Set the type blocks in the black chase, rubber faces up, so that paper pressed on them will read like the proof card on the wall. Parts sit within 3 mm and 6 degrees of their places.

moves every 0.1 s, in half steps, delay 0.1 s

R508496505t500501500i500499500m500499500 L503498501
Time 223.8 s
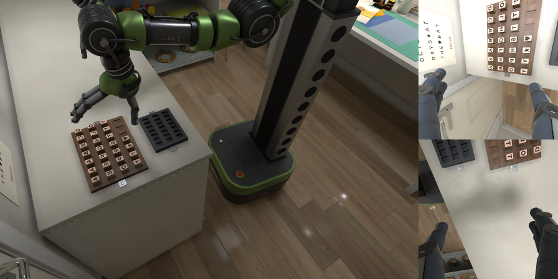C552 R421625440500600500408500460126t500425646i512574647m488574647e472539479 L441625362456588481580548535126t500575645i512426647m488426647e531574401

R496502495491492505500t500509500i500491500m500491500e508524510 L497492499497500508500
R478508483476482516500t500512500i500488500m500488500 L488484496493500520500
R466514472464470524500t500511500i500489500m500489500 L490484497489500526500
R459514466460460530500t500510499i500490499m500490499 L501490502490500523500
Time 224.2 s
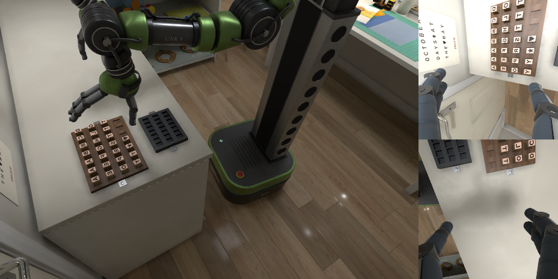C552 R418626438496600493411493455111t500435646i512563647m488563647e474543480 L440624361451585479577553534126t500575645i512426647m488426647e532575402

R465510471461454528500t500511500i500489500m500489500 L519500510492500518500
R475506480467448521500t500511500i500489500m500489500 L536512516
R490504491472444515500t500512500i500488500m500488500 L551522521497502508500
R501502497475442514500t500511500i500489500m500489500 L561532526
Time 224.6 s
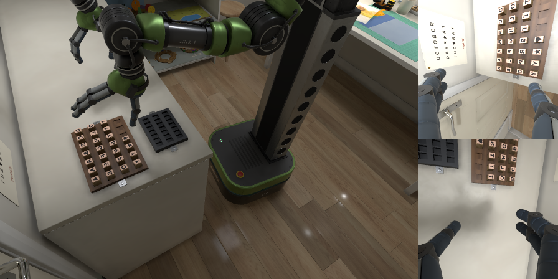C552 R412628432487595471428471437086t500448646i512551647m488551647e478555484 L443624362444579475572562532126t500575645i512426647m488426647e539581405

R510498505477440513500t500511500i500489500m500489500 L574538529
R517496511480438514500t500512500i500488500m500488500 L582544535
R522496517482434515500t500512500i500488500m500488500 L595550540
R526494522485432517500t500512500i500488500m500488500 L603554546501500497500
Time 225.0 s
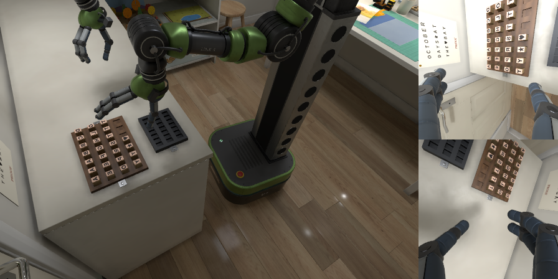C552 R413628432493589455455458422058t500462646i512537647m488537647e482563489 L454630367442578475571563531126t500575645i512426647m488426647e550589410

R527494526486432518500t500512500i500488500m500488500 L616558550502500495500
R527492530486430520500t500504499i500497499m500497499 L624560555502502493500
R529490536490430523500t500512497i500491498m500491498 L635560559503502492500
R530488544493428526500t500502500i500498500m500498500 L645560564503502492500
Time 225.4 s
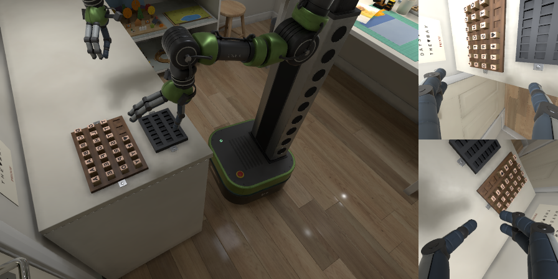C552 R417628436503585448492448415036t500473645i512526646m488526646e488572494 L473640375444579476573561531126t500575645i512426647m488426647e567596417

R535488551497428527500t500510497i500492498m500492498 L653556567505500490500
R535488557500430528500t500499501i500499501m500499501 L659552572505500490500
R538486565505430528500t500506499i500495499m500495499 L661546573505500490500
R537486569508432527500t500512497i500491498m500491498 L664540576505500490500
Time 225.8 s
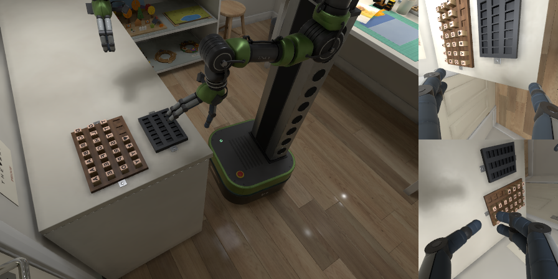C552 R423626444511585449533448421024t500480644i512521646m488521646e496580500 L497649386448583478576556532126t500575645i512426647m488426647e589599427

R538484575513432527500t500497501i500501501m500501501 L669534576506500489500
R539482579516436526500 L672526579506502487500
R539478584519438527500 L675516580508502486500
R538476586521440526500 L675508580507502484500
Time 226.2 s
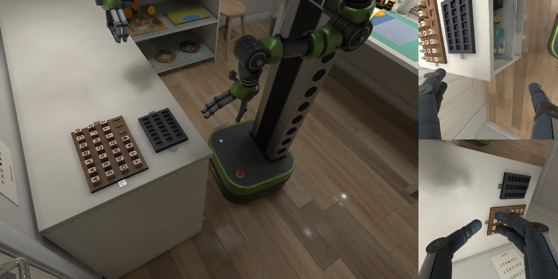C552 R429623456515590460567461437024t500480645i512520646m488520646e505587506 L525655398453586481580550533126t500575645i512426647m488426647e612596438

R536474587525442527500 L672500579507500484500
R534472588527446526500 L668492579509500484500
R534470588528450523500 L662482575509500484500
R531468587528454523500 L657476572508500482500
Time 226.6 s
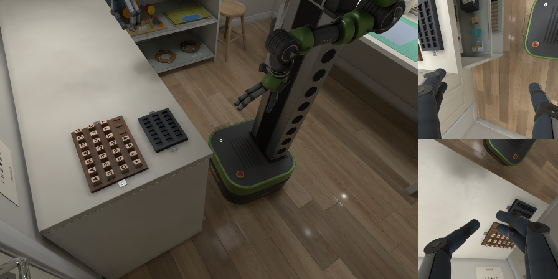C552 R434619471511597477588480458027t500478645i512521647m488521647e514592512 L552655411461591485584542535126t500575645i512426647m488426647e634585448

R530466583529458521500 L623478557507500484500
R527464582529462521500 L576486535
R523470564525470516500
hold
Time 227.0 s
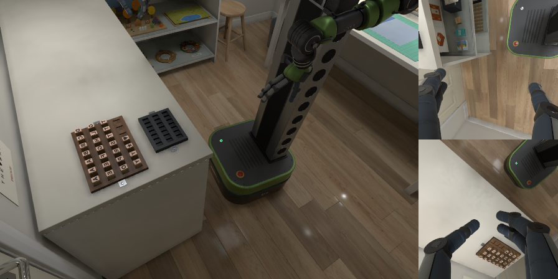C552 R439614485502600495598496478027t500477645i512521647m488521647e522596517 L571652420468594488587534536126t500575645i512426647m488426647e649572455

R504492516
hold
hold
hold
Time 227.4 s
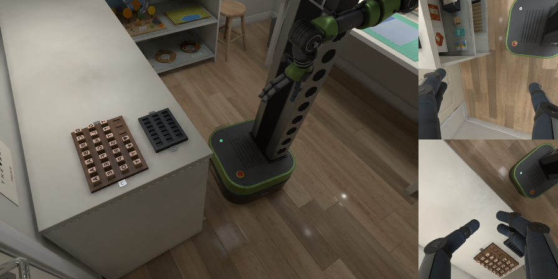C552 R439612488500600500599500483027t500477645i512521647m488521647e525597519 L571652420468594489587534536126t500575645i512426647m488426647e650572455

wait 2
R503500501 L503498501
R504500500
hold
R503498501 L503500501
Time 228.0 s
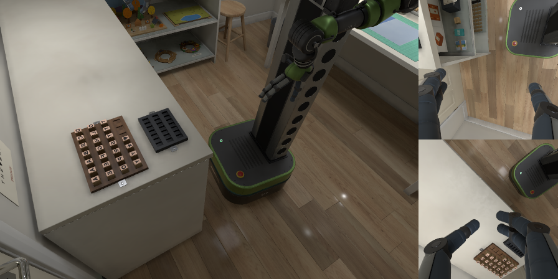C552 R439612488500600500599500483027t500477645i512521647m488521647e525597519 L572652420468594489587534536126t500575645i512426647m488426647e650572455

hold
hold
hold
B501501501
B504506510
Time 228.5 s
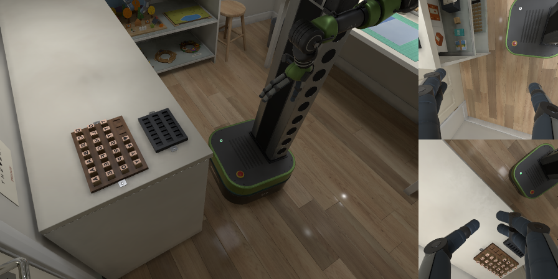C552 R440612488500600500599500483027t500477645i512521647m488521647e526597519 L572652420468594489587534536126t500575645i512426647m488426647e650571455

B511515525
B518524542
B524533555
B527539564
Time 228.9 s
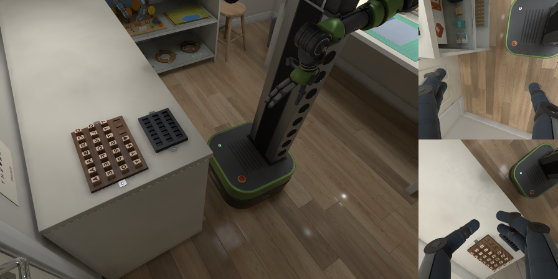C552 R438612468500600499600500492027t500477645i512521647m488521647e522597508 L576652412469594485583534544126t500575645i512426647m488426647e650571453

B529541569
B528540569
B526537563
B522532553
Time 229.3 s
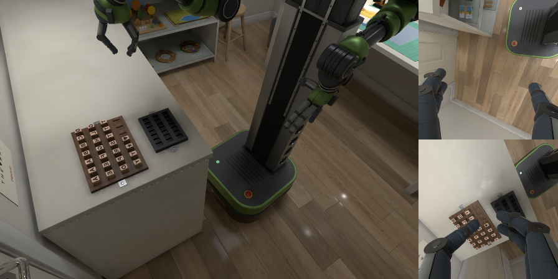C552 R441613415500600500599500512027t500477645i512521647m488521647e515597474 L587652388473594480573533560126t500575645i512426647m488426647e652571446

B516523540
B509513524
hold
hold
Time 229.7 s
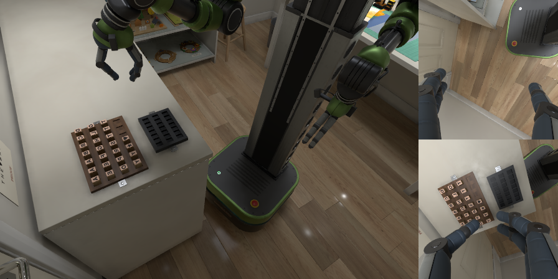C552 R448612390500600501597500523027t500477645i512521647m488521647e515597453 L596652379475594478566534567126t500575645i512426647m488426647e655571442

hold
hold
hold
hold
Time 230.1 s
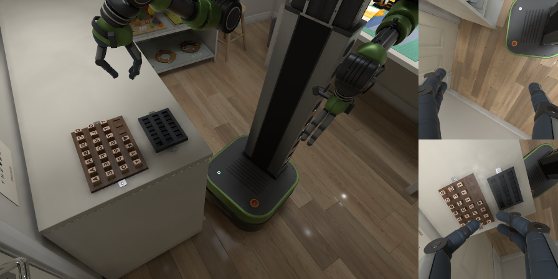C552 R447612393500600500597500522027t500477645i512521647m488521647e515597453 L595652381475594477566534567126t500575645i512426647m488426647e654571442

hold
hold
hold
hold
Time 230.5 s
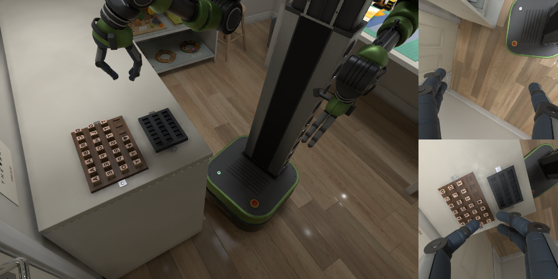C552 R448612392500600500597500522027t500477645i512521647m488521647e515597453 L596652379475594477566534567126t500575645i512426647m488426647e654571442

R501500502 L501502502
R500508500e500510500 L500510500e500510500
R502522499e500522500 L502522499e500522500
R503538501e500538500 L500538500e502538499
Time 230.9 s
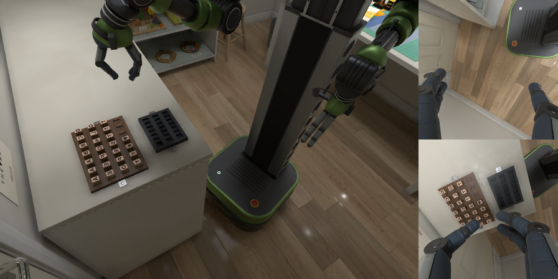C552 R447613392500600500597500522027t500477645i512521647m488521647e515597453 L595653380475594477566534567126t500575645i512426647m488426647e654572442

R503552501e501550502 L501552502e500548500
R501564502e504556505 L501564502e499556498
R501564502e503556503 L501564502e499558498
R501560502e501556502 L500560500e500556500
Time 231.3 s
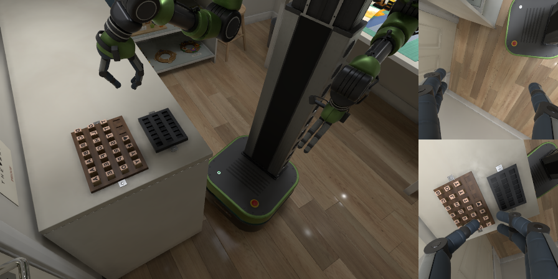C552 R448622392500600500597500522027t500477645i512521647m488521647e515604453 L595662380475594477566534567126t500575645i512426647m488426647e654579442

R501556502e500556500 L500556500e500556500
R500554500e500556500 L503554501e500556500
R500554500e500556500 L503554501e500556500
R500554500e500556500 L501554502e500556500
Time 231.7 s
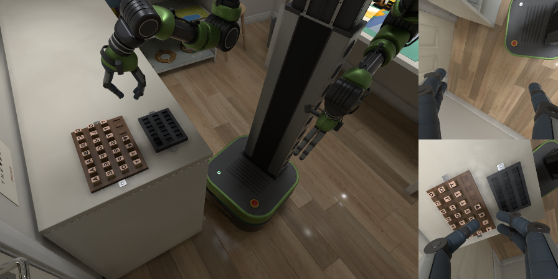C552 R447631392500600500597500522027t500477645i512521647m488521647e516613454 L595671380475594477566534567126t500575645i512426647m488426647e654588442

R501554502e500556500 L501554502e500556500
R501556502e500556500 L501556502e500556500
R503554501e500556500 L500556500e500556500
R503552501e500556500 L500554500e500556500
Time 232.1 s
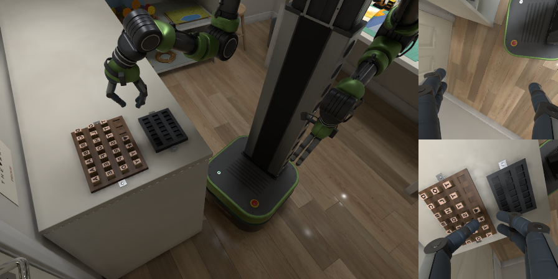C552 R447640392500600500597500522027t500477645i512521647m488521647e516622454 L596680380475594477566534567126t500575645i512426647m488426647e654597442

R503552501e500556500 L500554500e500556500
R501550502e499556498 L501550502e501554502
R500544500e496554495 L503544501e501552504
R500530500e496542495 L503530501e501540504
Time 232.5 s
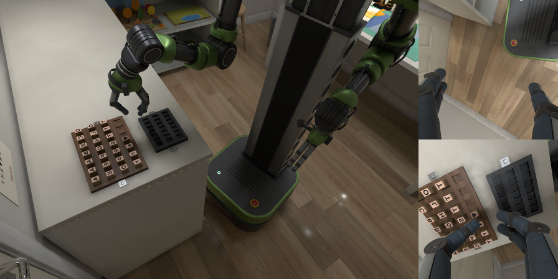C552 R448649392500600500597500522027t500477645i512521647m488521647e516631454 L595689380475594477566534567126t500575645i512426647m488426647e654606442

hold
L500506500
hold
hold
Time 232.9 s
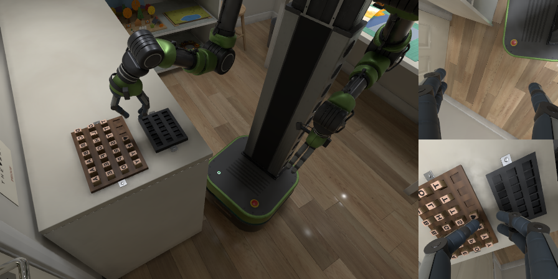C552 R447652392500600500597500522027t500477645i512521647m488521647e515636453 L596691380475594477566534567126t500575645i512426647m488426647e654611442

hold
R477510502
R452520504
R419532506
R393540507
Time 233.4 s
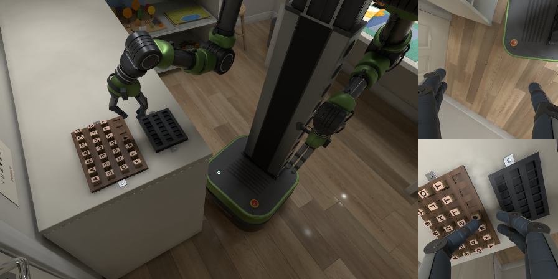C552 R445653392500600500597500522027t500477645i512521647m488521647e514636453 L596692380475594477566534567126t500575645i512426647m488426647e654611442

R377548509
R373550509
R374550508
R381546509
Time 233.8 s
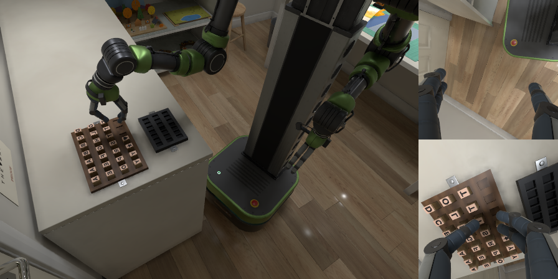C552 R426660393501600500597499522027t500477645i512521647m488521647e505633449 L595692380475594477566534567126t500575645i512426647m488426647e654611442

R400538509
R421528507
R452516504
R477508502
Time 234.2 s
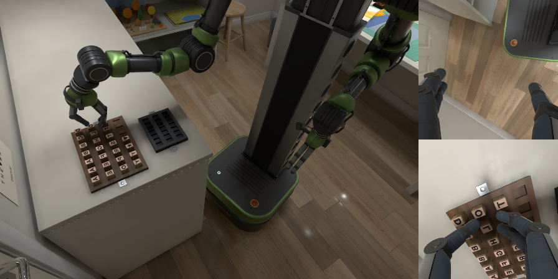C552 R409667394501600500597499522027t500477645i512521647m488521647e495629446 L595692380475594477566534567126t500575645i512426647m488426647e654611442

hold
hold
hold
R503508501
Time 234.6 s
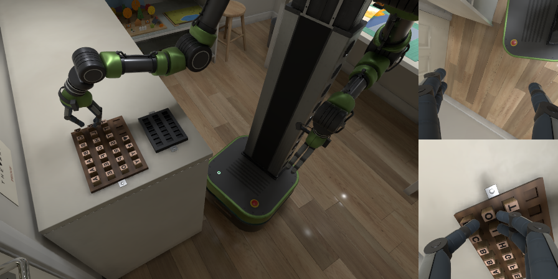C552 R406668394500600500597500522027t500477645i512521647m488521647e494628445 L595692380475594477566534567126t500575645i512426647m488426647e654611442

R503516501
R501524502
R501524502t500504500i500495500m500495500
R501520502
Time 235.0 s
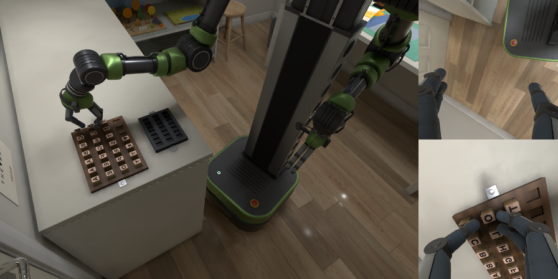C552 R406671394500600500597500522027t500477645i512521647m488521647e494629446 L595692380475594477566534567126t500575645i512426647m488426647e654611442

R503514501t500504500i500495500m500495500
Rt500501500i500499500m500499500
Rt500506498i500494498m500495498
Rt500513495i500489496m500490496
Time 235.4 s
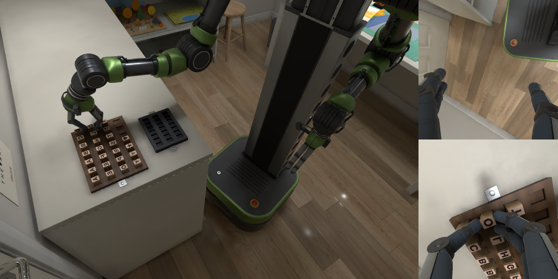C552 R406673394500600500597500522019t500481645i512517647m488516647e494629446 L595692380475594477566534567126t500575645i512426647m488426647e654611442

Rt500517493i500486495m500487495
R501490502t500513494
R503480501t500511496i500484494m500495499
R505464502t500509497i500486495m500499500
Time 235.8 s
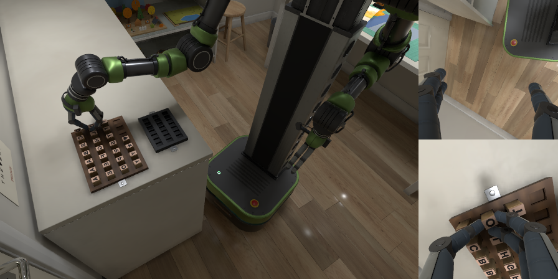C552 R406673394500600500597500522009t500486643i512518647m488506643e494629446 L595692380475594477566534567126t500575645i512426647m488426647e654611442

R512452504t500507498i500487495m500501501
R529450508t500506498i500488496m500502501
R548454514t500505499i500489496m500503501
R568466521t500503499i500490496m500504501
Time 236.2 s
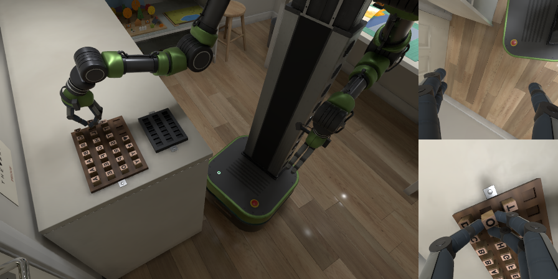C552 R407667395500600500597500522009t500486644i512518647m488506643e495629446 L595692380475594477566534567126t500575645i512426647m488426647e654611442

R585478527500502500500t500503499i500491497
R598488531t500502499i500492497
R607494534502504499500t500503499i500490497
R613498536t500505498m500499500
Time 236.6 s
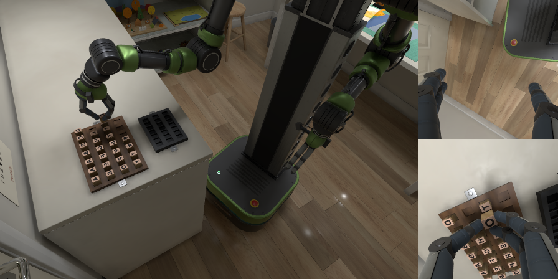C552 R419663398499600500598501522012t500484644i512517647m488509644e504633451 L595692380475594477566534567126t500575645i512426647m488426647e654611442

R613500536502504499500t500507498i500489496m500498500
R612502534499504498500
R605506532
R588510528i500490497
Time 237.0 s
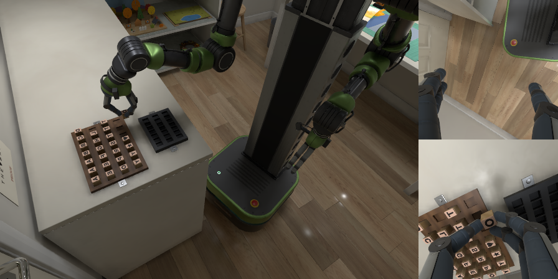C552 R437663404499600500598501520011t500484644i512517647m488508644e517637459 L595692380475594477566534567126t500575645i512426647m488426647e654611442

R569514523t500505499i500491497m500501500
R542512514502502499500t500504499i500492497
Rt500503500m500502501
R507502502t500502500i500493498m500503501
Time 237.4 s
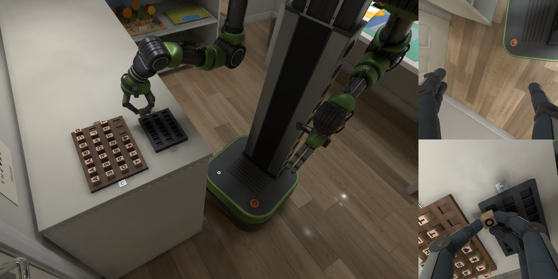C552 R450665408500600500598500519012t500484645i512517647m488508644e526639466 L596692380475594477566534567126t500575645i512426647m488426647e654611442

Ri500494498
Rt500502499m500503501
Rt500501499i500496499
R501506502m500502501
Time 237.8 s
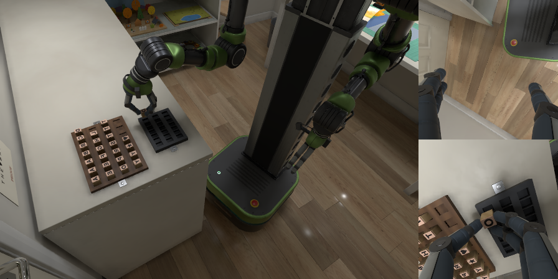C552 R451665408500600500598500518014t500483646i512516647m488511645e527639467 L596692380475594477566534567126t500575645i512426647m488426647e654611442

R501520504500498500500t500502499
R501532504500496500500t500505498i500494498m500499499
R501534502t500506498i500493498m500498499
R501530502t500506498m500497499
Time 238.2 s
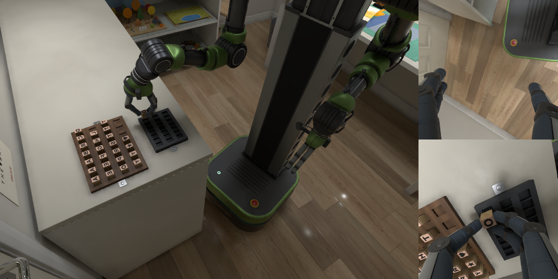C552 R451667408500600501598500519015t500482645i512516647m488512646e528639468 L596692380475594477566534567126t500575645i512426647m488426647e654611442

R500524500t500507498i500491497m500497499
R500518500
R500512500
Rt500503499i500495498m500500501
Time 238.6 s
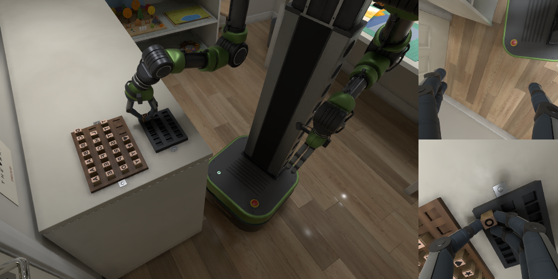C552 R451672408500600501598500520012t500484645i512517647m488509645e529639469 L596692380475594477566534567126t500575645i512426647m488426647e654611442

Rt500499500i500499500m500501500
Rt500498500i500501500m500503500
Rt500497500i500503500m500504500
hold
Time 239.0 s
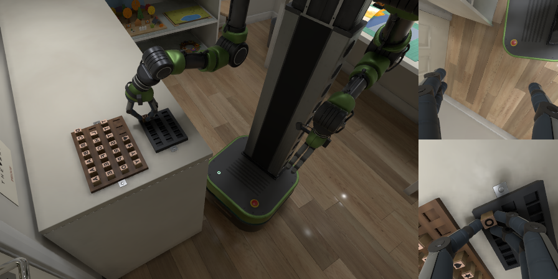C552 R451673408500600500598500520015t500482645i512518647m488510645e529639469 L596692380475594477566534567126t500575645i512426647m488426647e654611442

Rt500498500
Rt500499500m500505501
Rm500505501
Rm500505501
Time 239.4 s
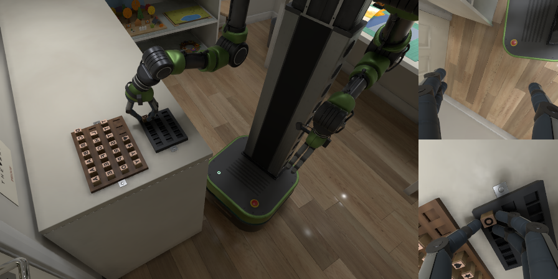C552 R451673408500600500598500520020t500480645i512520647m488514645e529639469 L596692380475594477566534567126t500575645i512426647m488426647e654611442

hold
Rt500499501m500502501
Ri500499500
Ri500499499
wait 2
R500482500
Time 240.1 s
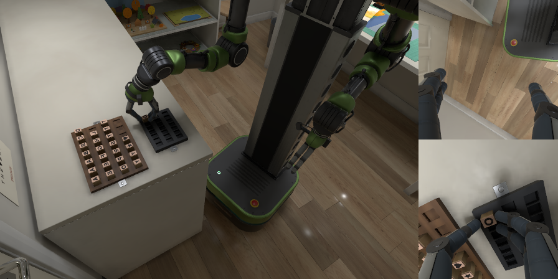C552 R451673408500600500598500520023t500479646i512519646m488519647e529639469 L596692380475594477566534567126t500575645i512426647m488426647e654611442

R497468497t500498500i500503501m500502500
R486458491
R469462480i500502500
R445472470
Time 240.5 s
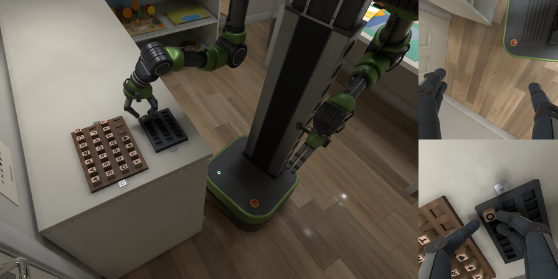C552 R450668408500600500598500520027t500477646i512521647m488521647e528639468 L596692380475594477566534567126t500575645i512426647m488426647e654611442

R426482458500498500500
R410490449
R399494445
R394498442
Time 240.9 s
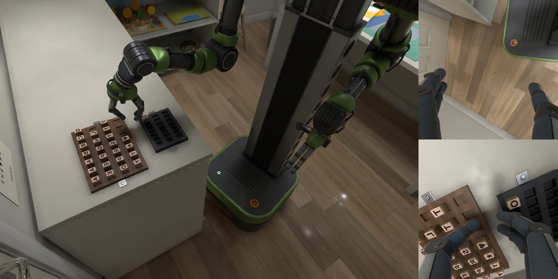C552 R438665401500600501598500521027t500477646i512521647m488521647e518638459 L596692380475594477566534567126t500575645i512426647m488426647e654611442

R393498440498498501500
R393498440
R394498442
R397500443
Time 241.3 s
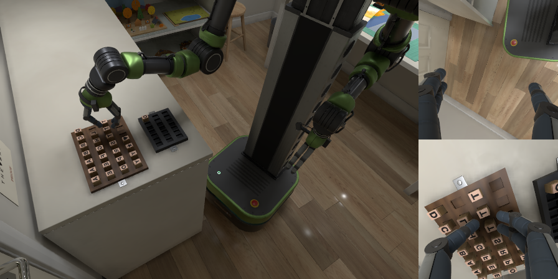C552 R420666391501600500598499521027t500477646i512521647m488521647e504633448 L595692380475594477566534567126t500575645i512426647m488426647e654611442

R403504448
R418510454499498503500
R438514466
R462512480
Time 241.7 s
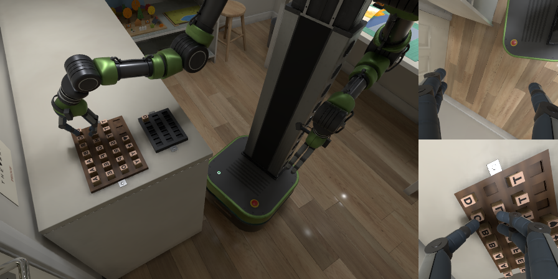C552 R405667382501600500598499522027t500477646i512521647m488521647e490625439 L595692380475594477566534567126t500575645i512426647m488426647e654611442

hold
R495500498
hold
R502498499500500500500
hold
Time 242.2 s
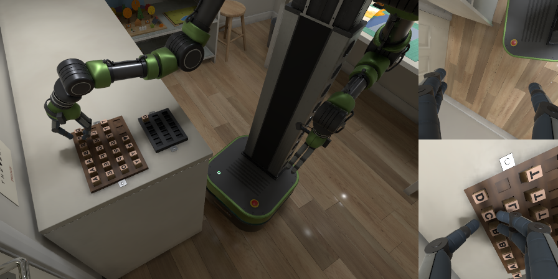C552 R401668381500600500597500522027t500477646i512521647m488521647e487622437 L595692380475594477566534567126t500575645i512426647m488426647e654611442

hold
R503508501
R501516504
R501524504
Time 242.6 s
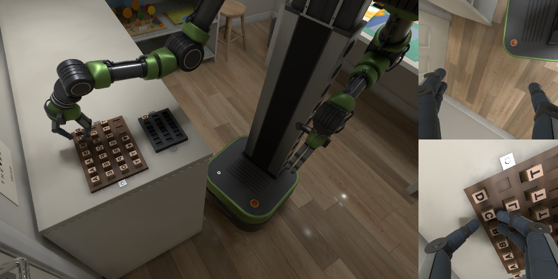C552 R401669380500600500597500522027t500477646i512521647m488521647e486622436 L595692380475594477566534567126t500575645i512426647m488426647e654611442

R501526504t500505500i500496500m500495500
R503522501t500506500i500495500m500494500
R503514501t500506500
Rt500503499m500497499
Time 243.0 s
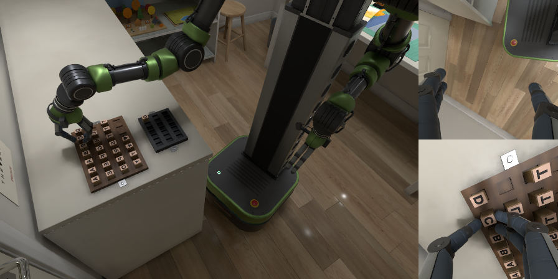C552 R401673381500600500597500522019t500482646i512518647m488517647e487622437 L595692380475594477566534567126t500575645i512426647m488426647e654611442

Rt500508497i500494498m500494498
Rt500509496i500492497m500493497
Rm500495498
R500492500i500491497m500497499
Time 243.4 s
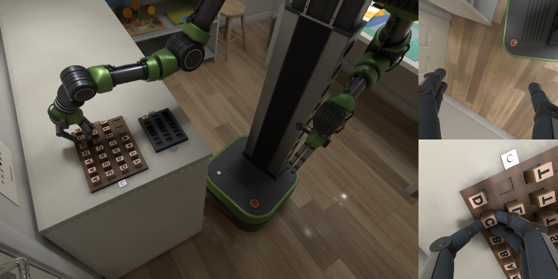C552 R401673381500600500597500522012t500485644i512518647m488511645e487622437 L595692380475594477566534567126t500575645i512426647m488426647e654611442

R503480501t500506498
R505464502i500490497
R510452505m500499500
R528450511
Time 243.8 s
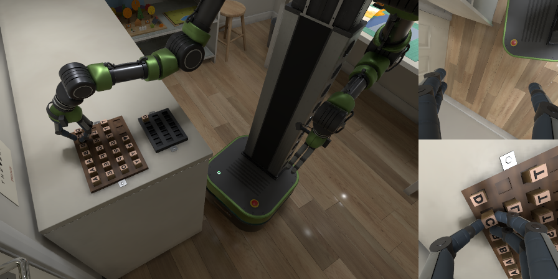C552 R401670381500600500597500522011t500486644i512518647m488509644e487622437 L595692380475594477566534567126t500575645i512426647m488426647e654611442

R547454521
R574466531
R596478542500502500500t500505499m500501500
R616488551
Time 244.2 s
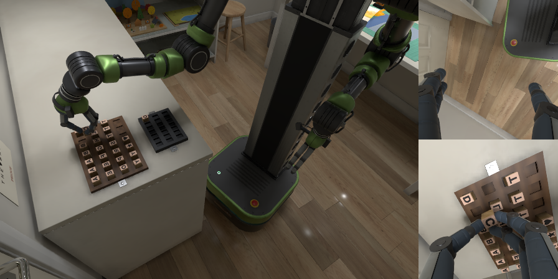C552 R409663384500600500597500522011t500486644i512518647m488508644e491626439 L595692380475594477566534567126t500575645i512426647m488426647e654611442

R627494558500504500500t500504499i500491497
R635496559i500493498m500501501
R636498559501504497500t500503499m500502501
R634502558i500494498
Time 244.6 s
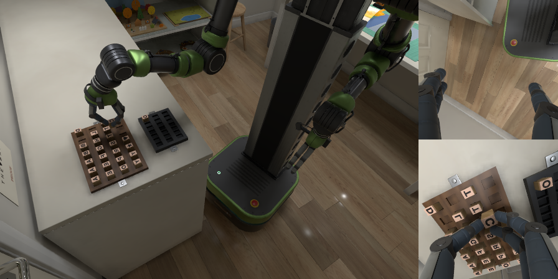C552 R429662393499600499598501521012t500485645i512518647m488510645e506634449 L595692380475594477566534567126t500575645i512426647m488426647e654611442

R627506556t500502499
R606512547
R583514537500502500500i500493498
R550512524t500504499
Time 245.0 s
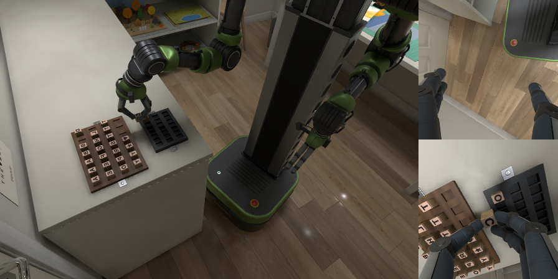C552 R449664401500600500598500520013t500484645i512518647m488511645e521638461 L596692380475594477566534567126t500575645i512426647m488426647e654611442

R526506511t500505499i500492498m500499500
hold
Ri500492497
R501500502501500497500t500504499i500493498
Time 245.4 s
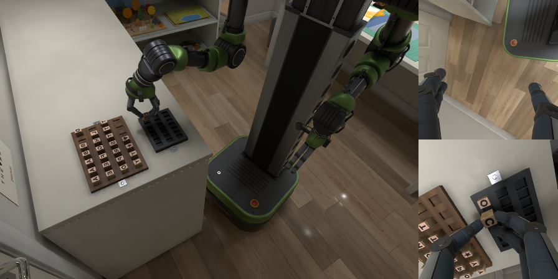C552 R453665404499600500598501519012t500485645i512518647m488510645e526639466 L596692380475594477566534567126t500575645i512426647m488426647e654611442

Rt500502499i500494498m500502500
R500500500t500501500i500496499m500503501
R500500500
R500508500
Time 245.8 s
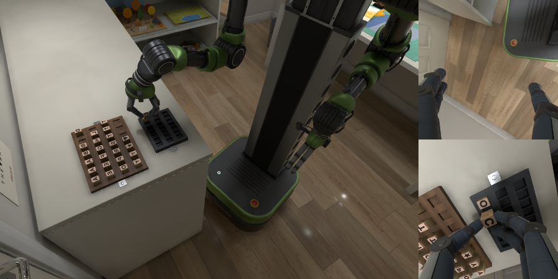C552 R453665404500600500598500519014t500484646i512517647m488512645e526639466 L596692380475594477566534567126t500575645i512426647m488426647e654611442

R500522500
R500532500i500497499m500501500
R501534502501498502500t500502499
R501530502t500501499i500498499
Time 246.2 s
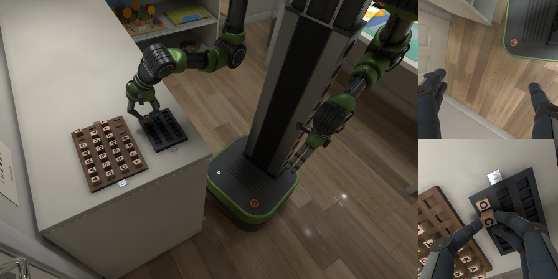C552 R453668403501600500598499519015t500483646i512517647m488513646e527639466 L596692380475594477566534567126t500575645i512426647m488426647e654611442

R501524502
R500518500t500503499i500496499
R500514500t500506498i500494498m500497499
Rt500503499i500497499m500499499
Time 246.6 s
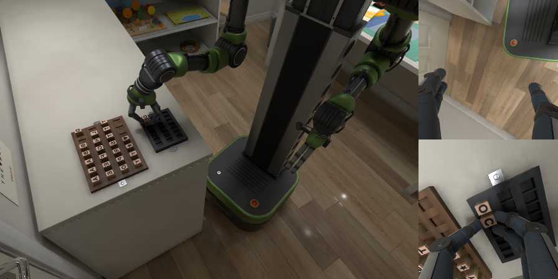C552 R453672404500600501598500520015t500483645i512518647m488513646e528639467 L596692380475594477566534567126t500575645i512426647m488426647e654611442

R500502500t500499500i500501500m500501500
Rt500497500i500502500m500503501
Rt500496500i500503500m500504501
Ri500502500
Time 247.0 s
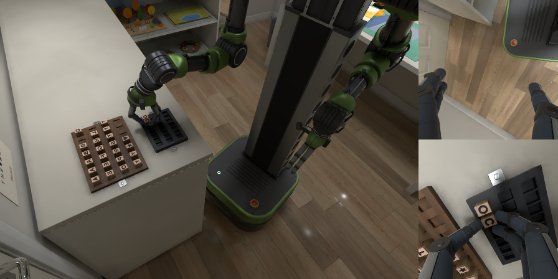C552 R453673404500600501598500520018t500482645i512519647m488514646e528639468 L596692380475594477566534567126t500575645i512426647m488426647e654611442

Ri500500499m500504500
Ri500499500m500504500
hold
R500496500
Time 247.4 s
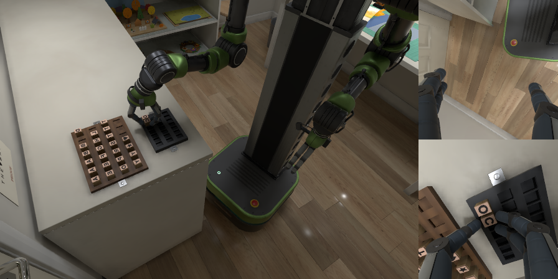C552 R453673404500600501598500520022t500480645i512520646m488518646e528639468 L596692380475594477566534567126t500575645i512426647m488426647e654611442

R503482501
R498466501t500498500i500502500m500503500
R485458495
R466462490t500498500
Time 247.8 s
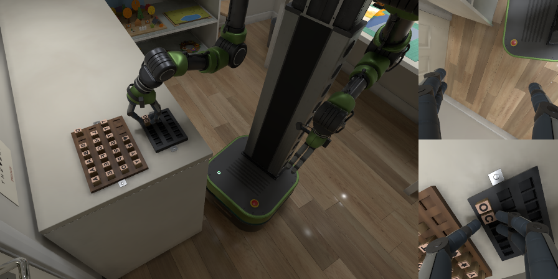C552 R453670404500600500598500520025t500479645i512520647m488520646e528639467 L596692380475594477566534567126t500575645i512426647m488426647e654611442

R443472479
R423482472
R406492468500498500500
R396496465
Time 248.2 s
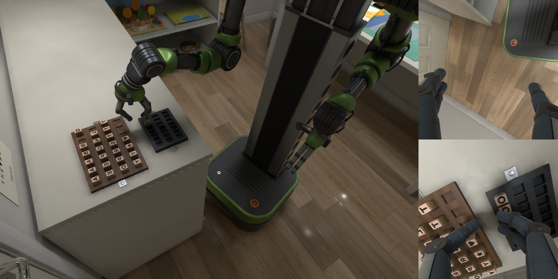C552 R444665400500600500598500520027t500478645i512522647m488522646e521638461 L596692380475594477566534567126t500575645i512426647m488426647e654611442

R395502466498496501500
R399506466
R415512473
R434514478500498500500
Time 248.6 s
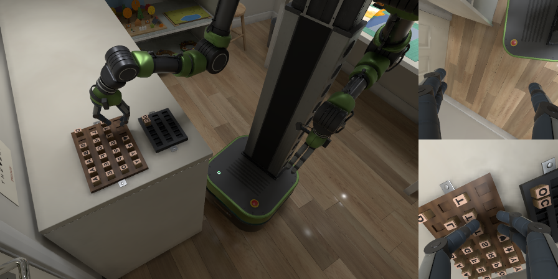C552 R427666394500600500598500522027t500477645i512522647m488522646e509635452 L595692380475594477566534567126t500575645i512426647m488426647e654611442

R459510488
hold
hold
hold
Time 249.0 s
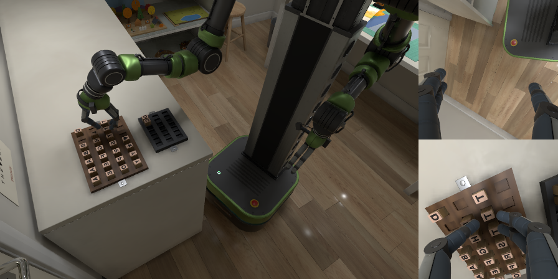C552 R420668392501600501597499522027t500477645i512522647m488522646e503632448 L595692380475594477566534567126t500575645i512426647m488426647e654611442

hold
R501510502
R501520502
R501528502
R501526502t500504500i500495500m500497500
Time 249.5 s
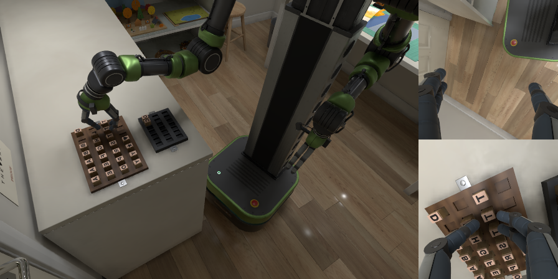C552 R420669392500600500597500522027t500477645i512522647m488522646e503632448 L595692380475594477566534567126t500575645i512426647m488426647e654611442

R501520502m500496500
R503514501t500504500i500495500
R503508501t500504500i500496499m500496500
Rt500503499m500498500
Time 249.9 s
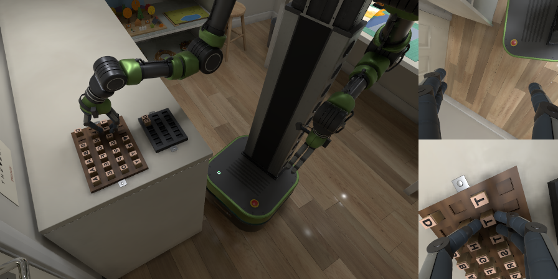C552 R420673392500600500597499522020t500481645i512517647m488519646e503633449 L595692380475594477566534567126t500575645i512426647m488426647e654611442

Rt500512495i500490496m500492497
R500498500t500519491i500484494m500487495
R500490500
R503480501t500515494i500481493
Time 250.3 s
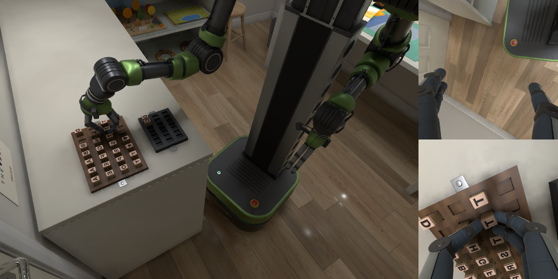C552 R420674392500600500597500522012t500486643i512517647m488511644e503633449 L595692380475594477566534567126t500575645i512426647m488426647e654611442

R505464502t500512496i500479492
R512454504t500509497i500482494m500500501
R528450506t500508497i500484494m500501501
R549454509t500506498i500485495m500502501
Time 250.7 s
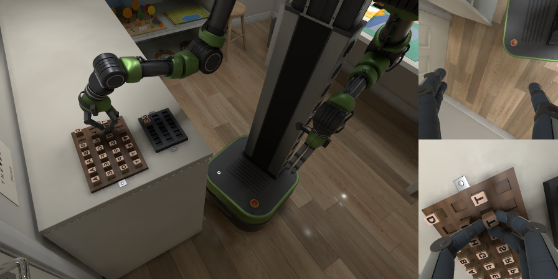C552 R420669392500600500597500522008t500488643i512519647m488506642e503633448 L595692380475594477566534567126t500575645i512426647m488426647e654611442

R572466513t500504499i500487495m500503501
R588478517500502500500t500503499i500488496m500504501
R600488519t500502499i500489496
R609494520500504500500t500502499i500488496m500503501
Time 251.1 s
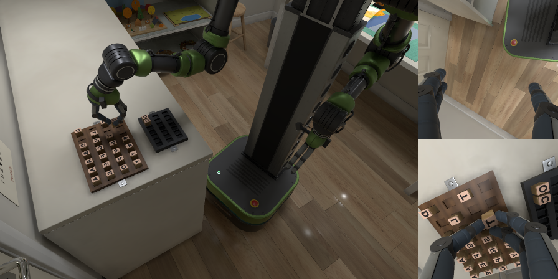C552 R430663394500600500598500522011t500486644i512518647m488509643e509635451 L595692380475594477566534567126t500575645i512426647m488426647e654611442

R609500522t500504499i500488496
R605506522500504500500t500507498i500487496m500499500
R589510519t500509497i500487495m500498499
R570514514m500497499
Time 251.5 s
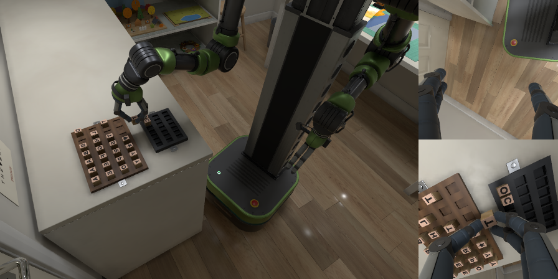C552 R447663397499600500598501520013t500484645i512517647m488511644e520638459 L596692380475594477566534567126t500575645i512426647m488426647e654611442

R542510509m500499500
R521506505t500507498i500488496
Ri500489496m500501501
Rt500506498
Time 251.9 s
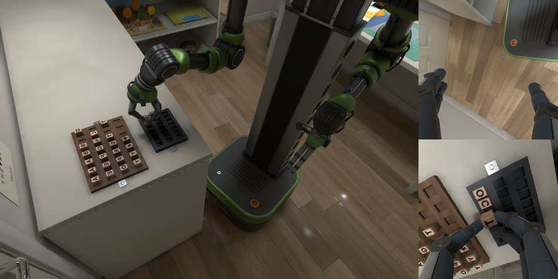C552 R456665399499600500598501519011t500485645i512517647m488509644e525639465 L596692380475594477566534567126t500575645i512426647m488426647e654611442

Ri500490497m500502501
Rt500504499i500491497
R501508502t500503499m500502500
R501522504500502500500i500492497m500502500
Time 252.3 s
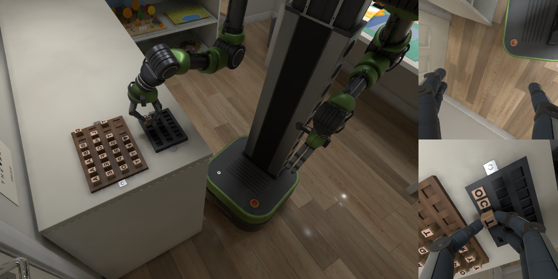C552 R456665399500600500598500520012t500485645i512517647m488511645e526639465 L596692380475594477566534567126t500575645i512426647m488426647e654611442

R501532504t500503499
R501534502t500504499i500491497
R501530502t500506498i500490497m500499500
R503524501t500507498
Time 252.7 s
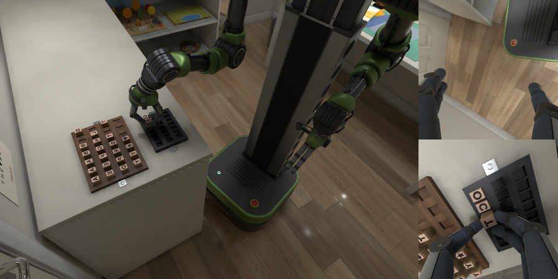C552 R456669400500600500598500519014t500484645i512517647m488512645e526639466 L596692380475594477566534567126t500575645i512426647m488426647e654611442

R503518501
R500512500
Rt500503499i500495498
Rt500499500i500499500
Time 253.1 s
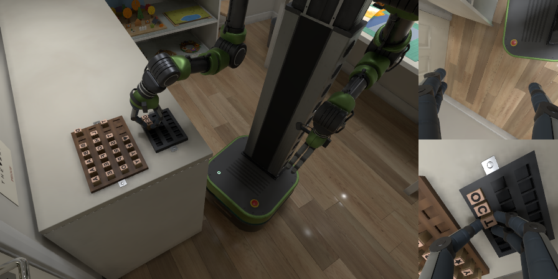C552 R456672400500600500598500519013t500484645i512517647m488511645e527639467 L596692380475594477566534567126t500575645i512426647m488426647e654611442

Rt500498500i500501500m500502500
Rt500497500i500503500m500504500
hold
hold
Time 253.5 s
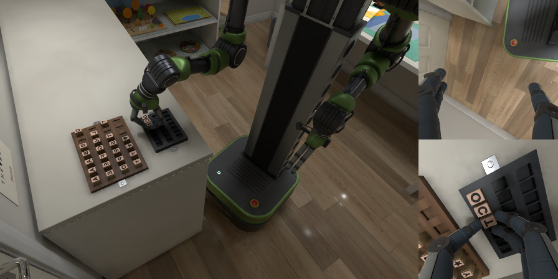C552 R456673399500600500598500519017t500482645i512518647m488513645e527639467 L596692380475594477566534567126t500575645i512426647m488426647e654611442

Rt500499500m500503501
Rt500499500m500503501
R503496501i500500499m500503501
R503482501m500503501
R501468497t500497500i500502500m500504501
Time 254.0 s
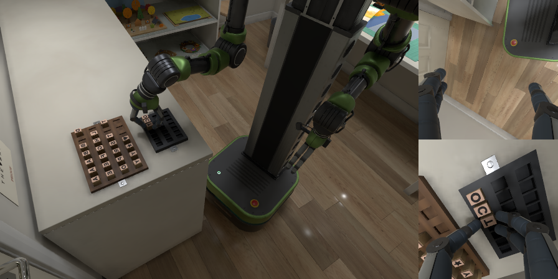C552 R456673400500600500598500519022t500480645i512520647m488517646e527639467 L596692380475594477566534567126t500575645i512426647m488426647e654611442

R495460482i500502500
R491462465t500498500
R483472438
R476482417
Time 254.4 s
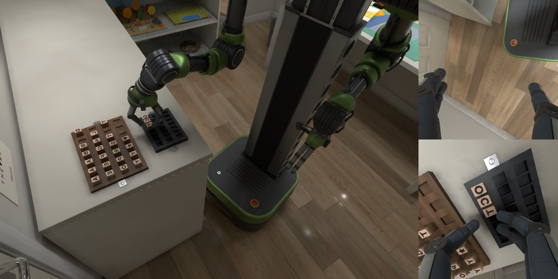C552 R455667396500600500598500519027t500477645i512522647m488521646e525638464 L596692380475594477566534567126t500575645i512426647m488426647e654611442

R471490398500498500500m500501500
R469494387500496500500
R467498382
R467498382
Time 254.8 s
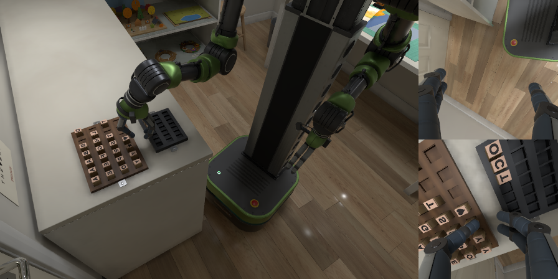C552 R451665380500600501598500520027t500477645i512522647m488521646e517636452 L596692380475594477566534567126t500575645i512426647m488426647e654611442

R468502384498496501500
R470504389
R475510407
R481514428498498501500
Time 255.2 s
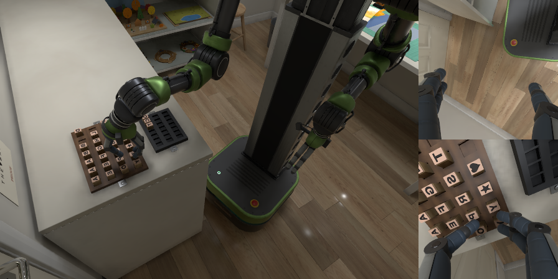C552 R445666361500600501598500522027t500477645i512522647m488522646e509631437 L595692380475594477566534567126t500575645i512426647m488426647e654611442

R488512458
hold
hold
hold
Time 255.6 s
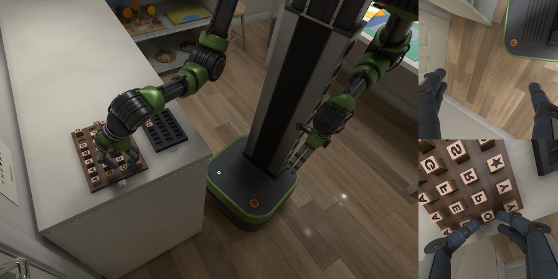C552 R443668354500600500598500522027t500477645i512522647m488522646e505627430 L596692380475594477566534567126t500575645i512426647m488426647e654611442

hold
R501508502
R501518502
R501526502
R501526502t500504500i500496500m500496500
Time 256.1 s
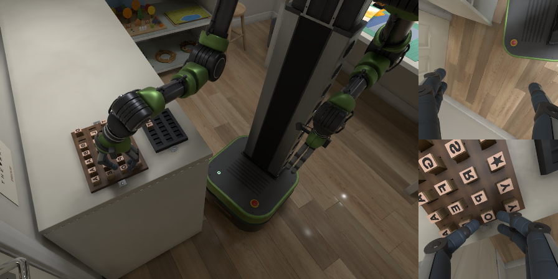C552 R443670354500600500598500522027t500477645i512522647m488522646e505627430 L595692380475594477566534567126t500575645i512426647m488426647e654611442

R501522502t500505500i500495500m500495500
R501514502i500495500
Rt500501500i500499500m500499500
R501502502t500507497i500495498m500495498
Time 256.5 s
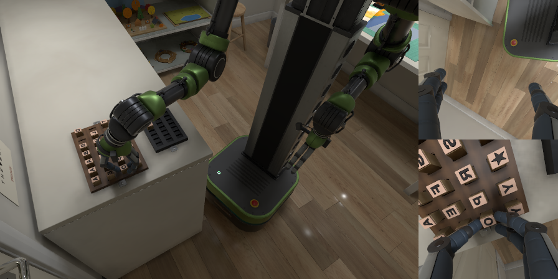C552 R443673354500600500597500522019t500482645i512518647m488517646e506627431 L595692380475594477566534567126t500575645i512426647m488426647e654611442

Rt500515494i500488496m500489496
R501498502t500520491i500484494m500485494
R501490502t500517493i500483494
R501480502t500514494i500481493m500494498
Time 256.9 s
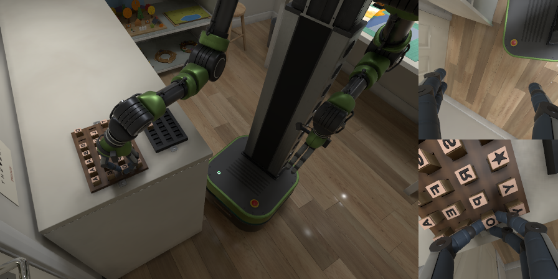C552 R443673354500600500598500522008t500488643i512519647m488506642e506627431 L595692380475594477566534567126t500575645i512426647m488426647e654611442

R502466506t500510496i500483494m500499501
R504454511t500508498i500485495m500502502
R511450528t500506498i500486495m500503501
R519454548t500504499i500488496m500504502
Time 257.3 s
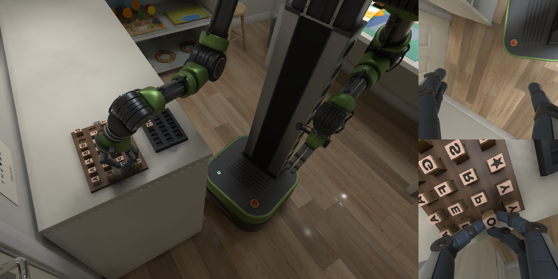C552 R443668354500600500597500522008t500488644i512519647m488505643e506627431 L595692380475594477566534567126t500575645i512426647m488426647e654611442

R529466575t500502499i500489496m500504501
R538478597t500501500i500491497m500505502
R545488616502502499500t500501500
R549494627502504499500i500490497
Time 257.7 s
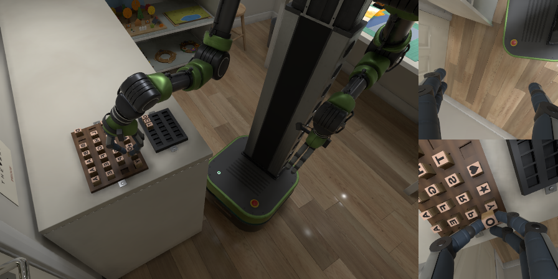C552 R448663366499600500598501522012t500485644i512518647m488510644e509631438 L596692380475594477566534567126t500575645i512426647m488426647e654611442

R550500629t500504499
R548506623500504500500i500490497m500499500
R540510604i500491497
R534512581
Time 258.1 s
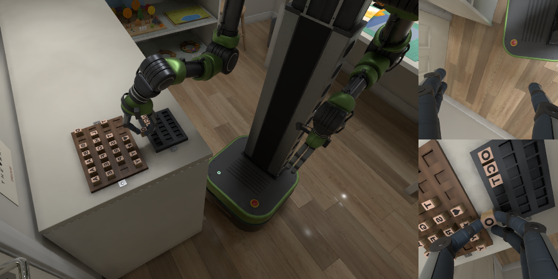C552 R456663386499600500598501520013t500484645i512517647m488511645e519637454 L596692380475594477566534567126t500575645i512426647m488426647e654611442

R521510550502502499500i500493498m500501500
R510506526t500504499
Rt500503499
Ri500493498
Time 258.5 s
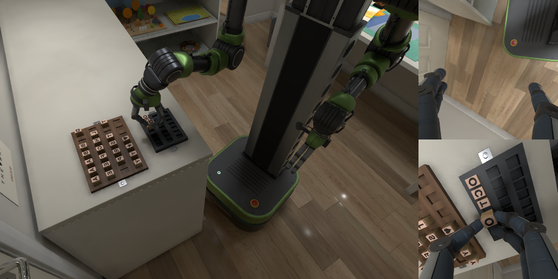C552 R459665395500600500598500519013t500484645i512517647m488511645e525638463 L596692380475594477566534567126t500575645i512426647m488426647e654611442

hold
hold
R502514499
R501528497
R502536499
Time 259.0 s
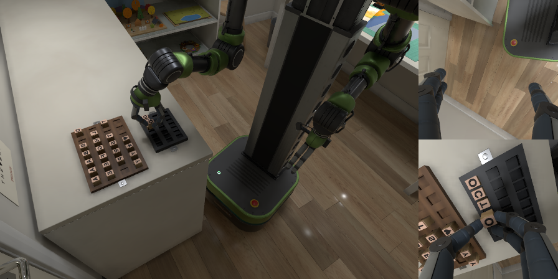C552 R459665395500600500598500519014t500484645i512517647m488511645e525638463 L596692380475594477566534567126t500575645i512426647m488426647e654611442

R500534500
R501528502
R501520502
R500514500
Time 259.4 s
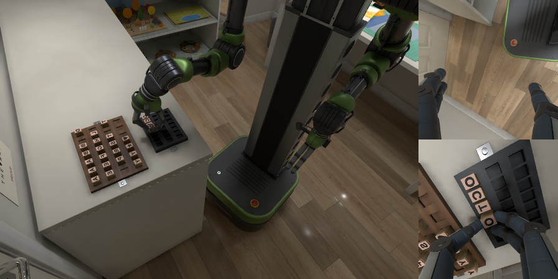C552 R459671395500600500598500519014t500484645i512517647m488511645e526639464 L596692380475594477566534567126t500575645i512426647m488426647e654611442

R500510500t500503499i500494498
Rt500501500i500498499
R500500500t500499500i500501500m500501500
Rt500498500i500502500m500502500
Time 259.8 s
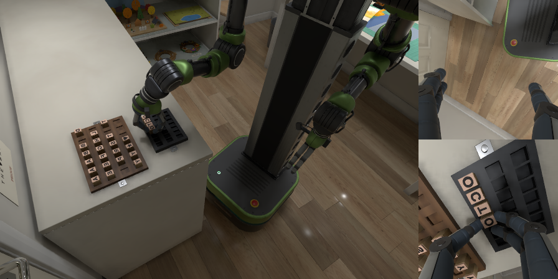C552 R459673395500600500598500519014t500484645i512517647m488511645e526639465 L596692380475594477566534567126t500575645i512426647m488426647e654611442

Rt500497500i500503500m500504500
Rm500503500
Ri500501500m500503501
Rt500499500m500504501
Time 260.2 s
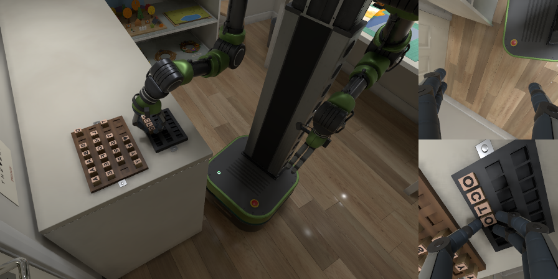C552 R459673395500600500598500519020t500481645i512520647m488514645e526639465 L596692380475594477566534567126t500575645i512426647m488426647e654611442

Ri500499500
R501492502m500503501
R501476502m500502501
R494464496t500497500i500502500m500504501
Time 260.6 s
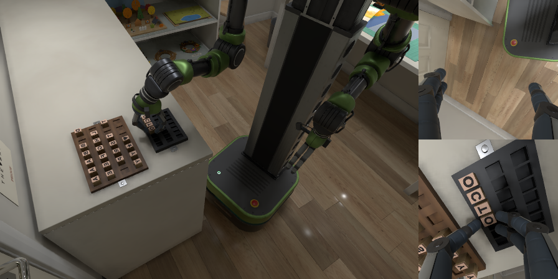C552 R459672395500600500598500519022t500480645i512520647m488518646e526639465 L596692380475594477566534567126t500575645i512426647m488426647e654611442

R478460487
R458468475500498500500t500498500
R436478463m500501500
R419488452
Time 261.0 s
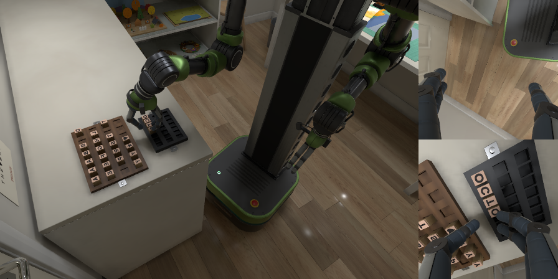C552 R455666392500600500598500520027t500477646i512522647m488521647e523638461 L596692380475594477566534567126t500575645i512426647m488426647e654611442

R406494444
R400496440500498500500
R396496437
R396498437498498501500
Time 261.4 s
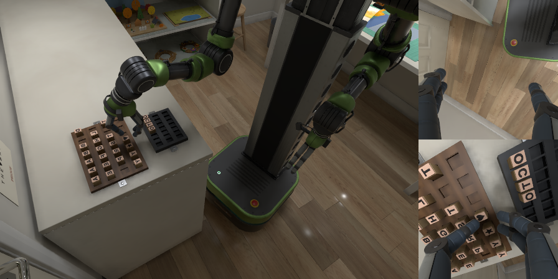C552 R440666383500600501598500520027t500477646i512522647m488521647e513635450 L595692380475594477566534567126t500575645i512426647m488426647e654611442

R394498438498498501500
R397500439
R400502442
R413508448
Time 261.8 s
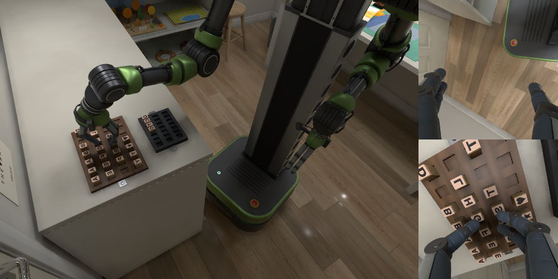C552 R423666373501600501598499521027t500477646i512522647m488521647e500629438 L595692380475594477566534567126t500575645i512426647m488426647e654611442

R430512456499498503500
R451512472
R473508485
hold
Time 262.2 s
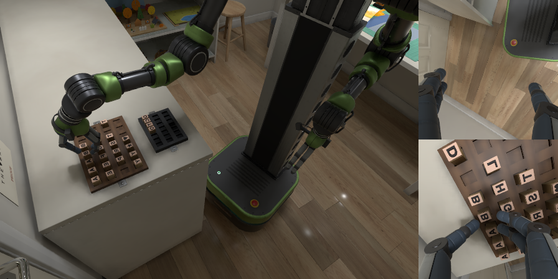C552 R411668366500600501597500522027t500477646i512522647m488521647e490621430 L595692380475594477566534567126t500575645i512426647m488426647e654611442

hold
hold
hold
R501508502
R501516502
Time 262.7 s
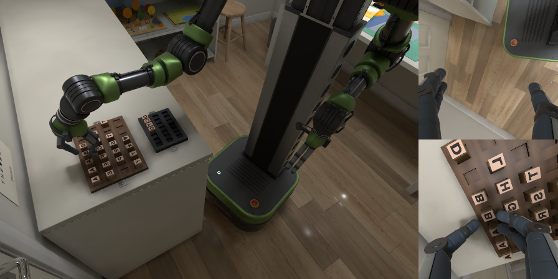C552 R410668365500600500597500522027t500477646i512522647m488521647e489620430 L595692380475594477566534567126t500575645i512426647m488426647e654611442

R501524502
R501524502t500504500i500495500m500495500
R501520502t500505500i500494500
R501514502t500505500i500494500m500495500
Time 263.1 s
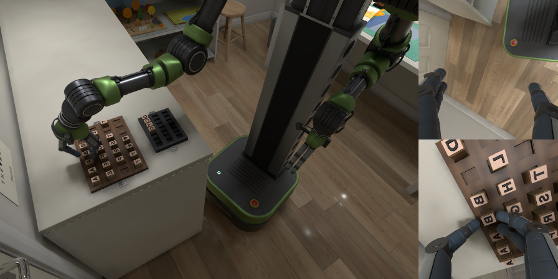C552 R410672365500600500597500522024t500479646i512520647m488519647e489620430 L595692380475594477566534567126t500575645i512426647m488426647e654611442

Rt500503499i500497499m500497499
Rt500509497i500493497m500493498
Rt500513494i500489495m500490496
R503498501t500512495i500489496
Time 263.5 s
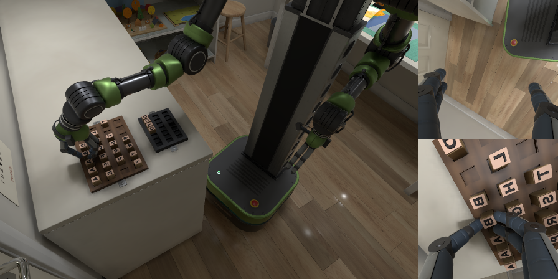C552 R410673365500600500597500522014t500484645i512517647m488513646e489620430 L595692380475594477566534567126t500575645i512426647m488426647e654611442

R503490501t500509497i500488496m500495498
R503480501i500486496
R505464502i500485495
R510454505i500486495
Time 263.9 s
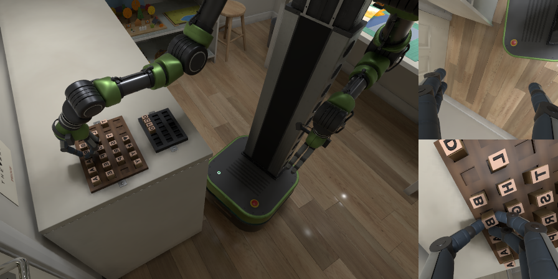C552 R410672366500600500597500522009t500486644i512518647m488507643e489620430 L595692380475594477566534567126t500575645i512426647m488426647e654611442

R527450513t500506498i500489496m500501501
R545454523t500505499i500490497
R571466535t500504499m500502501
R595476545499502498500t500503499i500491497m500502501
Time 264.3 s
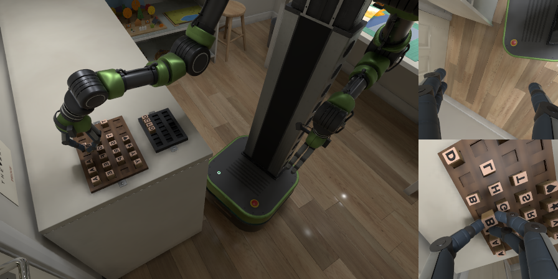C552 R415664368499600500597501522011t500485644i512518647m488508644e492622431 L595692380475594477566534567126t500575645i512426647m488426647e654611442

R613488555t500503499i500492497m500503501
R624494561t500502499m500503501
R630498565502502499500t500502500i500493498
R633500567i500492498
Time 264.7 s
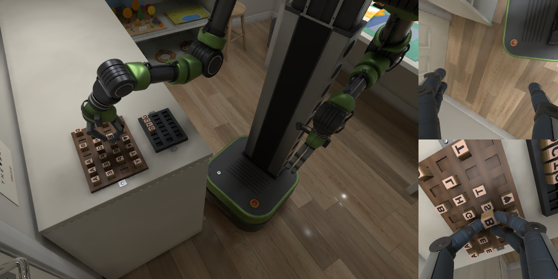C552 R433662376500600499598500521013t500484645i512517647m488510645e503630440 L596692380475594477566534567126t500575645i512426647m488426647e654611442

R630502565502504499500t500505498i500491497m500499500
R624506561t500505498i500492497m500499500
R606510551i500493498
R582514539t500504499m500501500
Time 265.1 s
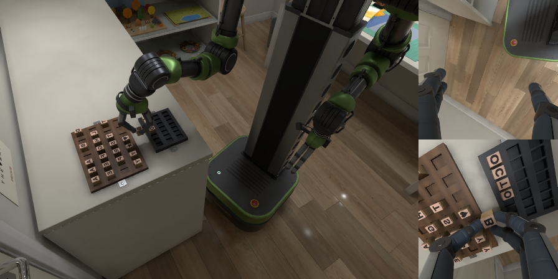C552 R453663386499600500598501520013t500484645i512517647m488510645e517637453 L596692380475594477566534567126t500575645i512426647m488426647e654611442

R550512524
R524508512t500503499i500493498
R508502505
hold
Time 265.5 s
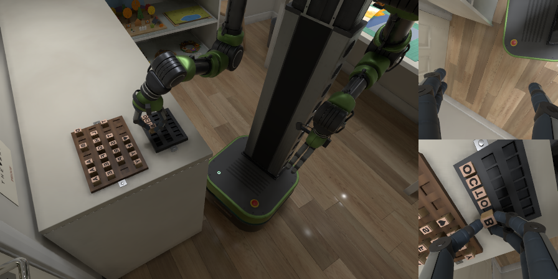C552 R461665390500600500598500520013t500484645i512517647m488511645e524638461 L596692380475594477566534567126t500575645i512426647m488426647e654611442

hold
Rt500504499
R500508500
R500522500
R500532500
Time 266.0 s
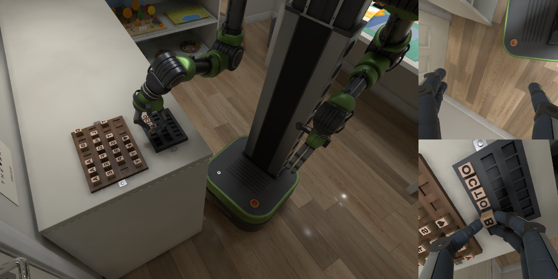C552 R462665390500600500598500520014t500484645i512517647m488511645e524638461 L596692380475594477566534567126t500575645i512426647m488426647e654611442

R501534502
R501530502
R501524502
R500518500
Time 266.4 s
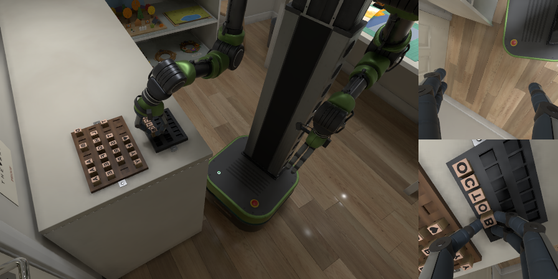C552 R462671390500600501598500520014t500484645i512517647m488511645e525638463 L596692380475594477566534567126t500575645i512426647m488426647e654611442

R500512500t500503499i500494498
Rt500502499i500497499
Rt500501500i500499500
Rt500499500i500502500m500502500
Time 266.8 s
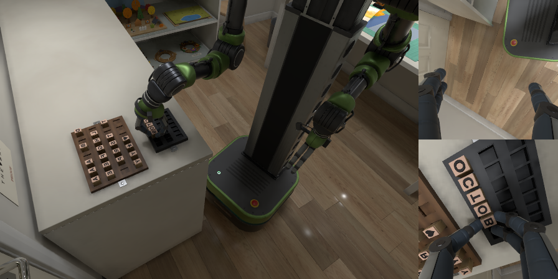C552 R462673390500600500598500520014t500483645i512517647m488511645e525638463 L596692380475594477566534567126t500575645i512426647m488426647e654611442

Rt500497500i500503500m500503500
Rt500497500m500504500
hold
Rm500504501
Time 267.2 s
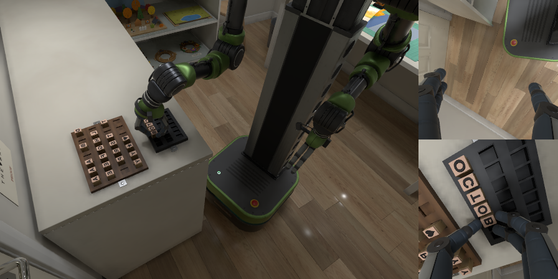C552 R462673390500600500598500520020t500480645i512520647m488514645e525638463 L596692380475594477566534567126t500575645i512426647m488426647e654611442

Rm500504501
R501496502i500499499
R501482502
R499468498t500497500i500502500m500504501
R490460487
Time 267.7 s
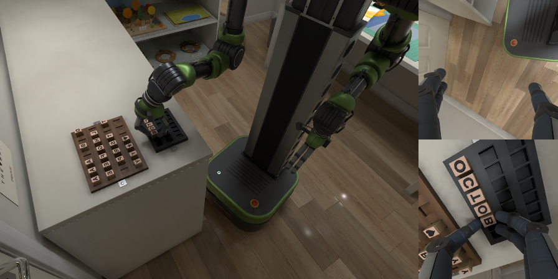C552 R462672390500600500598500520022t500480645i512519647m488518646e525638463 L596692380475594477566534567126t500575645i512426647m488426647e654611442

R480462469t500498500i500502500
R464472445
R451482423
R440492405500498500500
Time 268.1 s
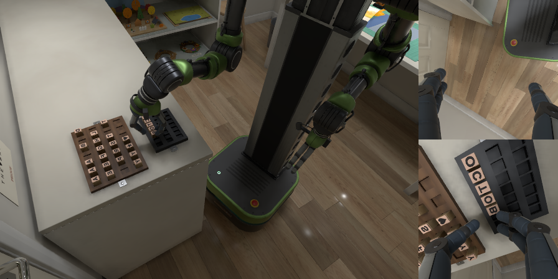C552 R459666386500600500598500520027t500477646i512521647m488521647e522638458 L596692380475594477566534567126t500575645i512426647m488426647e654611442

R432496396
R428498391
R427498389498498501500
R428500393
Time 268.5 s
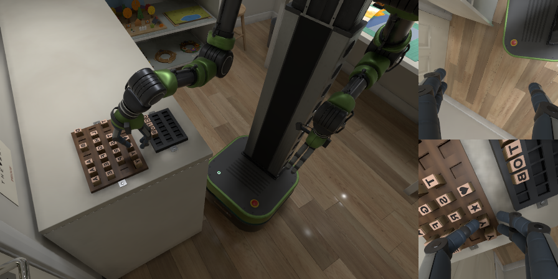C552 R448666370500600501598500521027t500477646i512521647m488521647e512633443 L596692380475594477566534567126t500575645i512426647m488426647e654611442

R433504399498496501500
R444510417
R458514435
R474512461
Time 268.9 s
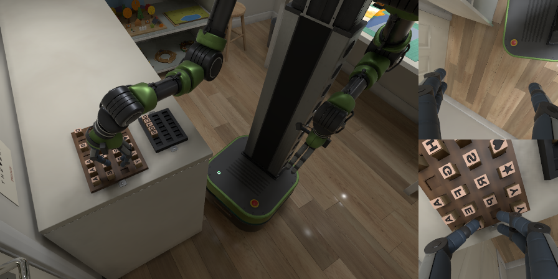C552 R437666353500600501598499522027t500477646i512521647m488521647e502624428 L595692380475594477566534567126t500575645i512426647m488426647e654611442

R488506481
hold
hold
hold
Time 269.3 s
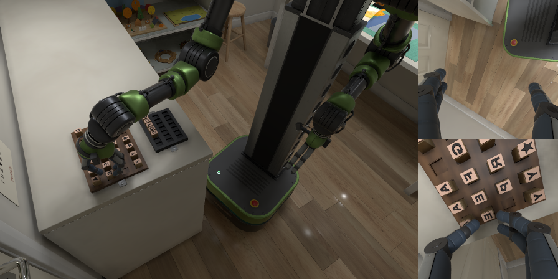C552 R434668348500600500597500522027t500477646i512521647m488521647e499621423 L596692380475594477566534567126t500575645i512426647m488426647e654611442

R501508502
R499518503
R499524503
R499526503t500504500i500496500m500496500
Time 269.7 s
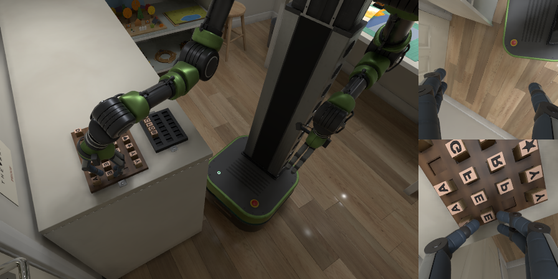C552 R434670348500600500597500522027t500477646i512521647m488521647e499621423 L596692380475594477566534567126t500575645i512426647m488426647e654611442

R501520502t500505500i500495500m500495500
R501514502t500505500i500495500m500495500
Rt500503499i500498499m500498499
Rt500509497i500493498m500493498
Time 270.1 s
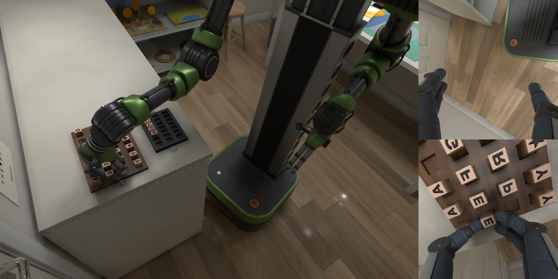C552 R434673348500600500597500522018t500482646i512517647m488517647e499621424 L595692380475594477566534567126t500575645i512426647m488426647e654611442

Rt500515494i500488496m500489496
Rt500516493i500486495m500488496
R501492502t500513495i500484495
R501482502t500509496i500486495m500497499
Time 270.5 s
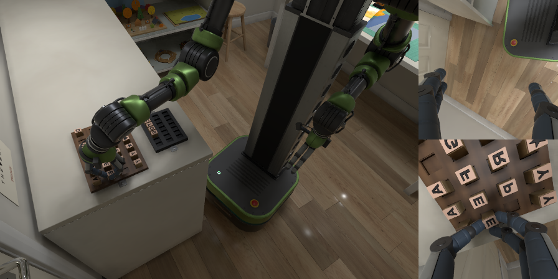C552 R434673348500600500597500522008t500487643i512519647m488506643e499621424 L596692380475594477566534567126t500575645i512426647m488426647e654611442

R503464503t500507498i500487496m500501501
R507452508t500505499i500488496m500503501
R519448523t500504499i500489496m500503501
R532454539t500503499i500490497m500503501
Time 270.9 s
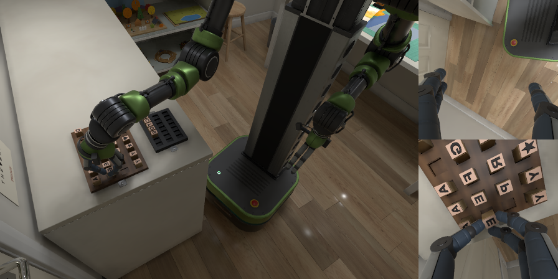C552 R434668349500600500597500522009t500487644i512519647m488507643e499621424 L595692380475594477566534567126t500575645i512426647m488426647e654611442

R546466559t500501499i500491497m500503501
R558478572t500501500i500492498
R567490584500502500500i500491497m500502501
R574494591t500505499i500490497m500500501
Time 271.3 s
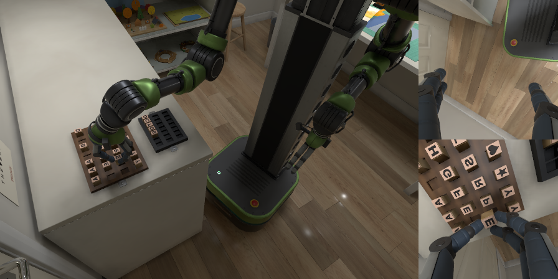C552 R441663358500600500597500522013t500484645i512518647m488510644e504627430 L596692380475594477566534567126t500575645i512426647m488426647e654611442

R577498594502504499500t500506498i500491497
R578500596m500499500
R577502594t500505499i500493498m500501500
R571506590t500503499i500494498
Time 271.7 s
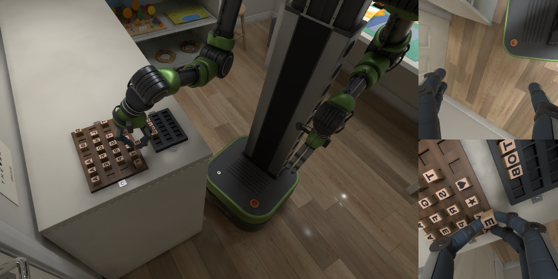C552 R454663373500600500598501521012t500484645i512517647m488510645e513634444 L596692380475594477566534567126t500575645i512426647m488426647e654611442

R561510575500502500500m500502500
R546512559t500502500i500495499m500502501
R529510536t500502500
Ri500494498
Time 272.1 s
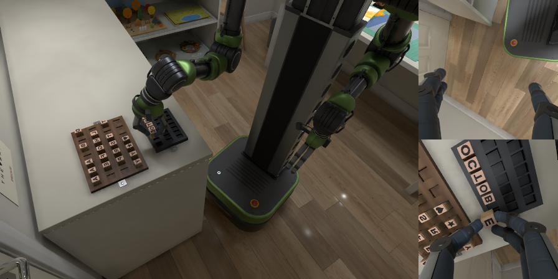C552 R463664385499600500598501520014t500484646i512517647m488512646e522638457 L596692380475594477566534567126t500575645i512426647m488426647e654611442

R505502507i500495498m500501500
Rt500502499i500496499m500501500
Ri500497499m500502500
Rt500501499
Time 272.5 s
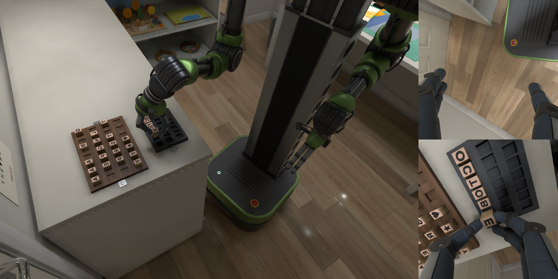C552 R464665386499600500598501520015t500483646i512517647m488513646e523638459 L596692380475594477566534567126t500575645i512426647m488426647e654611442

R502508499i500497499
R502522499t500503499i500496499m500499500
R502534499t500506498i500494498m500497499
R501536502500498500500t500507498i500493498m500496499
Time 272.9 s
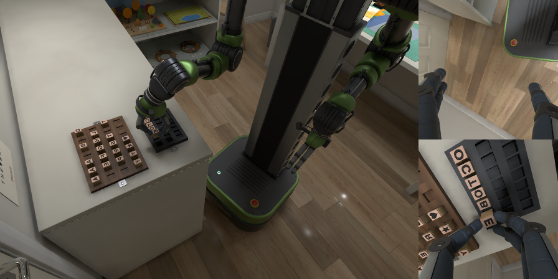C552 R464667386499600500598501520016t500483645i512517647m488514646e524638459 L596692380475594477566534567126t500575645i512426647m488426647e654611442

R501530502
R501524502m500499500
R501518502t500503499i500494498
R500512500t500502499i500495498m500502500
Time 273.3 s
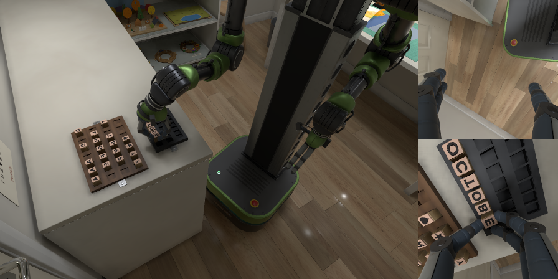C552 R464672386500600500598500521013t500485645i512517647m488511645e524638461 L596692380475594477566534567126t500575645i512426647m488426647e654611442

Rt500501500i500497499m500501500
Rt500501500i500499500m500499500
Rt500499500i500501500m500501500
Rt500498500i500503500m500502500
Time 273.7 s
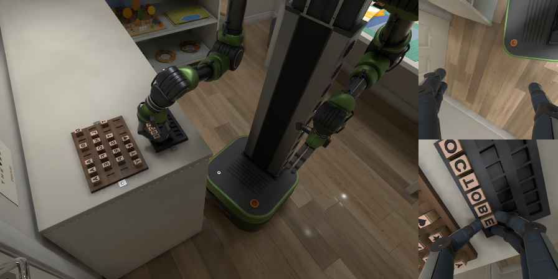C552 R464673386500600500598500521014t500483646i512518647m488511645e525638461 L596692380475594477566534567126t500575645i512426647m488426647e654611442

Rt500497500i500503500m500504500
hold
Ri500500499m500504501
Rt500499500m500504501
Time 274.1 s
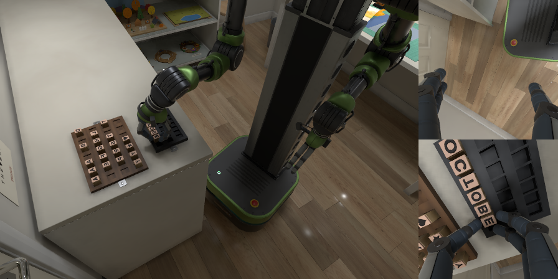C552 R464673386500600500598500521020t500481646i512521647m488515645e525638461 L596692380475594477566534567126t500575645i512426647m488426647e654611442

R501496502t500499500m500504501
R501482502
R498468501t500497500i500502500m500504500
R486460492
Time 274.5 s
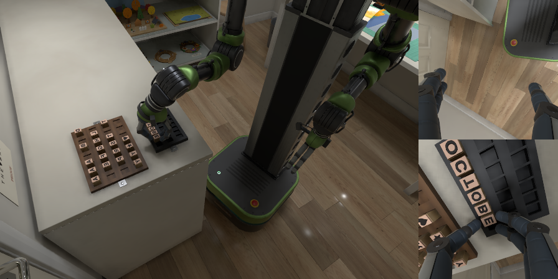C552 R464672386500600500598500521023t500480646i512520646m488519646e525638461 L596692380475594477566534567126t500575645i512426647m488426647e654611442

R469462482i500501500m500502500
R447472469
R429482461
R414490454500498500500
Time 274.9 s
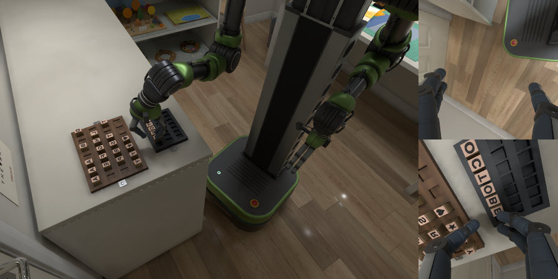C552 R459666383500600500598500521027t500477646i512522646m488521646e521638457 L596692380475594477566534567126t500575645i512426647m488426647e654611442

R406494451
R403500450500498500500
R408506450
R422512459
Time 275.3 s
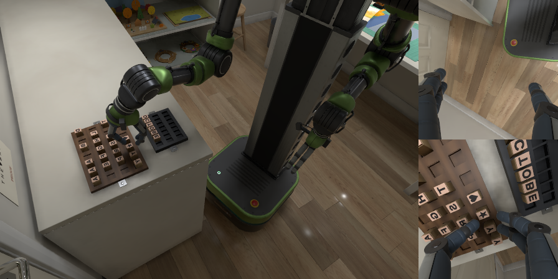C552 R444666375500600500598500522027t500477646i512522646m488521646e512634446 L595692380475594477566534567126t500575645i512426647m488426647e654611442

R440514467
R463510482
R482504492498498501500
hold
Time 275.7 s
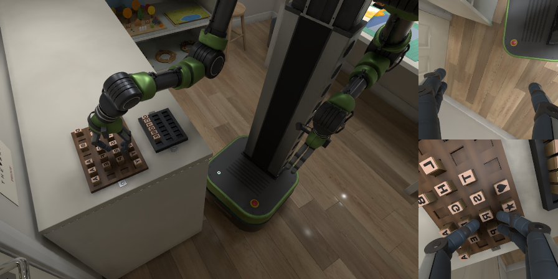C552 R434668369500600500598500522027t500477646i512522646m488521646e505630439 L595692380475594477566534567126t500575645i512426647m488426647e654611442

hold
hold
R500510500
R500520500
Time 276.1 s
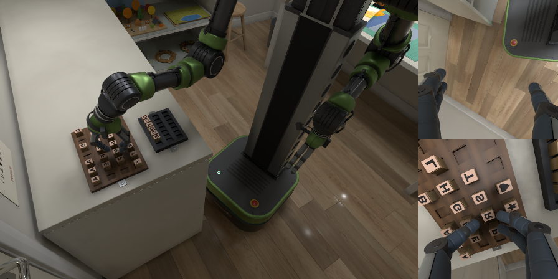C552 R434668369500600500597500523027t500477646i512522646m488521646e504630439 L595692380475594477566534567126t500575645i512426647m488426647e654611442

R501528502
R501526502t500505500i500496500m500497500
R501520502i500495500m500496500
R501514502t500505500m500496500
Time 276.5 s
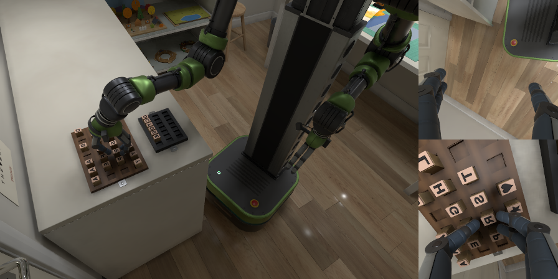C552 R434672369500600500597500523024t500479646i512520647m488520646e505630439 L595692380475594477566534567126t500575645i512426647m488426647e654611442

Rt500501500i500499500m500499500
Rt500507498i500495499m500496499
Rt500514494i500490496m500491497
R503498501t500518491i500485494m500487495
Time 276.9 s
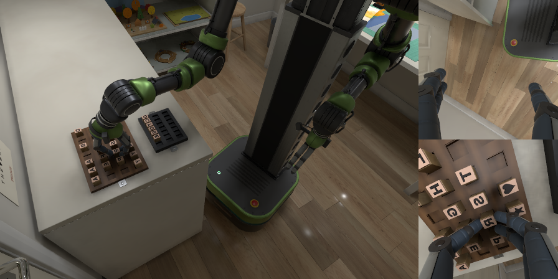C552 R434674369500600500597500523016t500484645i512517647m488516646e505630439 L595692380475594477566534567126t500575645i512426647m488426647e654611442

R503490501t500514494i500486495m500491497
R503480501t500511496
R505466502t500509497i500482494
R510454505t500508497i500485495m500500501
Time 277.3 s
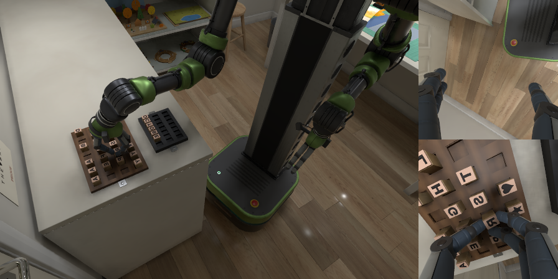C552 R434672369500600500597500523008t500488643i512519647m488506643e505630439 L595692380475594477566534567126t500575645i512426647m488426647e654611442

R528450511t500506498i500487496m500501501
R548454518t500505499i500488496m500502501
R578466530500502500500t500504499i500489496m500503500
R605478539t500503500i500490497m500504501
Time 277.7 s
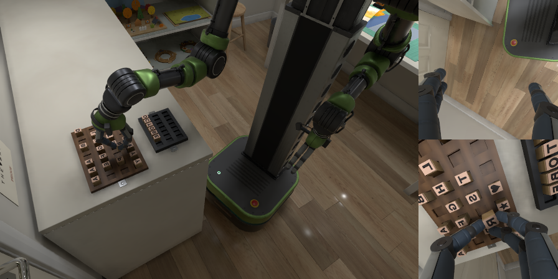C552 R439665371500600500597500523010t500487644i512519647m488507644e506631440 L595692380475594477566534567126t500575645i512426647m488426647e654611442

R623492547502504499500t500502499i500491497m500504501
R630500548t500502499i500489496
R615508543t500504499i500490497m500501501
R591512536500502500500t500505499i500490497
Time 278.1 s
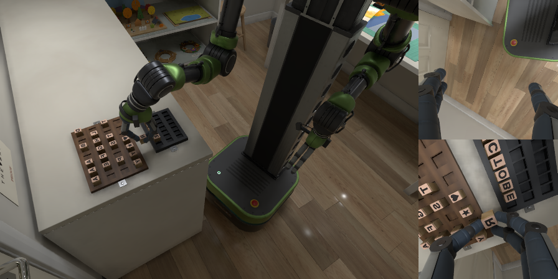C552 R458663378500600500598500521013t500485645i512518646m488511644e516636449 L596692380475594477566534567126t500575645i512426647m488426647e654611442

R556510523t500508498i500489497m500498500
hold
R510502505t500506498i500491497m500499500
Rt500503499i500492497m500502500
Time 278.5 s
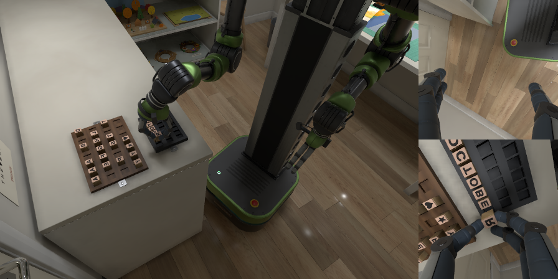C552 R467665381499600500598501520012t500486645i512518647m488510645e523638457 L596692380475594477566534567126t500575645i512426647m488426647e654611442

Rt500501500i500493498m500503501
Ri500494498m500504501
R500508500t500501500i500496499
R498522501500502500500m500503501
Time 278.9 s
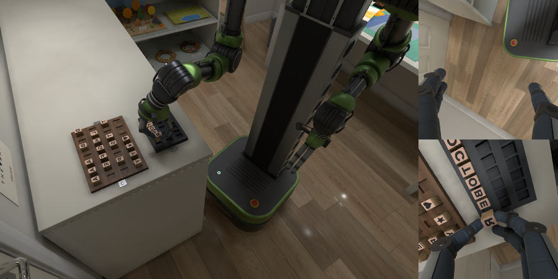C552 R467665381500600500598500520015t500484646i512518647m488513645e523638457 L596692380475594477566534567126t500575645i512426647m488426647e654611442

R498532501
R498534501i500497499
R500530500t500501499
R501524502
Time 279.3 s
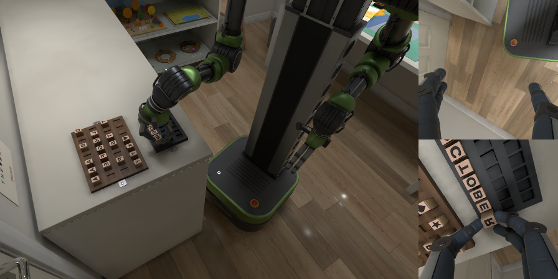C552 R467670381500600500598500519016t500484646i512518647m488515646e523638457 L596692380475594477566534567126t500575645i512426647m488426647e654611442

R501518502
R501512502t500504499i500495499m500499500
R501508502t500502500i500497500
Rt500499500i500501500m500501500
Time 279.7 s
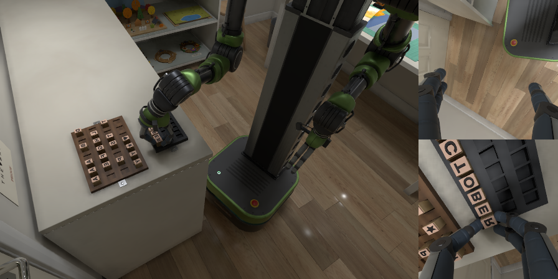C552 R467673381500600500598500519016t500484646i512518647m488515646e524638458 L596692380475594477566534567126t500575645i512426647m488426647e654611442

R500500500t500498500i500502500m500502500
Rt500497500i500503500m500504500
Rt500497500
Rt500497500i500501500
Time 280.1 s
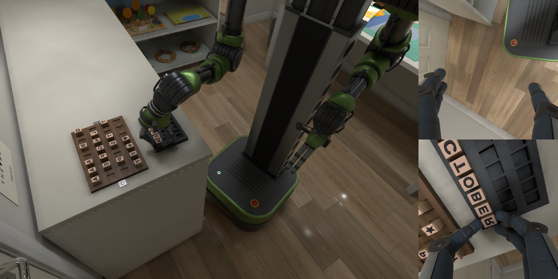C552 R467673381500600500598500519021t500481646i512520647m488517646e524638458 L596692380475594477566534567126t500575645i512426647m488426647e654611442

Ri500499499
Rm500501500
R501496502
R501482502
R498466501t500498499i500502500m500503500
R484460502
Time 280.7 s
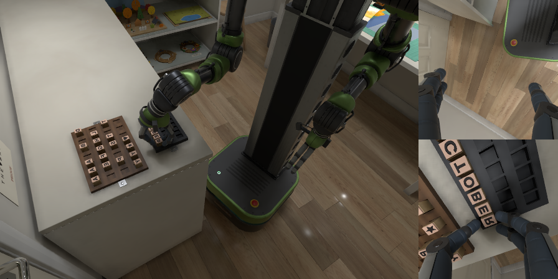C552 R467672381500600500598500519023t500479646i512519646m488519646e524638458 L596692380475594477566534567126t500575645i512426647m488426647e654611442

R465462505t500499500
R436472507
R412482511
R391490512
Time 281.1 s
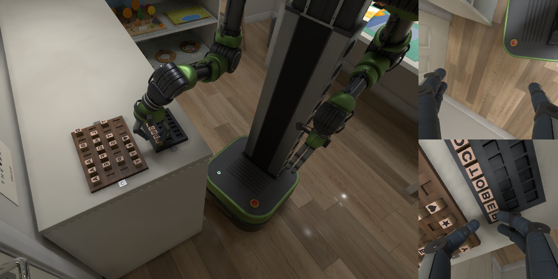C552 R462666382500600500598500519027t500477645i512521647m488522646e521637456 L596692380475594477566534567126t500575645i512426647m488426647e654611442

R377494513500498500500
R371498516
R369498516
R371498516
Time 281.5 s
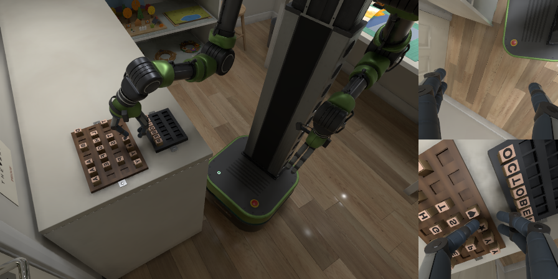C552 R443665383500600500598500520027t500477646i512521647m488522646e513635450 L596692380475594477566534567126t500575645i512426647m488426647e654611442

R371498516499498503500
R370498514
R371498516
R375502514500498500500
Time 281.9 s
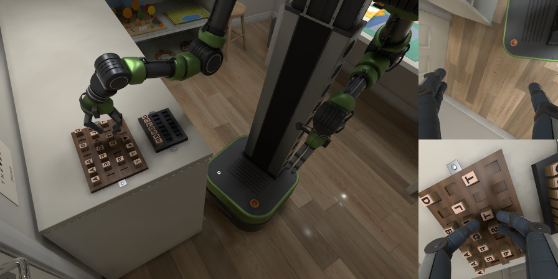C552 R422665386500600500598500521027t500477646i512521647m488522646e502631445 L595692380475594477566534567126t500575645i512426647m488426647e654611442

R381506514
R400510513501498502500
R424514510499498503500
R456510508
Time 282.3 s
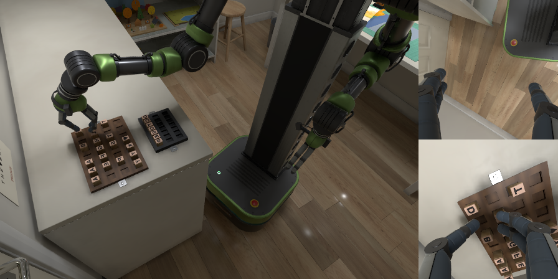C552 R402666388501600500598499522027t500477646i512521647m488522646e489625440 L595692380475594477566534567126t500575645i512426647m488426647e654611442

R478504504
hold
hold
R503500501
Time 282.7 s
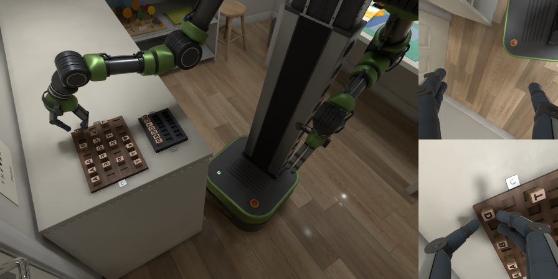C552 R396668388500600500597500522027t500477646i512521647m488522646e485622440 L595692380475594477566534567126t500575645i512426647m488426647e654611442

hold
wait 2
R504498500
hold
hold
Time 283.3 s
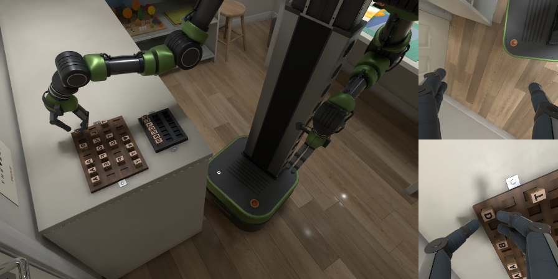C552 R396668389500600500597500522027t500477646i512521647m488522646e485623440 L595692380475594477566534567126t500575645i512426647m488426647e654611442

hold
R501508502
R499518503
R499524503
R501524502t500504500i500496500m500496500
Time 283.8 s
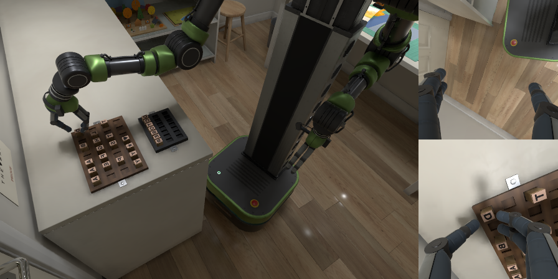C552 R397669389500600500597500522027t500477646i512521647m488522646e485623440 L595692380475594477566534567126t500575645i512426647m488426647e654611442

R501520502t500505500i500495500
R503514501t500505500i500495500m500496500
Rt500504500i500496500m500496500
R502502499t500506498i500496499m500496499
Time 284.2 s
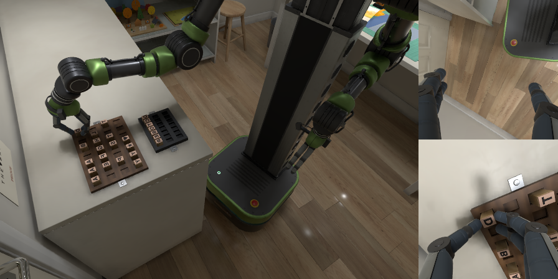C552 R396673389500600500597500522019t500482646i512518647m488518646e486623440 L595692380475594477566534567126t500575645i512426647m488426647e654611442

Rt500513494i500490496m500491497
R502498499t500516493i500487495m500489496
R501490502t500511495i500487495m500493497
R503480501t500509497i500485495m500497499
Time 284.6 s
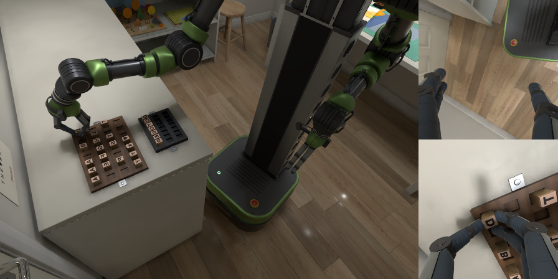C552 R396673389500600500597500522011t500487644i512518647m488510644e486623440 L595692380475594477566534567126t500575645i512426647m488426647e654611442

R505464502t500507498i500487496m500501501
R510452505m500502501
R528450511t500506498i500488496
R548454518t500505498i500489496
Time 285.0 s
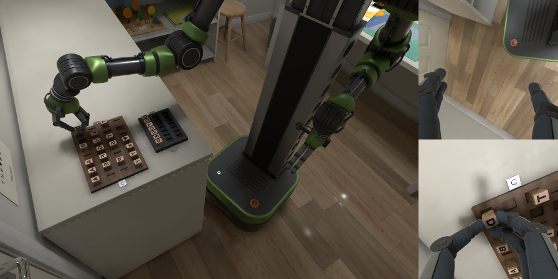C552 R397669389500600500597500522010t500487644i512519647m488508644e486623440 L595692380475594477566534567126t500575645i512426647m488426647e654611442

R574466529t500503499i500490497m500502501
R596478538
R614488546502502499500t500503500i500488496m500502501
R626494550m500501500
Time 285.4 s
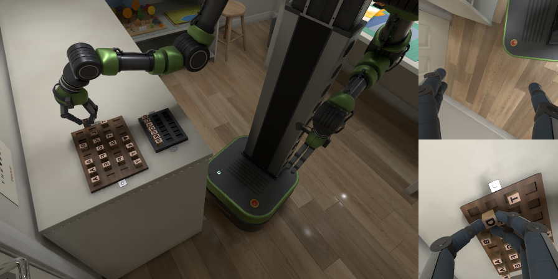C552 R407663393499600500597501522012t500486644i512519647m488510644e493628444 L595692380475594477566534567126t500575645i512426647m488426647e654611442

R634498553t500504499i500489496
R635498555499502498500i500492497m500501500
R635498555499502498500t500504499i500493498m500502501
R634500553t500503499i500494498
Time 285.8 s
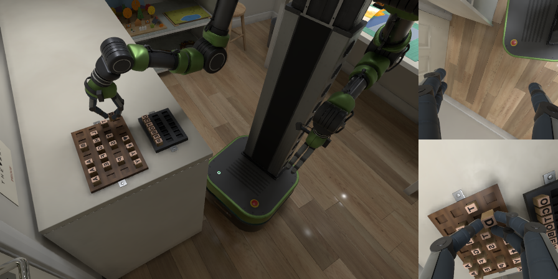C552 R427662401499600500598501522013t500484645i512517647m488511644e509635454 L595692380475594477566534567126t500575645i512426647m488426647e654611442

R632504552502502499500m500502501
R625506550t500502499i500494498
R605510543
R581512533499502498500i500495498m500501500
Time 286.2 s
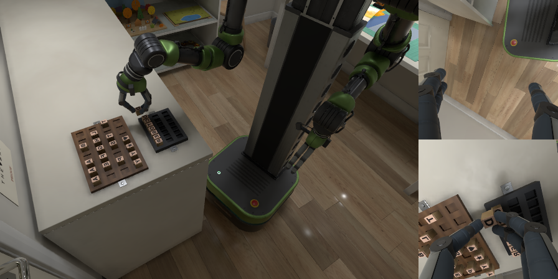C552 R448663409499600500598501521014t500484646i512517647m488513645e526639466 L596692380475594477566534567126t500575645i512426647m488426647e654611442

R550512519t500504499i500494498
Rt500505499i500493498m500499500
Rt500506498i500492497m500498499
hold
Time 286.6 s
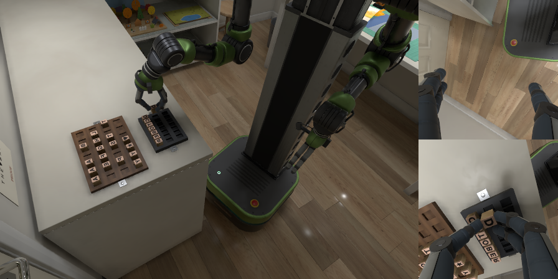C552 R459665413500600500598500520015t500484646i512517647m488514646e534638474 L596692380475594477566534567126t500575645i512426647m488426647e654611442

Ri500492498m500499500
Rt500504499i500493498
R501498502
R501500502t500503499m500501500
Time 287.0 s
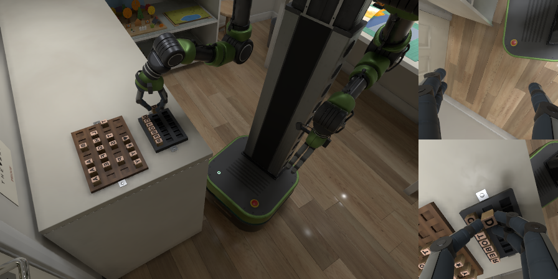C552 R459665413500600500598500520013t500484645i512517647m488512645e534638474 L596692380475594477566534567126t500575645i512426647m488426647e654611442

R500510500t500503499i500493498
R500522500t500502499i500494498m500502500
R500530500500498500500
R500530500t500503499i500493498
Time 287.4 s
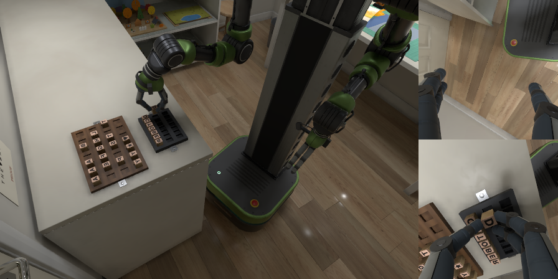C552 R459666413500600500598500520014t500484646i512517647m488513645e534638474 L596692380475594477566534567126t500575645i512426647m488426647e654611442

R500526500t500505499i500492498m500499500
R500520500t500507498i500491497m500497500
R501516502
R501512502t500505499i500493498m500499500
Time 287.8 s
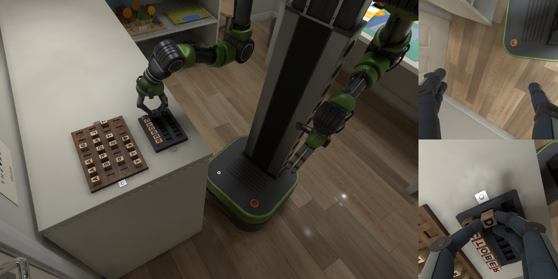C552 R459670413500600500598500520014t500484646i512517647m488513645e535638475 L596692380475594477566534567126t500575645i512426647m488426647e654611442

R501506502t500501500i500498500m500501500
R503500503t500499500i500501500m500503500
Rt500498500i500502500m500504500
R503498501t500496499i500503499m500505500
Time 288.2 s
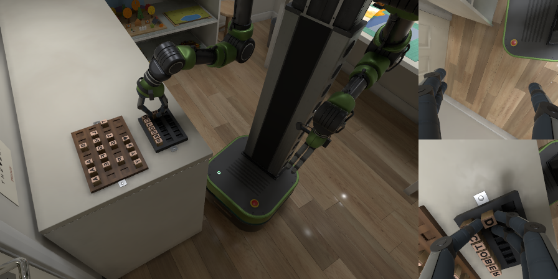C552 R459672414500600500598500520015t500483646i512518647m488513645e536638476 L596692380475594477566534567126t500575645i512426647m488426647e654611442

Rt500497500m500503500
Ri500501500
Rt500499500m500502501
Ri500499500m500502501
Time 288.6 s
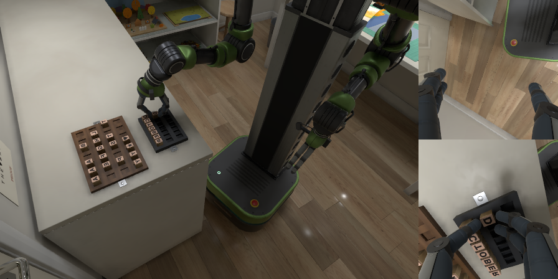C552 R459672414500600500598500521022t500480646i512520647m488517645e536638476 L596692380475594477566534567126t500575645i512426647m488426647e654611442

Rm500502501
hold
hold
R498500501
Rm500501500
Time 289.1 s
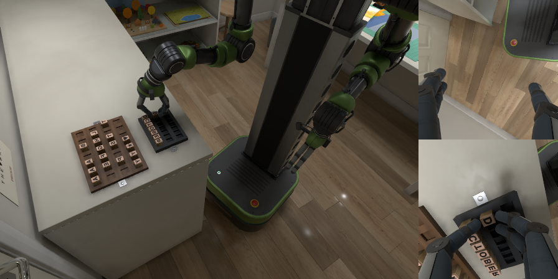C552 R459672414500600500598500520023t500479646i512520647m488518646e536638476 L596692380475594477566534567126t500575645i512426647m488426647e654611442

hold
hold
R500486500
R499474496t500497500i500502500m500502500
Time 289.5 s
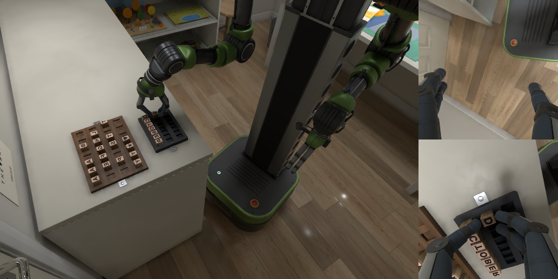C552 R459672414500600500598500520023t500480645i512520647m488519646e536638476 L596692380475594477566534567126t500575645i512426647m488426647e654611442

R490466485
R478466470t500498500
R459474449
R443484430
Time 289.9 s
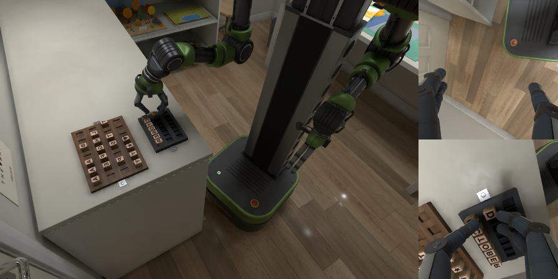C552 R458667412500600500598500521027t500477645i512521647m488521646e533639473 L596692380475594477566534567126t500575645i512426647m488426647e654611442

R432492413
R424496403
R420496398500498500500
R419498396
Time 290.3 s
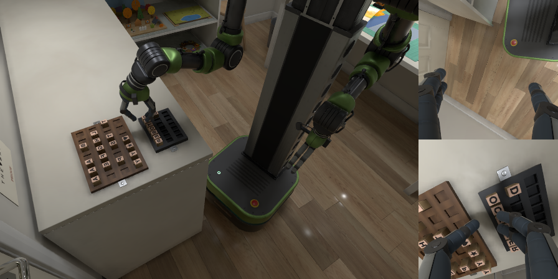C552 R448666399500600500598500520027t500477645i512522647m488521646e522638461 L596692380475594477566534567126t500575645i512426647m488426647e654611442

R419498396
R419498396
R420498398
R420498398
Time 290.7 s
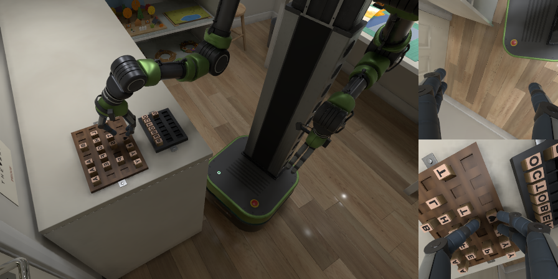C552 R434666382501600501598499521027t500477645i512522647m488521646e508633446 L595692380475594477566534567126t500575645i512426647m488426647e654611442

R423500401499498503500
R427504406
R439510421
R453514439
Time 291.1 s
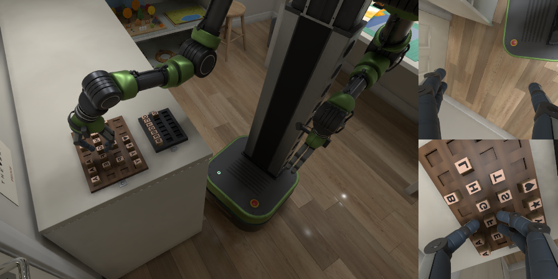C552 R421666366500600501598499522027t500477645i512522647m488521646e496624432 L595692380475594477566534567126t500575645i512426647m488426647e654611442

R471510464
hold
R496500495
hold
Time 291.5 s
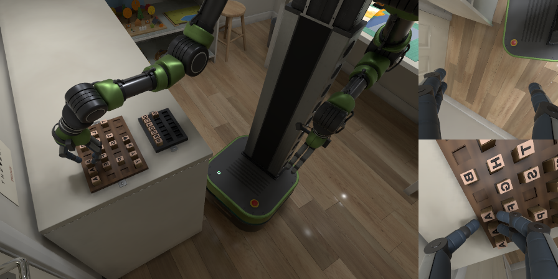C552 R415668358500600500597500522027t500477645i512522647m488521646e490618425 L595692380475594477566534567126t500575645i512426647m488426647e654611442

hold
hold
R503508501500502500500
R503518501500504500500
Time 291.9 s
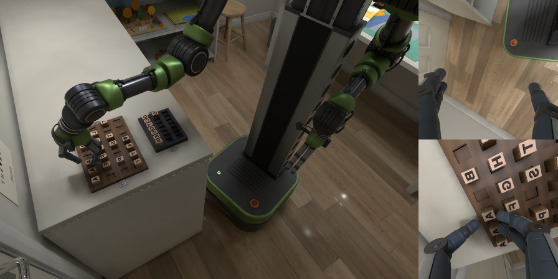C552 R415668357500600500598500522027t500477645i512522647m488521646e490618425 L595692380475594477566534567126t500575645i512426647m488426647e654611442

R501526502500506500500
R501526502t500504500i500495500m500496500
R501520502500504500500t500505500m500495500
R501514502t500505500i500494500
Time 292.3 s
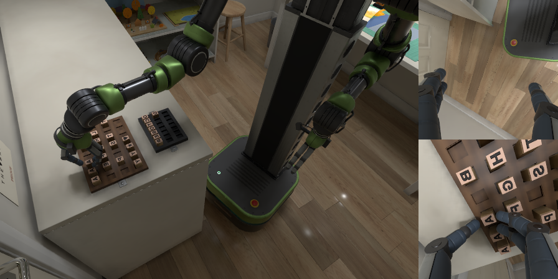C552 R415672357500600500598500520024t500479645i512520647m488520647e490618425 L595692380475594477566534567126t500575645i512426647m488426647e654611442

Rt500502499i500498499m500499499
Rt500509497i500492498m500493498
Rt500515494i500488495m500489496
Rt500518492i500485494m500487495
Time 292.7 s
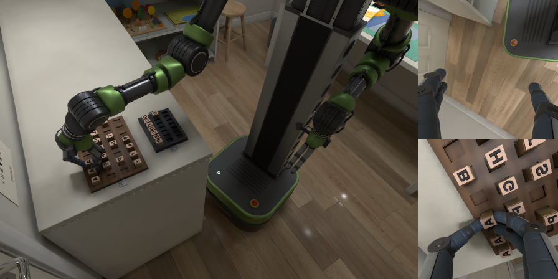C552 R415674358500600500598500519015t500484644i512517647m488514645e490618425 L595692380475594477566534567126t500575645i512426647m488426647e654611442

R503490501t500514494i500484494
R503480501t500511496i500484495m500496499
R506464504t500509497i500485495m500500501
R510454509t500507498i500485495m500502502
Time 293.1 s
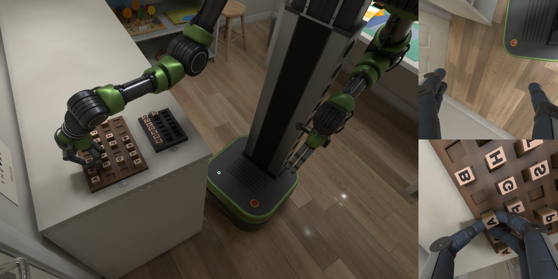C552 R415672358500600500598500519008t500487643i512519647m488505642e490618425 L595692380475594477566534567126t500575645i512426647m488426647e654611442

R519450523t500506498i500486495m500503501
R534454538t500504499i500488496m500503501
R554466561t500502499i500489496m500503501
R571478578t500501500i500490497m500503501
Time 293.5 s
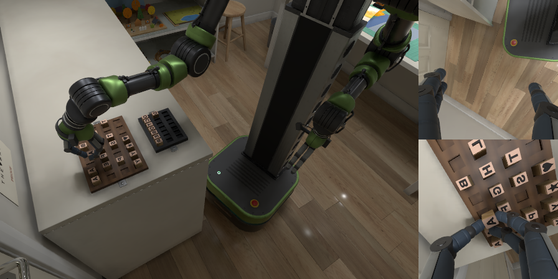C552 R418665361500600500598500519010t500486644i512519647m488508644e492620427 L595692380475594477566534567126t500575645i512426647m488426647e654611442

R585488593i500491497m500503501
R595494602t500503499i500490496
R600498609t500505499i500490497
R601498611m500499500
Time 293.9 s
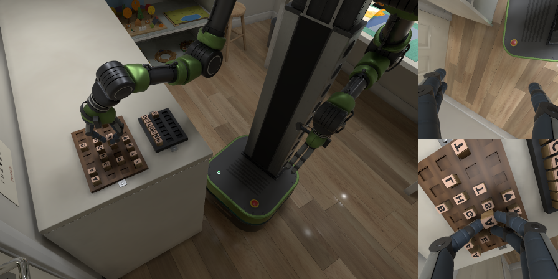C552 R432663376499600500598501519013t500484645i512517646m488510644e503630439 L595692380475594477566534567126t500575645i512426647m488426647e654611442

R602500613501498497500t500507498i500490497
R601500611t500506498
R599502607t500505498i500491497
R593506601t500504499i500492498m500501501
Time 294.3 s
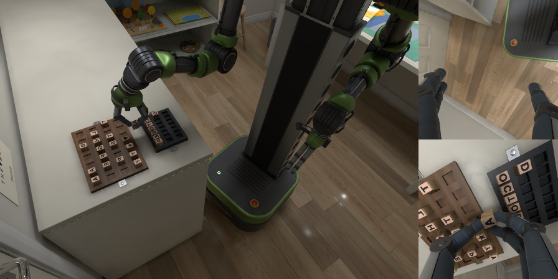C552 R448663394500600500598500520012t500484645i512517647m488510644e517637456 L595692380475594477566534567126t500575645i512426647m488426647e654611442

R579510587t500503499i500493498m500502501
R561514569t500502499m500502501
R537510541500500500500t500501500i500494498m500502501
R519506521m500502501
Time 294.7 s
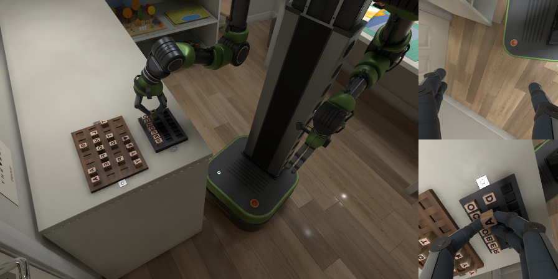C552 R460664407500600500598500520014t500483645i512517647m488511645e530639470 L596692380475594477566534567126t500575645i512426647m488426647e654611442

R507502506
Ri500495498
Ri500496499m500502500
Rt500502499i500497499
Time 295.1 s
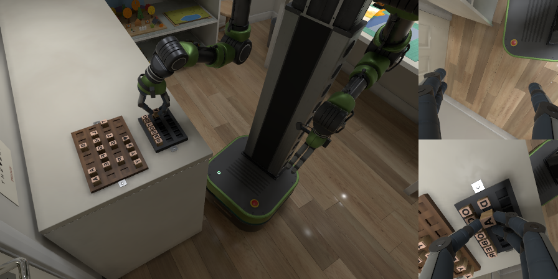C552 R462665409500600500598500520015t500482646i512516647m488513646e533639473 L596692380475594477566534567126t500575645i512426647m488426647e654611442

R500506500
R502518499500498500500
R502528499t500504499i500495499m500499500
R502530499500496500500t500506498i500493498m500497499
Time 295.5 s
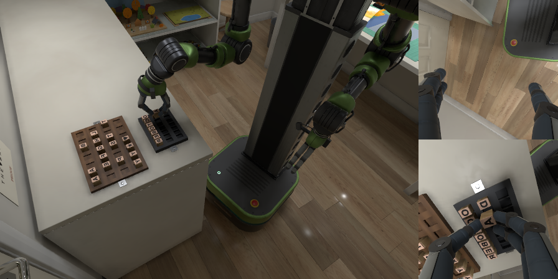C552 R462666409500600500598500520016t500482646i512517647m488514646e533639473 L596692380475594477566534567126t500575645i512426647m488426647e654611442

R500528500t500507498m500496499
R500524500t500506498
R500518500t500504499m500499500
R500512500t500503499i500494498m500501500
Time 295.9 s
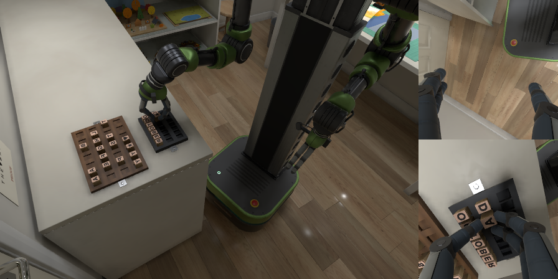C552 R462671409500600500598500522013t500484645i512517647m488511645e534638474 L596692380475594477566534567126t500575645i512426647m488426647e654611442

Rt500501499i500497499m500501500
R503502503t500501500i500500501m500501500
Rt500499500i500502500m500501500
Rt500498500i500503500m500503500
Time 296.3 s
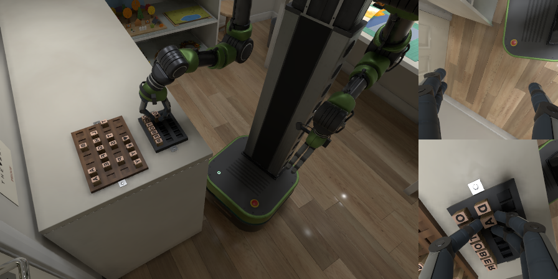C552 R462672409500600500598500522015t500483645i512518648m488512645e534638475 L596692380475594477566534567126t500575645i512426647m488426647e654611442

Rt500497500i500503499m500504500
Rm500503500
Ri500501500m500504501
Rt500499500i500499500m500504501
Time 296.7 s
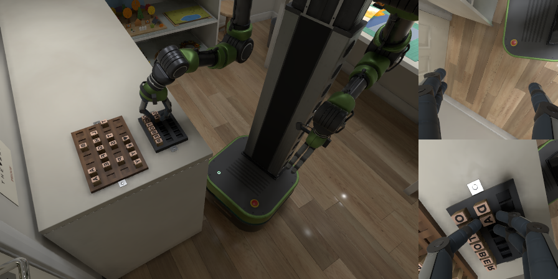C552 R462672409500600500598500522021t500480645i512521647m488515645e535638475 L596692380475594477566534567126t500575645i512426647m488426647e654611442

hold
R500492500
R500478500t500499500m500502500
R496468491t500498500i500502499m500503500
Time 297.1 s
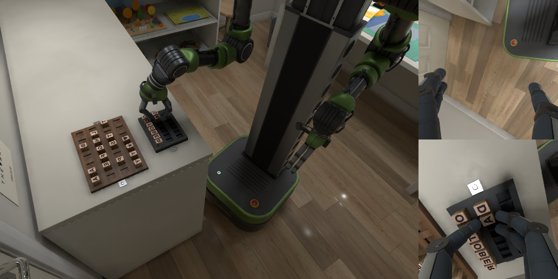C552 R462671409500600500598500522023t500480645i512520647m488518646e535638475 L596692380475594477566534567126t500575645i512426647m488426647e654611442

R492464473t500498500
R483470451
R477480430i500501500
R471488413
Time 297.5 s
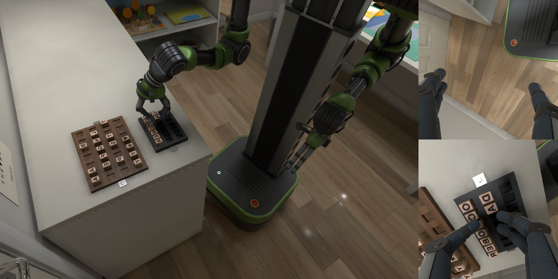C552 R461666404500600500598500522027t500478645i512522646m488521646e531639472 L596692380475594477566534567126t500575645i512426647m488426647e654611442

R465494400
R463496394
R464498392
R465500393
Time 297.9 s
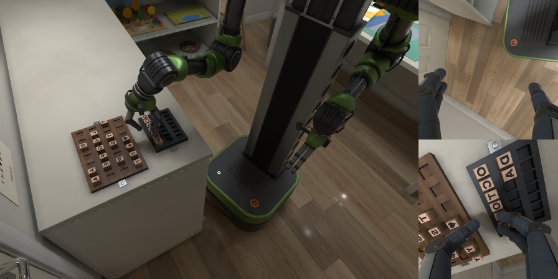C552 R455665388500600500598500521027t500478646i512522646m488521646e522638459 L596692380475594477566534567126t500575645i512426647m488426647e654611442

R466504395500498500500
R469510409
R476514426
R483514451
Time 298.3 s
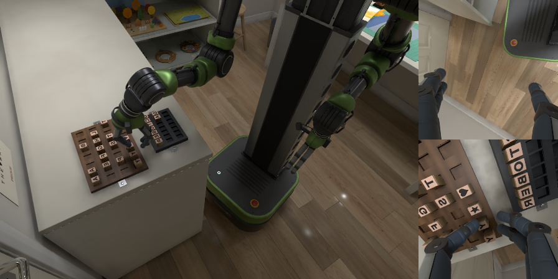C552 R450667372500600501597499522027t500478646i512522646m488521646e513634446 L596692380475594477566534567126t500575645i512426647m488426647e654611442

hold
hold
hold
hold
hold
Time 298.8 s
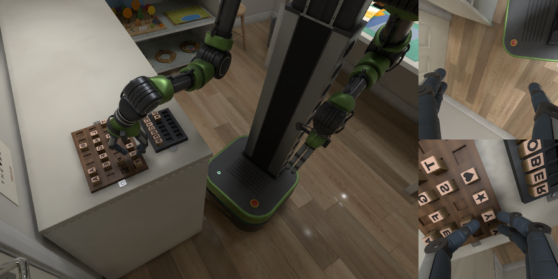C552 R448668367500600500597500522027t500478646i512522646m488521646e511632441 L596692380475594477566534567126t500575645i512426647m488426647e654611442

R501500502
R501508502
R501518502
R501524502
R501526502t500504500i500497500m500497500
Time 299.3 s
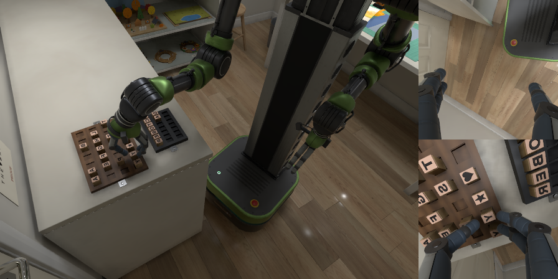C552 R448670367500600500597500522027t500478646i512522646m488521646e511633441 L596692380475594477566534567126t500575645i512426647m488426647e654611442

R501520502t500505500i500496500m500496500
R503514501t500505500i500496500
Ri500496500m500496500
Rt500505498i500497499m500497499
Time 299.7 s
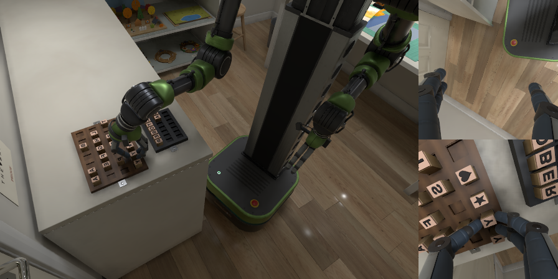C552 R448673367500600500597500522019t500482646i512518646m488518646e511633442 L595692380475594477566534567126t500575645i512426647m488426647e654611442

R501500502t500513495i500491497m500491497
Rt500520490i500485494m500486494
R501492502t500516493m500489496
R501482502t500512495i500483494m500494498
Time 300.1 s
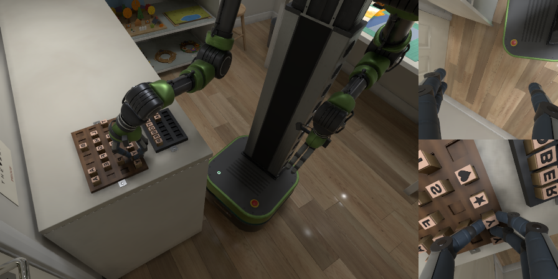C552 R448673367500600500597500522008t500488643i512520647m488507642e511633442 L596692380475594477566534567126t500575645i512426647m488426647e654611442

R501466504t500509497m500500501
R506454510t500508497i500485495m500501501
R513450527t500507498i500486496m500502501
R522454545t500506498i500487496m500503501
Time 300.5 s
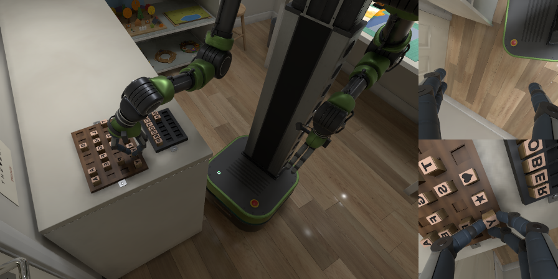C552 R448668368500600500597500522008t500488643i512520647m488506643e511633442 L595692380475594477566534567126t500575645i512426647m488426647e654611442

R531466569t500505498i500488496
R538476588500502500500t500504499i500489496
R547488604t500503499m500502501
R550494613i500488496
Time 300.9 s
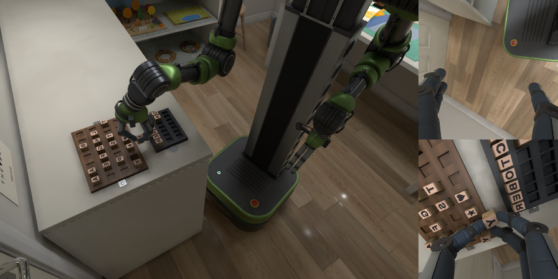C552 R453663379500600500598500522010t500487644i512519647m488508643e515635448 L595692380475594477566534567126t500575645i512426647m488426647e654611442

R551500615500502500500t500504499i500488496
R549506610
R542510593
R534514572502502499500i500490497
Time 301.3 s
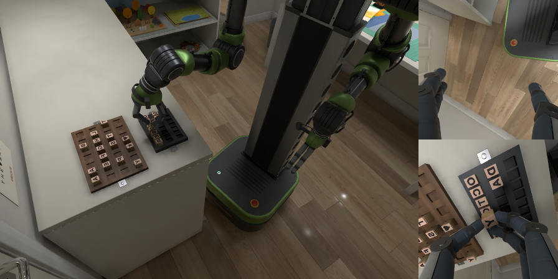C552 R461663397500600499598500521011t500485645i512518646m488509644e525638463 L596692380475594477566534567126t500575645i512426647m488426647e654611442

R522510545i500492498
Rt500504499m500501501
Rm500502501
Rt500503499i500492497
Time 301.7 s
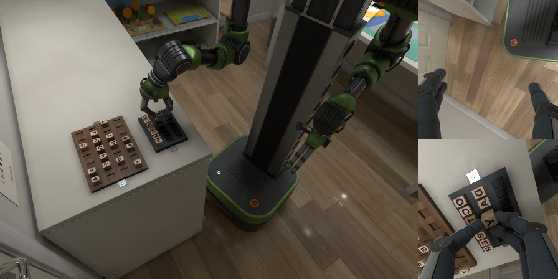C552 R465665404500600500598500520012t500485645i512518647m488510645e531639472 L596692380475594477566534567126t500575645i512426647m488426647e654611442

Ri500493498m500502501
Rt500502499i500494498m500502500
R500506500i500495498m500502500
R498518501m500502500
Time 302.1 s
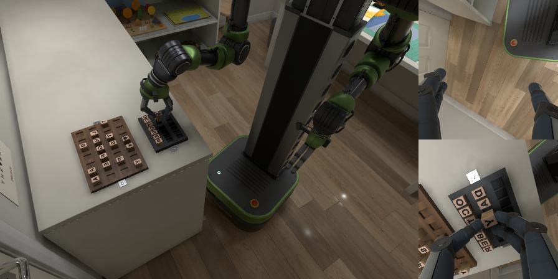C552 R465665404500600500598500520014t500484645i512518647m488512645e531639472 L596692380475594477566534567126t500575645i512426647m488426647e654611442

R498526501t500504499i500493498m500499500
R498530501t500507498i500491497m500497499
R500528500500502500500t500508497i500490497m500496499
R500524500
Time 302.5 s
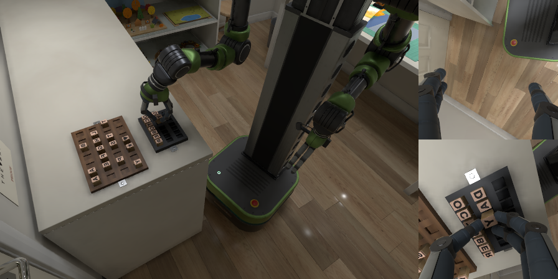C552 R464669404500600500598500520013t500485645i512518646m488511645e532639472 L596692380475594477566534567126t500575645i512426647m488426647e654611442

R501518502t500506498i500491497m500499500
R501514502t500504499i500492498m500501501
Rt500502499i500496499m500501500
R503502501t500501500i500499500m500500499
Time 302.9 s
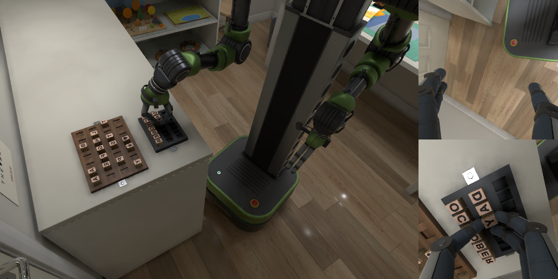C552 R464672404500600500598500519012t500485645i512518647m488510645e532639473 L596692380475594477566534567126t500575645i512426647m488426647e654611442

R505500502t500499500i500501500m500501500
Rt500497500i500503500m500503500
hold
hold
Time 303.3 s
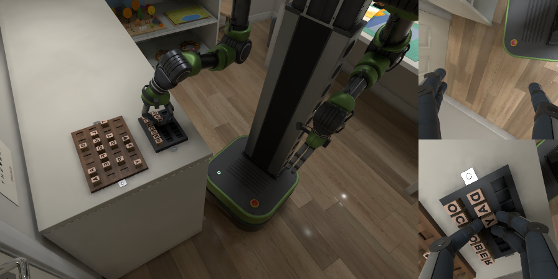C552 R465672405500600500598500519016t500483645i512520647m488512644e533639474 L596692380475594477566534567126t500575645i512426647m488426647e654611442

R500498500t500498500i500499500m500505501
Rt500498500m500505501
Rm500505502
R500494500t500499500
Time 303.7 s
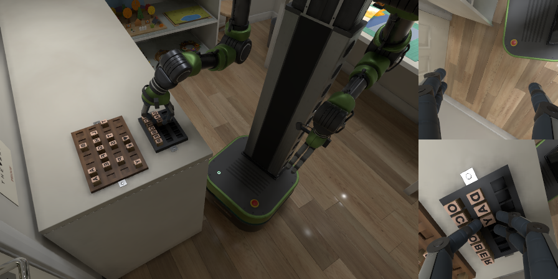C552 R465672405500600500598500519021t500481645i512520647m488516645e533639474 L596692380475594477566534567126t500575645i512426647m488426647e654611442

R500482500m500502501
R495470498t500497500i500501499m500503500
R482464488m500503500
R466468472i500501500
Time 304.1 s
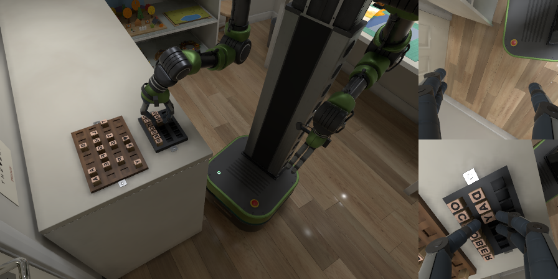C552 R464669404500600500598500519024t500479645i512520646m488519646e532639473 L596692380475594477566534567126t500575645i512426647m488426647e654611442

R445476457500498500500
R430486446
R417494436
R411496431500498500500
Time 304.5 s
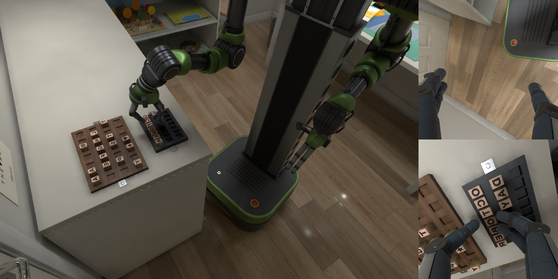C552 R456665397500600500598500520027t500477645i512521647m488521646e526639465 L596692380475594477566534567126t500575645i512426647m488426647e654611442

R408498428
R408498428498498501500
R411502431
R418508437499498503500
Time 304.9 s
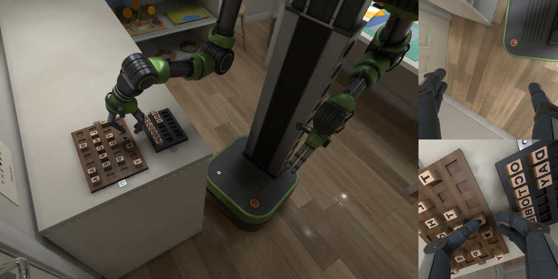C552 R441665386501600501598499521027t500477645i512521647m488521646e514636452 L595692380475594477566534567126t500575645i512426647m488426647e654611442

R433512449
R451514461
R472510479498498501500
hold
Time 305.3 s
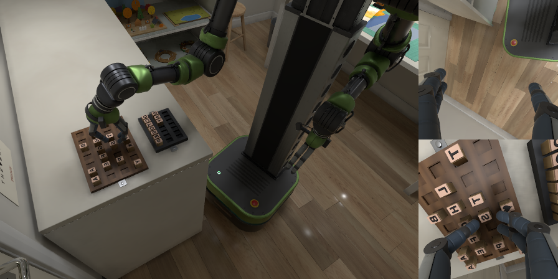C552 R430668377500600501598500522027t500477645i512521647m488521646e505632443 L595692380475594477566534567126t500575645i512426647m488426647e654611442

hold
hold
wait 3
R503498501
hold
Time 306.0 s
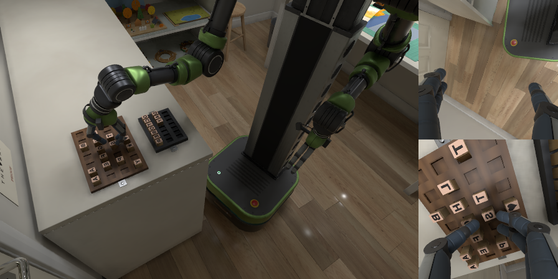C552 R429668377500600500597500523027t500477645i512521647m488521646e504631442 L595692380475594477566534567126t500575645i512426647m488426647e654611442

hold
R503508503
R503518503
R503526503
R501526502t500503500i500496500m500496500
R501520502t500504500i500495500m500495500
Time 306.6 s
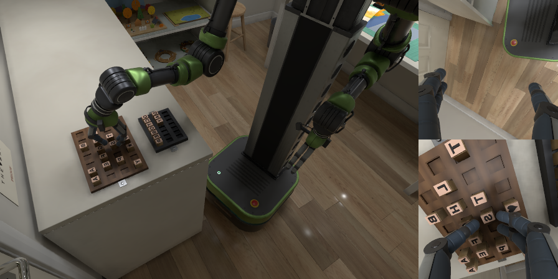C552 R429670377500600500597500523027t500477645i512521647m488521646e504631443 L595692380475594477566534567126t500575645i512426647m488426647e654611442

R501514502t500504500i500495500
Rt500504500m500497500
Rt500506498i500495498m500495498
Rt500514494i500489495m500489496
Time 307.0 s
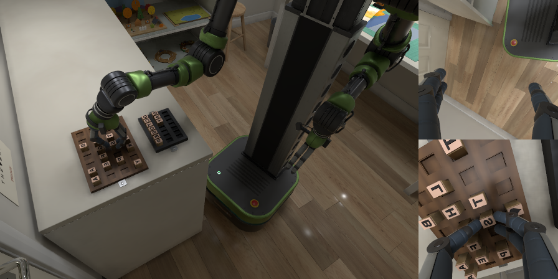C552 R429673377500600500597500522018t500481645i512517647m488516646e505632443 L595692380475594477566534567126t500575645i512426647m488426647e654611442

Rt500519491i500483493m500486494
R501490502t500515493i500484494m500490496
R503480501t500512495i500482493
R505464502t500510496i500482493m500500501
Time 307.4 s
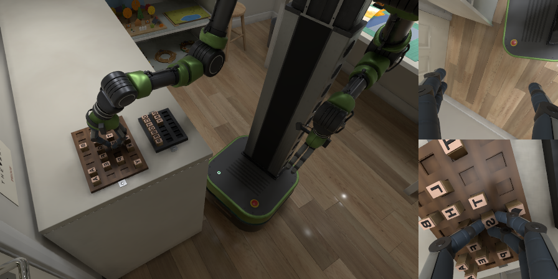C552 R429673377500600500597500523007t500487643i512518647m488504642e505632443 L595692380475594477566534567126t500575645i512426647m488426647e654611442

R511454506t500509497m500501501
R525450516
R542454526t500508498i500485495m500501501
R567466541t500507498m500502501
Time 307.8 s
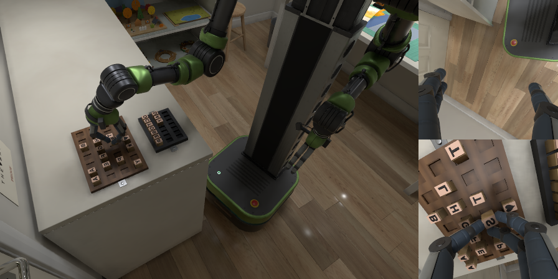C552 R431667378500600500597500522008t500486643i512518647m488505642e505632443 L595692380475594477566534567126t500575645i512426647m488426647e654611442

R587478554500502500500i500486495
R607488566t500505498i500488496m500502501
R618494572502502499500t500504499i500489496m500503501
R619500574502502499500t500503499
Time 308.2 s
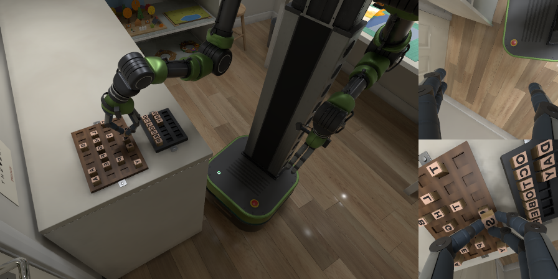C552 R443663385500600499598500522009t500486644i512518647m488506643e514636451 L595692380475594477566534567126t500575645i512426647m488426647e654611442

R615504569t500502500i500488496
R596510559t500504499i500488496
R576512546500502500500
R548512529t500506498
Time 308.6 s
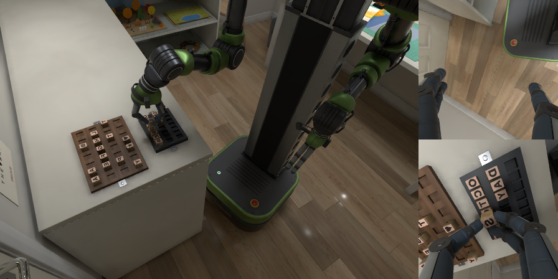C552 R461663396499600500598501521012t500484645i512516647m488508644e526639465 L596692380475594477566534567126t500575645i512426647m488426647e654611442

Ri500490497
Rt500505499i500491497m500501501
R501500502501500497500
Rt500504499
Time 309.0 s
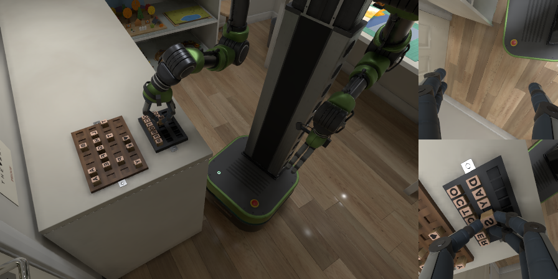C552 R467665400499600500598501520012t500484645i512517647m488509644e530639471 L596692380475594477566534567126t500575645i512426647m488426647e654611442

Ri500492498
Rt500502499i500493498m500502500
R500506500t500501500i500494499m500503501
R499518498500502500500
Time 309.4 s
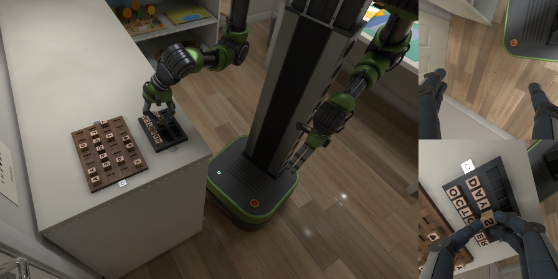C552 R467665400500600500598500520013t500483645i512517647m488510645e530639470 L596692380475594477566534567126t500575645i512426647m488426647e654611442

R499528498i500494498
R500532500i500495498
R500530500t500502499i500496498m500501500
R500524500i500497499
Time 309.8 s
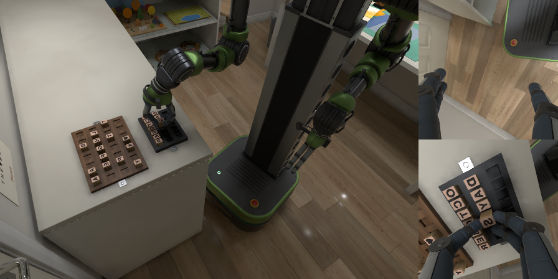C552 R467668400500600500598500520015t500482646i512516647m488512646e530639471 L596692380475594477566534567126t500575645i512426647m488426647e654611442

R500518500m500502500
R502512499t500503499i500496499m500499500
R503508501t500502499i500498499m500499500
R503504501t500499500i500499500m500499500
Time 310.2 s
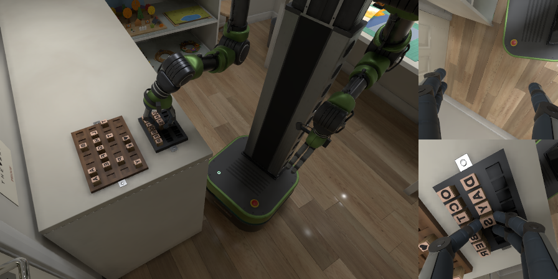C552 R467672400500600500598500520016t500482645i512516647m488513646e531639472 L596692380475594477566534567126t500575645i512426647m488426647e654611442

R503500501t500498500i500501500m500502500
Rt500497500i500503500m500504500
Rt500497500
hold
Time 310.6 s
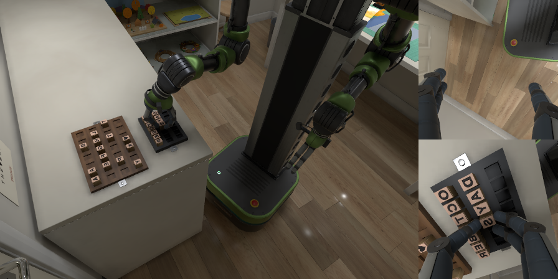C552 R468672400500600500598500520019t500480645i512517647m488514646e531639472 L596692380475594477566534567126t500575645i512426647m488426647e654611442

hold
hold
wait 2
R498500501t500499501
hold
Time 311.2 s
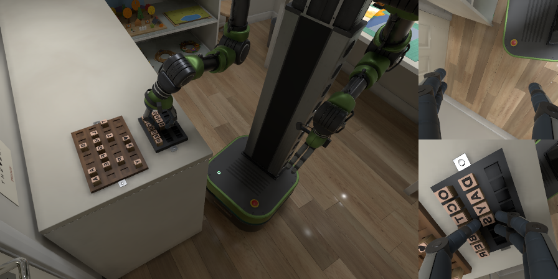C552 R468672400500600500598500520022t500479645i512519647m488516646e531639472 L596692380475594477566534567126t500575645i512426647m488426647e654611442

Rt500498501
Rt500498500
hold
hold
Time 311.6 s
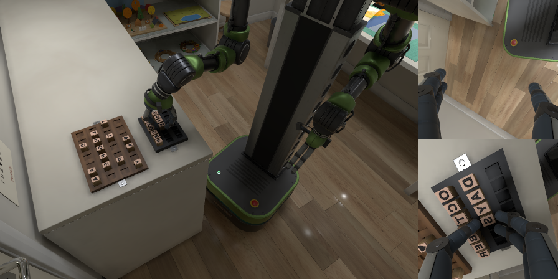C552 R467672400500600500598500520023t500478646i512519647m488516646e531639472 L596692380475594477566534567126t500575645i512426647m488426647e654611442

R500488500
R497476499t500496500i500502500m500502500
R487466488
R475466473t500499500i500502500m500503500
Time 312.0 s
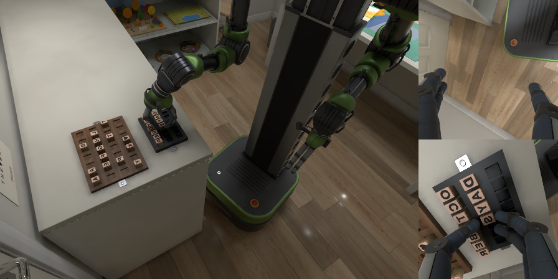C552 R467670400500600500598500520025t500477646i512520647m488517646e531639472 L596692380475594477566534567126t500575645i512426647m488426647e654611442

R457474456t500502500m500503501
R443482441500498500500m500503501
R431490428
R425496422
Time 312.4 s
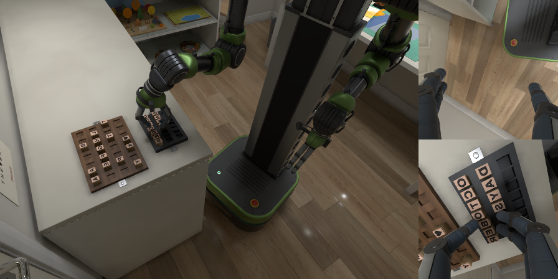C552 R462666394500600500598500520027t500477646i512522647m488520646e526639464 L596692380475594477566534567126t500575645i512426647m488426647e654611442

R425502422501496502500
R428506425
R439512436498496501500
R453514450
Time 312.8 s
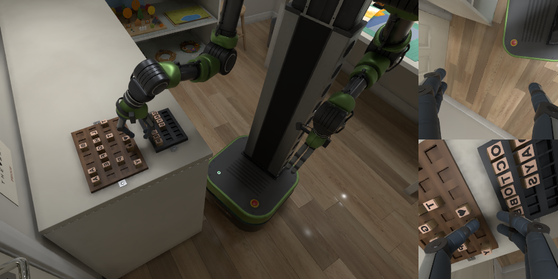C552 R450666381500600501598500521027t500477646i512522647m488521647e516636451 L595692380475594477566534567126t500575645i512426647m488426647e654611442

R471512470
R486506486
hold
hold
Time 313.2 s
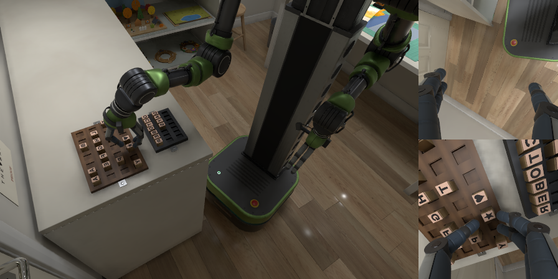C552 R443668375500600500597499522027t500477646i512522647m488521647e511634445 L595692380475594477566534567126t500575645i512426647m488426647e654611442

hold
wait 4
R503498503
hold
hold
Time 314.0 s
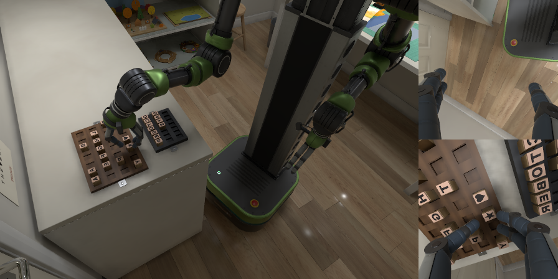C552 R443668375500600500597500522027t500477646i512522647m488521647e511634445 L595692380475594477566534567126t500575645i512426647m488426647e654611442

R501498502
hold
R500500500
R501508502
R501516502500498500500
R501524504
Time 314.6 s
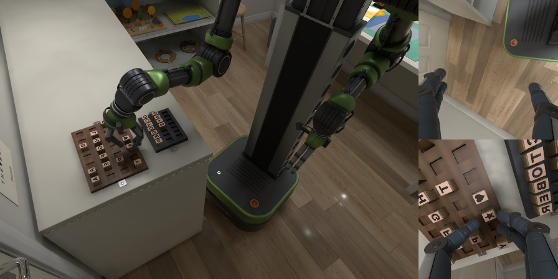C552 R443669375500600500597500522027t500477646i512522647m488521647e511634445 L595692380475594477566534567126t500575645i512426647m488426647e654611442

R501524504t500505500i500494500m500496500
R501520502m500495500
R501514502t500505500m500495500
Rt500504499i500496499m500497499
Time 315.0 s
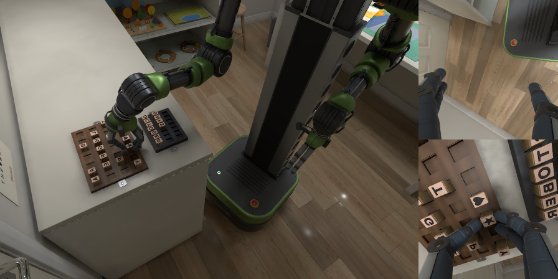C552 R443673375500600500597500523019t500481646i512517647m488517647e512634446 L595692380475594477566534567126t500575645i512426647m488426647e654611442

Rt500509497i500492497m500493498
Rt500513494i500488495m500491496
Rt500510496i500490496m500493498
R502492499t500508497
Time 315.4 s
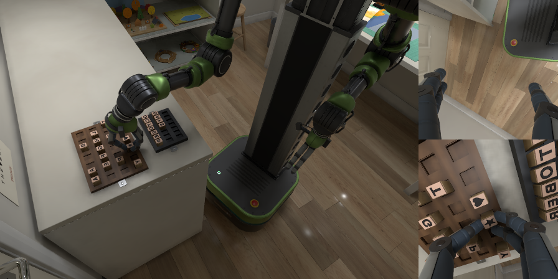C552 R443673375500600500597500523011t500485644i512517647m488510644e512634446 L596692380475594477566534567126t500575645i512426647m488426647e654611442

R503480501t500506498i500488496m500499500
R505464502
R509454507t500505499i500490497m500501501
R522452519
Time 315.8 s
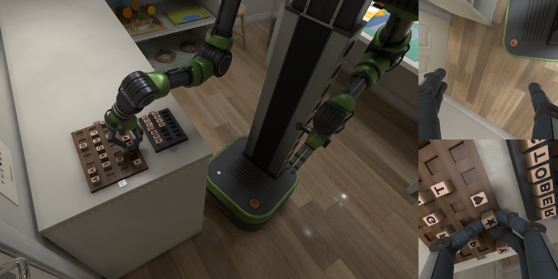C552 R444670375500600500597500523011t500485644i512518647m488508644e512634446 L595692380475594477566534567126t500575645i512426647m488426647e654611442

R540454532t500504499m500502501
R564466550i500491497
R583478564500502500500t500502499i500492497m500502500
R598492576500504500500t500501500i500493498m500503501
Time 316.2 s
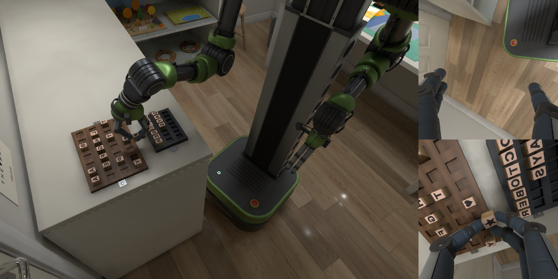C552 R450663380500600500597500523012t500485645i512518647m488510645e515635449 L595692380475594477566534567126t500575645i512426647m488426647e654611442

R601500579502506499500
R589508570t500504499i500492497m500501500
R571512556502504499500
R543510535i500493498
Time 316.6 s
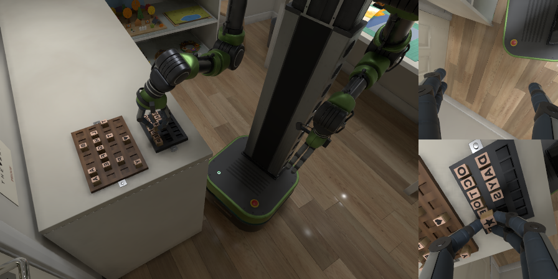C552 R466663392500600500598500521014t500483645i512517647m488512645e525638463 L596692380475594477566534567126t500575645i512426647m488426647e654611442

R522506517
hold
hold
hold
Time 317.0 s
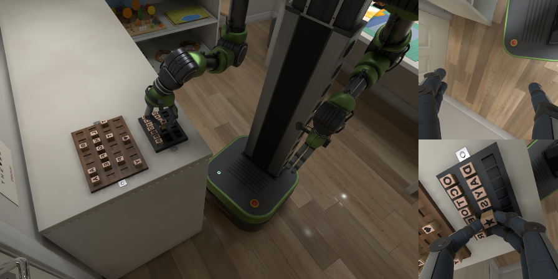C552 R470665395500600500598500520014t500484645i512517647m488512645e529639468 L596692380475594477566534567126t500575645i512426647m488426647e654611442

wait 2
R501512502
R501524502
R503532501
R500530500
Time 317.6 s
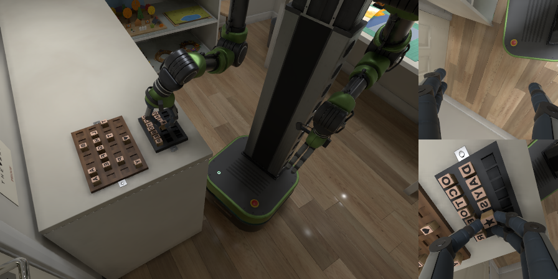C552 R470666395500600500598500520014t500484645i512517647m488512645e529639469 L596692380475594477566534567126t500575645i512426647m488426647e654611442

R500526500
R500522500
R500516500
R501510502t500503499i500495498
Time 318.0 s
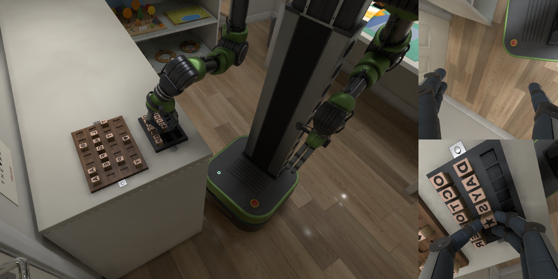C552 R470671395500600500598500520014t500484645i512517647m488512645e530639470 L596692380475594477566534567126t500575645i512426647m488426647e654611442

R503504501t500501500i500498500
Rt500499500i500501500m500501500
R503498501t500498500i500502500m500502500
Rt500497500i500503500m500504500
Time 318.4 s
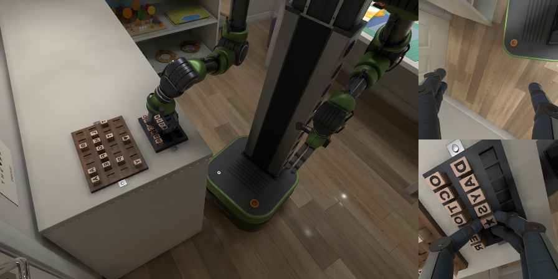C552 R470672395500600500598500520015t500483645i512518647m488512645e530639470 L596692380475594477566534567126t500575645i512426647m488426647e654611442

Rm500503500
Rm500503501
Ri500500499m500503501
Rm500504501
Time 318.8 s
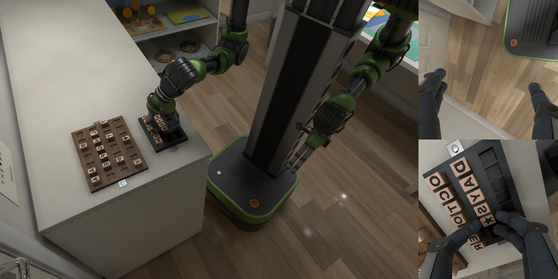C552 R470672396500600500598500520021t500480646i512520647m488515645e530639470 L596692380475594477566534567126t500575645i512426647m488426647e654611442

R500494500
R500480500
R493470494t500497500i500502500m500503500
R481464484
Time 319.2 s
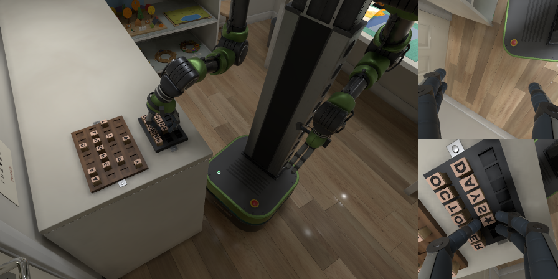C552 R470671396500600500598500520022t500480646i512520646m488519646e530639470 L596692380475594477566534567126t500575645i512426647m488426647e654611442

R460470464t500498500
R437478443
R417488425500498500500
R401494412
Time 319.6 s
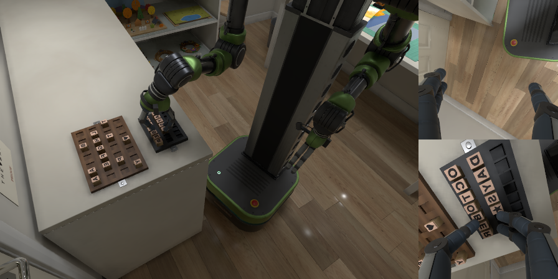C552 R465666391500600500598500520027t500477646i512522647m488521646e526638463 L596692380475594477566534567126t500575645i512426647m488426647e654611442

R392496404
R389496401
R389498401498498501500
R389498401
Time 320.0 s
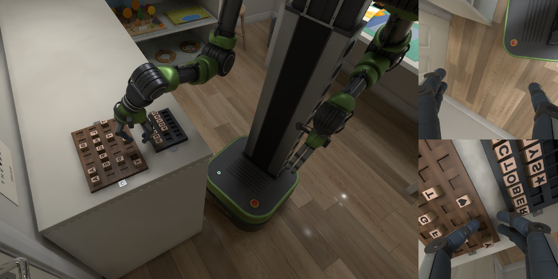C552 R448666376501600501598499521027t500477646i512522647m488521646e513635446 L596692380475594477566534567126t500575645i512426647m488426647e654611442

R392500403
R395502406
R407508416499498503500
R424512431
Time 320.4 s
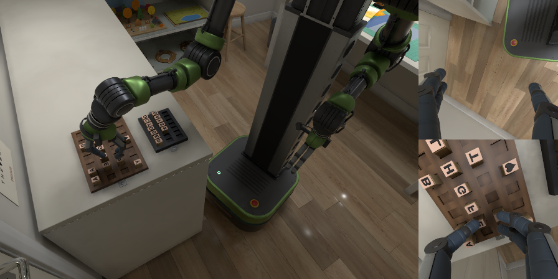C552 R431666360501600501598499522027t500477646i512522647m488521646e499625430 L595692380475594477566534567126t500575645i512426647m488426647e654611442

R448514454
R473508474
hold
hold
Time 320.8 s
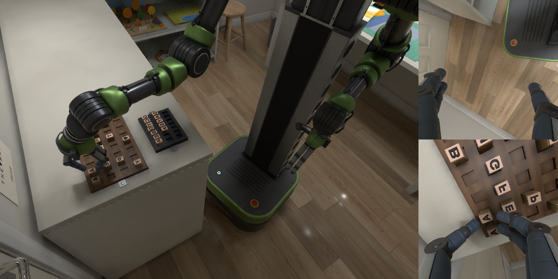C552 R420668350500600501597500522027t500477646i512522647m488521646e491616421 L595692380475594477566534567126t500575645i512426647m488426647e654611442

hold
hold
R500510500
R499520498
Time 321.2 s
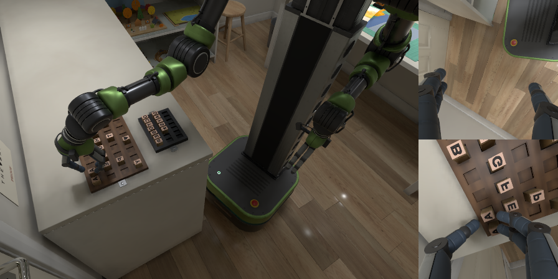C552 R420668350500600500597500522027t500477646i512522647m488521646e491616421 L596692380475594477566534567126t500575645i512426647m488426647e654611442

R498526501
R500524500t500504500i500496500m500497500
R501520502t500505500i500495500m500496500
R501514502t500505500
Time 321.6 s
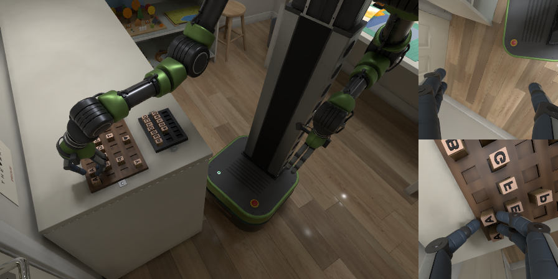C552 R420672350500600500597500522024t500479646i512520647m488520646e491616421 L595692380475594477566534567126t500575645i512426647m488426647e654611442

Rt500504500i500496500m500496500
Rt500506498i500496499m500497499
Rt500513494i500490496m500491497
Rt500517492i500486495m500489496
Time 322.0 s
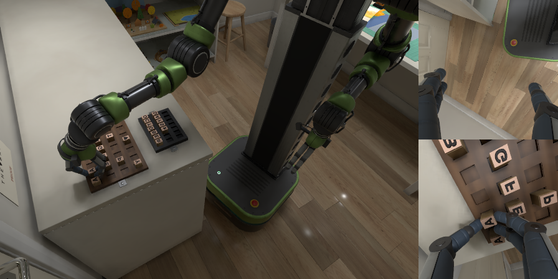C552 R419674350500600500597500522016t500484645i512517647m488515646e491616421 L595692380475594477566534567126t500575645i512426647m488426647e654611442

R503490501t500513494m500492497
R503480501t500510496i500484494
R505464502t500508497i500485494m500499500
R509454507t500507498i500486495m500500501
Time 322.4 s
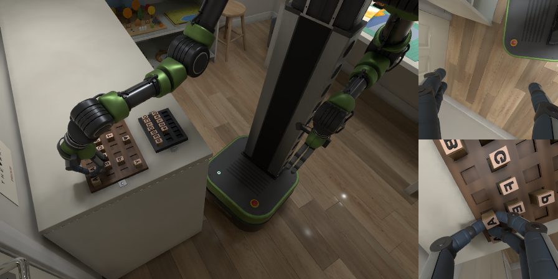C552 R420672350500600500597500522009t500488643i512519647m488507642e491616421 L595692380475594477566534567126t500575645i512426647m488426647e654611442

R522450517m500501501
R540454532t500506499m500502501
R562466549t500505499i500489496m500502501
R580476563500502500500t500504499m500503501
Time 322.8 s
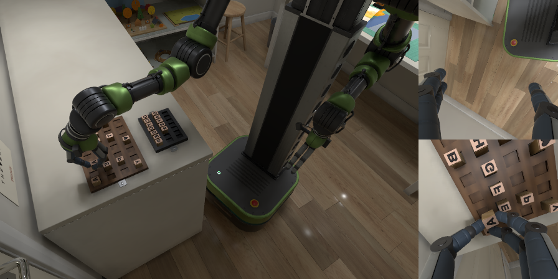C552 R423665353499600500597501522010t500486644i512519647m488508644e493618423 L595692380475594477566534567126t500575645i512426647m488426647e654611442

R596488576t500503499i500491497m500504501
R608494585t500502499i500492497m500504501
R613498587t500501500i500493498
R614500589501502497500t500502499i500491497
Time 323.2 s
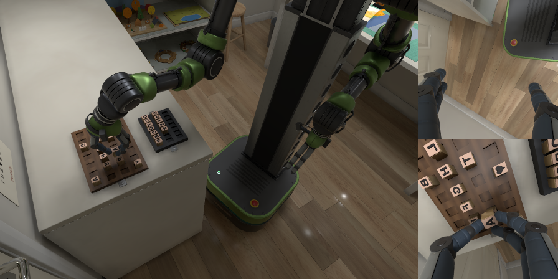C552 R439663364499600500598501522013t500485645i512518647m488512645e504628434 L596692380475594477566534567126t500575645i512426647m488426647e654611442

R614500591t500505498i500490497m500499500
R614500591t500506498
R611502588t500507498i500490497m500498500
R605506584
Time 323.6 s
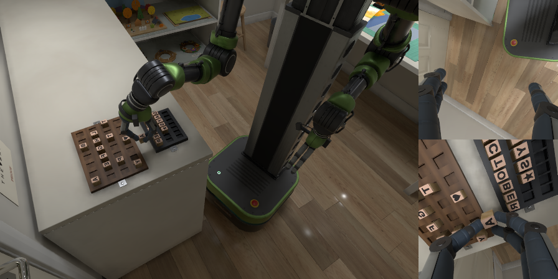C552 R457663379500600500598500521013t500485645i512517647m488511645e516636449 L595692380475594477566534567126t500575645i512426647m488426647e654611442

R588510571502502499500
R568514555t500505498i500491497
R543512533t500504499i500492497m500501500
Rt500503499m500502500
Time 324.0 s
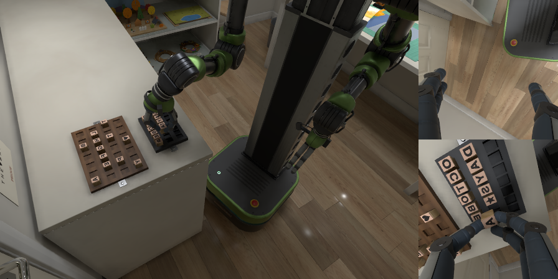C552 R471664390500600500598500520012t500485645i512518647m488510645e526638463 L596692380475594477566534567126t500575645i512426647m488426647e654611442

Rt500502500i500493498
Rm500502500
Rt500503499i500492498
Ri500493498
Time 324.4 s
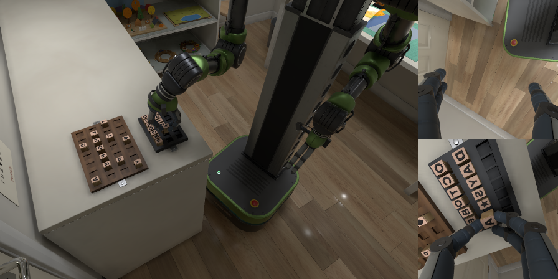C552 R473665391500600500598500520014t500484646i512517647m488512645e528639466 L596692380475594477566534567126t500575645i512426647m488426647e654611442

R501506502
R502516499500498500500
R502526499
R502528499t500505498m500499500
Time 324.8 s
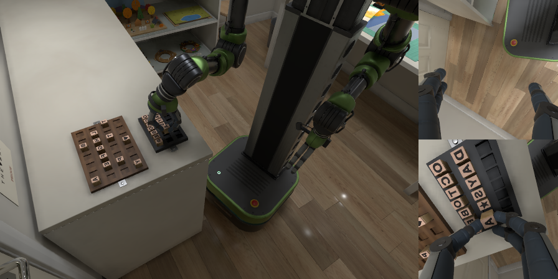C552 R473666391500600501598500520014t500484646i512517647m488513645e528639466 L596692380475594477566534567126t500575645i512426647m488426647e654611442

R500526500498498501500
R500522500i500492497
R500518500
R500514500
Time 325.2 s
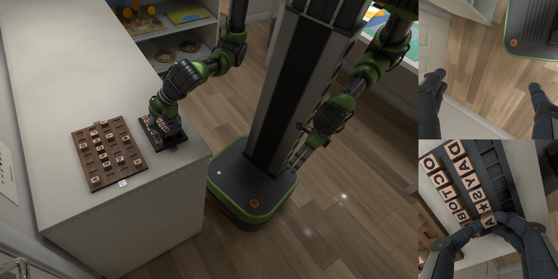C552 R473671391500600500598500521014t500484645i512517647m488512645e528639468 L596692380475594477566534567126t500575645i512426647m488426647e654611442

R501508502t500503499i500496499
R503502503t500501500i500500501
Rt500499500i500502500m500502500
Rt500497500i500502499m500503500
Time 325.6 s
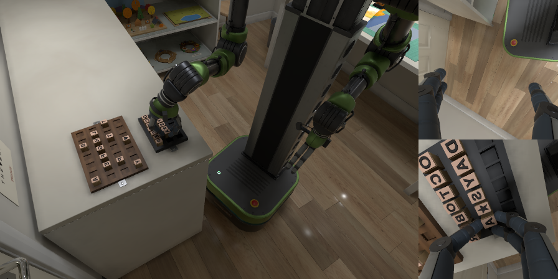C552 R473672391500600500598500522015t500484645i512518648m488512645e529639468 L596692380475594477566534567126t500575645i512426647m488426647e654611442

Rt500497500i500502499m500503500
hold
Ri500501500m500502501
Rt500499500i500499500m500503501
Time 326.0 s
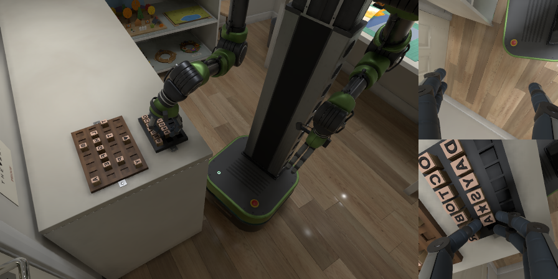C552 R473672391500600500598500522020t500481645i512520647m488515645e529639469 L596692380475594477566534567126t500575645i512426647m488426647e654611442

R501498502t500499500i500499500m500503501
R501486502m500503501
R498474501t500497500i500502500m500504501
R482466498
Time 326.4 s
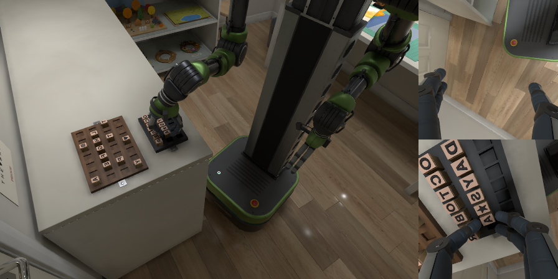C552 R473671391500600500598500521022t500480646i512519647m488518646e529639469 L596692380475594477566534567126t500575645i512426647m488426647e654611442

R464466495
R434474491
R412482489m500501500
R392492486
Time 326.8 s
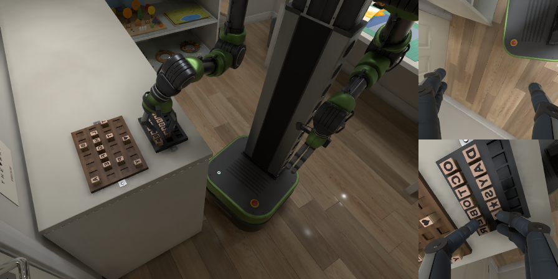C552 R465666390500600500598500522027t500477646i512522647m488521647e525638463 L596692380475594477566534567126t500575645i512426647m488426647e654611442

R381496486
R374498484
R372498485500498500500
R374502484
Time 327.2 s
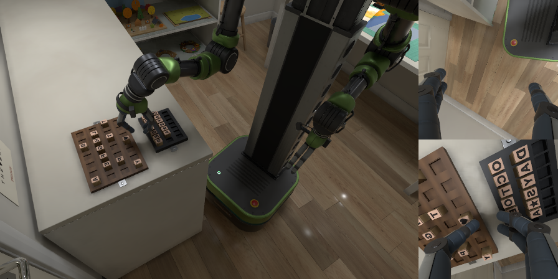C552 R447665387500600500598500522027t500477646i512522647m488521647e518637455 L596692380475594477566534567126t500575645i512426647m488426647e654611442

R383506485
R401512489
R424514493
R454510497
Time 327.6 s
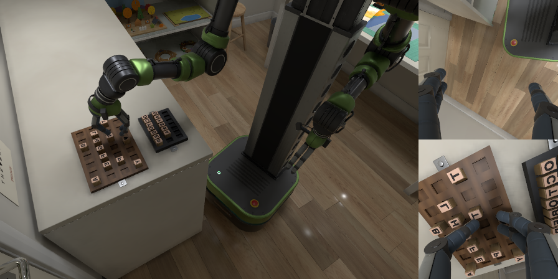C552 R429667385501600500597499522027t500477646i512522647m488521647e507633447 L595692380475594477566534567126t500575645i512426647m488426647e654611442

hold
R494500500
hold
hold
R502510499501502502500
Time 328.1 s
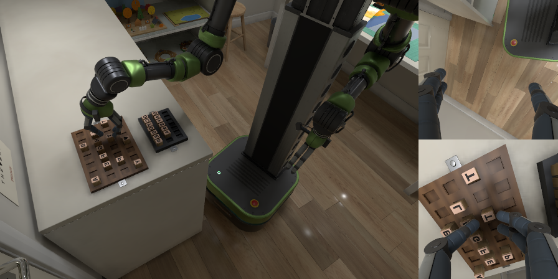C552 R424668385500600500597500522027t500477646i512522647m488521647e503632445 L595692380475594477566534567126t500575645i512426647m488426647e654611442

R502518499500506500500
R502526499500506500500
R502526499500506500500t500504500i500496500m500496500
R500520500t500505500i500495500m500495500
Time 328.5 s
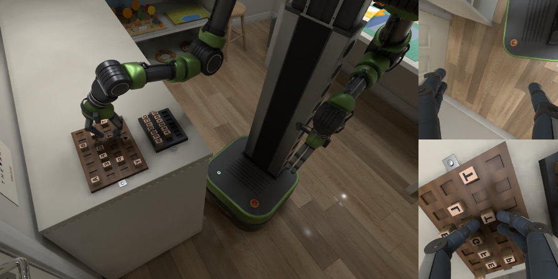C552 R424670384500600500598500520027t500477646i512522647m488521647e504632445 L595692380475594477566534567126t500575645i512426647m488426647e654611442

R501514502t500505500i500495500m500495500
R501508502t500503499i500498499m500498499
Rt500510497i500493498m500493498
Rt500516493i500488495m500488495
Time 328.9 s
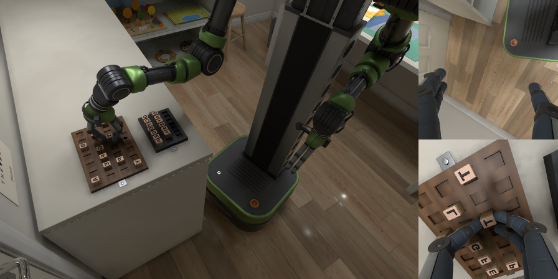C552 R424673384500600500598500519018t500482645i512517647m488517646e504632445 L595692380475594477566534567126t500575645i512426647m488426647e654611442

R503498501t500516493i500485495m500488496
R502490499t500513494
R502480499t500509497m500498500
R504464500t500508497i500486495
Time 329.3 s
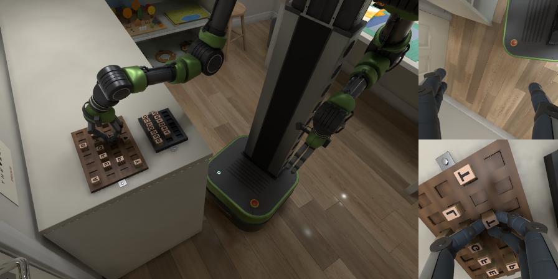C552 R425673384500600500598500519008t500488643i512519647m488505642e504632445 L595692380475594477566534567126t500575645i512426647m488426647e654611442

R511454502t500506498i500487496m500501501
R529450504t500505498i500488496m500502501
R550454502t500504499i500489496m500503501
R574466503t500503500i500490497
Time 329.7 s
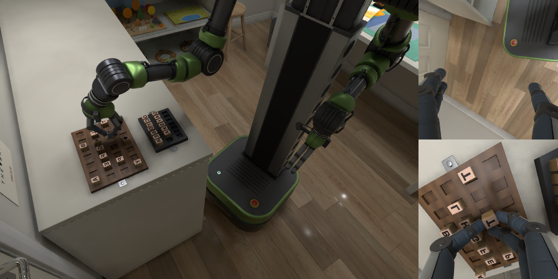C552 R426667384500600500598500519009t500487643i512519647m488506643e504632445 L595692380475594477566534567126t500575645i512426647m488426647e654611442

R596476504t500502500i500489497m500503501
R612488506t500504499i500488496
R622494506500498500500t500504499i500491497
R629498506t500504499i500492498m500501501
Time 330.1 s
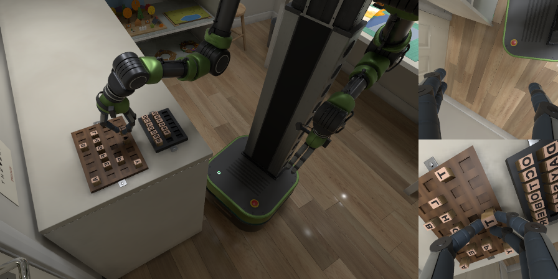C552 R440663385500600500598500519012t500485645i512517647m488509644e511635449 L595692380475594477566534567126t500575645i512426647m488426647e654611442

R630500508t500503499i500493498m500502501
R627502507t500503499
R619506508t500502500i500494498m500502501
R601510506499498498500t500501500
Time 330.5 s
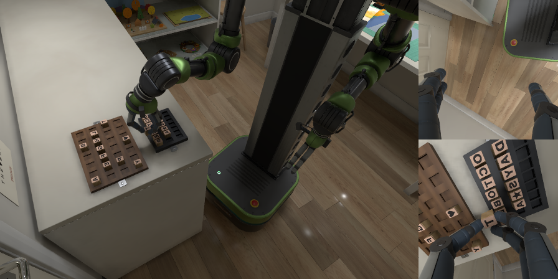C552 R460663386499600500598501520013t500484645i512518647m488511645e521638457 L596692380475594477566534567126t500575645i512426647m488426647e654611442

R579514504m500502500
R548512503i500496498m500502500
Rt500501499i500496499
Rt500502499
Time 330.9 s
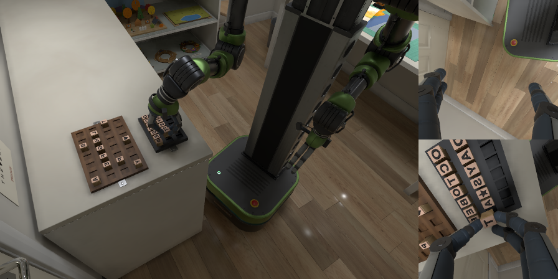C552 R474665386499600500598501520015t500483646i512517647m488512646e526638463 L596692380475594477566534567126t500575645i512426647m488426647e654611442

Rt500504499i500495499m500499500
Rt500507498i500493498m500497499
Ri500492497
R501504502i500493498
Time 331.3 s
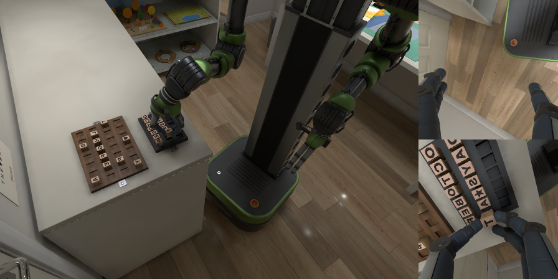C552 R475665386500600500598500520014t500484645i512517647m488512645e527639464 L596692380475594477566534567126t500575645i512426647m488426647e654611442

R501516502t500504499
R501524502t500503499i500494498m500501501
R500530500t500502499i500495498m500502501
R500526500t500501500
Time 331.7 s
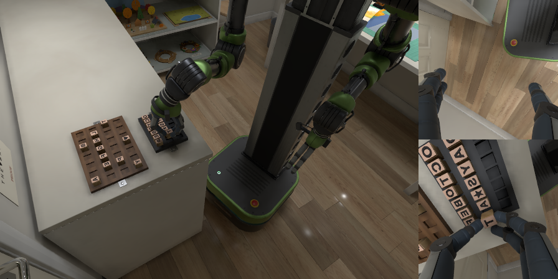C552 R475667386500600500598500520013t500484645i512517647m488511645e527639464 L596692380475594477566534567126t500575645i512426647m488426647e654611442

R500522500i500496499m500502501
R500518500
R500512500m500501500
R501508502t500501500i500498500
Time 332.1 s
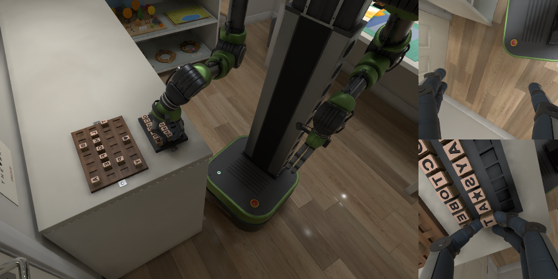C552 R475671386500600500598500521015t500483646i512517647m488513646e527639465 L596692380475594477566534567126t500575645i512426647m488426647e654611442

R503502503t500500499i500500499m500499500
Rt500498500i500501500m500501500
Rt500497500i500503500m500503500
Rt500497500i500503500m500504500
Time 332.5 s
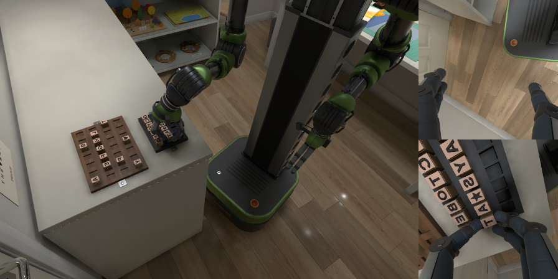C552 R476672386500600500598500520017t500482646i512518647m488513646e528639466 L596692380475594477566534567126t500575645i512426647m488426647e654611442

Rt500497500m500504500
Rt500499500i500500499m500503500
Rt500499500i500499500
R500498500
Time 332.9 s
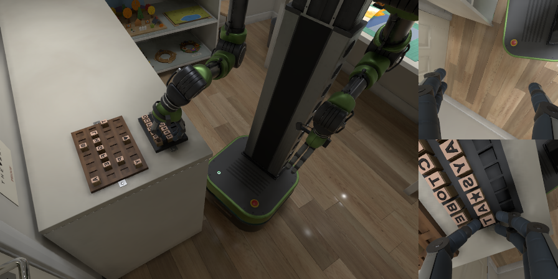C552 R476672387500600500598500520023t500479646i512520646m488517646e528639466 L596692380475594477566534567126t500575645i512426647m488426647e654611442

R500486500
R496474501t500497500i500502500m500503500
R482466505t500498500
R462466508
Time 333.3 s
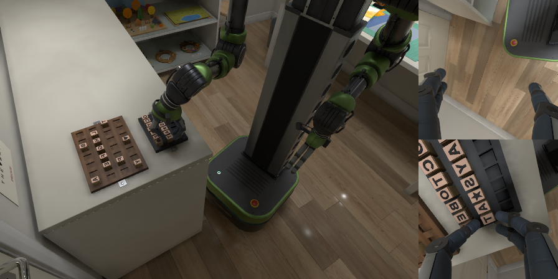C552 R475669387500600500598500521025t500478646i512520647m488519646e528639465 L596692380475594477566534567126t500575645i512426647m488426647e654611442

R435474514
R411482519500498500500
R390492525
R378496528
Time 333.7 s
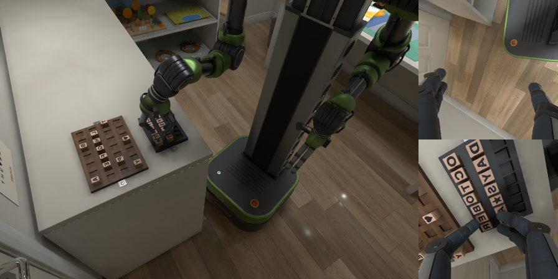C552 R465666389500600500598500521027t500477646i512522647m488521646e525638462 L596692380475594477566534567126t500575645i512426647m488426647e654611442

R370498531m500501501
R368498530
R366498530
R369500532501498502500
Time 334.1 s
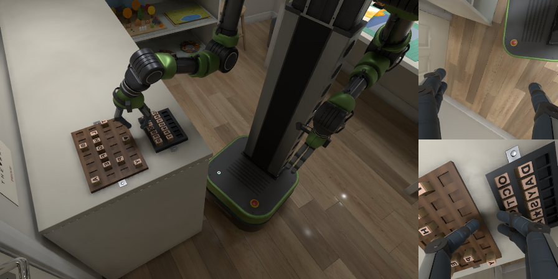C552 R444665393501600500598499521028t500477646i512522647m488522647e518637457 L596692380475594477566534567126t500575645i512426647m488426647e654611442

R372502530
R380506529
R398512524
R422514520
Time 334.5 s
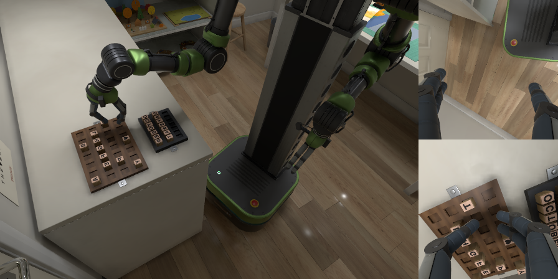C552 R423666398501600500597499522028t500477646i512522647m488522647e508635452 L595692380475594477566534567126t500575645i512426647m488426647e654611442

R451512512
hold
hold
hold
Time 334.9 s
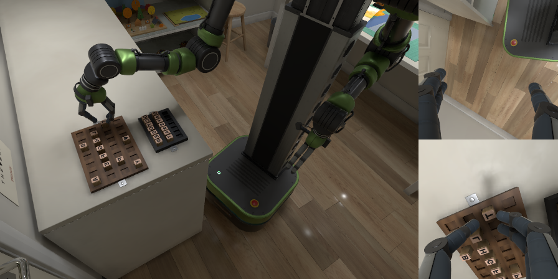C552 R415668400500600500597500522028t500477646i512522647m488522647e502633450 L595692380475594477566534567126t500575645i512426647m488426647e654611442

hold
R503508503
R506516504500498500500
R506524504
R503526503t500505500i500495500m500495500
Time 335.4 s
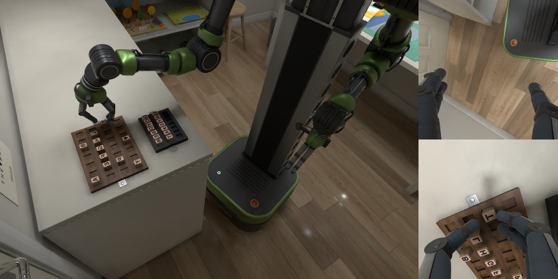C552 R415669400500600500597500522028t500477646i512522647m488522647e502633451 L595692380475594477566534567126t500575645i512426647m488426647e654611442

R503522501500498500500t500506500m500494500
R501514502t500506500i500495500m500494500
Rt500504499i500497499m500496499
R503502501t500509496i500493497m500493497
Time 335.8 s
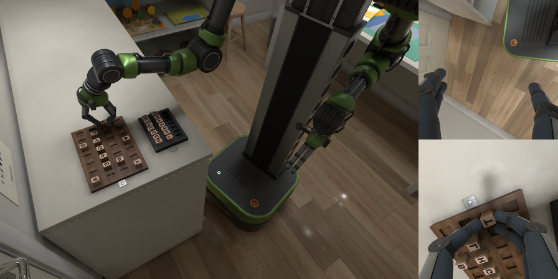C552 R415673400500600500597500524018t500482646i512518647m488517647e503633451 L595692380475594477566534567126t500575645i512426647m488426647e654611442

Rt500510496i500491497m500493497
Rt500507497i500492497m500495498
R503492501t500508497i500490497m500497499
R503482501
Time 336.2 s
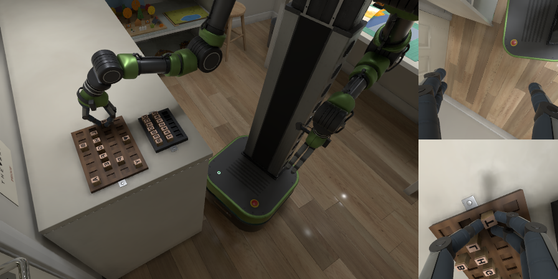C552 R415673400500600500597500524012t500485644i512517646m488510644e503633452 L595692380475594477566534567126t500575645i512426647m488426647e654611442

R505466502i500489497m500498500
R510452505t500507498
R527448509
R547454516t500505499i500490497m500501500
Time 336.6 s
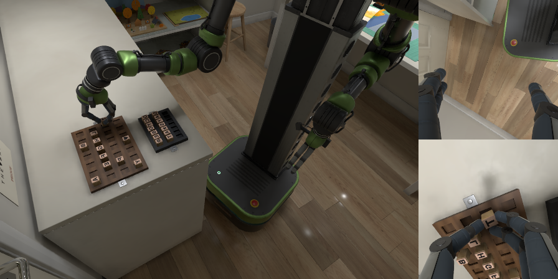C552 R416669400500600500597500524010t500486644i512518647m488508644e503633451 L595692380475594477566534567126t500575645i512426647m488426647e654611442

R574466525t500504499i500491497
R597478533500502500500t500503500i500492498m500503501
R615488541t500502499i500493497m500503501
R627494545500502500500t500502499i500494498m500503501
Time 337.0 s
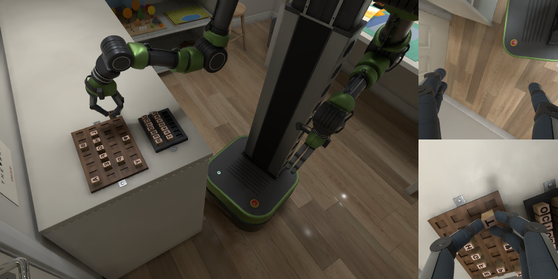C552 R426663404500600500597500523012t500485645i512518647m488509644e510636455 L595692380475594477566534567126t500575645i512426647m488426647e654611442

R632496548t500501499i500495498m500503501
R634498547500504500500t500502499i500494498
R631502546t500505499i500493498m500499500
R622506545t500507498i500492497m500497499
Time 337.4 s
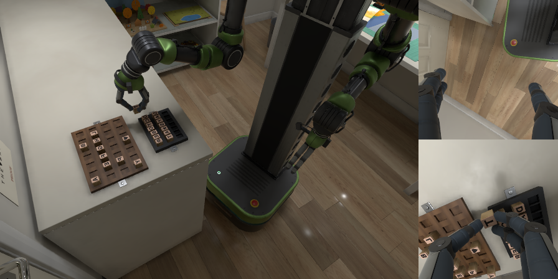C552 R446662411499600500597501522014t500483645i512517647m488512645e526639466 L596692380475594477566534567126t500575645i512426647m488426647e654611442

R605512539501502497500t500508498i500491497m500496499
R581514531t500506498
R550512517t500505499i500492498m500499500
R524506508t500503499i500493498m500502501
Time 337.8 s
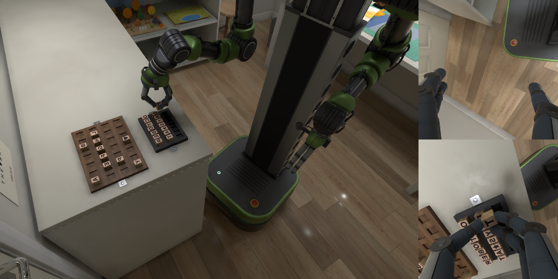C552 R465664417499600500598501521012t500485645i512517647m488509645e539638479 L596692380475594477566534567126t500575645i512426647m488426647e654611442

Rt500502499i500494498m500503501
Rt500501500i500495499m500503501
Rt500501500m500503501
Rt500501500i500496499
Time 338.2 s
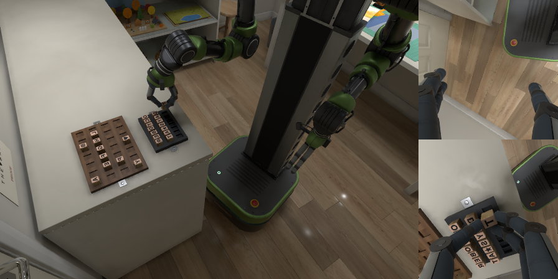C552 R468665418500600500598500521014t500484645i512517647m488511645e541637481 L596692380475594477566534567126t500575645i512426647m488426647e654611442

hold
Ri500497499m500502500
Rt500501499
R499502498
hold
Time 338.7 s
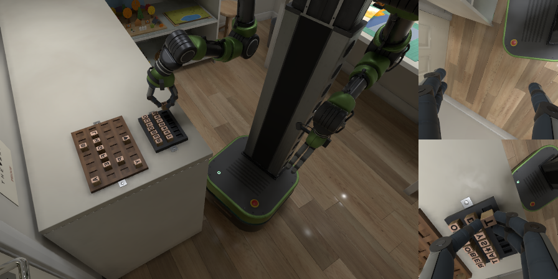C552 R468665418500600500598500521016t500483646i512517647m488514646e541637481 L596692380475594477566534567126t500575645i512426647m488426647e654611442

Rt500504499i500495499m500498500
Rt500507498i500493498m500496499
Rt500508497i500492497m500495498
Rt500507498m500497499
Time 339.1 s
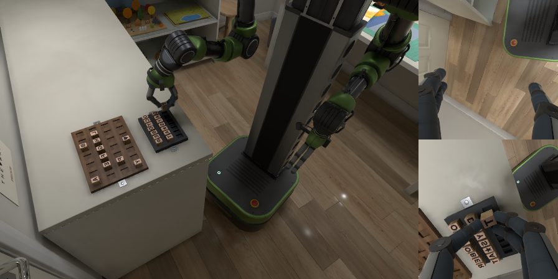C552 R467665418500600500598500521014t500484645i512517647m488513646e540637481 L596692380475594477566534567126t500575645i512426647m488426647e654611442

R501504502t500504499i500494498m500499500
R501514502t500502500m500501501
R501524504i500494498m500502501
R501530502t500502500i500495499
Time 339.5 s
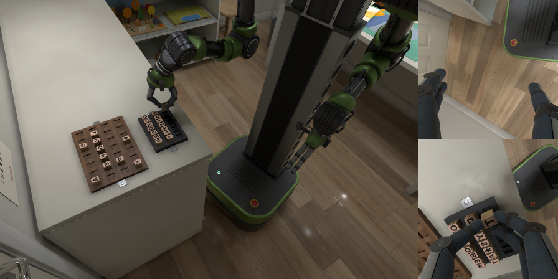C552 R468666418500600500598500521013t500484645i512517647m488510645e541637481 L596692380475594477566534567126t500575645i512426647m488426647e654611442

R501528502t500501500m500502501
R500524500i500496499
R500518500m500502500
R500512500i500497499
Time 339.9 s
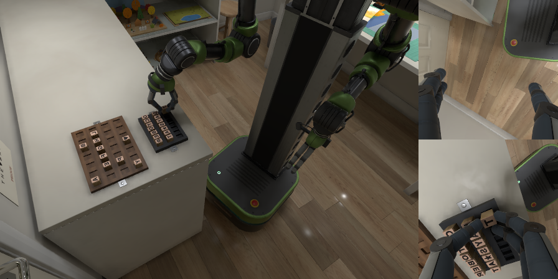C552 R468670419500600500598500521015t500483646i512517647m488512646e542637482 L596692380475594477566534567126t500575645i512426647m488426647e654611442

R500506500t500501499i500498499
Rt500501500i500501500m500499500
Rt500499500i500502500m500501500
Rt500497500i500503500m500502500
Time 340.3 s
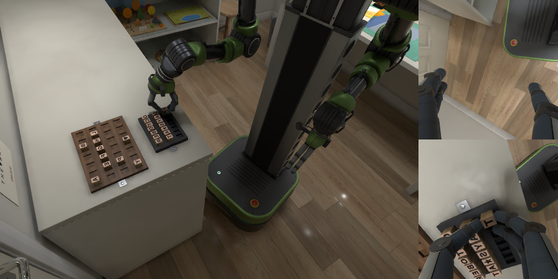C552 R468672419500600500598500521016t500483646i512518647m488513646e542637483 L596692380475594477566534567126t500575645i512426647m488426647e654611442

Rt500496500i500504500m500504500
Ri500502500m500505501
hold
Ri500499500
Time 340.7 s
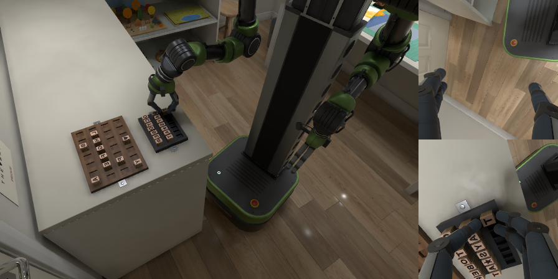C552 R468672419500600500598500521022t500480646i512521647m488517646e542637483 L596692380475594477566534567126t500575645i512426647m488426647e654611442

R500498500t500498500m500501500
R500486500
R497474499t500496500i500502500m500503500
R486466491t500498500i500502500
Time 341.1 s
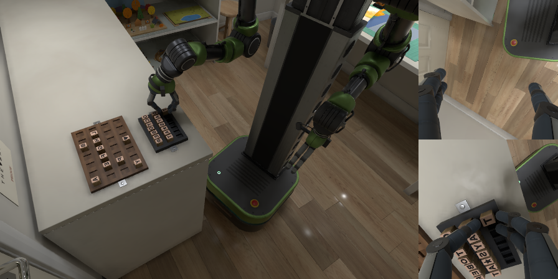C552 R468671419500600500598500521024t500478646i512520647m488519647e542637483 L596692380475594477566534567126t500575645i512426647m488426647e654611442

R470466477
R445474459t500501500i500500499
R423484440
R403492426500498500500
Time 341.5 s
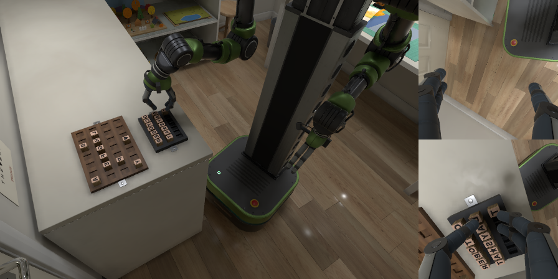C552 R464666416500600500598500521028t500477646i512522647m488521647e538638478 L596692380475594477566534567126t500575645i512426647m488426647e654611442

R391496418
R386498416
R385498414
R387498413
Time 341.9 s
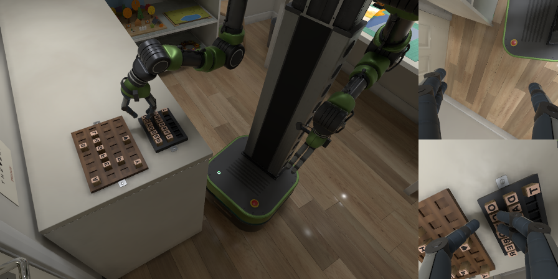C552 R447665403500600501598499521027t500477646i512522646m488521647e523638463 L596692380475594477566534567126t500575645i512426647m488426647e654611442

R387498413
R388500417
R394504421499498503500
R412510433
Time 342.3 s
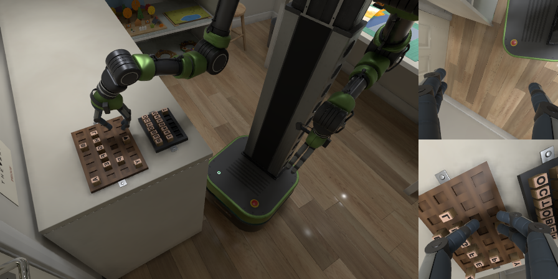C552 R429666389501600501598499522027t500477646i512522646m488521647e507634448 L595692380475594477566534567126t500575645i512426647m488426647e654611442

R433514449
R460512468
R482506486498500501500
hold
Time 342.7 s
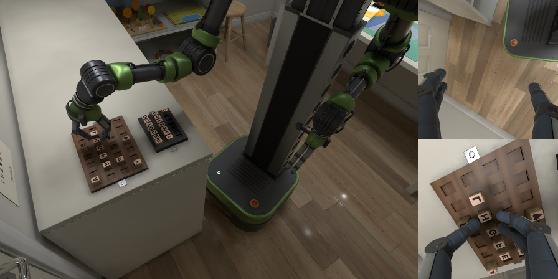C552 R416668379500600501597500522027t500477646i512522646m488521647e496628440 L595692380475594477566534567126t500575645i512426647m488426647e654611442

hold
hold
hold
hold
hold
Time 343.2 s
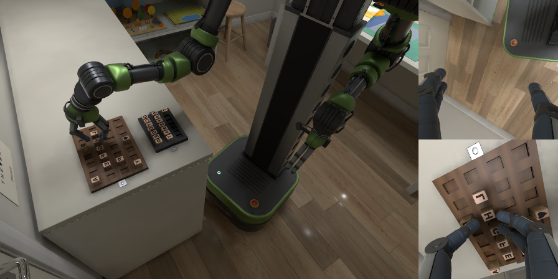C552 R415668379500600500597500522027t500477646i512522646m488521647e496627439 L595692380475594477566534567126t500575645i512426647m488426647e654611442

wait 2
R501508504
R501516504
R501524504
R501524502t500505500i500496501m500495500
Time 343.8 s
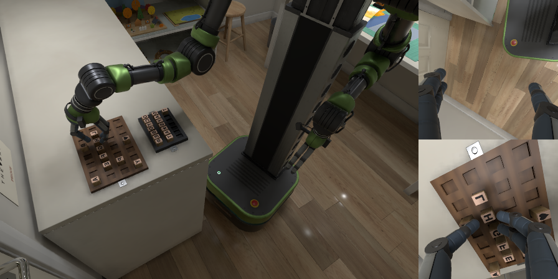C552 R415670379500600500597500522027t500477646i512522646m488521647e496627439 L595692380475594477566534567126t500575645i512426647m488426647e654611442

R501520502t500506500m500494500
R501514502i500495500
Rt500504499i500497499m500497499
Rt500508497i500493498m500494498
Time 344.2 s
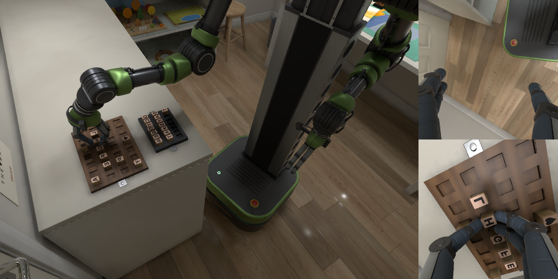C552 R415673379500600500597500522018t500483646i512518647m488516647e496628440 L595692380475594477566534567126t500575645i512426647m488426647e654611442

R503500501t500509497m500494498
R503498501i500493498
R503490501t500506498i500492497
R503480501t500504499i500493498
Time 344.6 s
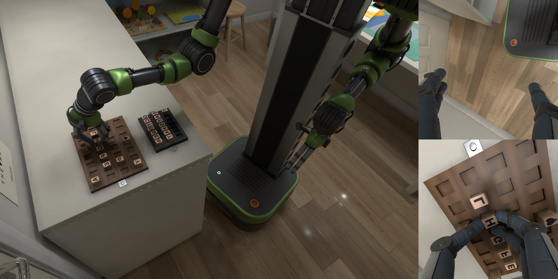C552 R415673379500600500597500522012t500486645i512518647m488511645e496628440 L595692380475594477566534567126t500575645i512426647m488426647e654611442

R505466502t500502499i500494498m500501500
R511454506t500501500m500502501
R525450516t500501500i500495499m500503501
R543454528
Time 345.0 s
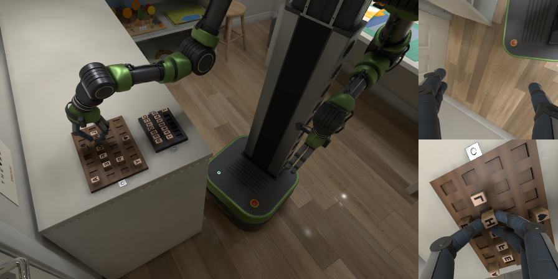C552 R416668379500600500597500522013t500485645i512518647m488511645e496628440 L595692380475594477566534567126t500575645i512426647m488426647e654611442

R565466541
R583478554t500502499
R600488564t500501500i500496499
R611494571i500497499m500501501
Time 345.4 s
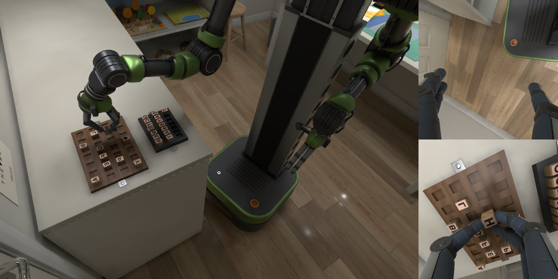C552 R426663386500600500597500522015t500484646i512518647m488513646e503632445 L595692380475594477566534567126t500575645i512426647m488426647e654611442

R617496575502502499500
R619498576m500501500
R619500576
R618500577t500501499m500501500
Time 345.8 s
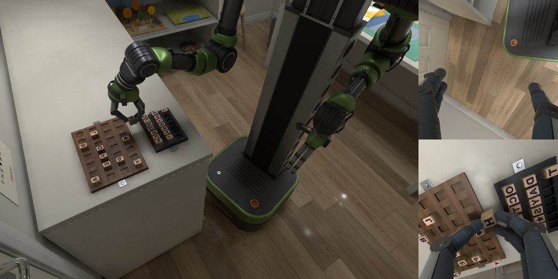C552 R445662398499600500598501522016t500483646i512518647m488514646e517637457 L596692380475594477566534567126t500575645i512426647m488426647e654611442

R614502574
R608506568i500498499
R591510559499502498500t500503499i500496499m500499500
R571514545t500505498i500495498m500497499
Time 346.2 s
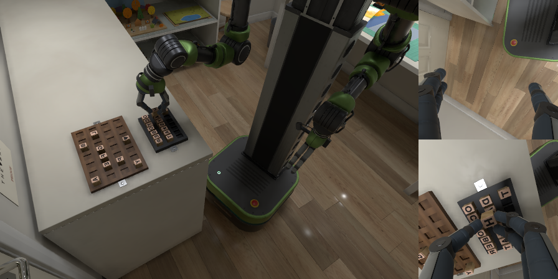C552 R463663409499600500598501521016t500483645i512518647m488515646e532639472 L596692380475594477566534567126t500575645i512426647m488426647e654611442

R543510528t500507498i500493498m500496499
Rt500506498
Rt500505499
Rt500503499i500494498m500500499
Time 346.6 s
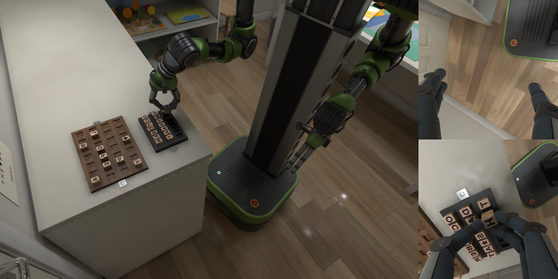C552 R470664414500600500598500521013t500485645i512518647m488511645e539638481 L596692380475594477566534567126t500575645i512426647m488426647e654611442

Rt500502499i500495498m500501500
R500500500t500501500m500502501
Ri500496499m500502501
Rt500503499i500494498m500501500
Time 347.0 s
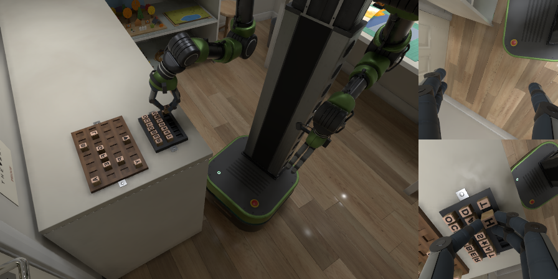C552 R470664414500600500598500521014t500484645i512518647m488512646e539638481 L596692380475594477566534567126t500575645i512426647m488426647e654611442

R500502500
Ri500495499
hold
Rt500504499i500494498m500499500
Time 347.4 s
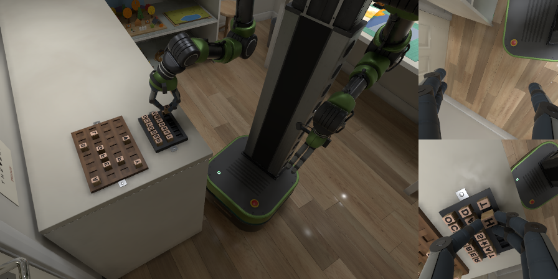C552 R470665414500600500598500521014t500484645i512518647m488513645e539638481 L596692380475594477566534567126t500575645i512426647m488426647e654611442

Ri500493498
hold
Ri500494498
R499506498t500503499i500495498m500501500
R499516498t500502499
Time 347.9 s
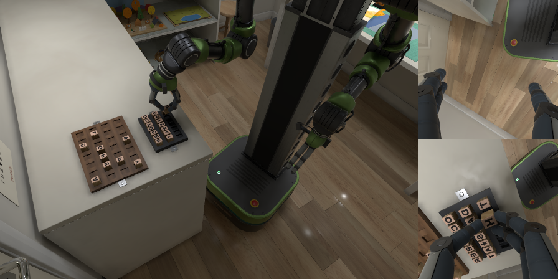C552 R470665414500600500598500521014t500484645i512518647m488512645e539638481 L596692380475594477566534567126t500575645i512426647m488426647e654611442

R499526498t500502500i500496499
R500530500
R500528500t500504499i500494498m500499500
R500524500i500495498
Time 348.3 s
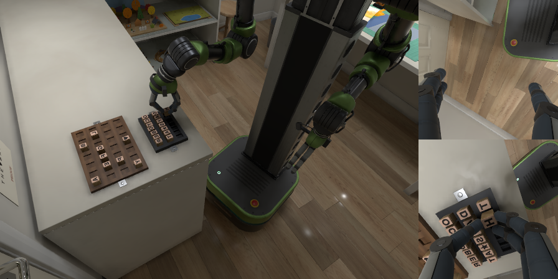C552 R470668414500600500598500521015t500484646i512518647m488513645e539637481 L596692380475594477566534567126t500575645i512426647m488426647e654611442

R500518500t500503499m500500501
R500514500t500502500i500496499m500501501
Rt500501500i500498500m500501500
R503504501t500501500i500499500m500499499
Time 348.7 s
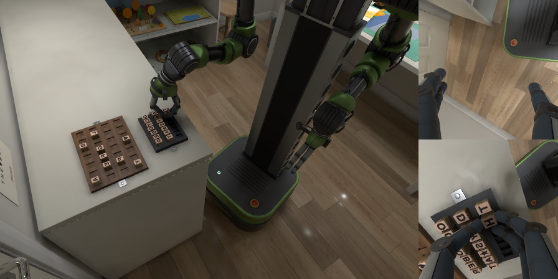C552 R470672414500600500598500521014t500484646i512518647m488513646e540637482 L596692380475594477566534567126t500575645i512426647m488426647e654611442

R503500501t500499500i500501500m500501500
Rt500497500i500503500m500503500
R501498502t500496500i500503500m500504500
hold
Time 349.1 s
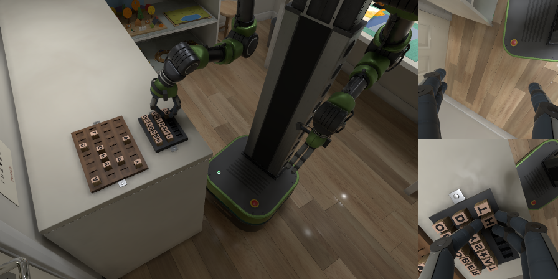C552 R470672414500600500598500521017t500482646i512519647m488513646e540637483 L596692380475594477566534567126t500575645i512426647m488426647e654611442

Ri500500499m500503500
Rt500498499
hold
R500496500t500499500
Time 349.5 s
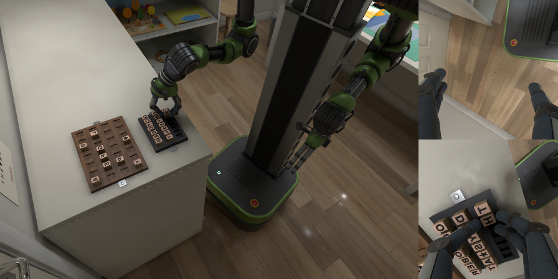C552 R470672414500600500598500521022t500480646i512520647m488517646e540637483 L596692380475594477566534567126t500575645i512426647m488426647e654611442

R500484500
R496472495t500498500i500502500m500503500
R488466481m500503501
R475466463i500501500m500503501
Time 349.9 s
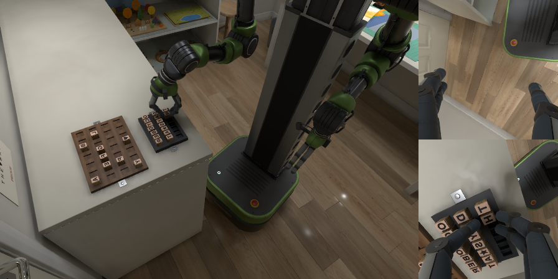C552 R470670414500600500598500521024t500478646i512521646m488518646e540637482 L596692380475594477566534567126t500575645i512426647m488426647e654611442

R457476439
R444486421
R433494406500498500500m500501500
R428496397
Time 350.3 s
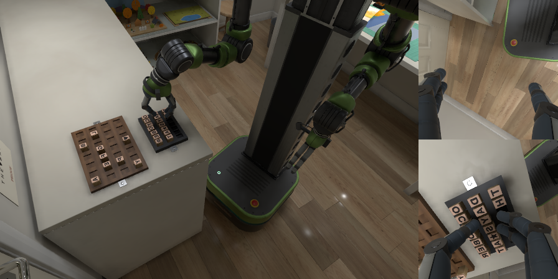C552 R465666406500600500598500521027t500477645i512522646m488521647e532639473 L596692380475594477566534567126t500575645i512426647m488426647e654611442

R424498392
R424498392
R424498392
R424498392
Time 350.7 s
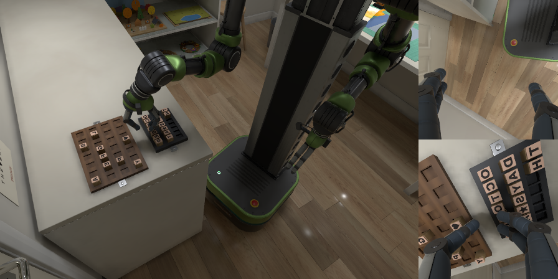C552 R453666389500600500598499521028t500477645i512522646m488521647e520637457 L596692380475594477566534567126t500575645i512426647m488426647e654611442

R424498392
R425498394
R428502397499498503500
R434506408
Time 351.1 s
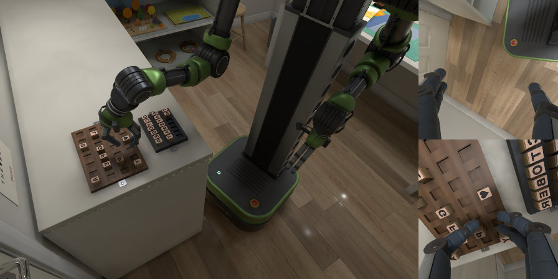C552 R440666371501600500598499521028t500477645i512522646m488521647e508632441 L595692380475594477566534567126t500575645i512426647m488426647e654611442

R447512424
R461512444
R479510467
hold
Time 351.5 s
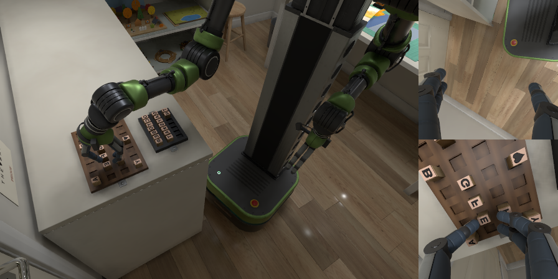C552 R430668358500600501597500522028t500477645i512522646m488521647e499624429 L595692380475594477566534567126t500575645i512426647m488426647e654611442

hold
R501498502500500500500
R501498502
hold
hold
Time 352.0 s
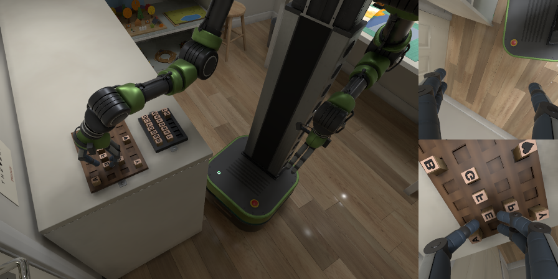C552 R429668356500600500597500522028t500477645i512522646m488521647e498623428 L596692380475594477566534567126t500575645i512426647m488426647e654611442

R501506502
R501514504
R501522504500498500500
R501524504t500502500i500498500m500497500
R501522502t500505500i500496500m500495500
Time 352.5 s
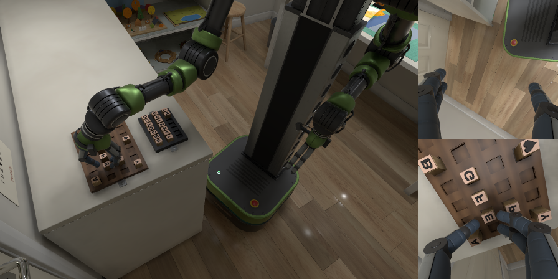C552 R429670356500600500597500523028t500477645i512522646m488521647e498623428 L595692380475594477566534567126t500575645i512426647m488426647e654611442

R501516502i500496500m500495500
R501510502t500505500i500496500m500496500
Rt500502500i500499500
Rt500509497i500493498m500493498
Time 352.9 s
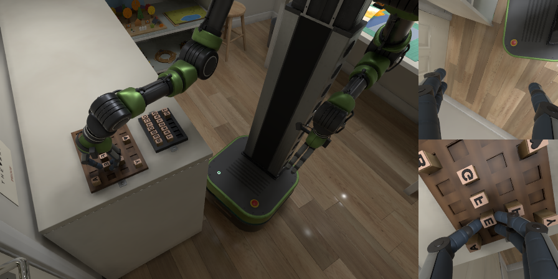C552 R429673356500600500597500523019t500482645i512518646m488517647e498624428 L595692380475594477566534567126t500575645i512426647m488426647e654611442

Rt500516493i500488495m500488495
R503492501i500487495m500488495
R503482501t500512495i500487496m500493497
R503468503t500509497i500487496m500498500
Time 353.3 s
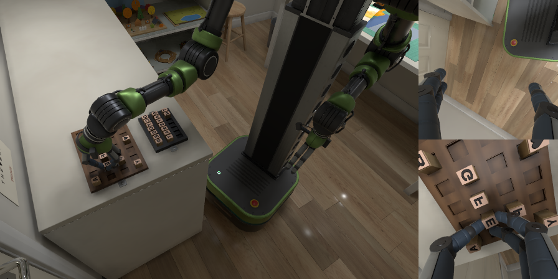C552 R429673356500600501597500523009t500487643i512518646m488506643e498624428 L595692380475594477566534567126t500575645i512426647m488426647e654611442

R507454508t500507498i500487496m500501501
R516450519t500505498i500488496m500502501
R529452536t500504499i500489497m500503501
R548464557t500503499i500490497
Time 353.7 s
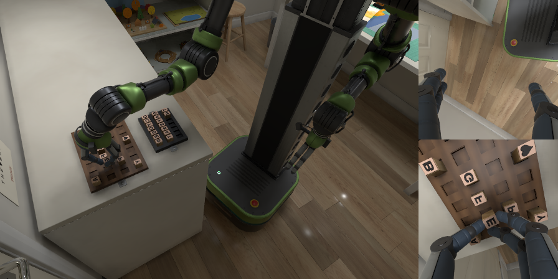C552 R430667357500600500597500523008t500487644i512519647m488506643e499624429 L595692380475594477566534567126t500575645i512426647m488426647e654611442

R564474576t500502500i500491497
R578486596t500502499m500502501
R587492608500502500500t500502499i500491497m500502501
R591498613t500503499
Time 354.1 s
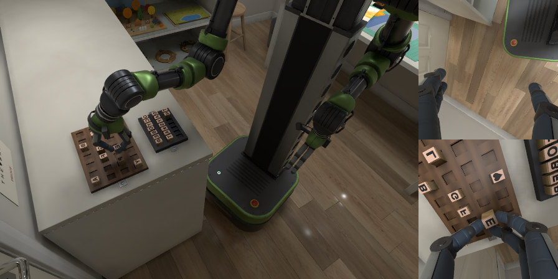C552 R439663368499600500597500523011t500485645i512518647m488508644e506630438 L595692380475594477566534567126t500575645i512426647m488426647e654611442

R594498616
R594500616501502497500t500505499i500491497m500499500
R594500616
R593502612
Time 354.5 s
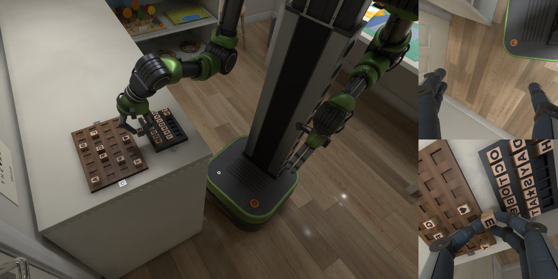C552 R454662386499600500597501522012t500485645i512518646m488509645e519637455 L596692380475594477566534567126t500575645i512426647m488426647e654611442

R589504607502502499500t500504499i500493498m500501500
R577510593t500502499i500494498m500502501
R559512576m500503501
R538512549t500501500i500495499
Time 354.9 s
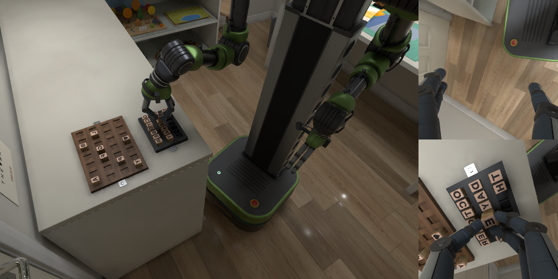C552 R468663403500600500598500521012t500485645i512518647m488509645e532639473 L596692380475594477566534567126t500575645i512426647m488426647e654611442

Ri500494498
Rt500503499m500499500
Rm500499500
Ri500495499
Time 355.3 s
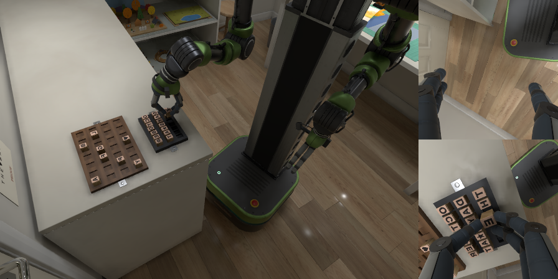C552 R473665410500600500598500521014t500483646i512517646m488511645e536638480 L596692380475594477566534567126t500575645i512426647m488426647e654611442

Rm500501500
R500504500t500503499
R500516500500502500500
R501526497t500502499
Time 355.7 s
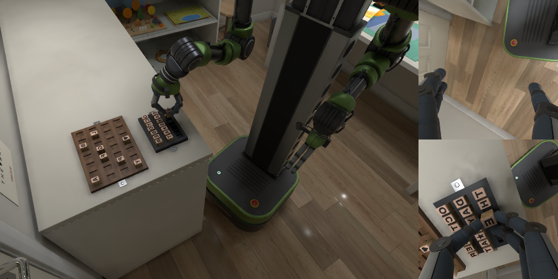C552 R473665409500600500598500521014t500484645i512517647m488511645e536638479 L596692380475594477566534567126t500575645i512426647m488426647e654611442

R501532497
R502530499t500503499
R500524500t500504499i500494498m500499500
R501520502t500505499
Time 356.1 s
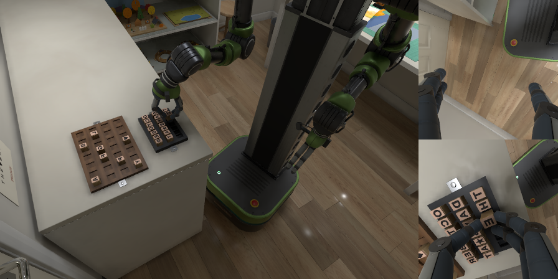C552 R473669409500600501598500520014t500483645i512517647m488511645e537638480 L596692380475594477566534567126t500575645i512426647m488426647e654611442

R501514502i500493498
Rt500503499i500496499
Rt500500499i500499500
R503500501t500498500i500501500m500502500
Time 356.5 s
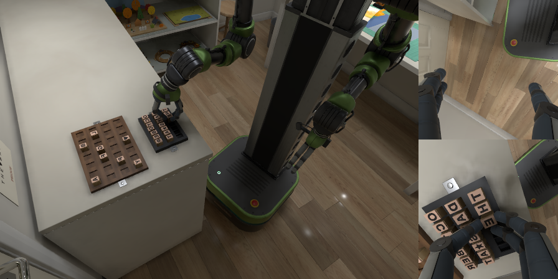C552 R473672409500600501598500520013t500484645i512517647m488511645e538638481 L596692380475594477566534567126t500575645i512426647m488426647e654611442

Rt500497500i500502500m500504500
Rt500497500i500503499m500504500
Ri500502500
Ri500501500m500504500
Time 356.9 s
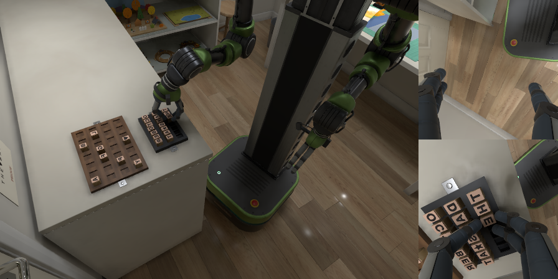C552 R473672409500600501598500520019t500481645i512519647m488513645e538638482 L596692380475594477566534567126t500575645i512426647m488426647e654611442

Rm500504501
Ri500499500
R500488500
R500476500t500498500i500501500m500503500
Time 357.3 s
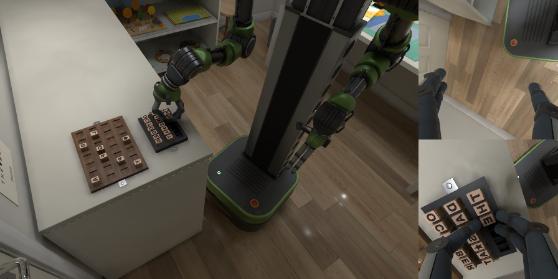C552 R473672409500600501598500520022t500480645i512520647m488517646e538638482 L596692380475594477566534567126t500575645i512426647m488426647e654611442

R488466492i500502500m500503500
R476464482t500498500m500503500
R455472466
R439482453
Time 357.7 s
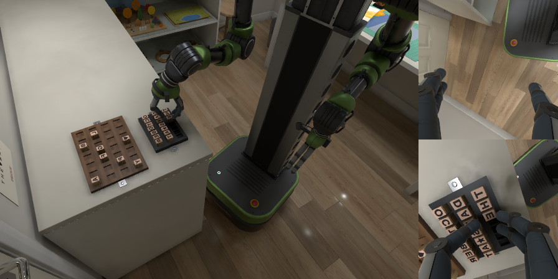C552 R472668408500600500598500520026t500478645i512521647m488520646e536638479 L596692380475594477566534567126t500575645i512426647m488426647e654611442

R424490442
R416496434498498501500
R411498431
R411498430
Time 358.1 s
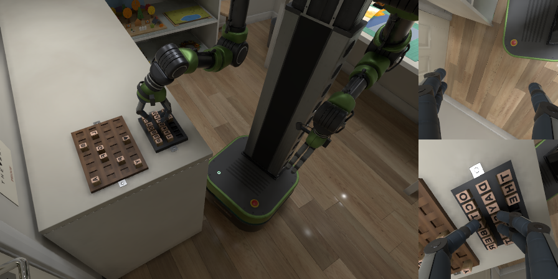C552 R461665400500600501598500520027t500478645i512522647m488521646e528639467 L596692380475594477566534567126t500575645i512426647m488426647e654611442

R412500433500498500500
R415504434
R427510445
R442514456
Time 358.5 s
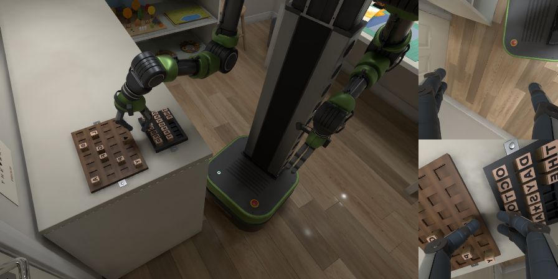C552 R446666389501600500598499522027t500478645i512522647m488521646e517637454 L596692380475594477566534567126t500575645i512426647m488426647e654611442

R464512473499498503500
R482508486
hold
R500500500
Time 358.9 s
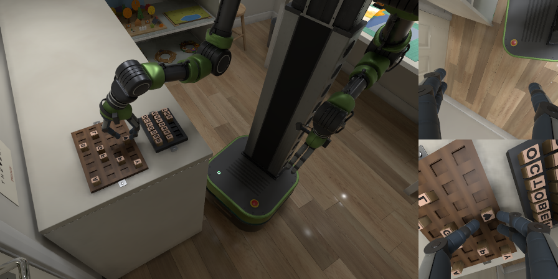C552 R439668383500600500597500522027t500478645i512522647m488521646e511635449 L595692380475594477566534567126t500575645i512426647m488426647e654611442

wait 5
R503498501
hold
hold
R501508504
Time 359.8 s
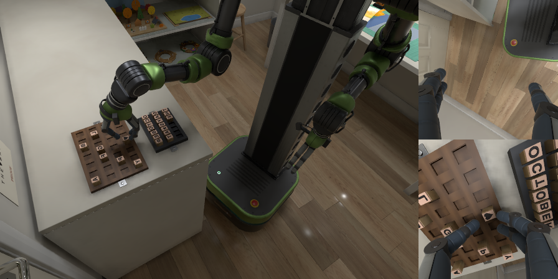C552 R439668382500600500597500523027t500478645i512522647m488521646e511635449 L595692380475594477566534567126t500575645i512426647m488426647e654611442

R501518504
R501524504
R501526504t500504500i500495500m500496500
R503520501
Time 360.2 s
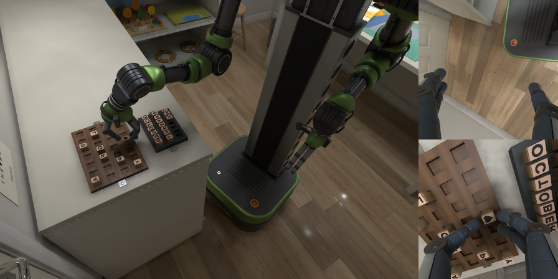C552 R439671383500600500597500523027t500478645i512522647m488521646e512635449 L595692380475594477566534567126t500575645i512426647m488426647e654611442

R501514502t500504500i500494499m500496500
Rt500501500i500499499m500499500
R501504502t500507498i500494498m500495499
Rt500515494i500488496m500489496
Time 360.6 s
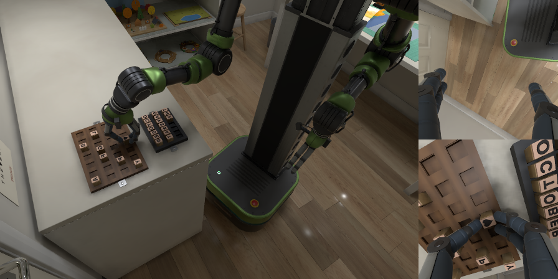C552 R439673383500600500597500523019t500481645i512517646m488517646e512635450 L596692380475594477566534567126t500575645i512426647m488426647e654611442

R503498501t500521490i500482493m500484493
R503490501t500517492m500488495
R503480501t500514494m500494498
R505466502t500511496i500481493m500500501
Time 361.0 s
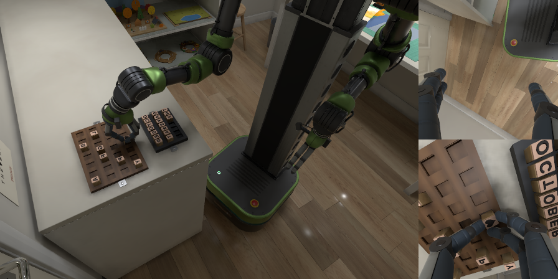C552 R439673383500600500597500523007t500487643i512518647m488504641e512635450 L595692380475594477566534567126t500575645i512426647m488426647e654611442

R508454505t500510496i500484494m500502501
R525450514t500509497m500502502
R542454526t500508498i500485495m500503502
R567466541t500507498i500486495
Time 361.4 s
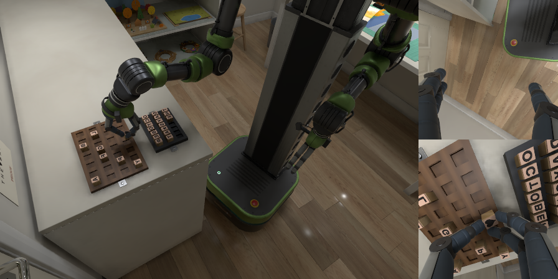C552 R441666384500600500597500523008t500487643i512518647m488506643e512635450 L595692380475594477566534567126t500575645i512426647m488426647e654611442

R585478553t500506498i500487495
R602488564500502500500t500504498i500488496m500502500
R612494568t500503499i500489496m500503500
R615500571t500502500i500490497m500503501
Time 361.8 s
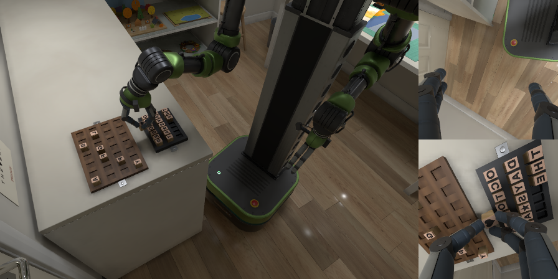C552 R455662392499600500598501522010t500486644i512518647m488508644e520638458 L596692380475594477566534567126t500575645i512426647m488426647e654611442

R610506567501502497500t500503499i500488496
R593512558501502497500t500506498i500488496m500500501
R571514545t500506498i500489496
R543512528t500507498
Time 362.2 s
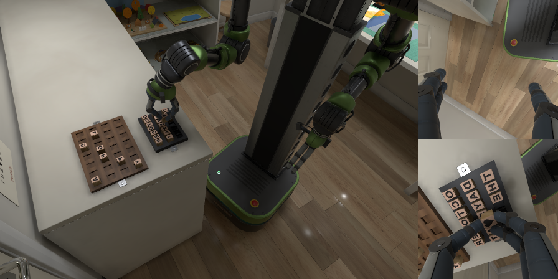C552 R472664403499600500598501521012t500484645i512517647m488510645e532639473 L596692380475594477566534567126t500575645i512426647m488426647e654611442

Rt500506498
R508502503t500505499i500491497
Rt500504499m500501500
Ri500492497
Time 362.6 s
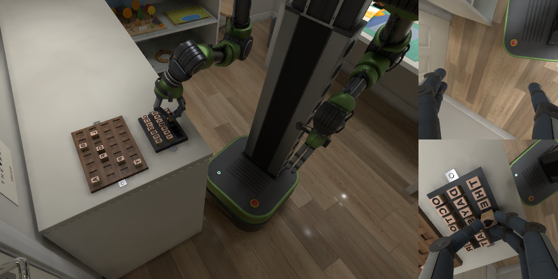C552 R476665405500600500598500521012t500484645i512517647m488509645e535638478 L596692380475594477566534567126t500575645i512426647m488426647e654611442

Rt500503499i500493498m500502500
hold
R500502500
R500512500500502500500i500492497
R500524500t500504499i500491497
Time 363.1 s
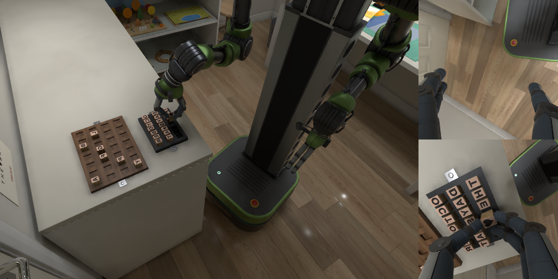C552 R476665405500600500598500521014t500484645i512517647m488511645e535638478 L596692380475594477566534567126t500575645i512426647m488426647e654611442

R500532500t500505498
R500532500m500499500
R500526500
R500520500i500491497
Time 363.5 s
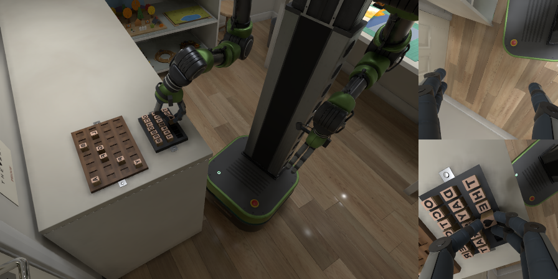C552 R476670405500600500598500520013t500484645i512516647m488511645e535638479 L596692380475594477566534567126t500575645i512426647m488426647e654611442

R500516500
R500512500t500504499i500493498
R500504500t500501500i500498500
R501500502t500499500i500501500m500501500
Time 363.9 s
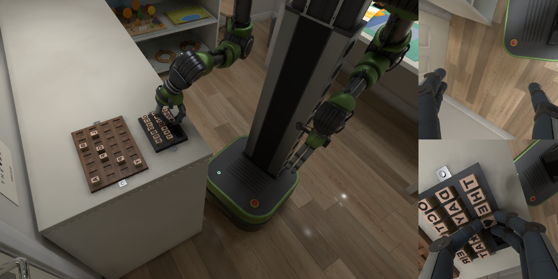C552 R476672405500600500598500520013t500484645i512517647m488510645e536638480 L596692380475594477566534567126t500575645i512426647m488426647e654611442

Rt500498500i500502500m500503500
Rt500497499i500502499m500504500
Rt500498500m500503500
Rt500499500i500501500m500503501
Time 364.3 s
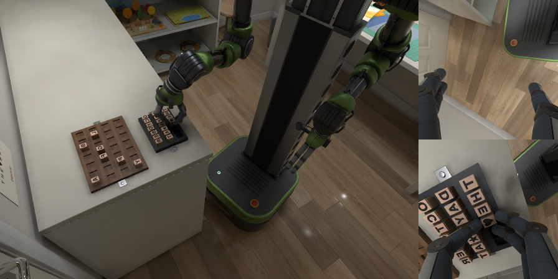C552 R476672405500600500598500520018t500481645i512519647m488513645e536638480 L596692380475594477566534567126t500575645i512426647m488426647e654611442

Rm500503500
Rm500503500
Rm500502500
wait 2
R499500498
hold
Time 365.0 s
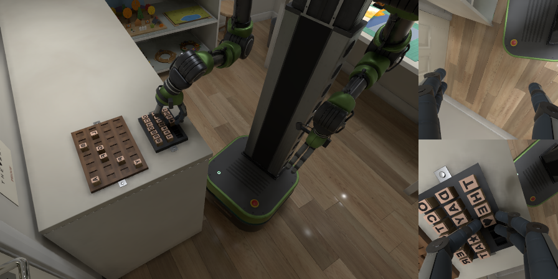C552 R476672405500600500598500520021t500481645i512520647m488517645e536638480 L596692380475594477566534567126t500575645i512426647m488426647e654611442

hold
R500500500
hold
hold
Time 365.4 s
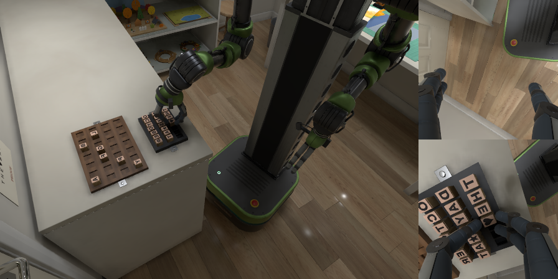C552 R476672405500600500598500520021t500481645i512520647m488517645e536638480 L596692380475594477566534567126t500575645i512426647m488426647e654611442

R500486500
R497472499t500497501i500502500m500502501
R484464493m500503501
R466464485m500503501
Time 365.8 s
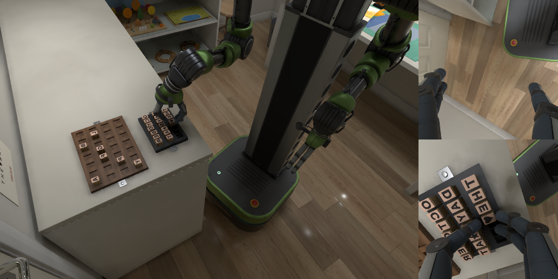C552 R475670405500600500598500520023t500479645i512521647m488518646e536638480 L596692380475594477566534567126t500575645i512426647m488426647e654611442

R438474473t500499500m500503501
R411482459
R391492450
R378496444
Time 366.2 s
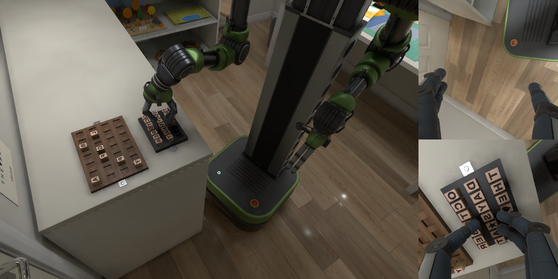C552 R465666400500600500598500520026t500478646i512522647m488521647e531639471 L596692380475594477566534567126t500575645i512426647m488426647e654611442

R373498442
R371498443499498503500
R371498443
R371498443
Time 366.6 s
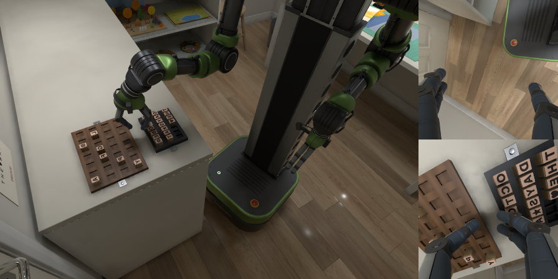C552 R445666391500600500598500521027t500478646i512522647m488521647e518637457 L595692380475594477566534567126t500575645i512426647m488426647e654611442

R370498441500498500500
R370498441
R373502444
R383506447499498503500
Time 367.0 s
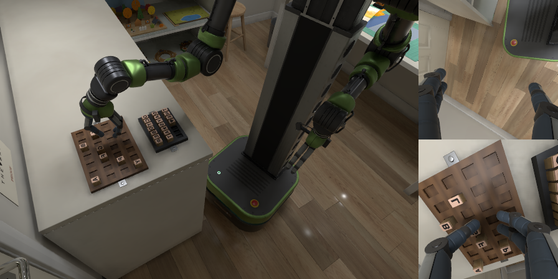C552 R423666381501600501598499522027t500478646i512522647m488521647e503631444 L595692380475594477566534567126t500575645i512426647m488426647e654611442

R402510457
R424512465
R453510479
hold
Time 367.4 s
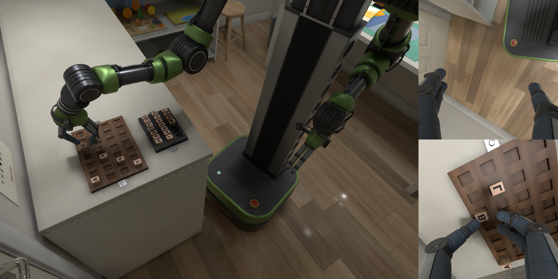C552 R407667374501600501597499522027t500478646i512522647m488521647e490623434 L595692380475594477566534567126t500575645i512426647m488426647e654611442

hold
hold
hold
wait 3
R503498501
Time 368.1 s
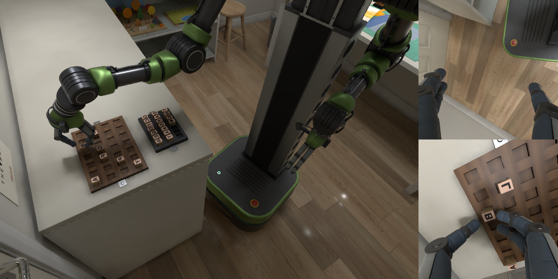C552 R406668373500600500597500522027t500478646i512522647m488521647e488621433 L595692380475594477566534567126t500575645i512426647m488426647e654611442

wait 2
R503508501500504500500
R502518499500506500500
R502524499500508500500
R500524500500506500500t500504500i500495500m500496500
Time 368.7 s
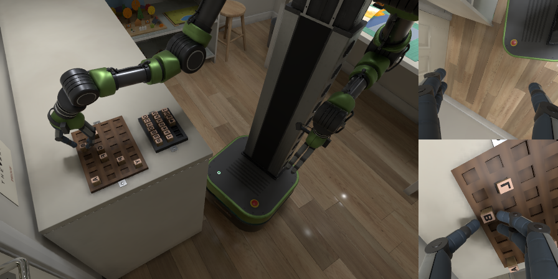C552 R406670373500600500598500520027t500478646i512522647m488521647e488621433 L595692380475594477566534567126t500575645i512426647m488426647e654611442

R501520502t500505500i500494500m500495500
R501514502t500505500i500494500m500495500
Rt500504499i500497499m500497499
Rt500509497i500493498m500493498
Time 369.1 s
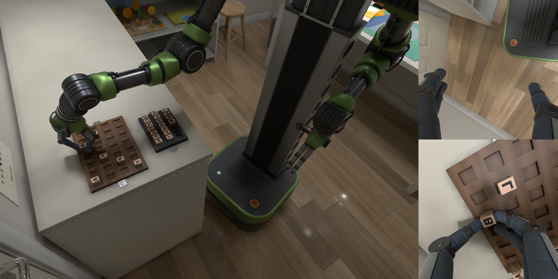C552 R406673373500600500598500518018t500482646i512517647m488516647e488621433 L595692380475594477566534567126t500575645i512426647m488426647e654611442

Rt500512495i500491496m500492497
Rt500510496
R503492501t500508497i500489496
R503480501t500506498m500499500
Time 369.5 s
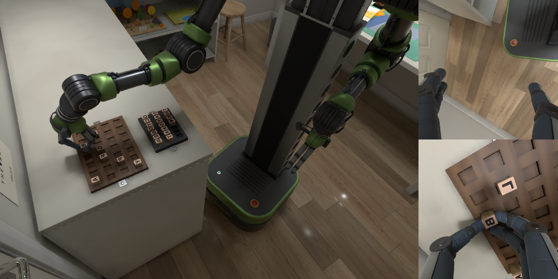C552 R406673373500600500598500518011t500486644i512518647m488509644e488621433 L595692380475594477566534567126t500575645i512426647m488426647e654611442

R505464502
R512452504t500505499
R528450511i500489497
R548454518
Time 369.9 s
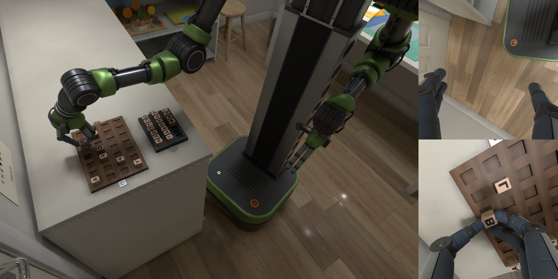C552 R407668373500600500598500518011t500485645i512518647m488509644e488621433 L595692380475594477566534567126t500575645i512426647m488426647e654611442

R574466529t500505499i500492498m500501501
R594478537t500504499i500493498m500502501
R614488544t500502499i500494498m500503501
R624494549t500501499m500503501
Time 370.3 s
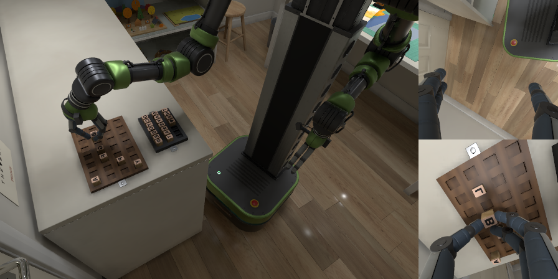C552 R418663378500600500598500518012t500485645i512518647m488510645e495626437 L595692380475594477566534567126t500575645i512426647m488426647e654611442

R631498550i500495499m500503501
R633498551499498498500t500501500m500503501
R633500551t500503499i500494498m500501500
R633500551t500504499i500493498m500499500
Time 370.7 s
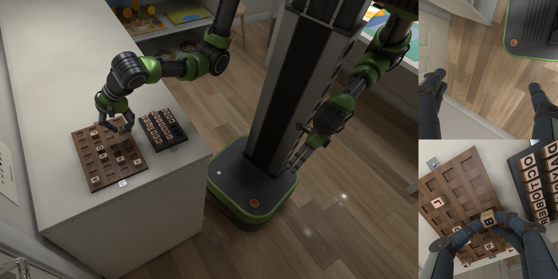C552 R439662385499600500598501519015t500483645i512517647m488513646e510634448 L595692380475594477566534567126t500575645i512426647m488426647e654611442

R633500551502498499500
R633500551502498499500
R629502551i500494498
R621506547t500503499
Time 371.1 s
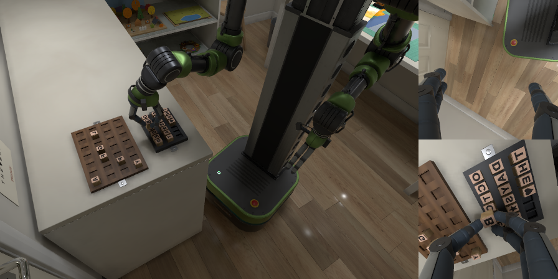C552 R461662394499600500598501520014t500484645i512517647m488512646e523638461 L596692380475594477566534567126t500575645i512426647m488426647e654611442

R601512540499498498500i500495498m500501500
R579514532t500502500
R548512520
hold
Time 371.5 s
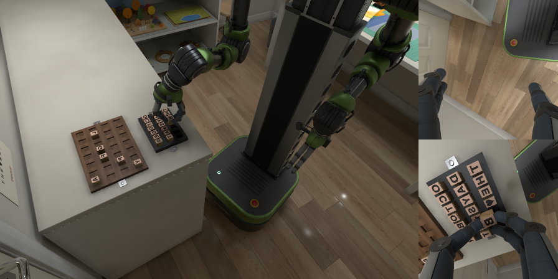C552 R477664400499600500598501520015t500483646i512517647m488512646e532639474 L596692380475594477566534567126t500575645i512426647m488426647e654611442

Rt500503499
Ri500496499m500501500
Rt500502499
hold
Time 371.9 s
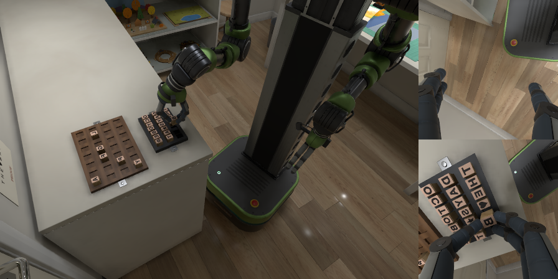C552 R478665401500600500598500521015t500483646i512517647m488513646e533638476 L596692380475594477566534567126t500575645i512426647m488426647e654611442

hold
Rt500504499i500495498m500499500
Rt500505499i500494498m500498500
Rt500505498
hold
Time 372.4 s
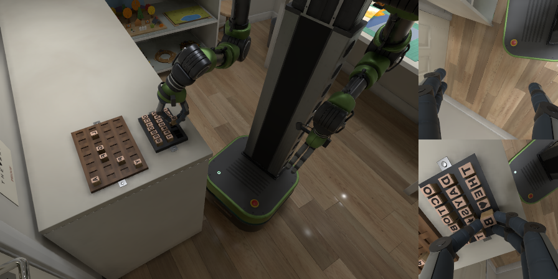C552 R478665401500600500598500521014t500483646i512517647m488513646e533638476 L596692380475594477566534567126t500575645i512426647m488426647e654611442

R500500500t500503499
Rt500502500i500495499m500501500
hold
hold
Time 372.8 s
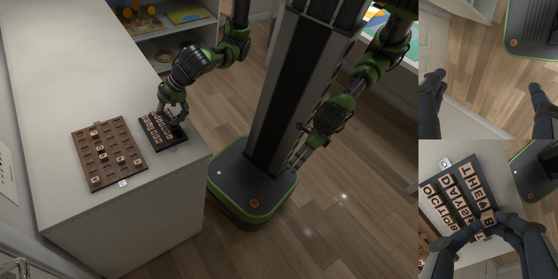C552 R478665401500600500598500521014t500483645i512517647m488512646e533638476 L596692380475594477566534567126t500575645i512426647m488426647e654611442

R500512500t500502499i500496498m500502500
R500524500t500501499
R500530500500498500500i500497499
R500530500t500503499i500496499
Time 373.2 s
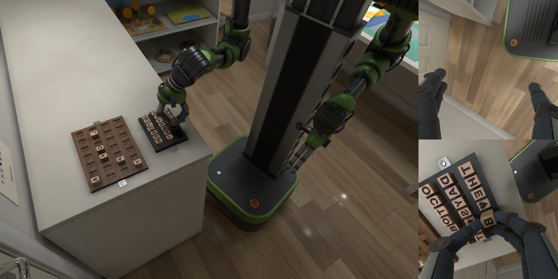C552 R478666400500600500598500521016t500483646i512517647m488513646e533638477 L596692380475594477566534567126t500575645i512426647m488426647e654611442

R500526500t500506498i500494498m500497499
R500522500t500509497i500491497m500495498
R500514500
R500510500t500506498i500493498m500498500
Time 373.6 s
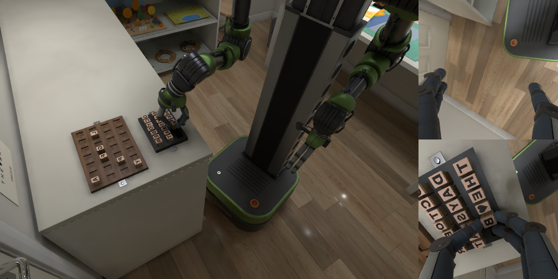C552 R478671400500600500598500521013t500484645i512517647m488512645e534638478 L596692380475594477566534567126t500575645i512426647m488426647e654611442

Rt500501500i500498500m500501501
R503502501t500498500i500501500m500504501
R503498501t500497500i500502499m500505500
Rt500497500i500502499m500505500
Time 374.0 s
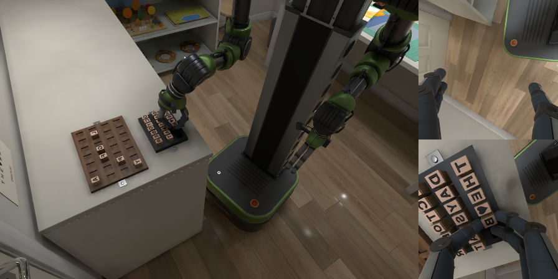C552 R478672400500600500598500521014t500484645i512518647m488511645e534638478 L596692380475594477566534567126t500575645i512426647m488426647e654611442

hold
Rm500503501
Rt500499500m500503501
Rt500499500m500503501
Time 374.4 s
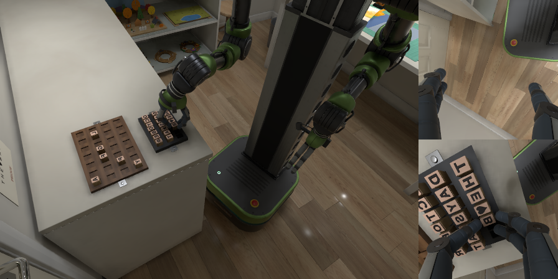C552 R479672400500600500598500521020t500481645i512520646m488516645e534638479 L596692380475594477566534567126t500575645i512426647m488426647e654611442

R500496500i500499500
R500484500t500499500
R497472497t500497500i500501500m500503500
R486466486i500502500
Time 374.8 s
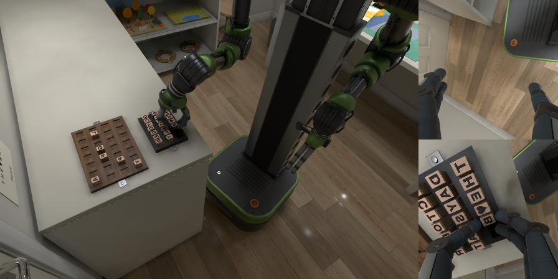C552 R479671400500600500598500521022t500480645i512520646m488518646e534638478 L596692380475594477566534567126t500575645i512426647m488426647e654611442

R469466469
R449474445
R429484422
R413492407
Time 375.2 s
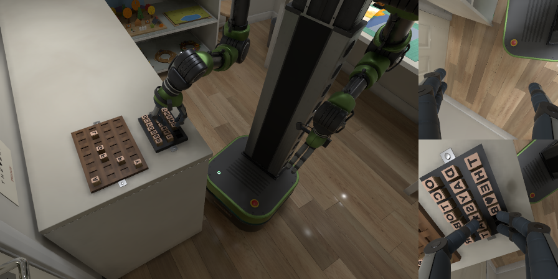C552 R475666396500600500598500521027t500477645i512521647m488521646e531639472 L596692380475594477566534567126t500575645i512426647m488426647e654611442

R405496398
R399498393
R398498392
R399498393
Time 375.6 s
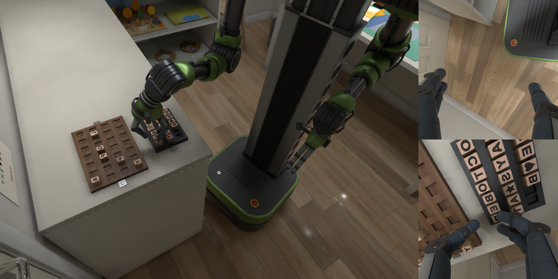C552 R460666381500600500598500521027t500477645i512522647m488521646e520637454 L596692380475594477566534567126t500575645i512426647m488426647e654611442

R399498393
R401498393
R401498393499498503500
R404502396
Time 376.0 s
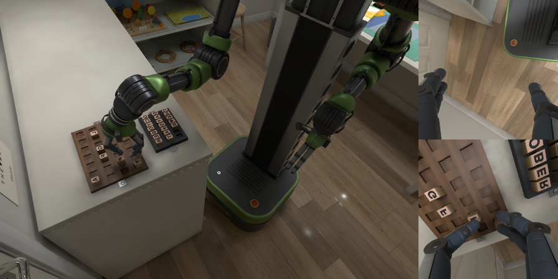C552 R443666363501600500598499521027t500477645i512522647m488521646e507630436 L595692380475594477566534567126t500575645i512426647m488426647e654611442

R412506405
R427512421
R445514442498500501500
R467512465
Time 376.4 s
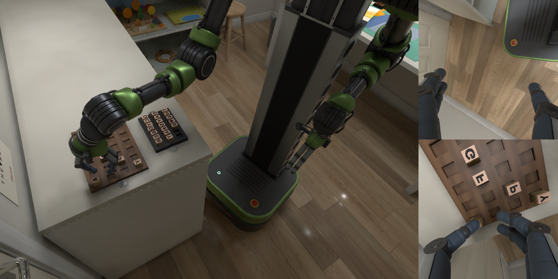C552 R428667347500600501598500522027t500477645i512522647m488521646e495618421 L595692380475594477566534567126t500575645i512426647m488426647e654611442

hold
hold
hold
hold
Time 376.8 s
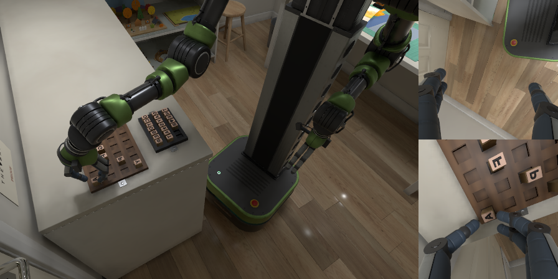C552 R424668342500600500598500522027t500477645i512522647m488521646e492613416 L596692380475594477566534567126t500575645i512426647m488426647e654611442

hold
hold
R503498501
R503496503
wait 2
R501498502
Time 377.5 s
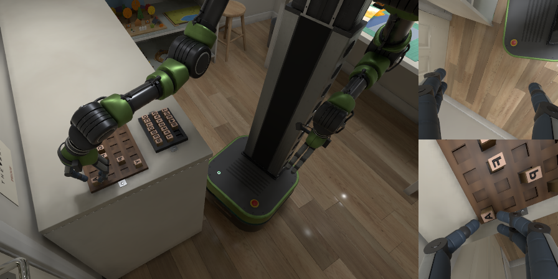C552 R424668342500600500598500522027t500477645i512522647m488521646e492613417 L595692380475594477566534567126t500575645i512426647m488426647e654611442

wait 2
R500508500
R499516498
R499524498
R500526500t500504500i500496500m500497500
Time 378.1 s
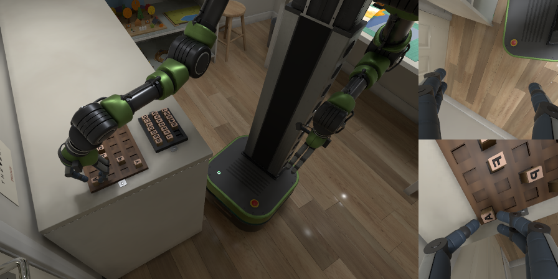C552 R424669342500600500598500522027t500477645i512522647m488521646e492613416 L596692380475594477566534567126t500575645i512426647m488426647e654611442

R501520502i500495500m500496500
R501514502t500504500i500495500
Rt500504500i500496500m500496500
Rt500505498i500496498m500497499
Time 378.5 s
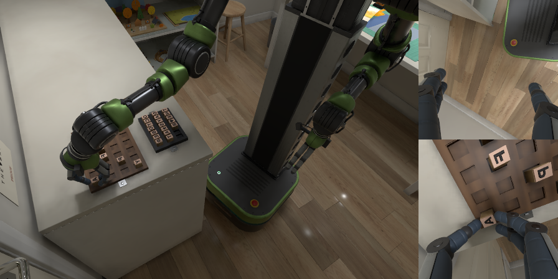C552 R424673342500600500598500522020t500481645i512518647m488518646e492613416 L595692380475594477566534567126t500575645i512426647m488426647e654611442

R501500502t500513495i500490496m500491497
Rt500520490i500483493m500486494
R501490502t500517492
R503480503t500514494i500481493m500493498
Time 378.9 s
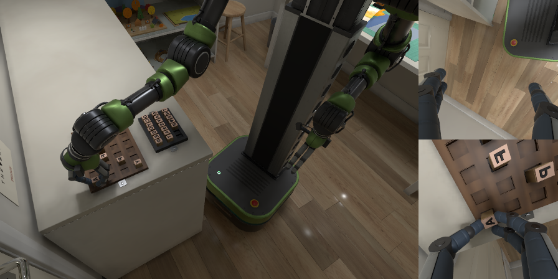C552 R424673342500600500598500522010t500486643i512518646m488509643e492613416 L596692380475594477566534567126t500575645i512426647m488426647e654611442

R504464505t500511496i500479492m500499500
R510454509m500501501
R521450520t500510497i500483494
R537454535t500508497i500485495m500502501
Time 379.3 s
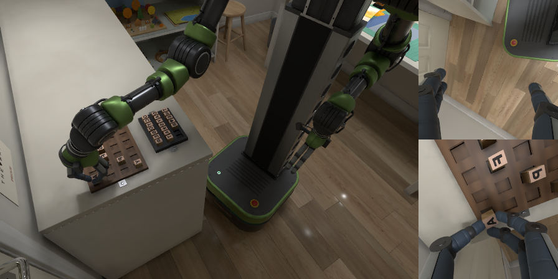C552 R425669342500600500598500522007t500487643i512519647m488504642e492613417 L595692380475594477566534567126t500575645i512426647m488426647e654611442

R557466553t500507497i500486495m500503501
R574478570t500505498i500487495
R588488584t500504499i500488496m500503501
R596494594t500503499i500486495m500503501
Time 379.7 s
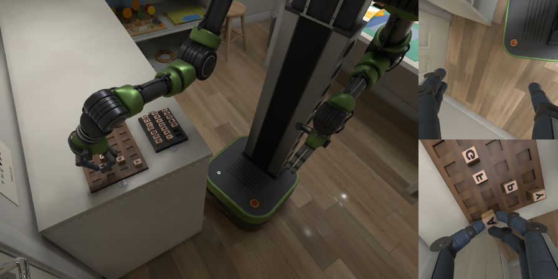C552 R432663349499600500598501522009t500487643i512519647m488507642e498621424 L595692380475594477566534567126t500575645i512426647m488426647e654611442

R603498600502502499500t500505499i500485495m500501501
R604498601
R605500601
R605500601
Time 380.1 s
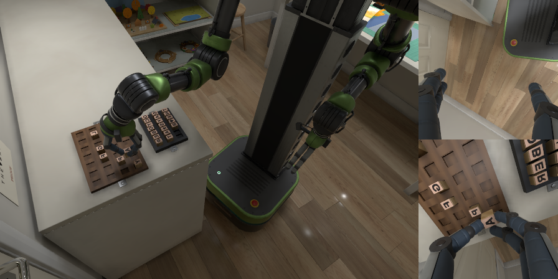C552 R448662365499600500598501522011t500485645i512517647m488509644e510631438 L596692380475594477566534567126t500575645i512426647m488426647e654611442

R605500601i500490497
R603500600t500506498m500501501
R600502597t500505499i500491497m500502501
R596506592t500504499i500491497m500502501
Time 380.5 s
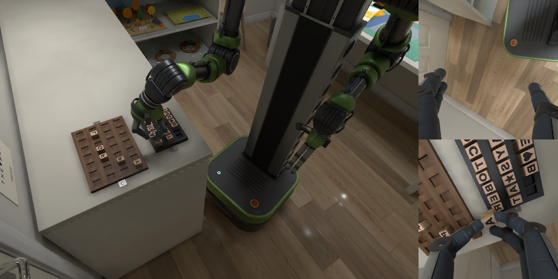C552 R465662381499600500598501521011t500485645i512517647m488509644e522637455 L596692380475594477566534567126t500575645i512426647m488426647e654611442

R580512579t500503499i500492497m500502501
R562514560t500502500i500493498m500503501
R538512537
Rt500502499i500494498
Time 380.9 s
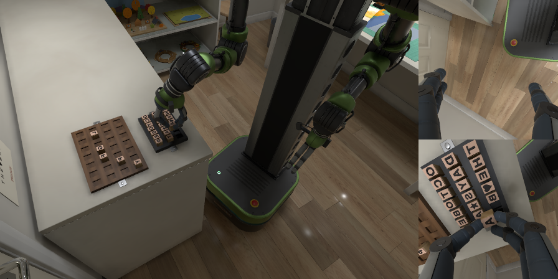C552 R479664394499600500598501521013t500484645i512517647m488511645e530639471 L596692380475594477566534567126t500575645i512426647m488426647e654611442

Rm500502501
Rt500502499i500496499
Rt500503499i500495498m500501500
Rt500504499i500494498m500499500
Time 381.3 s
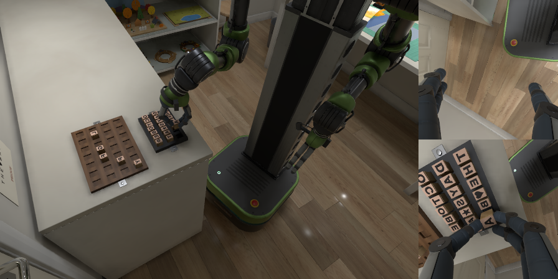C552 R481665396500600500598500521015t500483645i512517647m488513646e531639474 L596692380475594477566534567126t500575645i512426647m488426647e654611442

Rt500505499
Rt500505498i500493498m500499499
R500502500
Rt500504499i500494498
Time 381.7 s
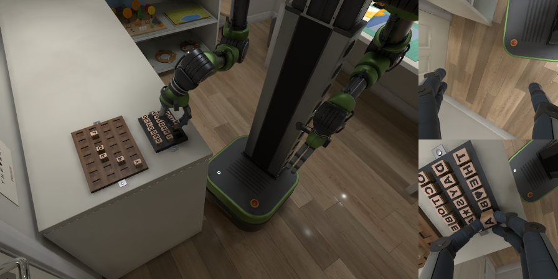C552 R481665396500600500598500521014t500483645i512517647m488512646e531639474 L596692380475594477566534567126t500575645i512426647m488426647e654611442

Ri500493498
Rt500505498i500492497m500499500
hold
Rt500505498
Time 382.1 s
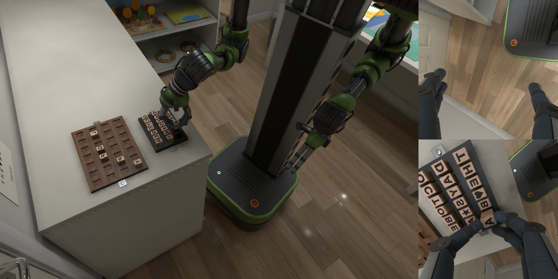C552 R481665396500600500598500521014t500484645i512517647m488512645e531639474 L596692380475594477566534567126t500575645i512426647m488426647e654611442

hold
R502504499500502500500
R502514499
R502524499
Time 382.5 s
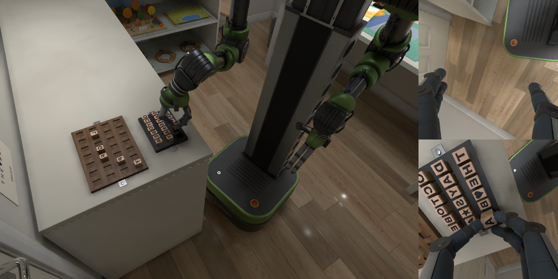C552 R481665396500600500598500521013t500484645i512517647m488511645e531639474 L596692380475594477566534567126t500575645i512426647m488426647e654611442

R502530499500502500500
R502528499
R500524500
R500518500
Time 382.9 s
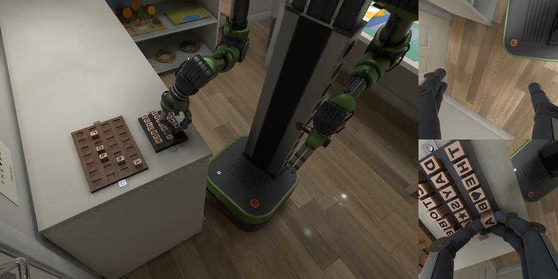C552 R481670396500600500598500520013t500484645i512517647m488511645e532639475 L596692380475594477566534567126t500575645i512426647m488426647e654611442

R500512500
R500508500t500503499i500495499
R501502502t500501500i500499500
Rt500498500i500502500m500502500
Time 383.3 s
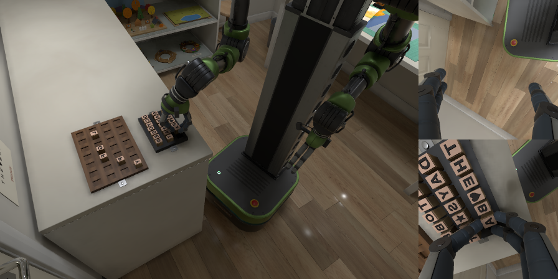C552 R481672396500600501598500520014t500484645i512517647m488511645e532638475 L596692380475594477566534567126t500575645i512426647m488426647e654611442

Rt500497500i500503499m500503500
Rm500503500
hold
Rt500499500m500504501
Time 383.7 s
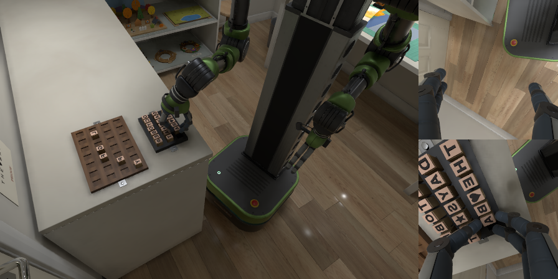C552 R481672396500600500598500520019t500481645i512520646m488514645e532638475 L596692380475594477566534567126t500575645i512426647m488426647e654611442

Rt500499500i500499500m500504501
R502496499i500499500m500504501
R502486499m500503501
R499474498t500497500i500502500m500504500
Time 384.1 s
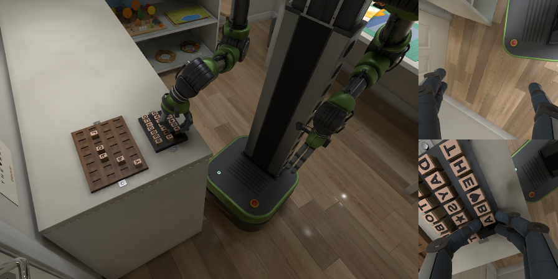C552 R481672396500600500598500520022t500480645i512519646m488518646e532638475 L596692380475594477566534567126t500575645i512426647m488426647e654611442

R489466487m500503500
R477466473
R462474451
R448484432500498500500
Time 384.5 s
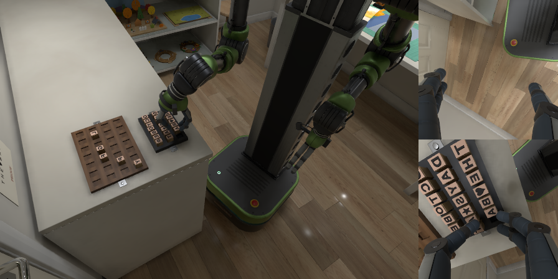C552 R479667393500600500598500520027t500477645i512521646m488521646e531639472 L596692380475594477566534567126t500575645i512426647m488426647e654611442

R437492419
R429496412
R425498407
R425498405498498501500
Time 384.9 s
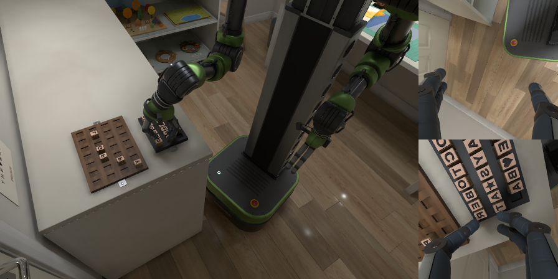C552 R469666380500600501598500521027t500477645i512521646m488521646e524638459 L596692380475594477566534567126t500575645i512426647m488426647e654611442

R427500406
R432504413498498501500
R442512428
R455514445498498501500
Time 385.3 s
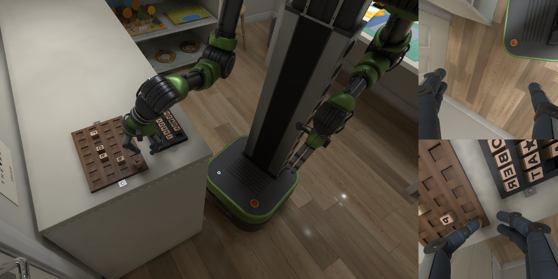C552 R457666365500600501598500522027t500477645i512521646m488521646e515634443 L596692380475594477566534567126t500575645i512426647m488426647e654611442

R473512468
R487506484
hold
hold
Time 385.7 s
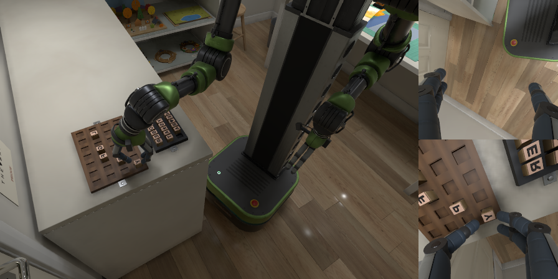C552 R453668359500600500597500522027t500477645i512521646m488521646e511631437 L595692380475594477566534567126t500575645i512426647m488426647e654611442

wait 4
R501498504
hold
hold
hold
R500508500500504500500
R502516499500506500500
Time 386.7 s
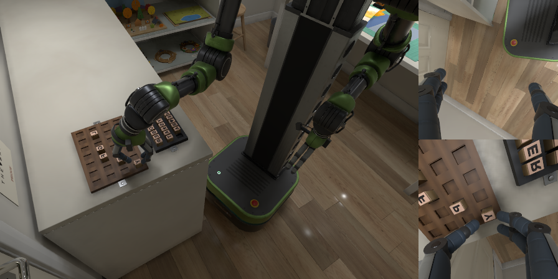C552 R453668359500600500597500522027t500477645i512521646m488521646e511631437 L596692380475594477566534567126t500575645i512426647m488426647e654611442

R502524499500508500500
R501526502t500503500i500496500m500497500
R501520502500504500500t500504500m500496500
R501514502t500504500i500496500
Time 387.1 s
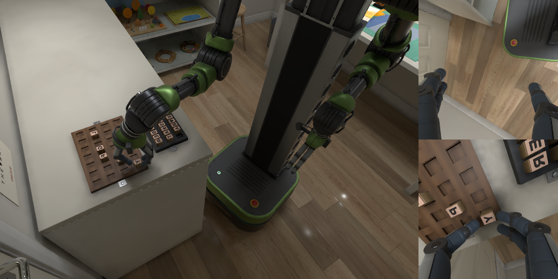C552 R453671359500600500598500519026t500478645i512521646m488521646e511631437 L596692380475594477566534567126t500575645i512426647m488426647e654611442

Rt500504500i500496500m500496500
Ri500498500m500499500
R501500502t500511496i500491497m500492498
R501498502t500519491i500485494m500487495
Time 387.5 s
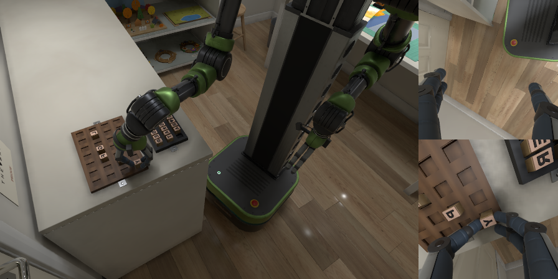C552 R453673359500600500598500518018t500482645i512517647m488516646e511631437 L596692380475594477566534567126t500575645i512426647m488426647e654611442

R501492502i500484493m500487494
R501480502t500514494i500482493m500492497
R503464503t500510496m500498500
R508454510t500509497i500480492m500501501
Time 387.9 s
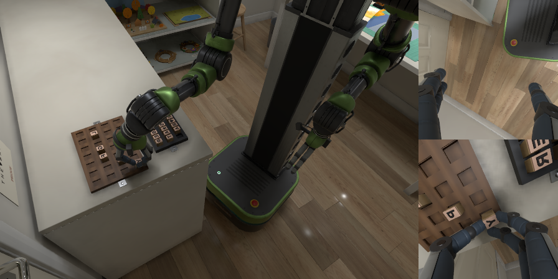C552 R453672359500600500598500518007t500488642i512519647m488505641e511631437 L595692380475594477566534567126t500575645i512426647m488426647e654611442

R521450522t500509497i500482494
R536454538t500508497i500484494m500502501
R555466558t500507497i500486495
R572478575t500506498m500502501
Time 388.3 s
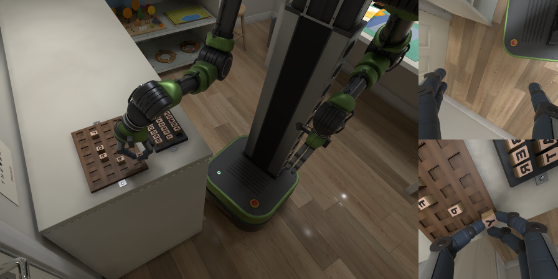C552 R455665362500600500598500518008t500487643i512519647m488505642e513632438 L595692380475594477566534567126t500575645i512426647m488426647e654611442

R587488591500498500500m500502501
R597494600t500505499i500484495
R597502602502496499500t500505499i500485495
R593506597t500505499i500487496m500501501
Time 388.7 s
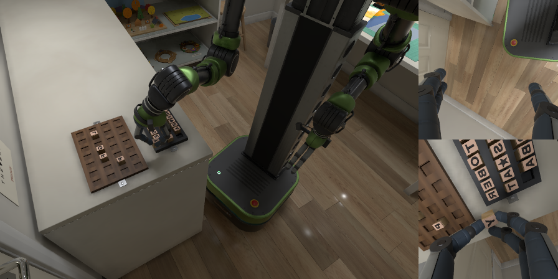C552 R468662375500600499598501519010t500486644i512518647m488507643e521637451 L596692380475594477566534567126t500575645i512426647m488426647e654611442

R577510584t500505499i500490497m500502501
R561514564502498499500t500504499i500491497m500503501
R537512541t500503499i500492497m500503501
Rt500502499i500493498m500504501
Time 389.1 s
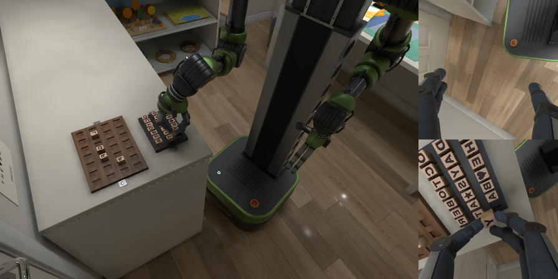C552 R482664389500600500598500520012t500485645i512517647m488509644e529639467 L596692380475594477566534567126t500575645i512426647m488426647e654611442

Rt500501499i500494498
Ri500493498
Rt500504499i500492497m500500501
Rt500507497i500490496m500497499
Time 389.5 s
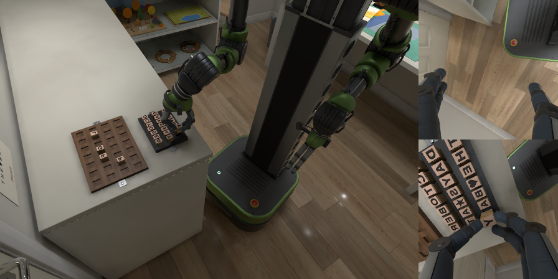C552 R484665392500600500598500521015t500483645i512517647m488512645e530639471 L596692380475594477566534567126t500575645i512426647m488426647e654611442

Rt500509497i500490496m500496498
hold
R500500500i500489496
Rm500499500
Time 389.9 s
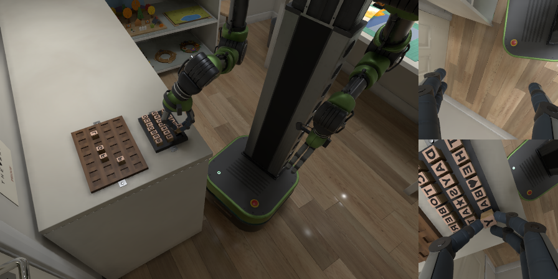C552 R484665392500600500598500521012t500485644i512517646m488509644e530639471 L596692380475594477566534567126t500575645i512426647m488426647e654611442

hold
hold
R499512498
R501524497500502500500
R501532497500504500500t500506498m500501500
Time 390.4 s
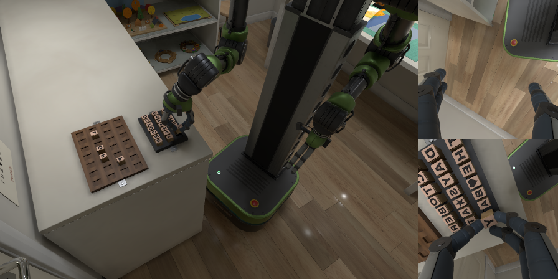C552 R484666391500600500598500521011t500485644i512517646m488508644e530639471 L596692380475594477566534567126t500575645i512426647m488426647e654611442

R500532500i500489496
R501526502
R501520502
R501516502
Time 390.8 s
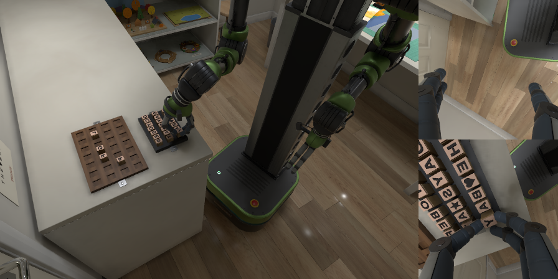C552 R484670391500600501598500519012t500485645i512517646m488509644e530639471 L596692380475594477566534567126t500575645i512426647m488426647e654611442

Rt500505498i500491497
Rt500502499i500497499
R503500501t500499500i500501500m500501500
Rt500498500i500502500m500502500
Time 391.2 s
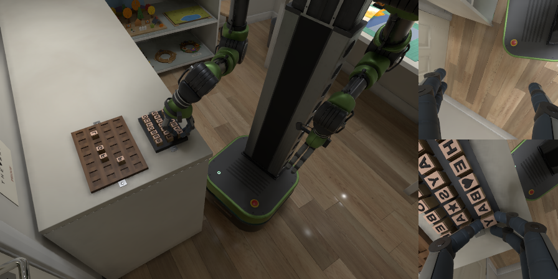C552 R484672391500600501598500519013t500484645i512517647m488509644e530639472 L596692380475594477566534567126t500575645i512426647m488426647e654611442

Rt500498500i500502500m500503500
hold
hold
Rt500499500m500504501
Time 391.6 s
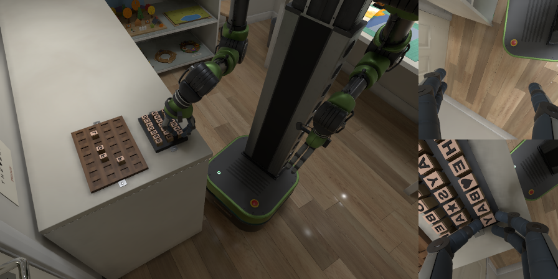C552 R484672391500600500598500519017t500482645i512520647m488512644e530639472 L596692380475594477566534567126t500575645i512426647m488426647e654611442

Rt500498501m500505502
R500492500m500506502
R500480500m500504502
R496462506t500497500i500502500m500505501
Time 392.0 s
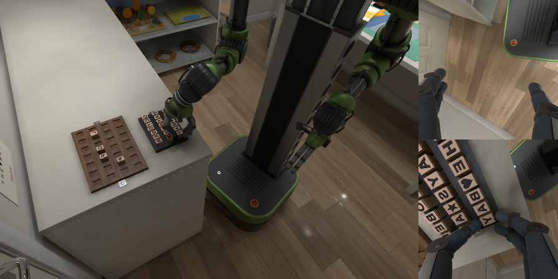C552 R484672391500600500598500519022t500480645i512520647m488517646e530639472 L596692380475594477566534567126t500575645i512426647m488426647e654611442

R492446512
R479440529t500492500i500507500m500509500
R464446550t500485500i500515500m500516500
R450452571t500478500i500522500m500522500
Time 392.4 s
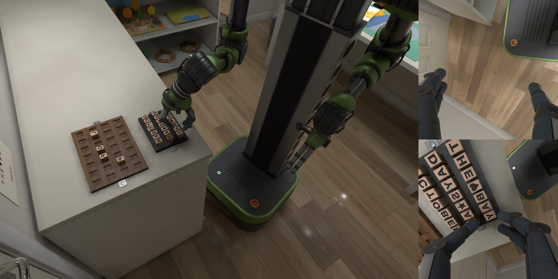C552 R482663394500600500598500519033t500474646i512524647m488524646e530639471 L596692380475594477566534567126t500575645i512426647m488426647e654611442

R441456585t500474500i500526500m500526500
R435456592t500473500i500527500m500527500
R432454595t500474500i500528499m500526500
R432454595t500480500i500520500m500524499
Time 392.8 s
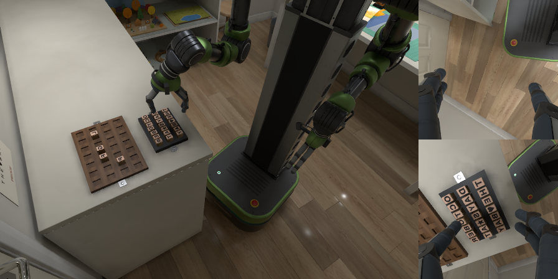C552 R473656407500600500598500519094t500443646i512555648m488555647e532639474 L596692380475594477566534567126t500575645i512426647m488426647e654611442

R432454595m500515499
R433456592t500493499i500507499
R434456590
R441460581
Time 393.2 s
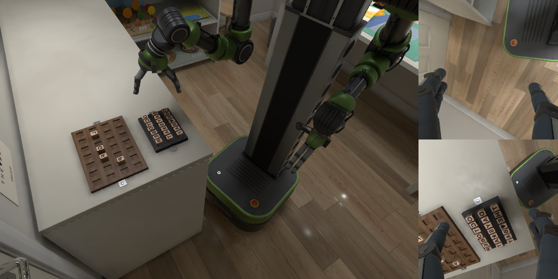C552 R461649422500600500598500519126t500427646i512572647m488574646e534638474 L596692380475594477566534567126t500575645i512426647m488426647e654611442

R453468567
R467478547i500501500
hold
R492494512
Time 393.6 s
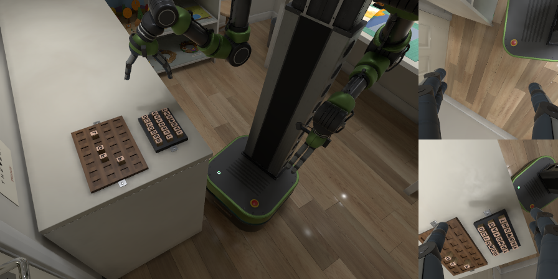C552 R454644433500600500598500519126t500426645i512574646m488574646e532639471 L596692380475594477566534567126t500575645i512426647m488426647e654611442

hold
hold
hold
R514512482499500498500
R530526461
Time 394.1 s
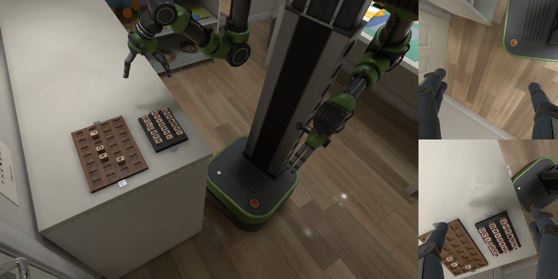C552 R453643434500600500598500519126t500426645i512574646m488574646e531639470 L596692380475594477566534567126t500575645i512426647m488426647e654611442

R549546434500498494500
R563558413502498493500
R571568402501496491500
R574572396501496491500
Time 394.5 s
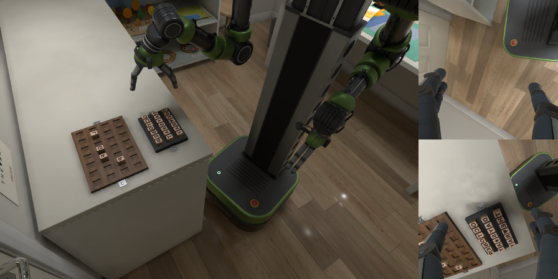C552 R461651423503600501598497520126t500426645i512574646m488574646e534639472 L596692380475594477566534567126t500575645i512426647m488426647e654611442

R572570399501496491500
R570566404501498491500
R559556419502498493500
R547544439500498494500
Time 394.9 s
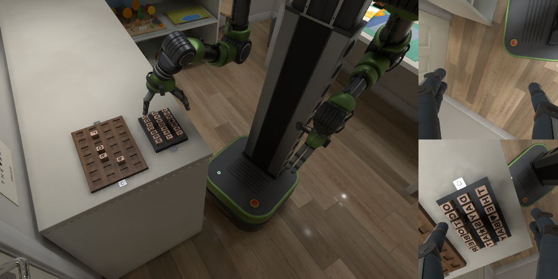C552 R473662407507600502597492521126t500426645i512574646m488574646e533639474 L596692380475594477566534567126t500575645i512426647m488426647e654611442

R531532462
R514522482
R506516493
R501512497
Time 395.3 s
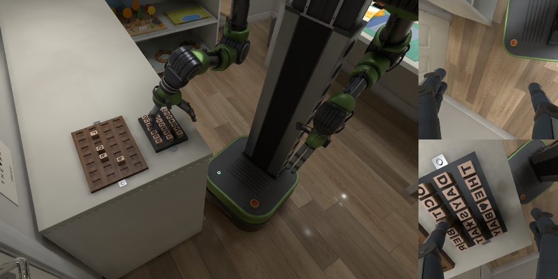C552 R477667400510600502597490522126t500426645i512574646m488574646e531639472 L596692380475594477566534567126t500575645i512426647m488426647e654611442

R500508500
R500506500
hold
Rt500499500
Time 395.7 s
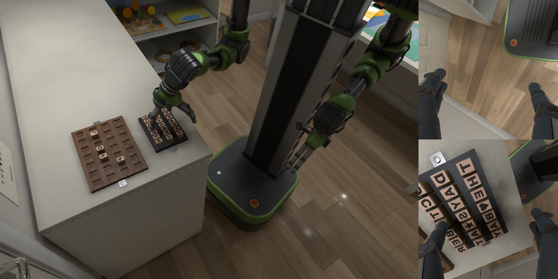C552 R477669400509600502597490522126t500425645i512574646m488574646e532639473 L596692380475594477566534567126t500575645i512426647m488426647e654611442

hold
hold
R500486500
R499470503
R493448509
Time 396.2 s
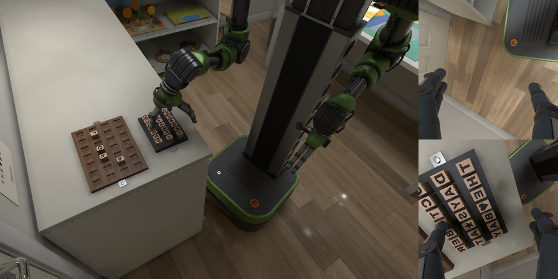C552 R478668400509600502597490522126t500424645i512574646m488574646e532639473 L596692380475594477566534567126t500575645i512426647m488426647e654611442

R486434518
R472436539
R457446562
R443454580
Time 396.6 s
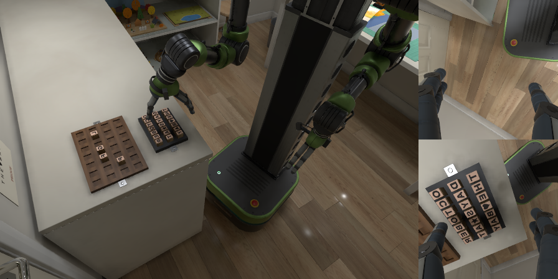C552 R475658404510600502597490522126t500424645i512574646m488574646e530639471 L596692380475594477566534567126t500575645i512426647m488426647e654611442

R435456592
R432456597
R431456598
R432458597
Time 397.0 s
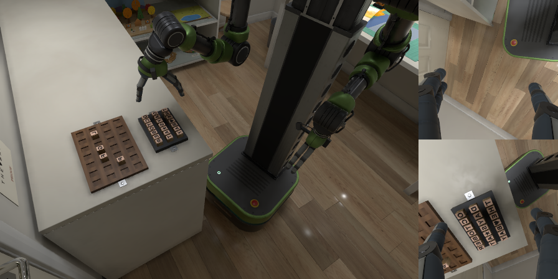C552 R464651418510599501597490522126t500424645i512574646m488574646e531639471 L596692380475594477566534567126t500575645i512426647m488426647e654611442

R437460591
R446466577
R458474559
R475484535
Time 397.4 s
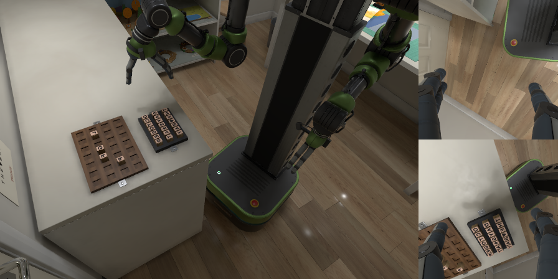C552 R454645432510599502597490522126t500424645i512574646m488574646e528639468 L596692380475594477566534567126t500575645i512426647m488426647e654611442

R488490518
hold
hold
hold
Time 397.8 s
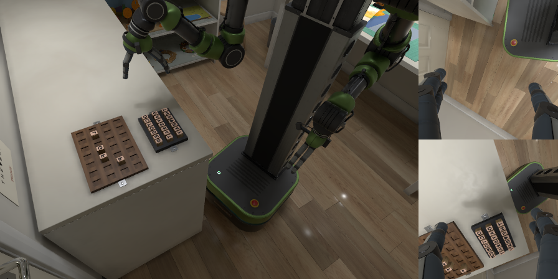C552 R452644436510600502597490522126t500424645i512574646m488574646e526639467 L596692380475594477566534567126t500575645i512426647m488426647e654611442

hold
hold
hold
hold
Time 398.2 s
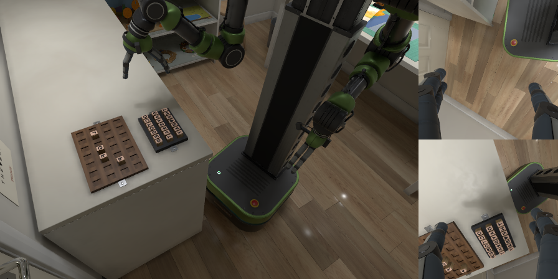C552 R452644436510600502597490522126t500424645i512574646m488574646e526639467 L596692380475594477566534567126t500575645i512426647m488426647e654611442

hold
hold
hold
hold
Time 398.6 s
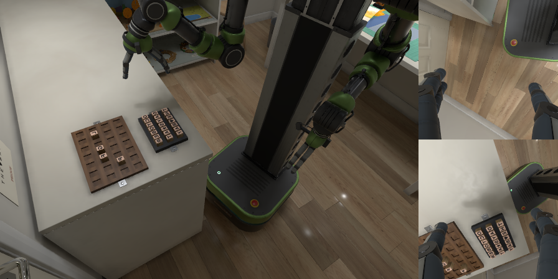C552 R452644436510600502597490522126t500424645i512574646m488574646e526639467 L596692380475594477566534567126t500575645i512426647m488426647e654611442

done
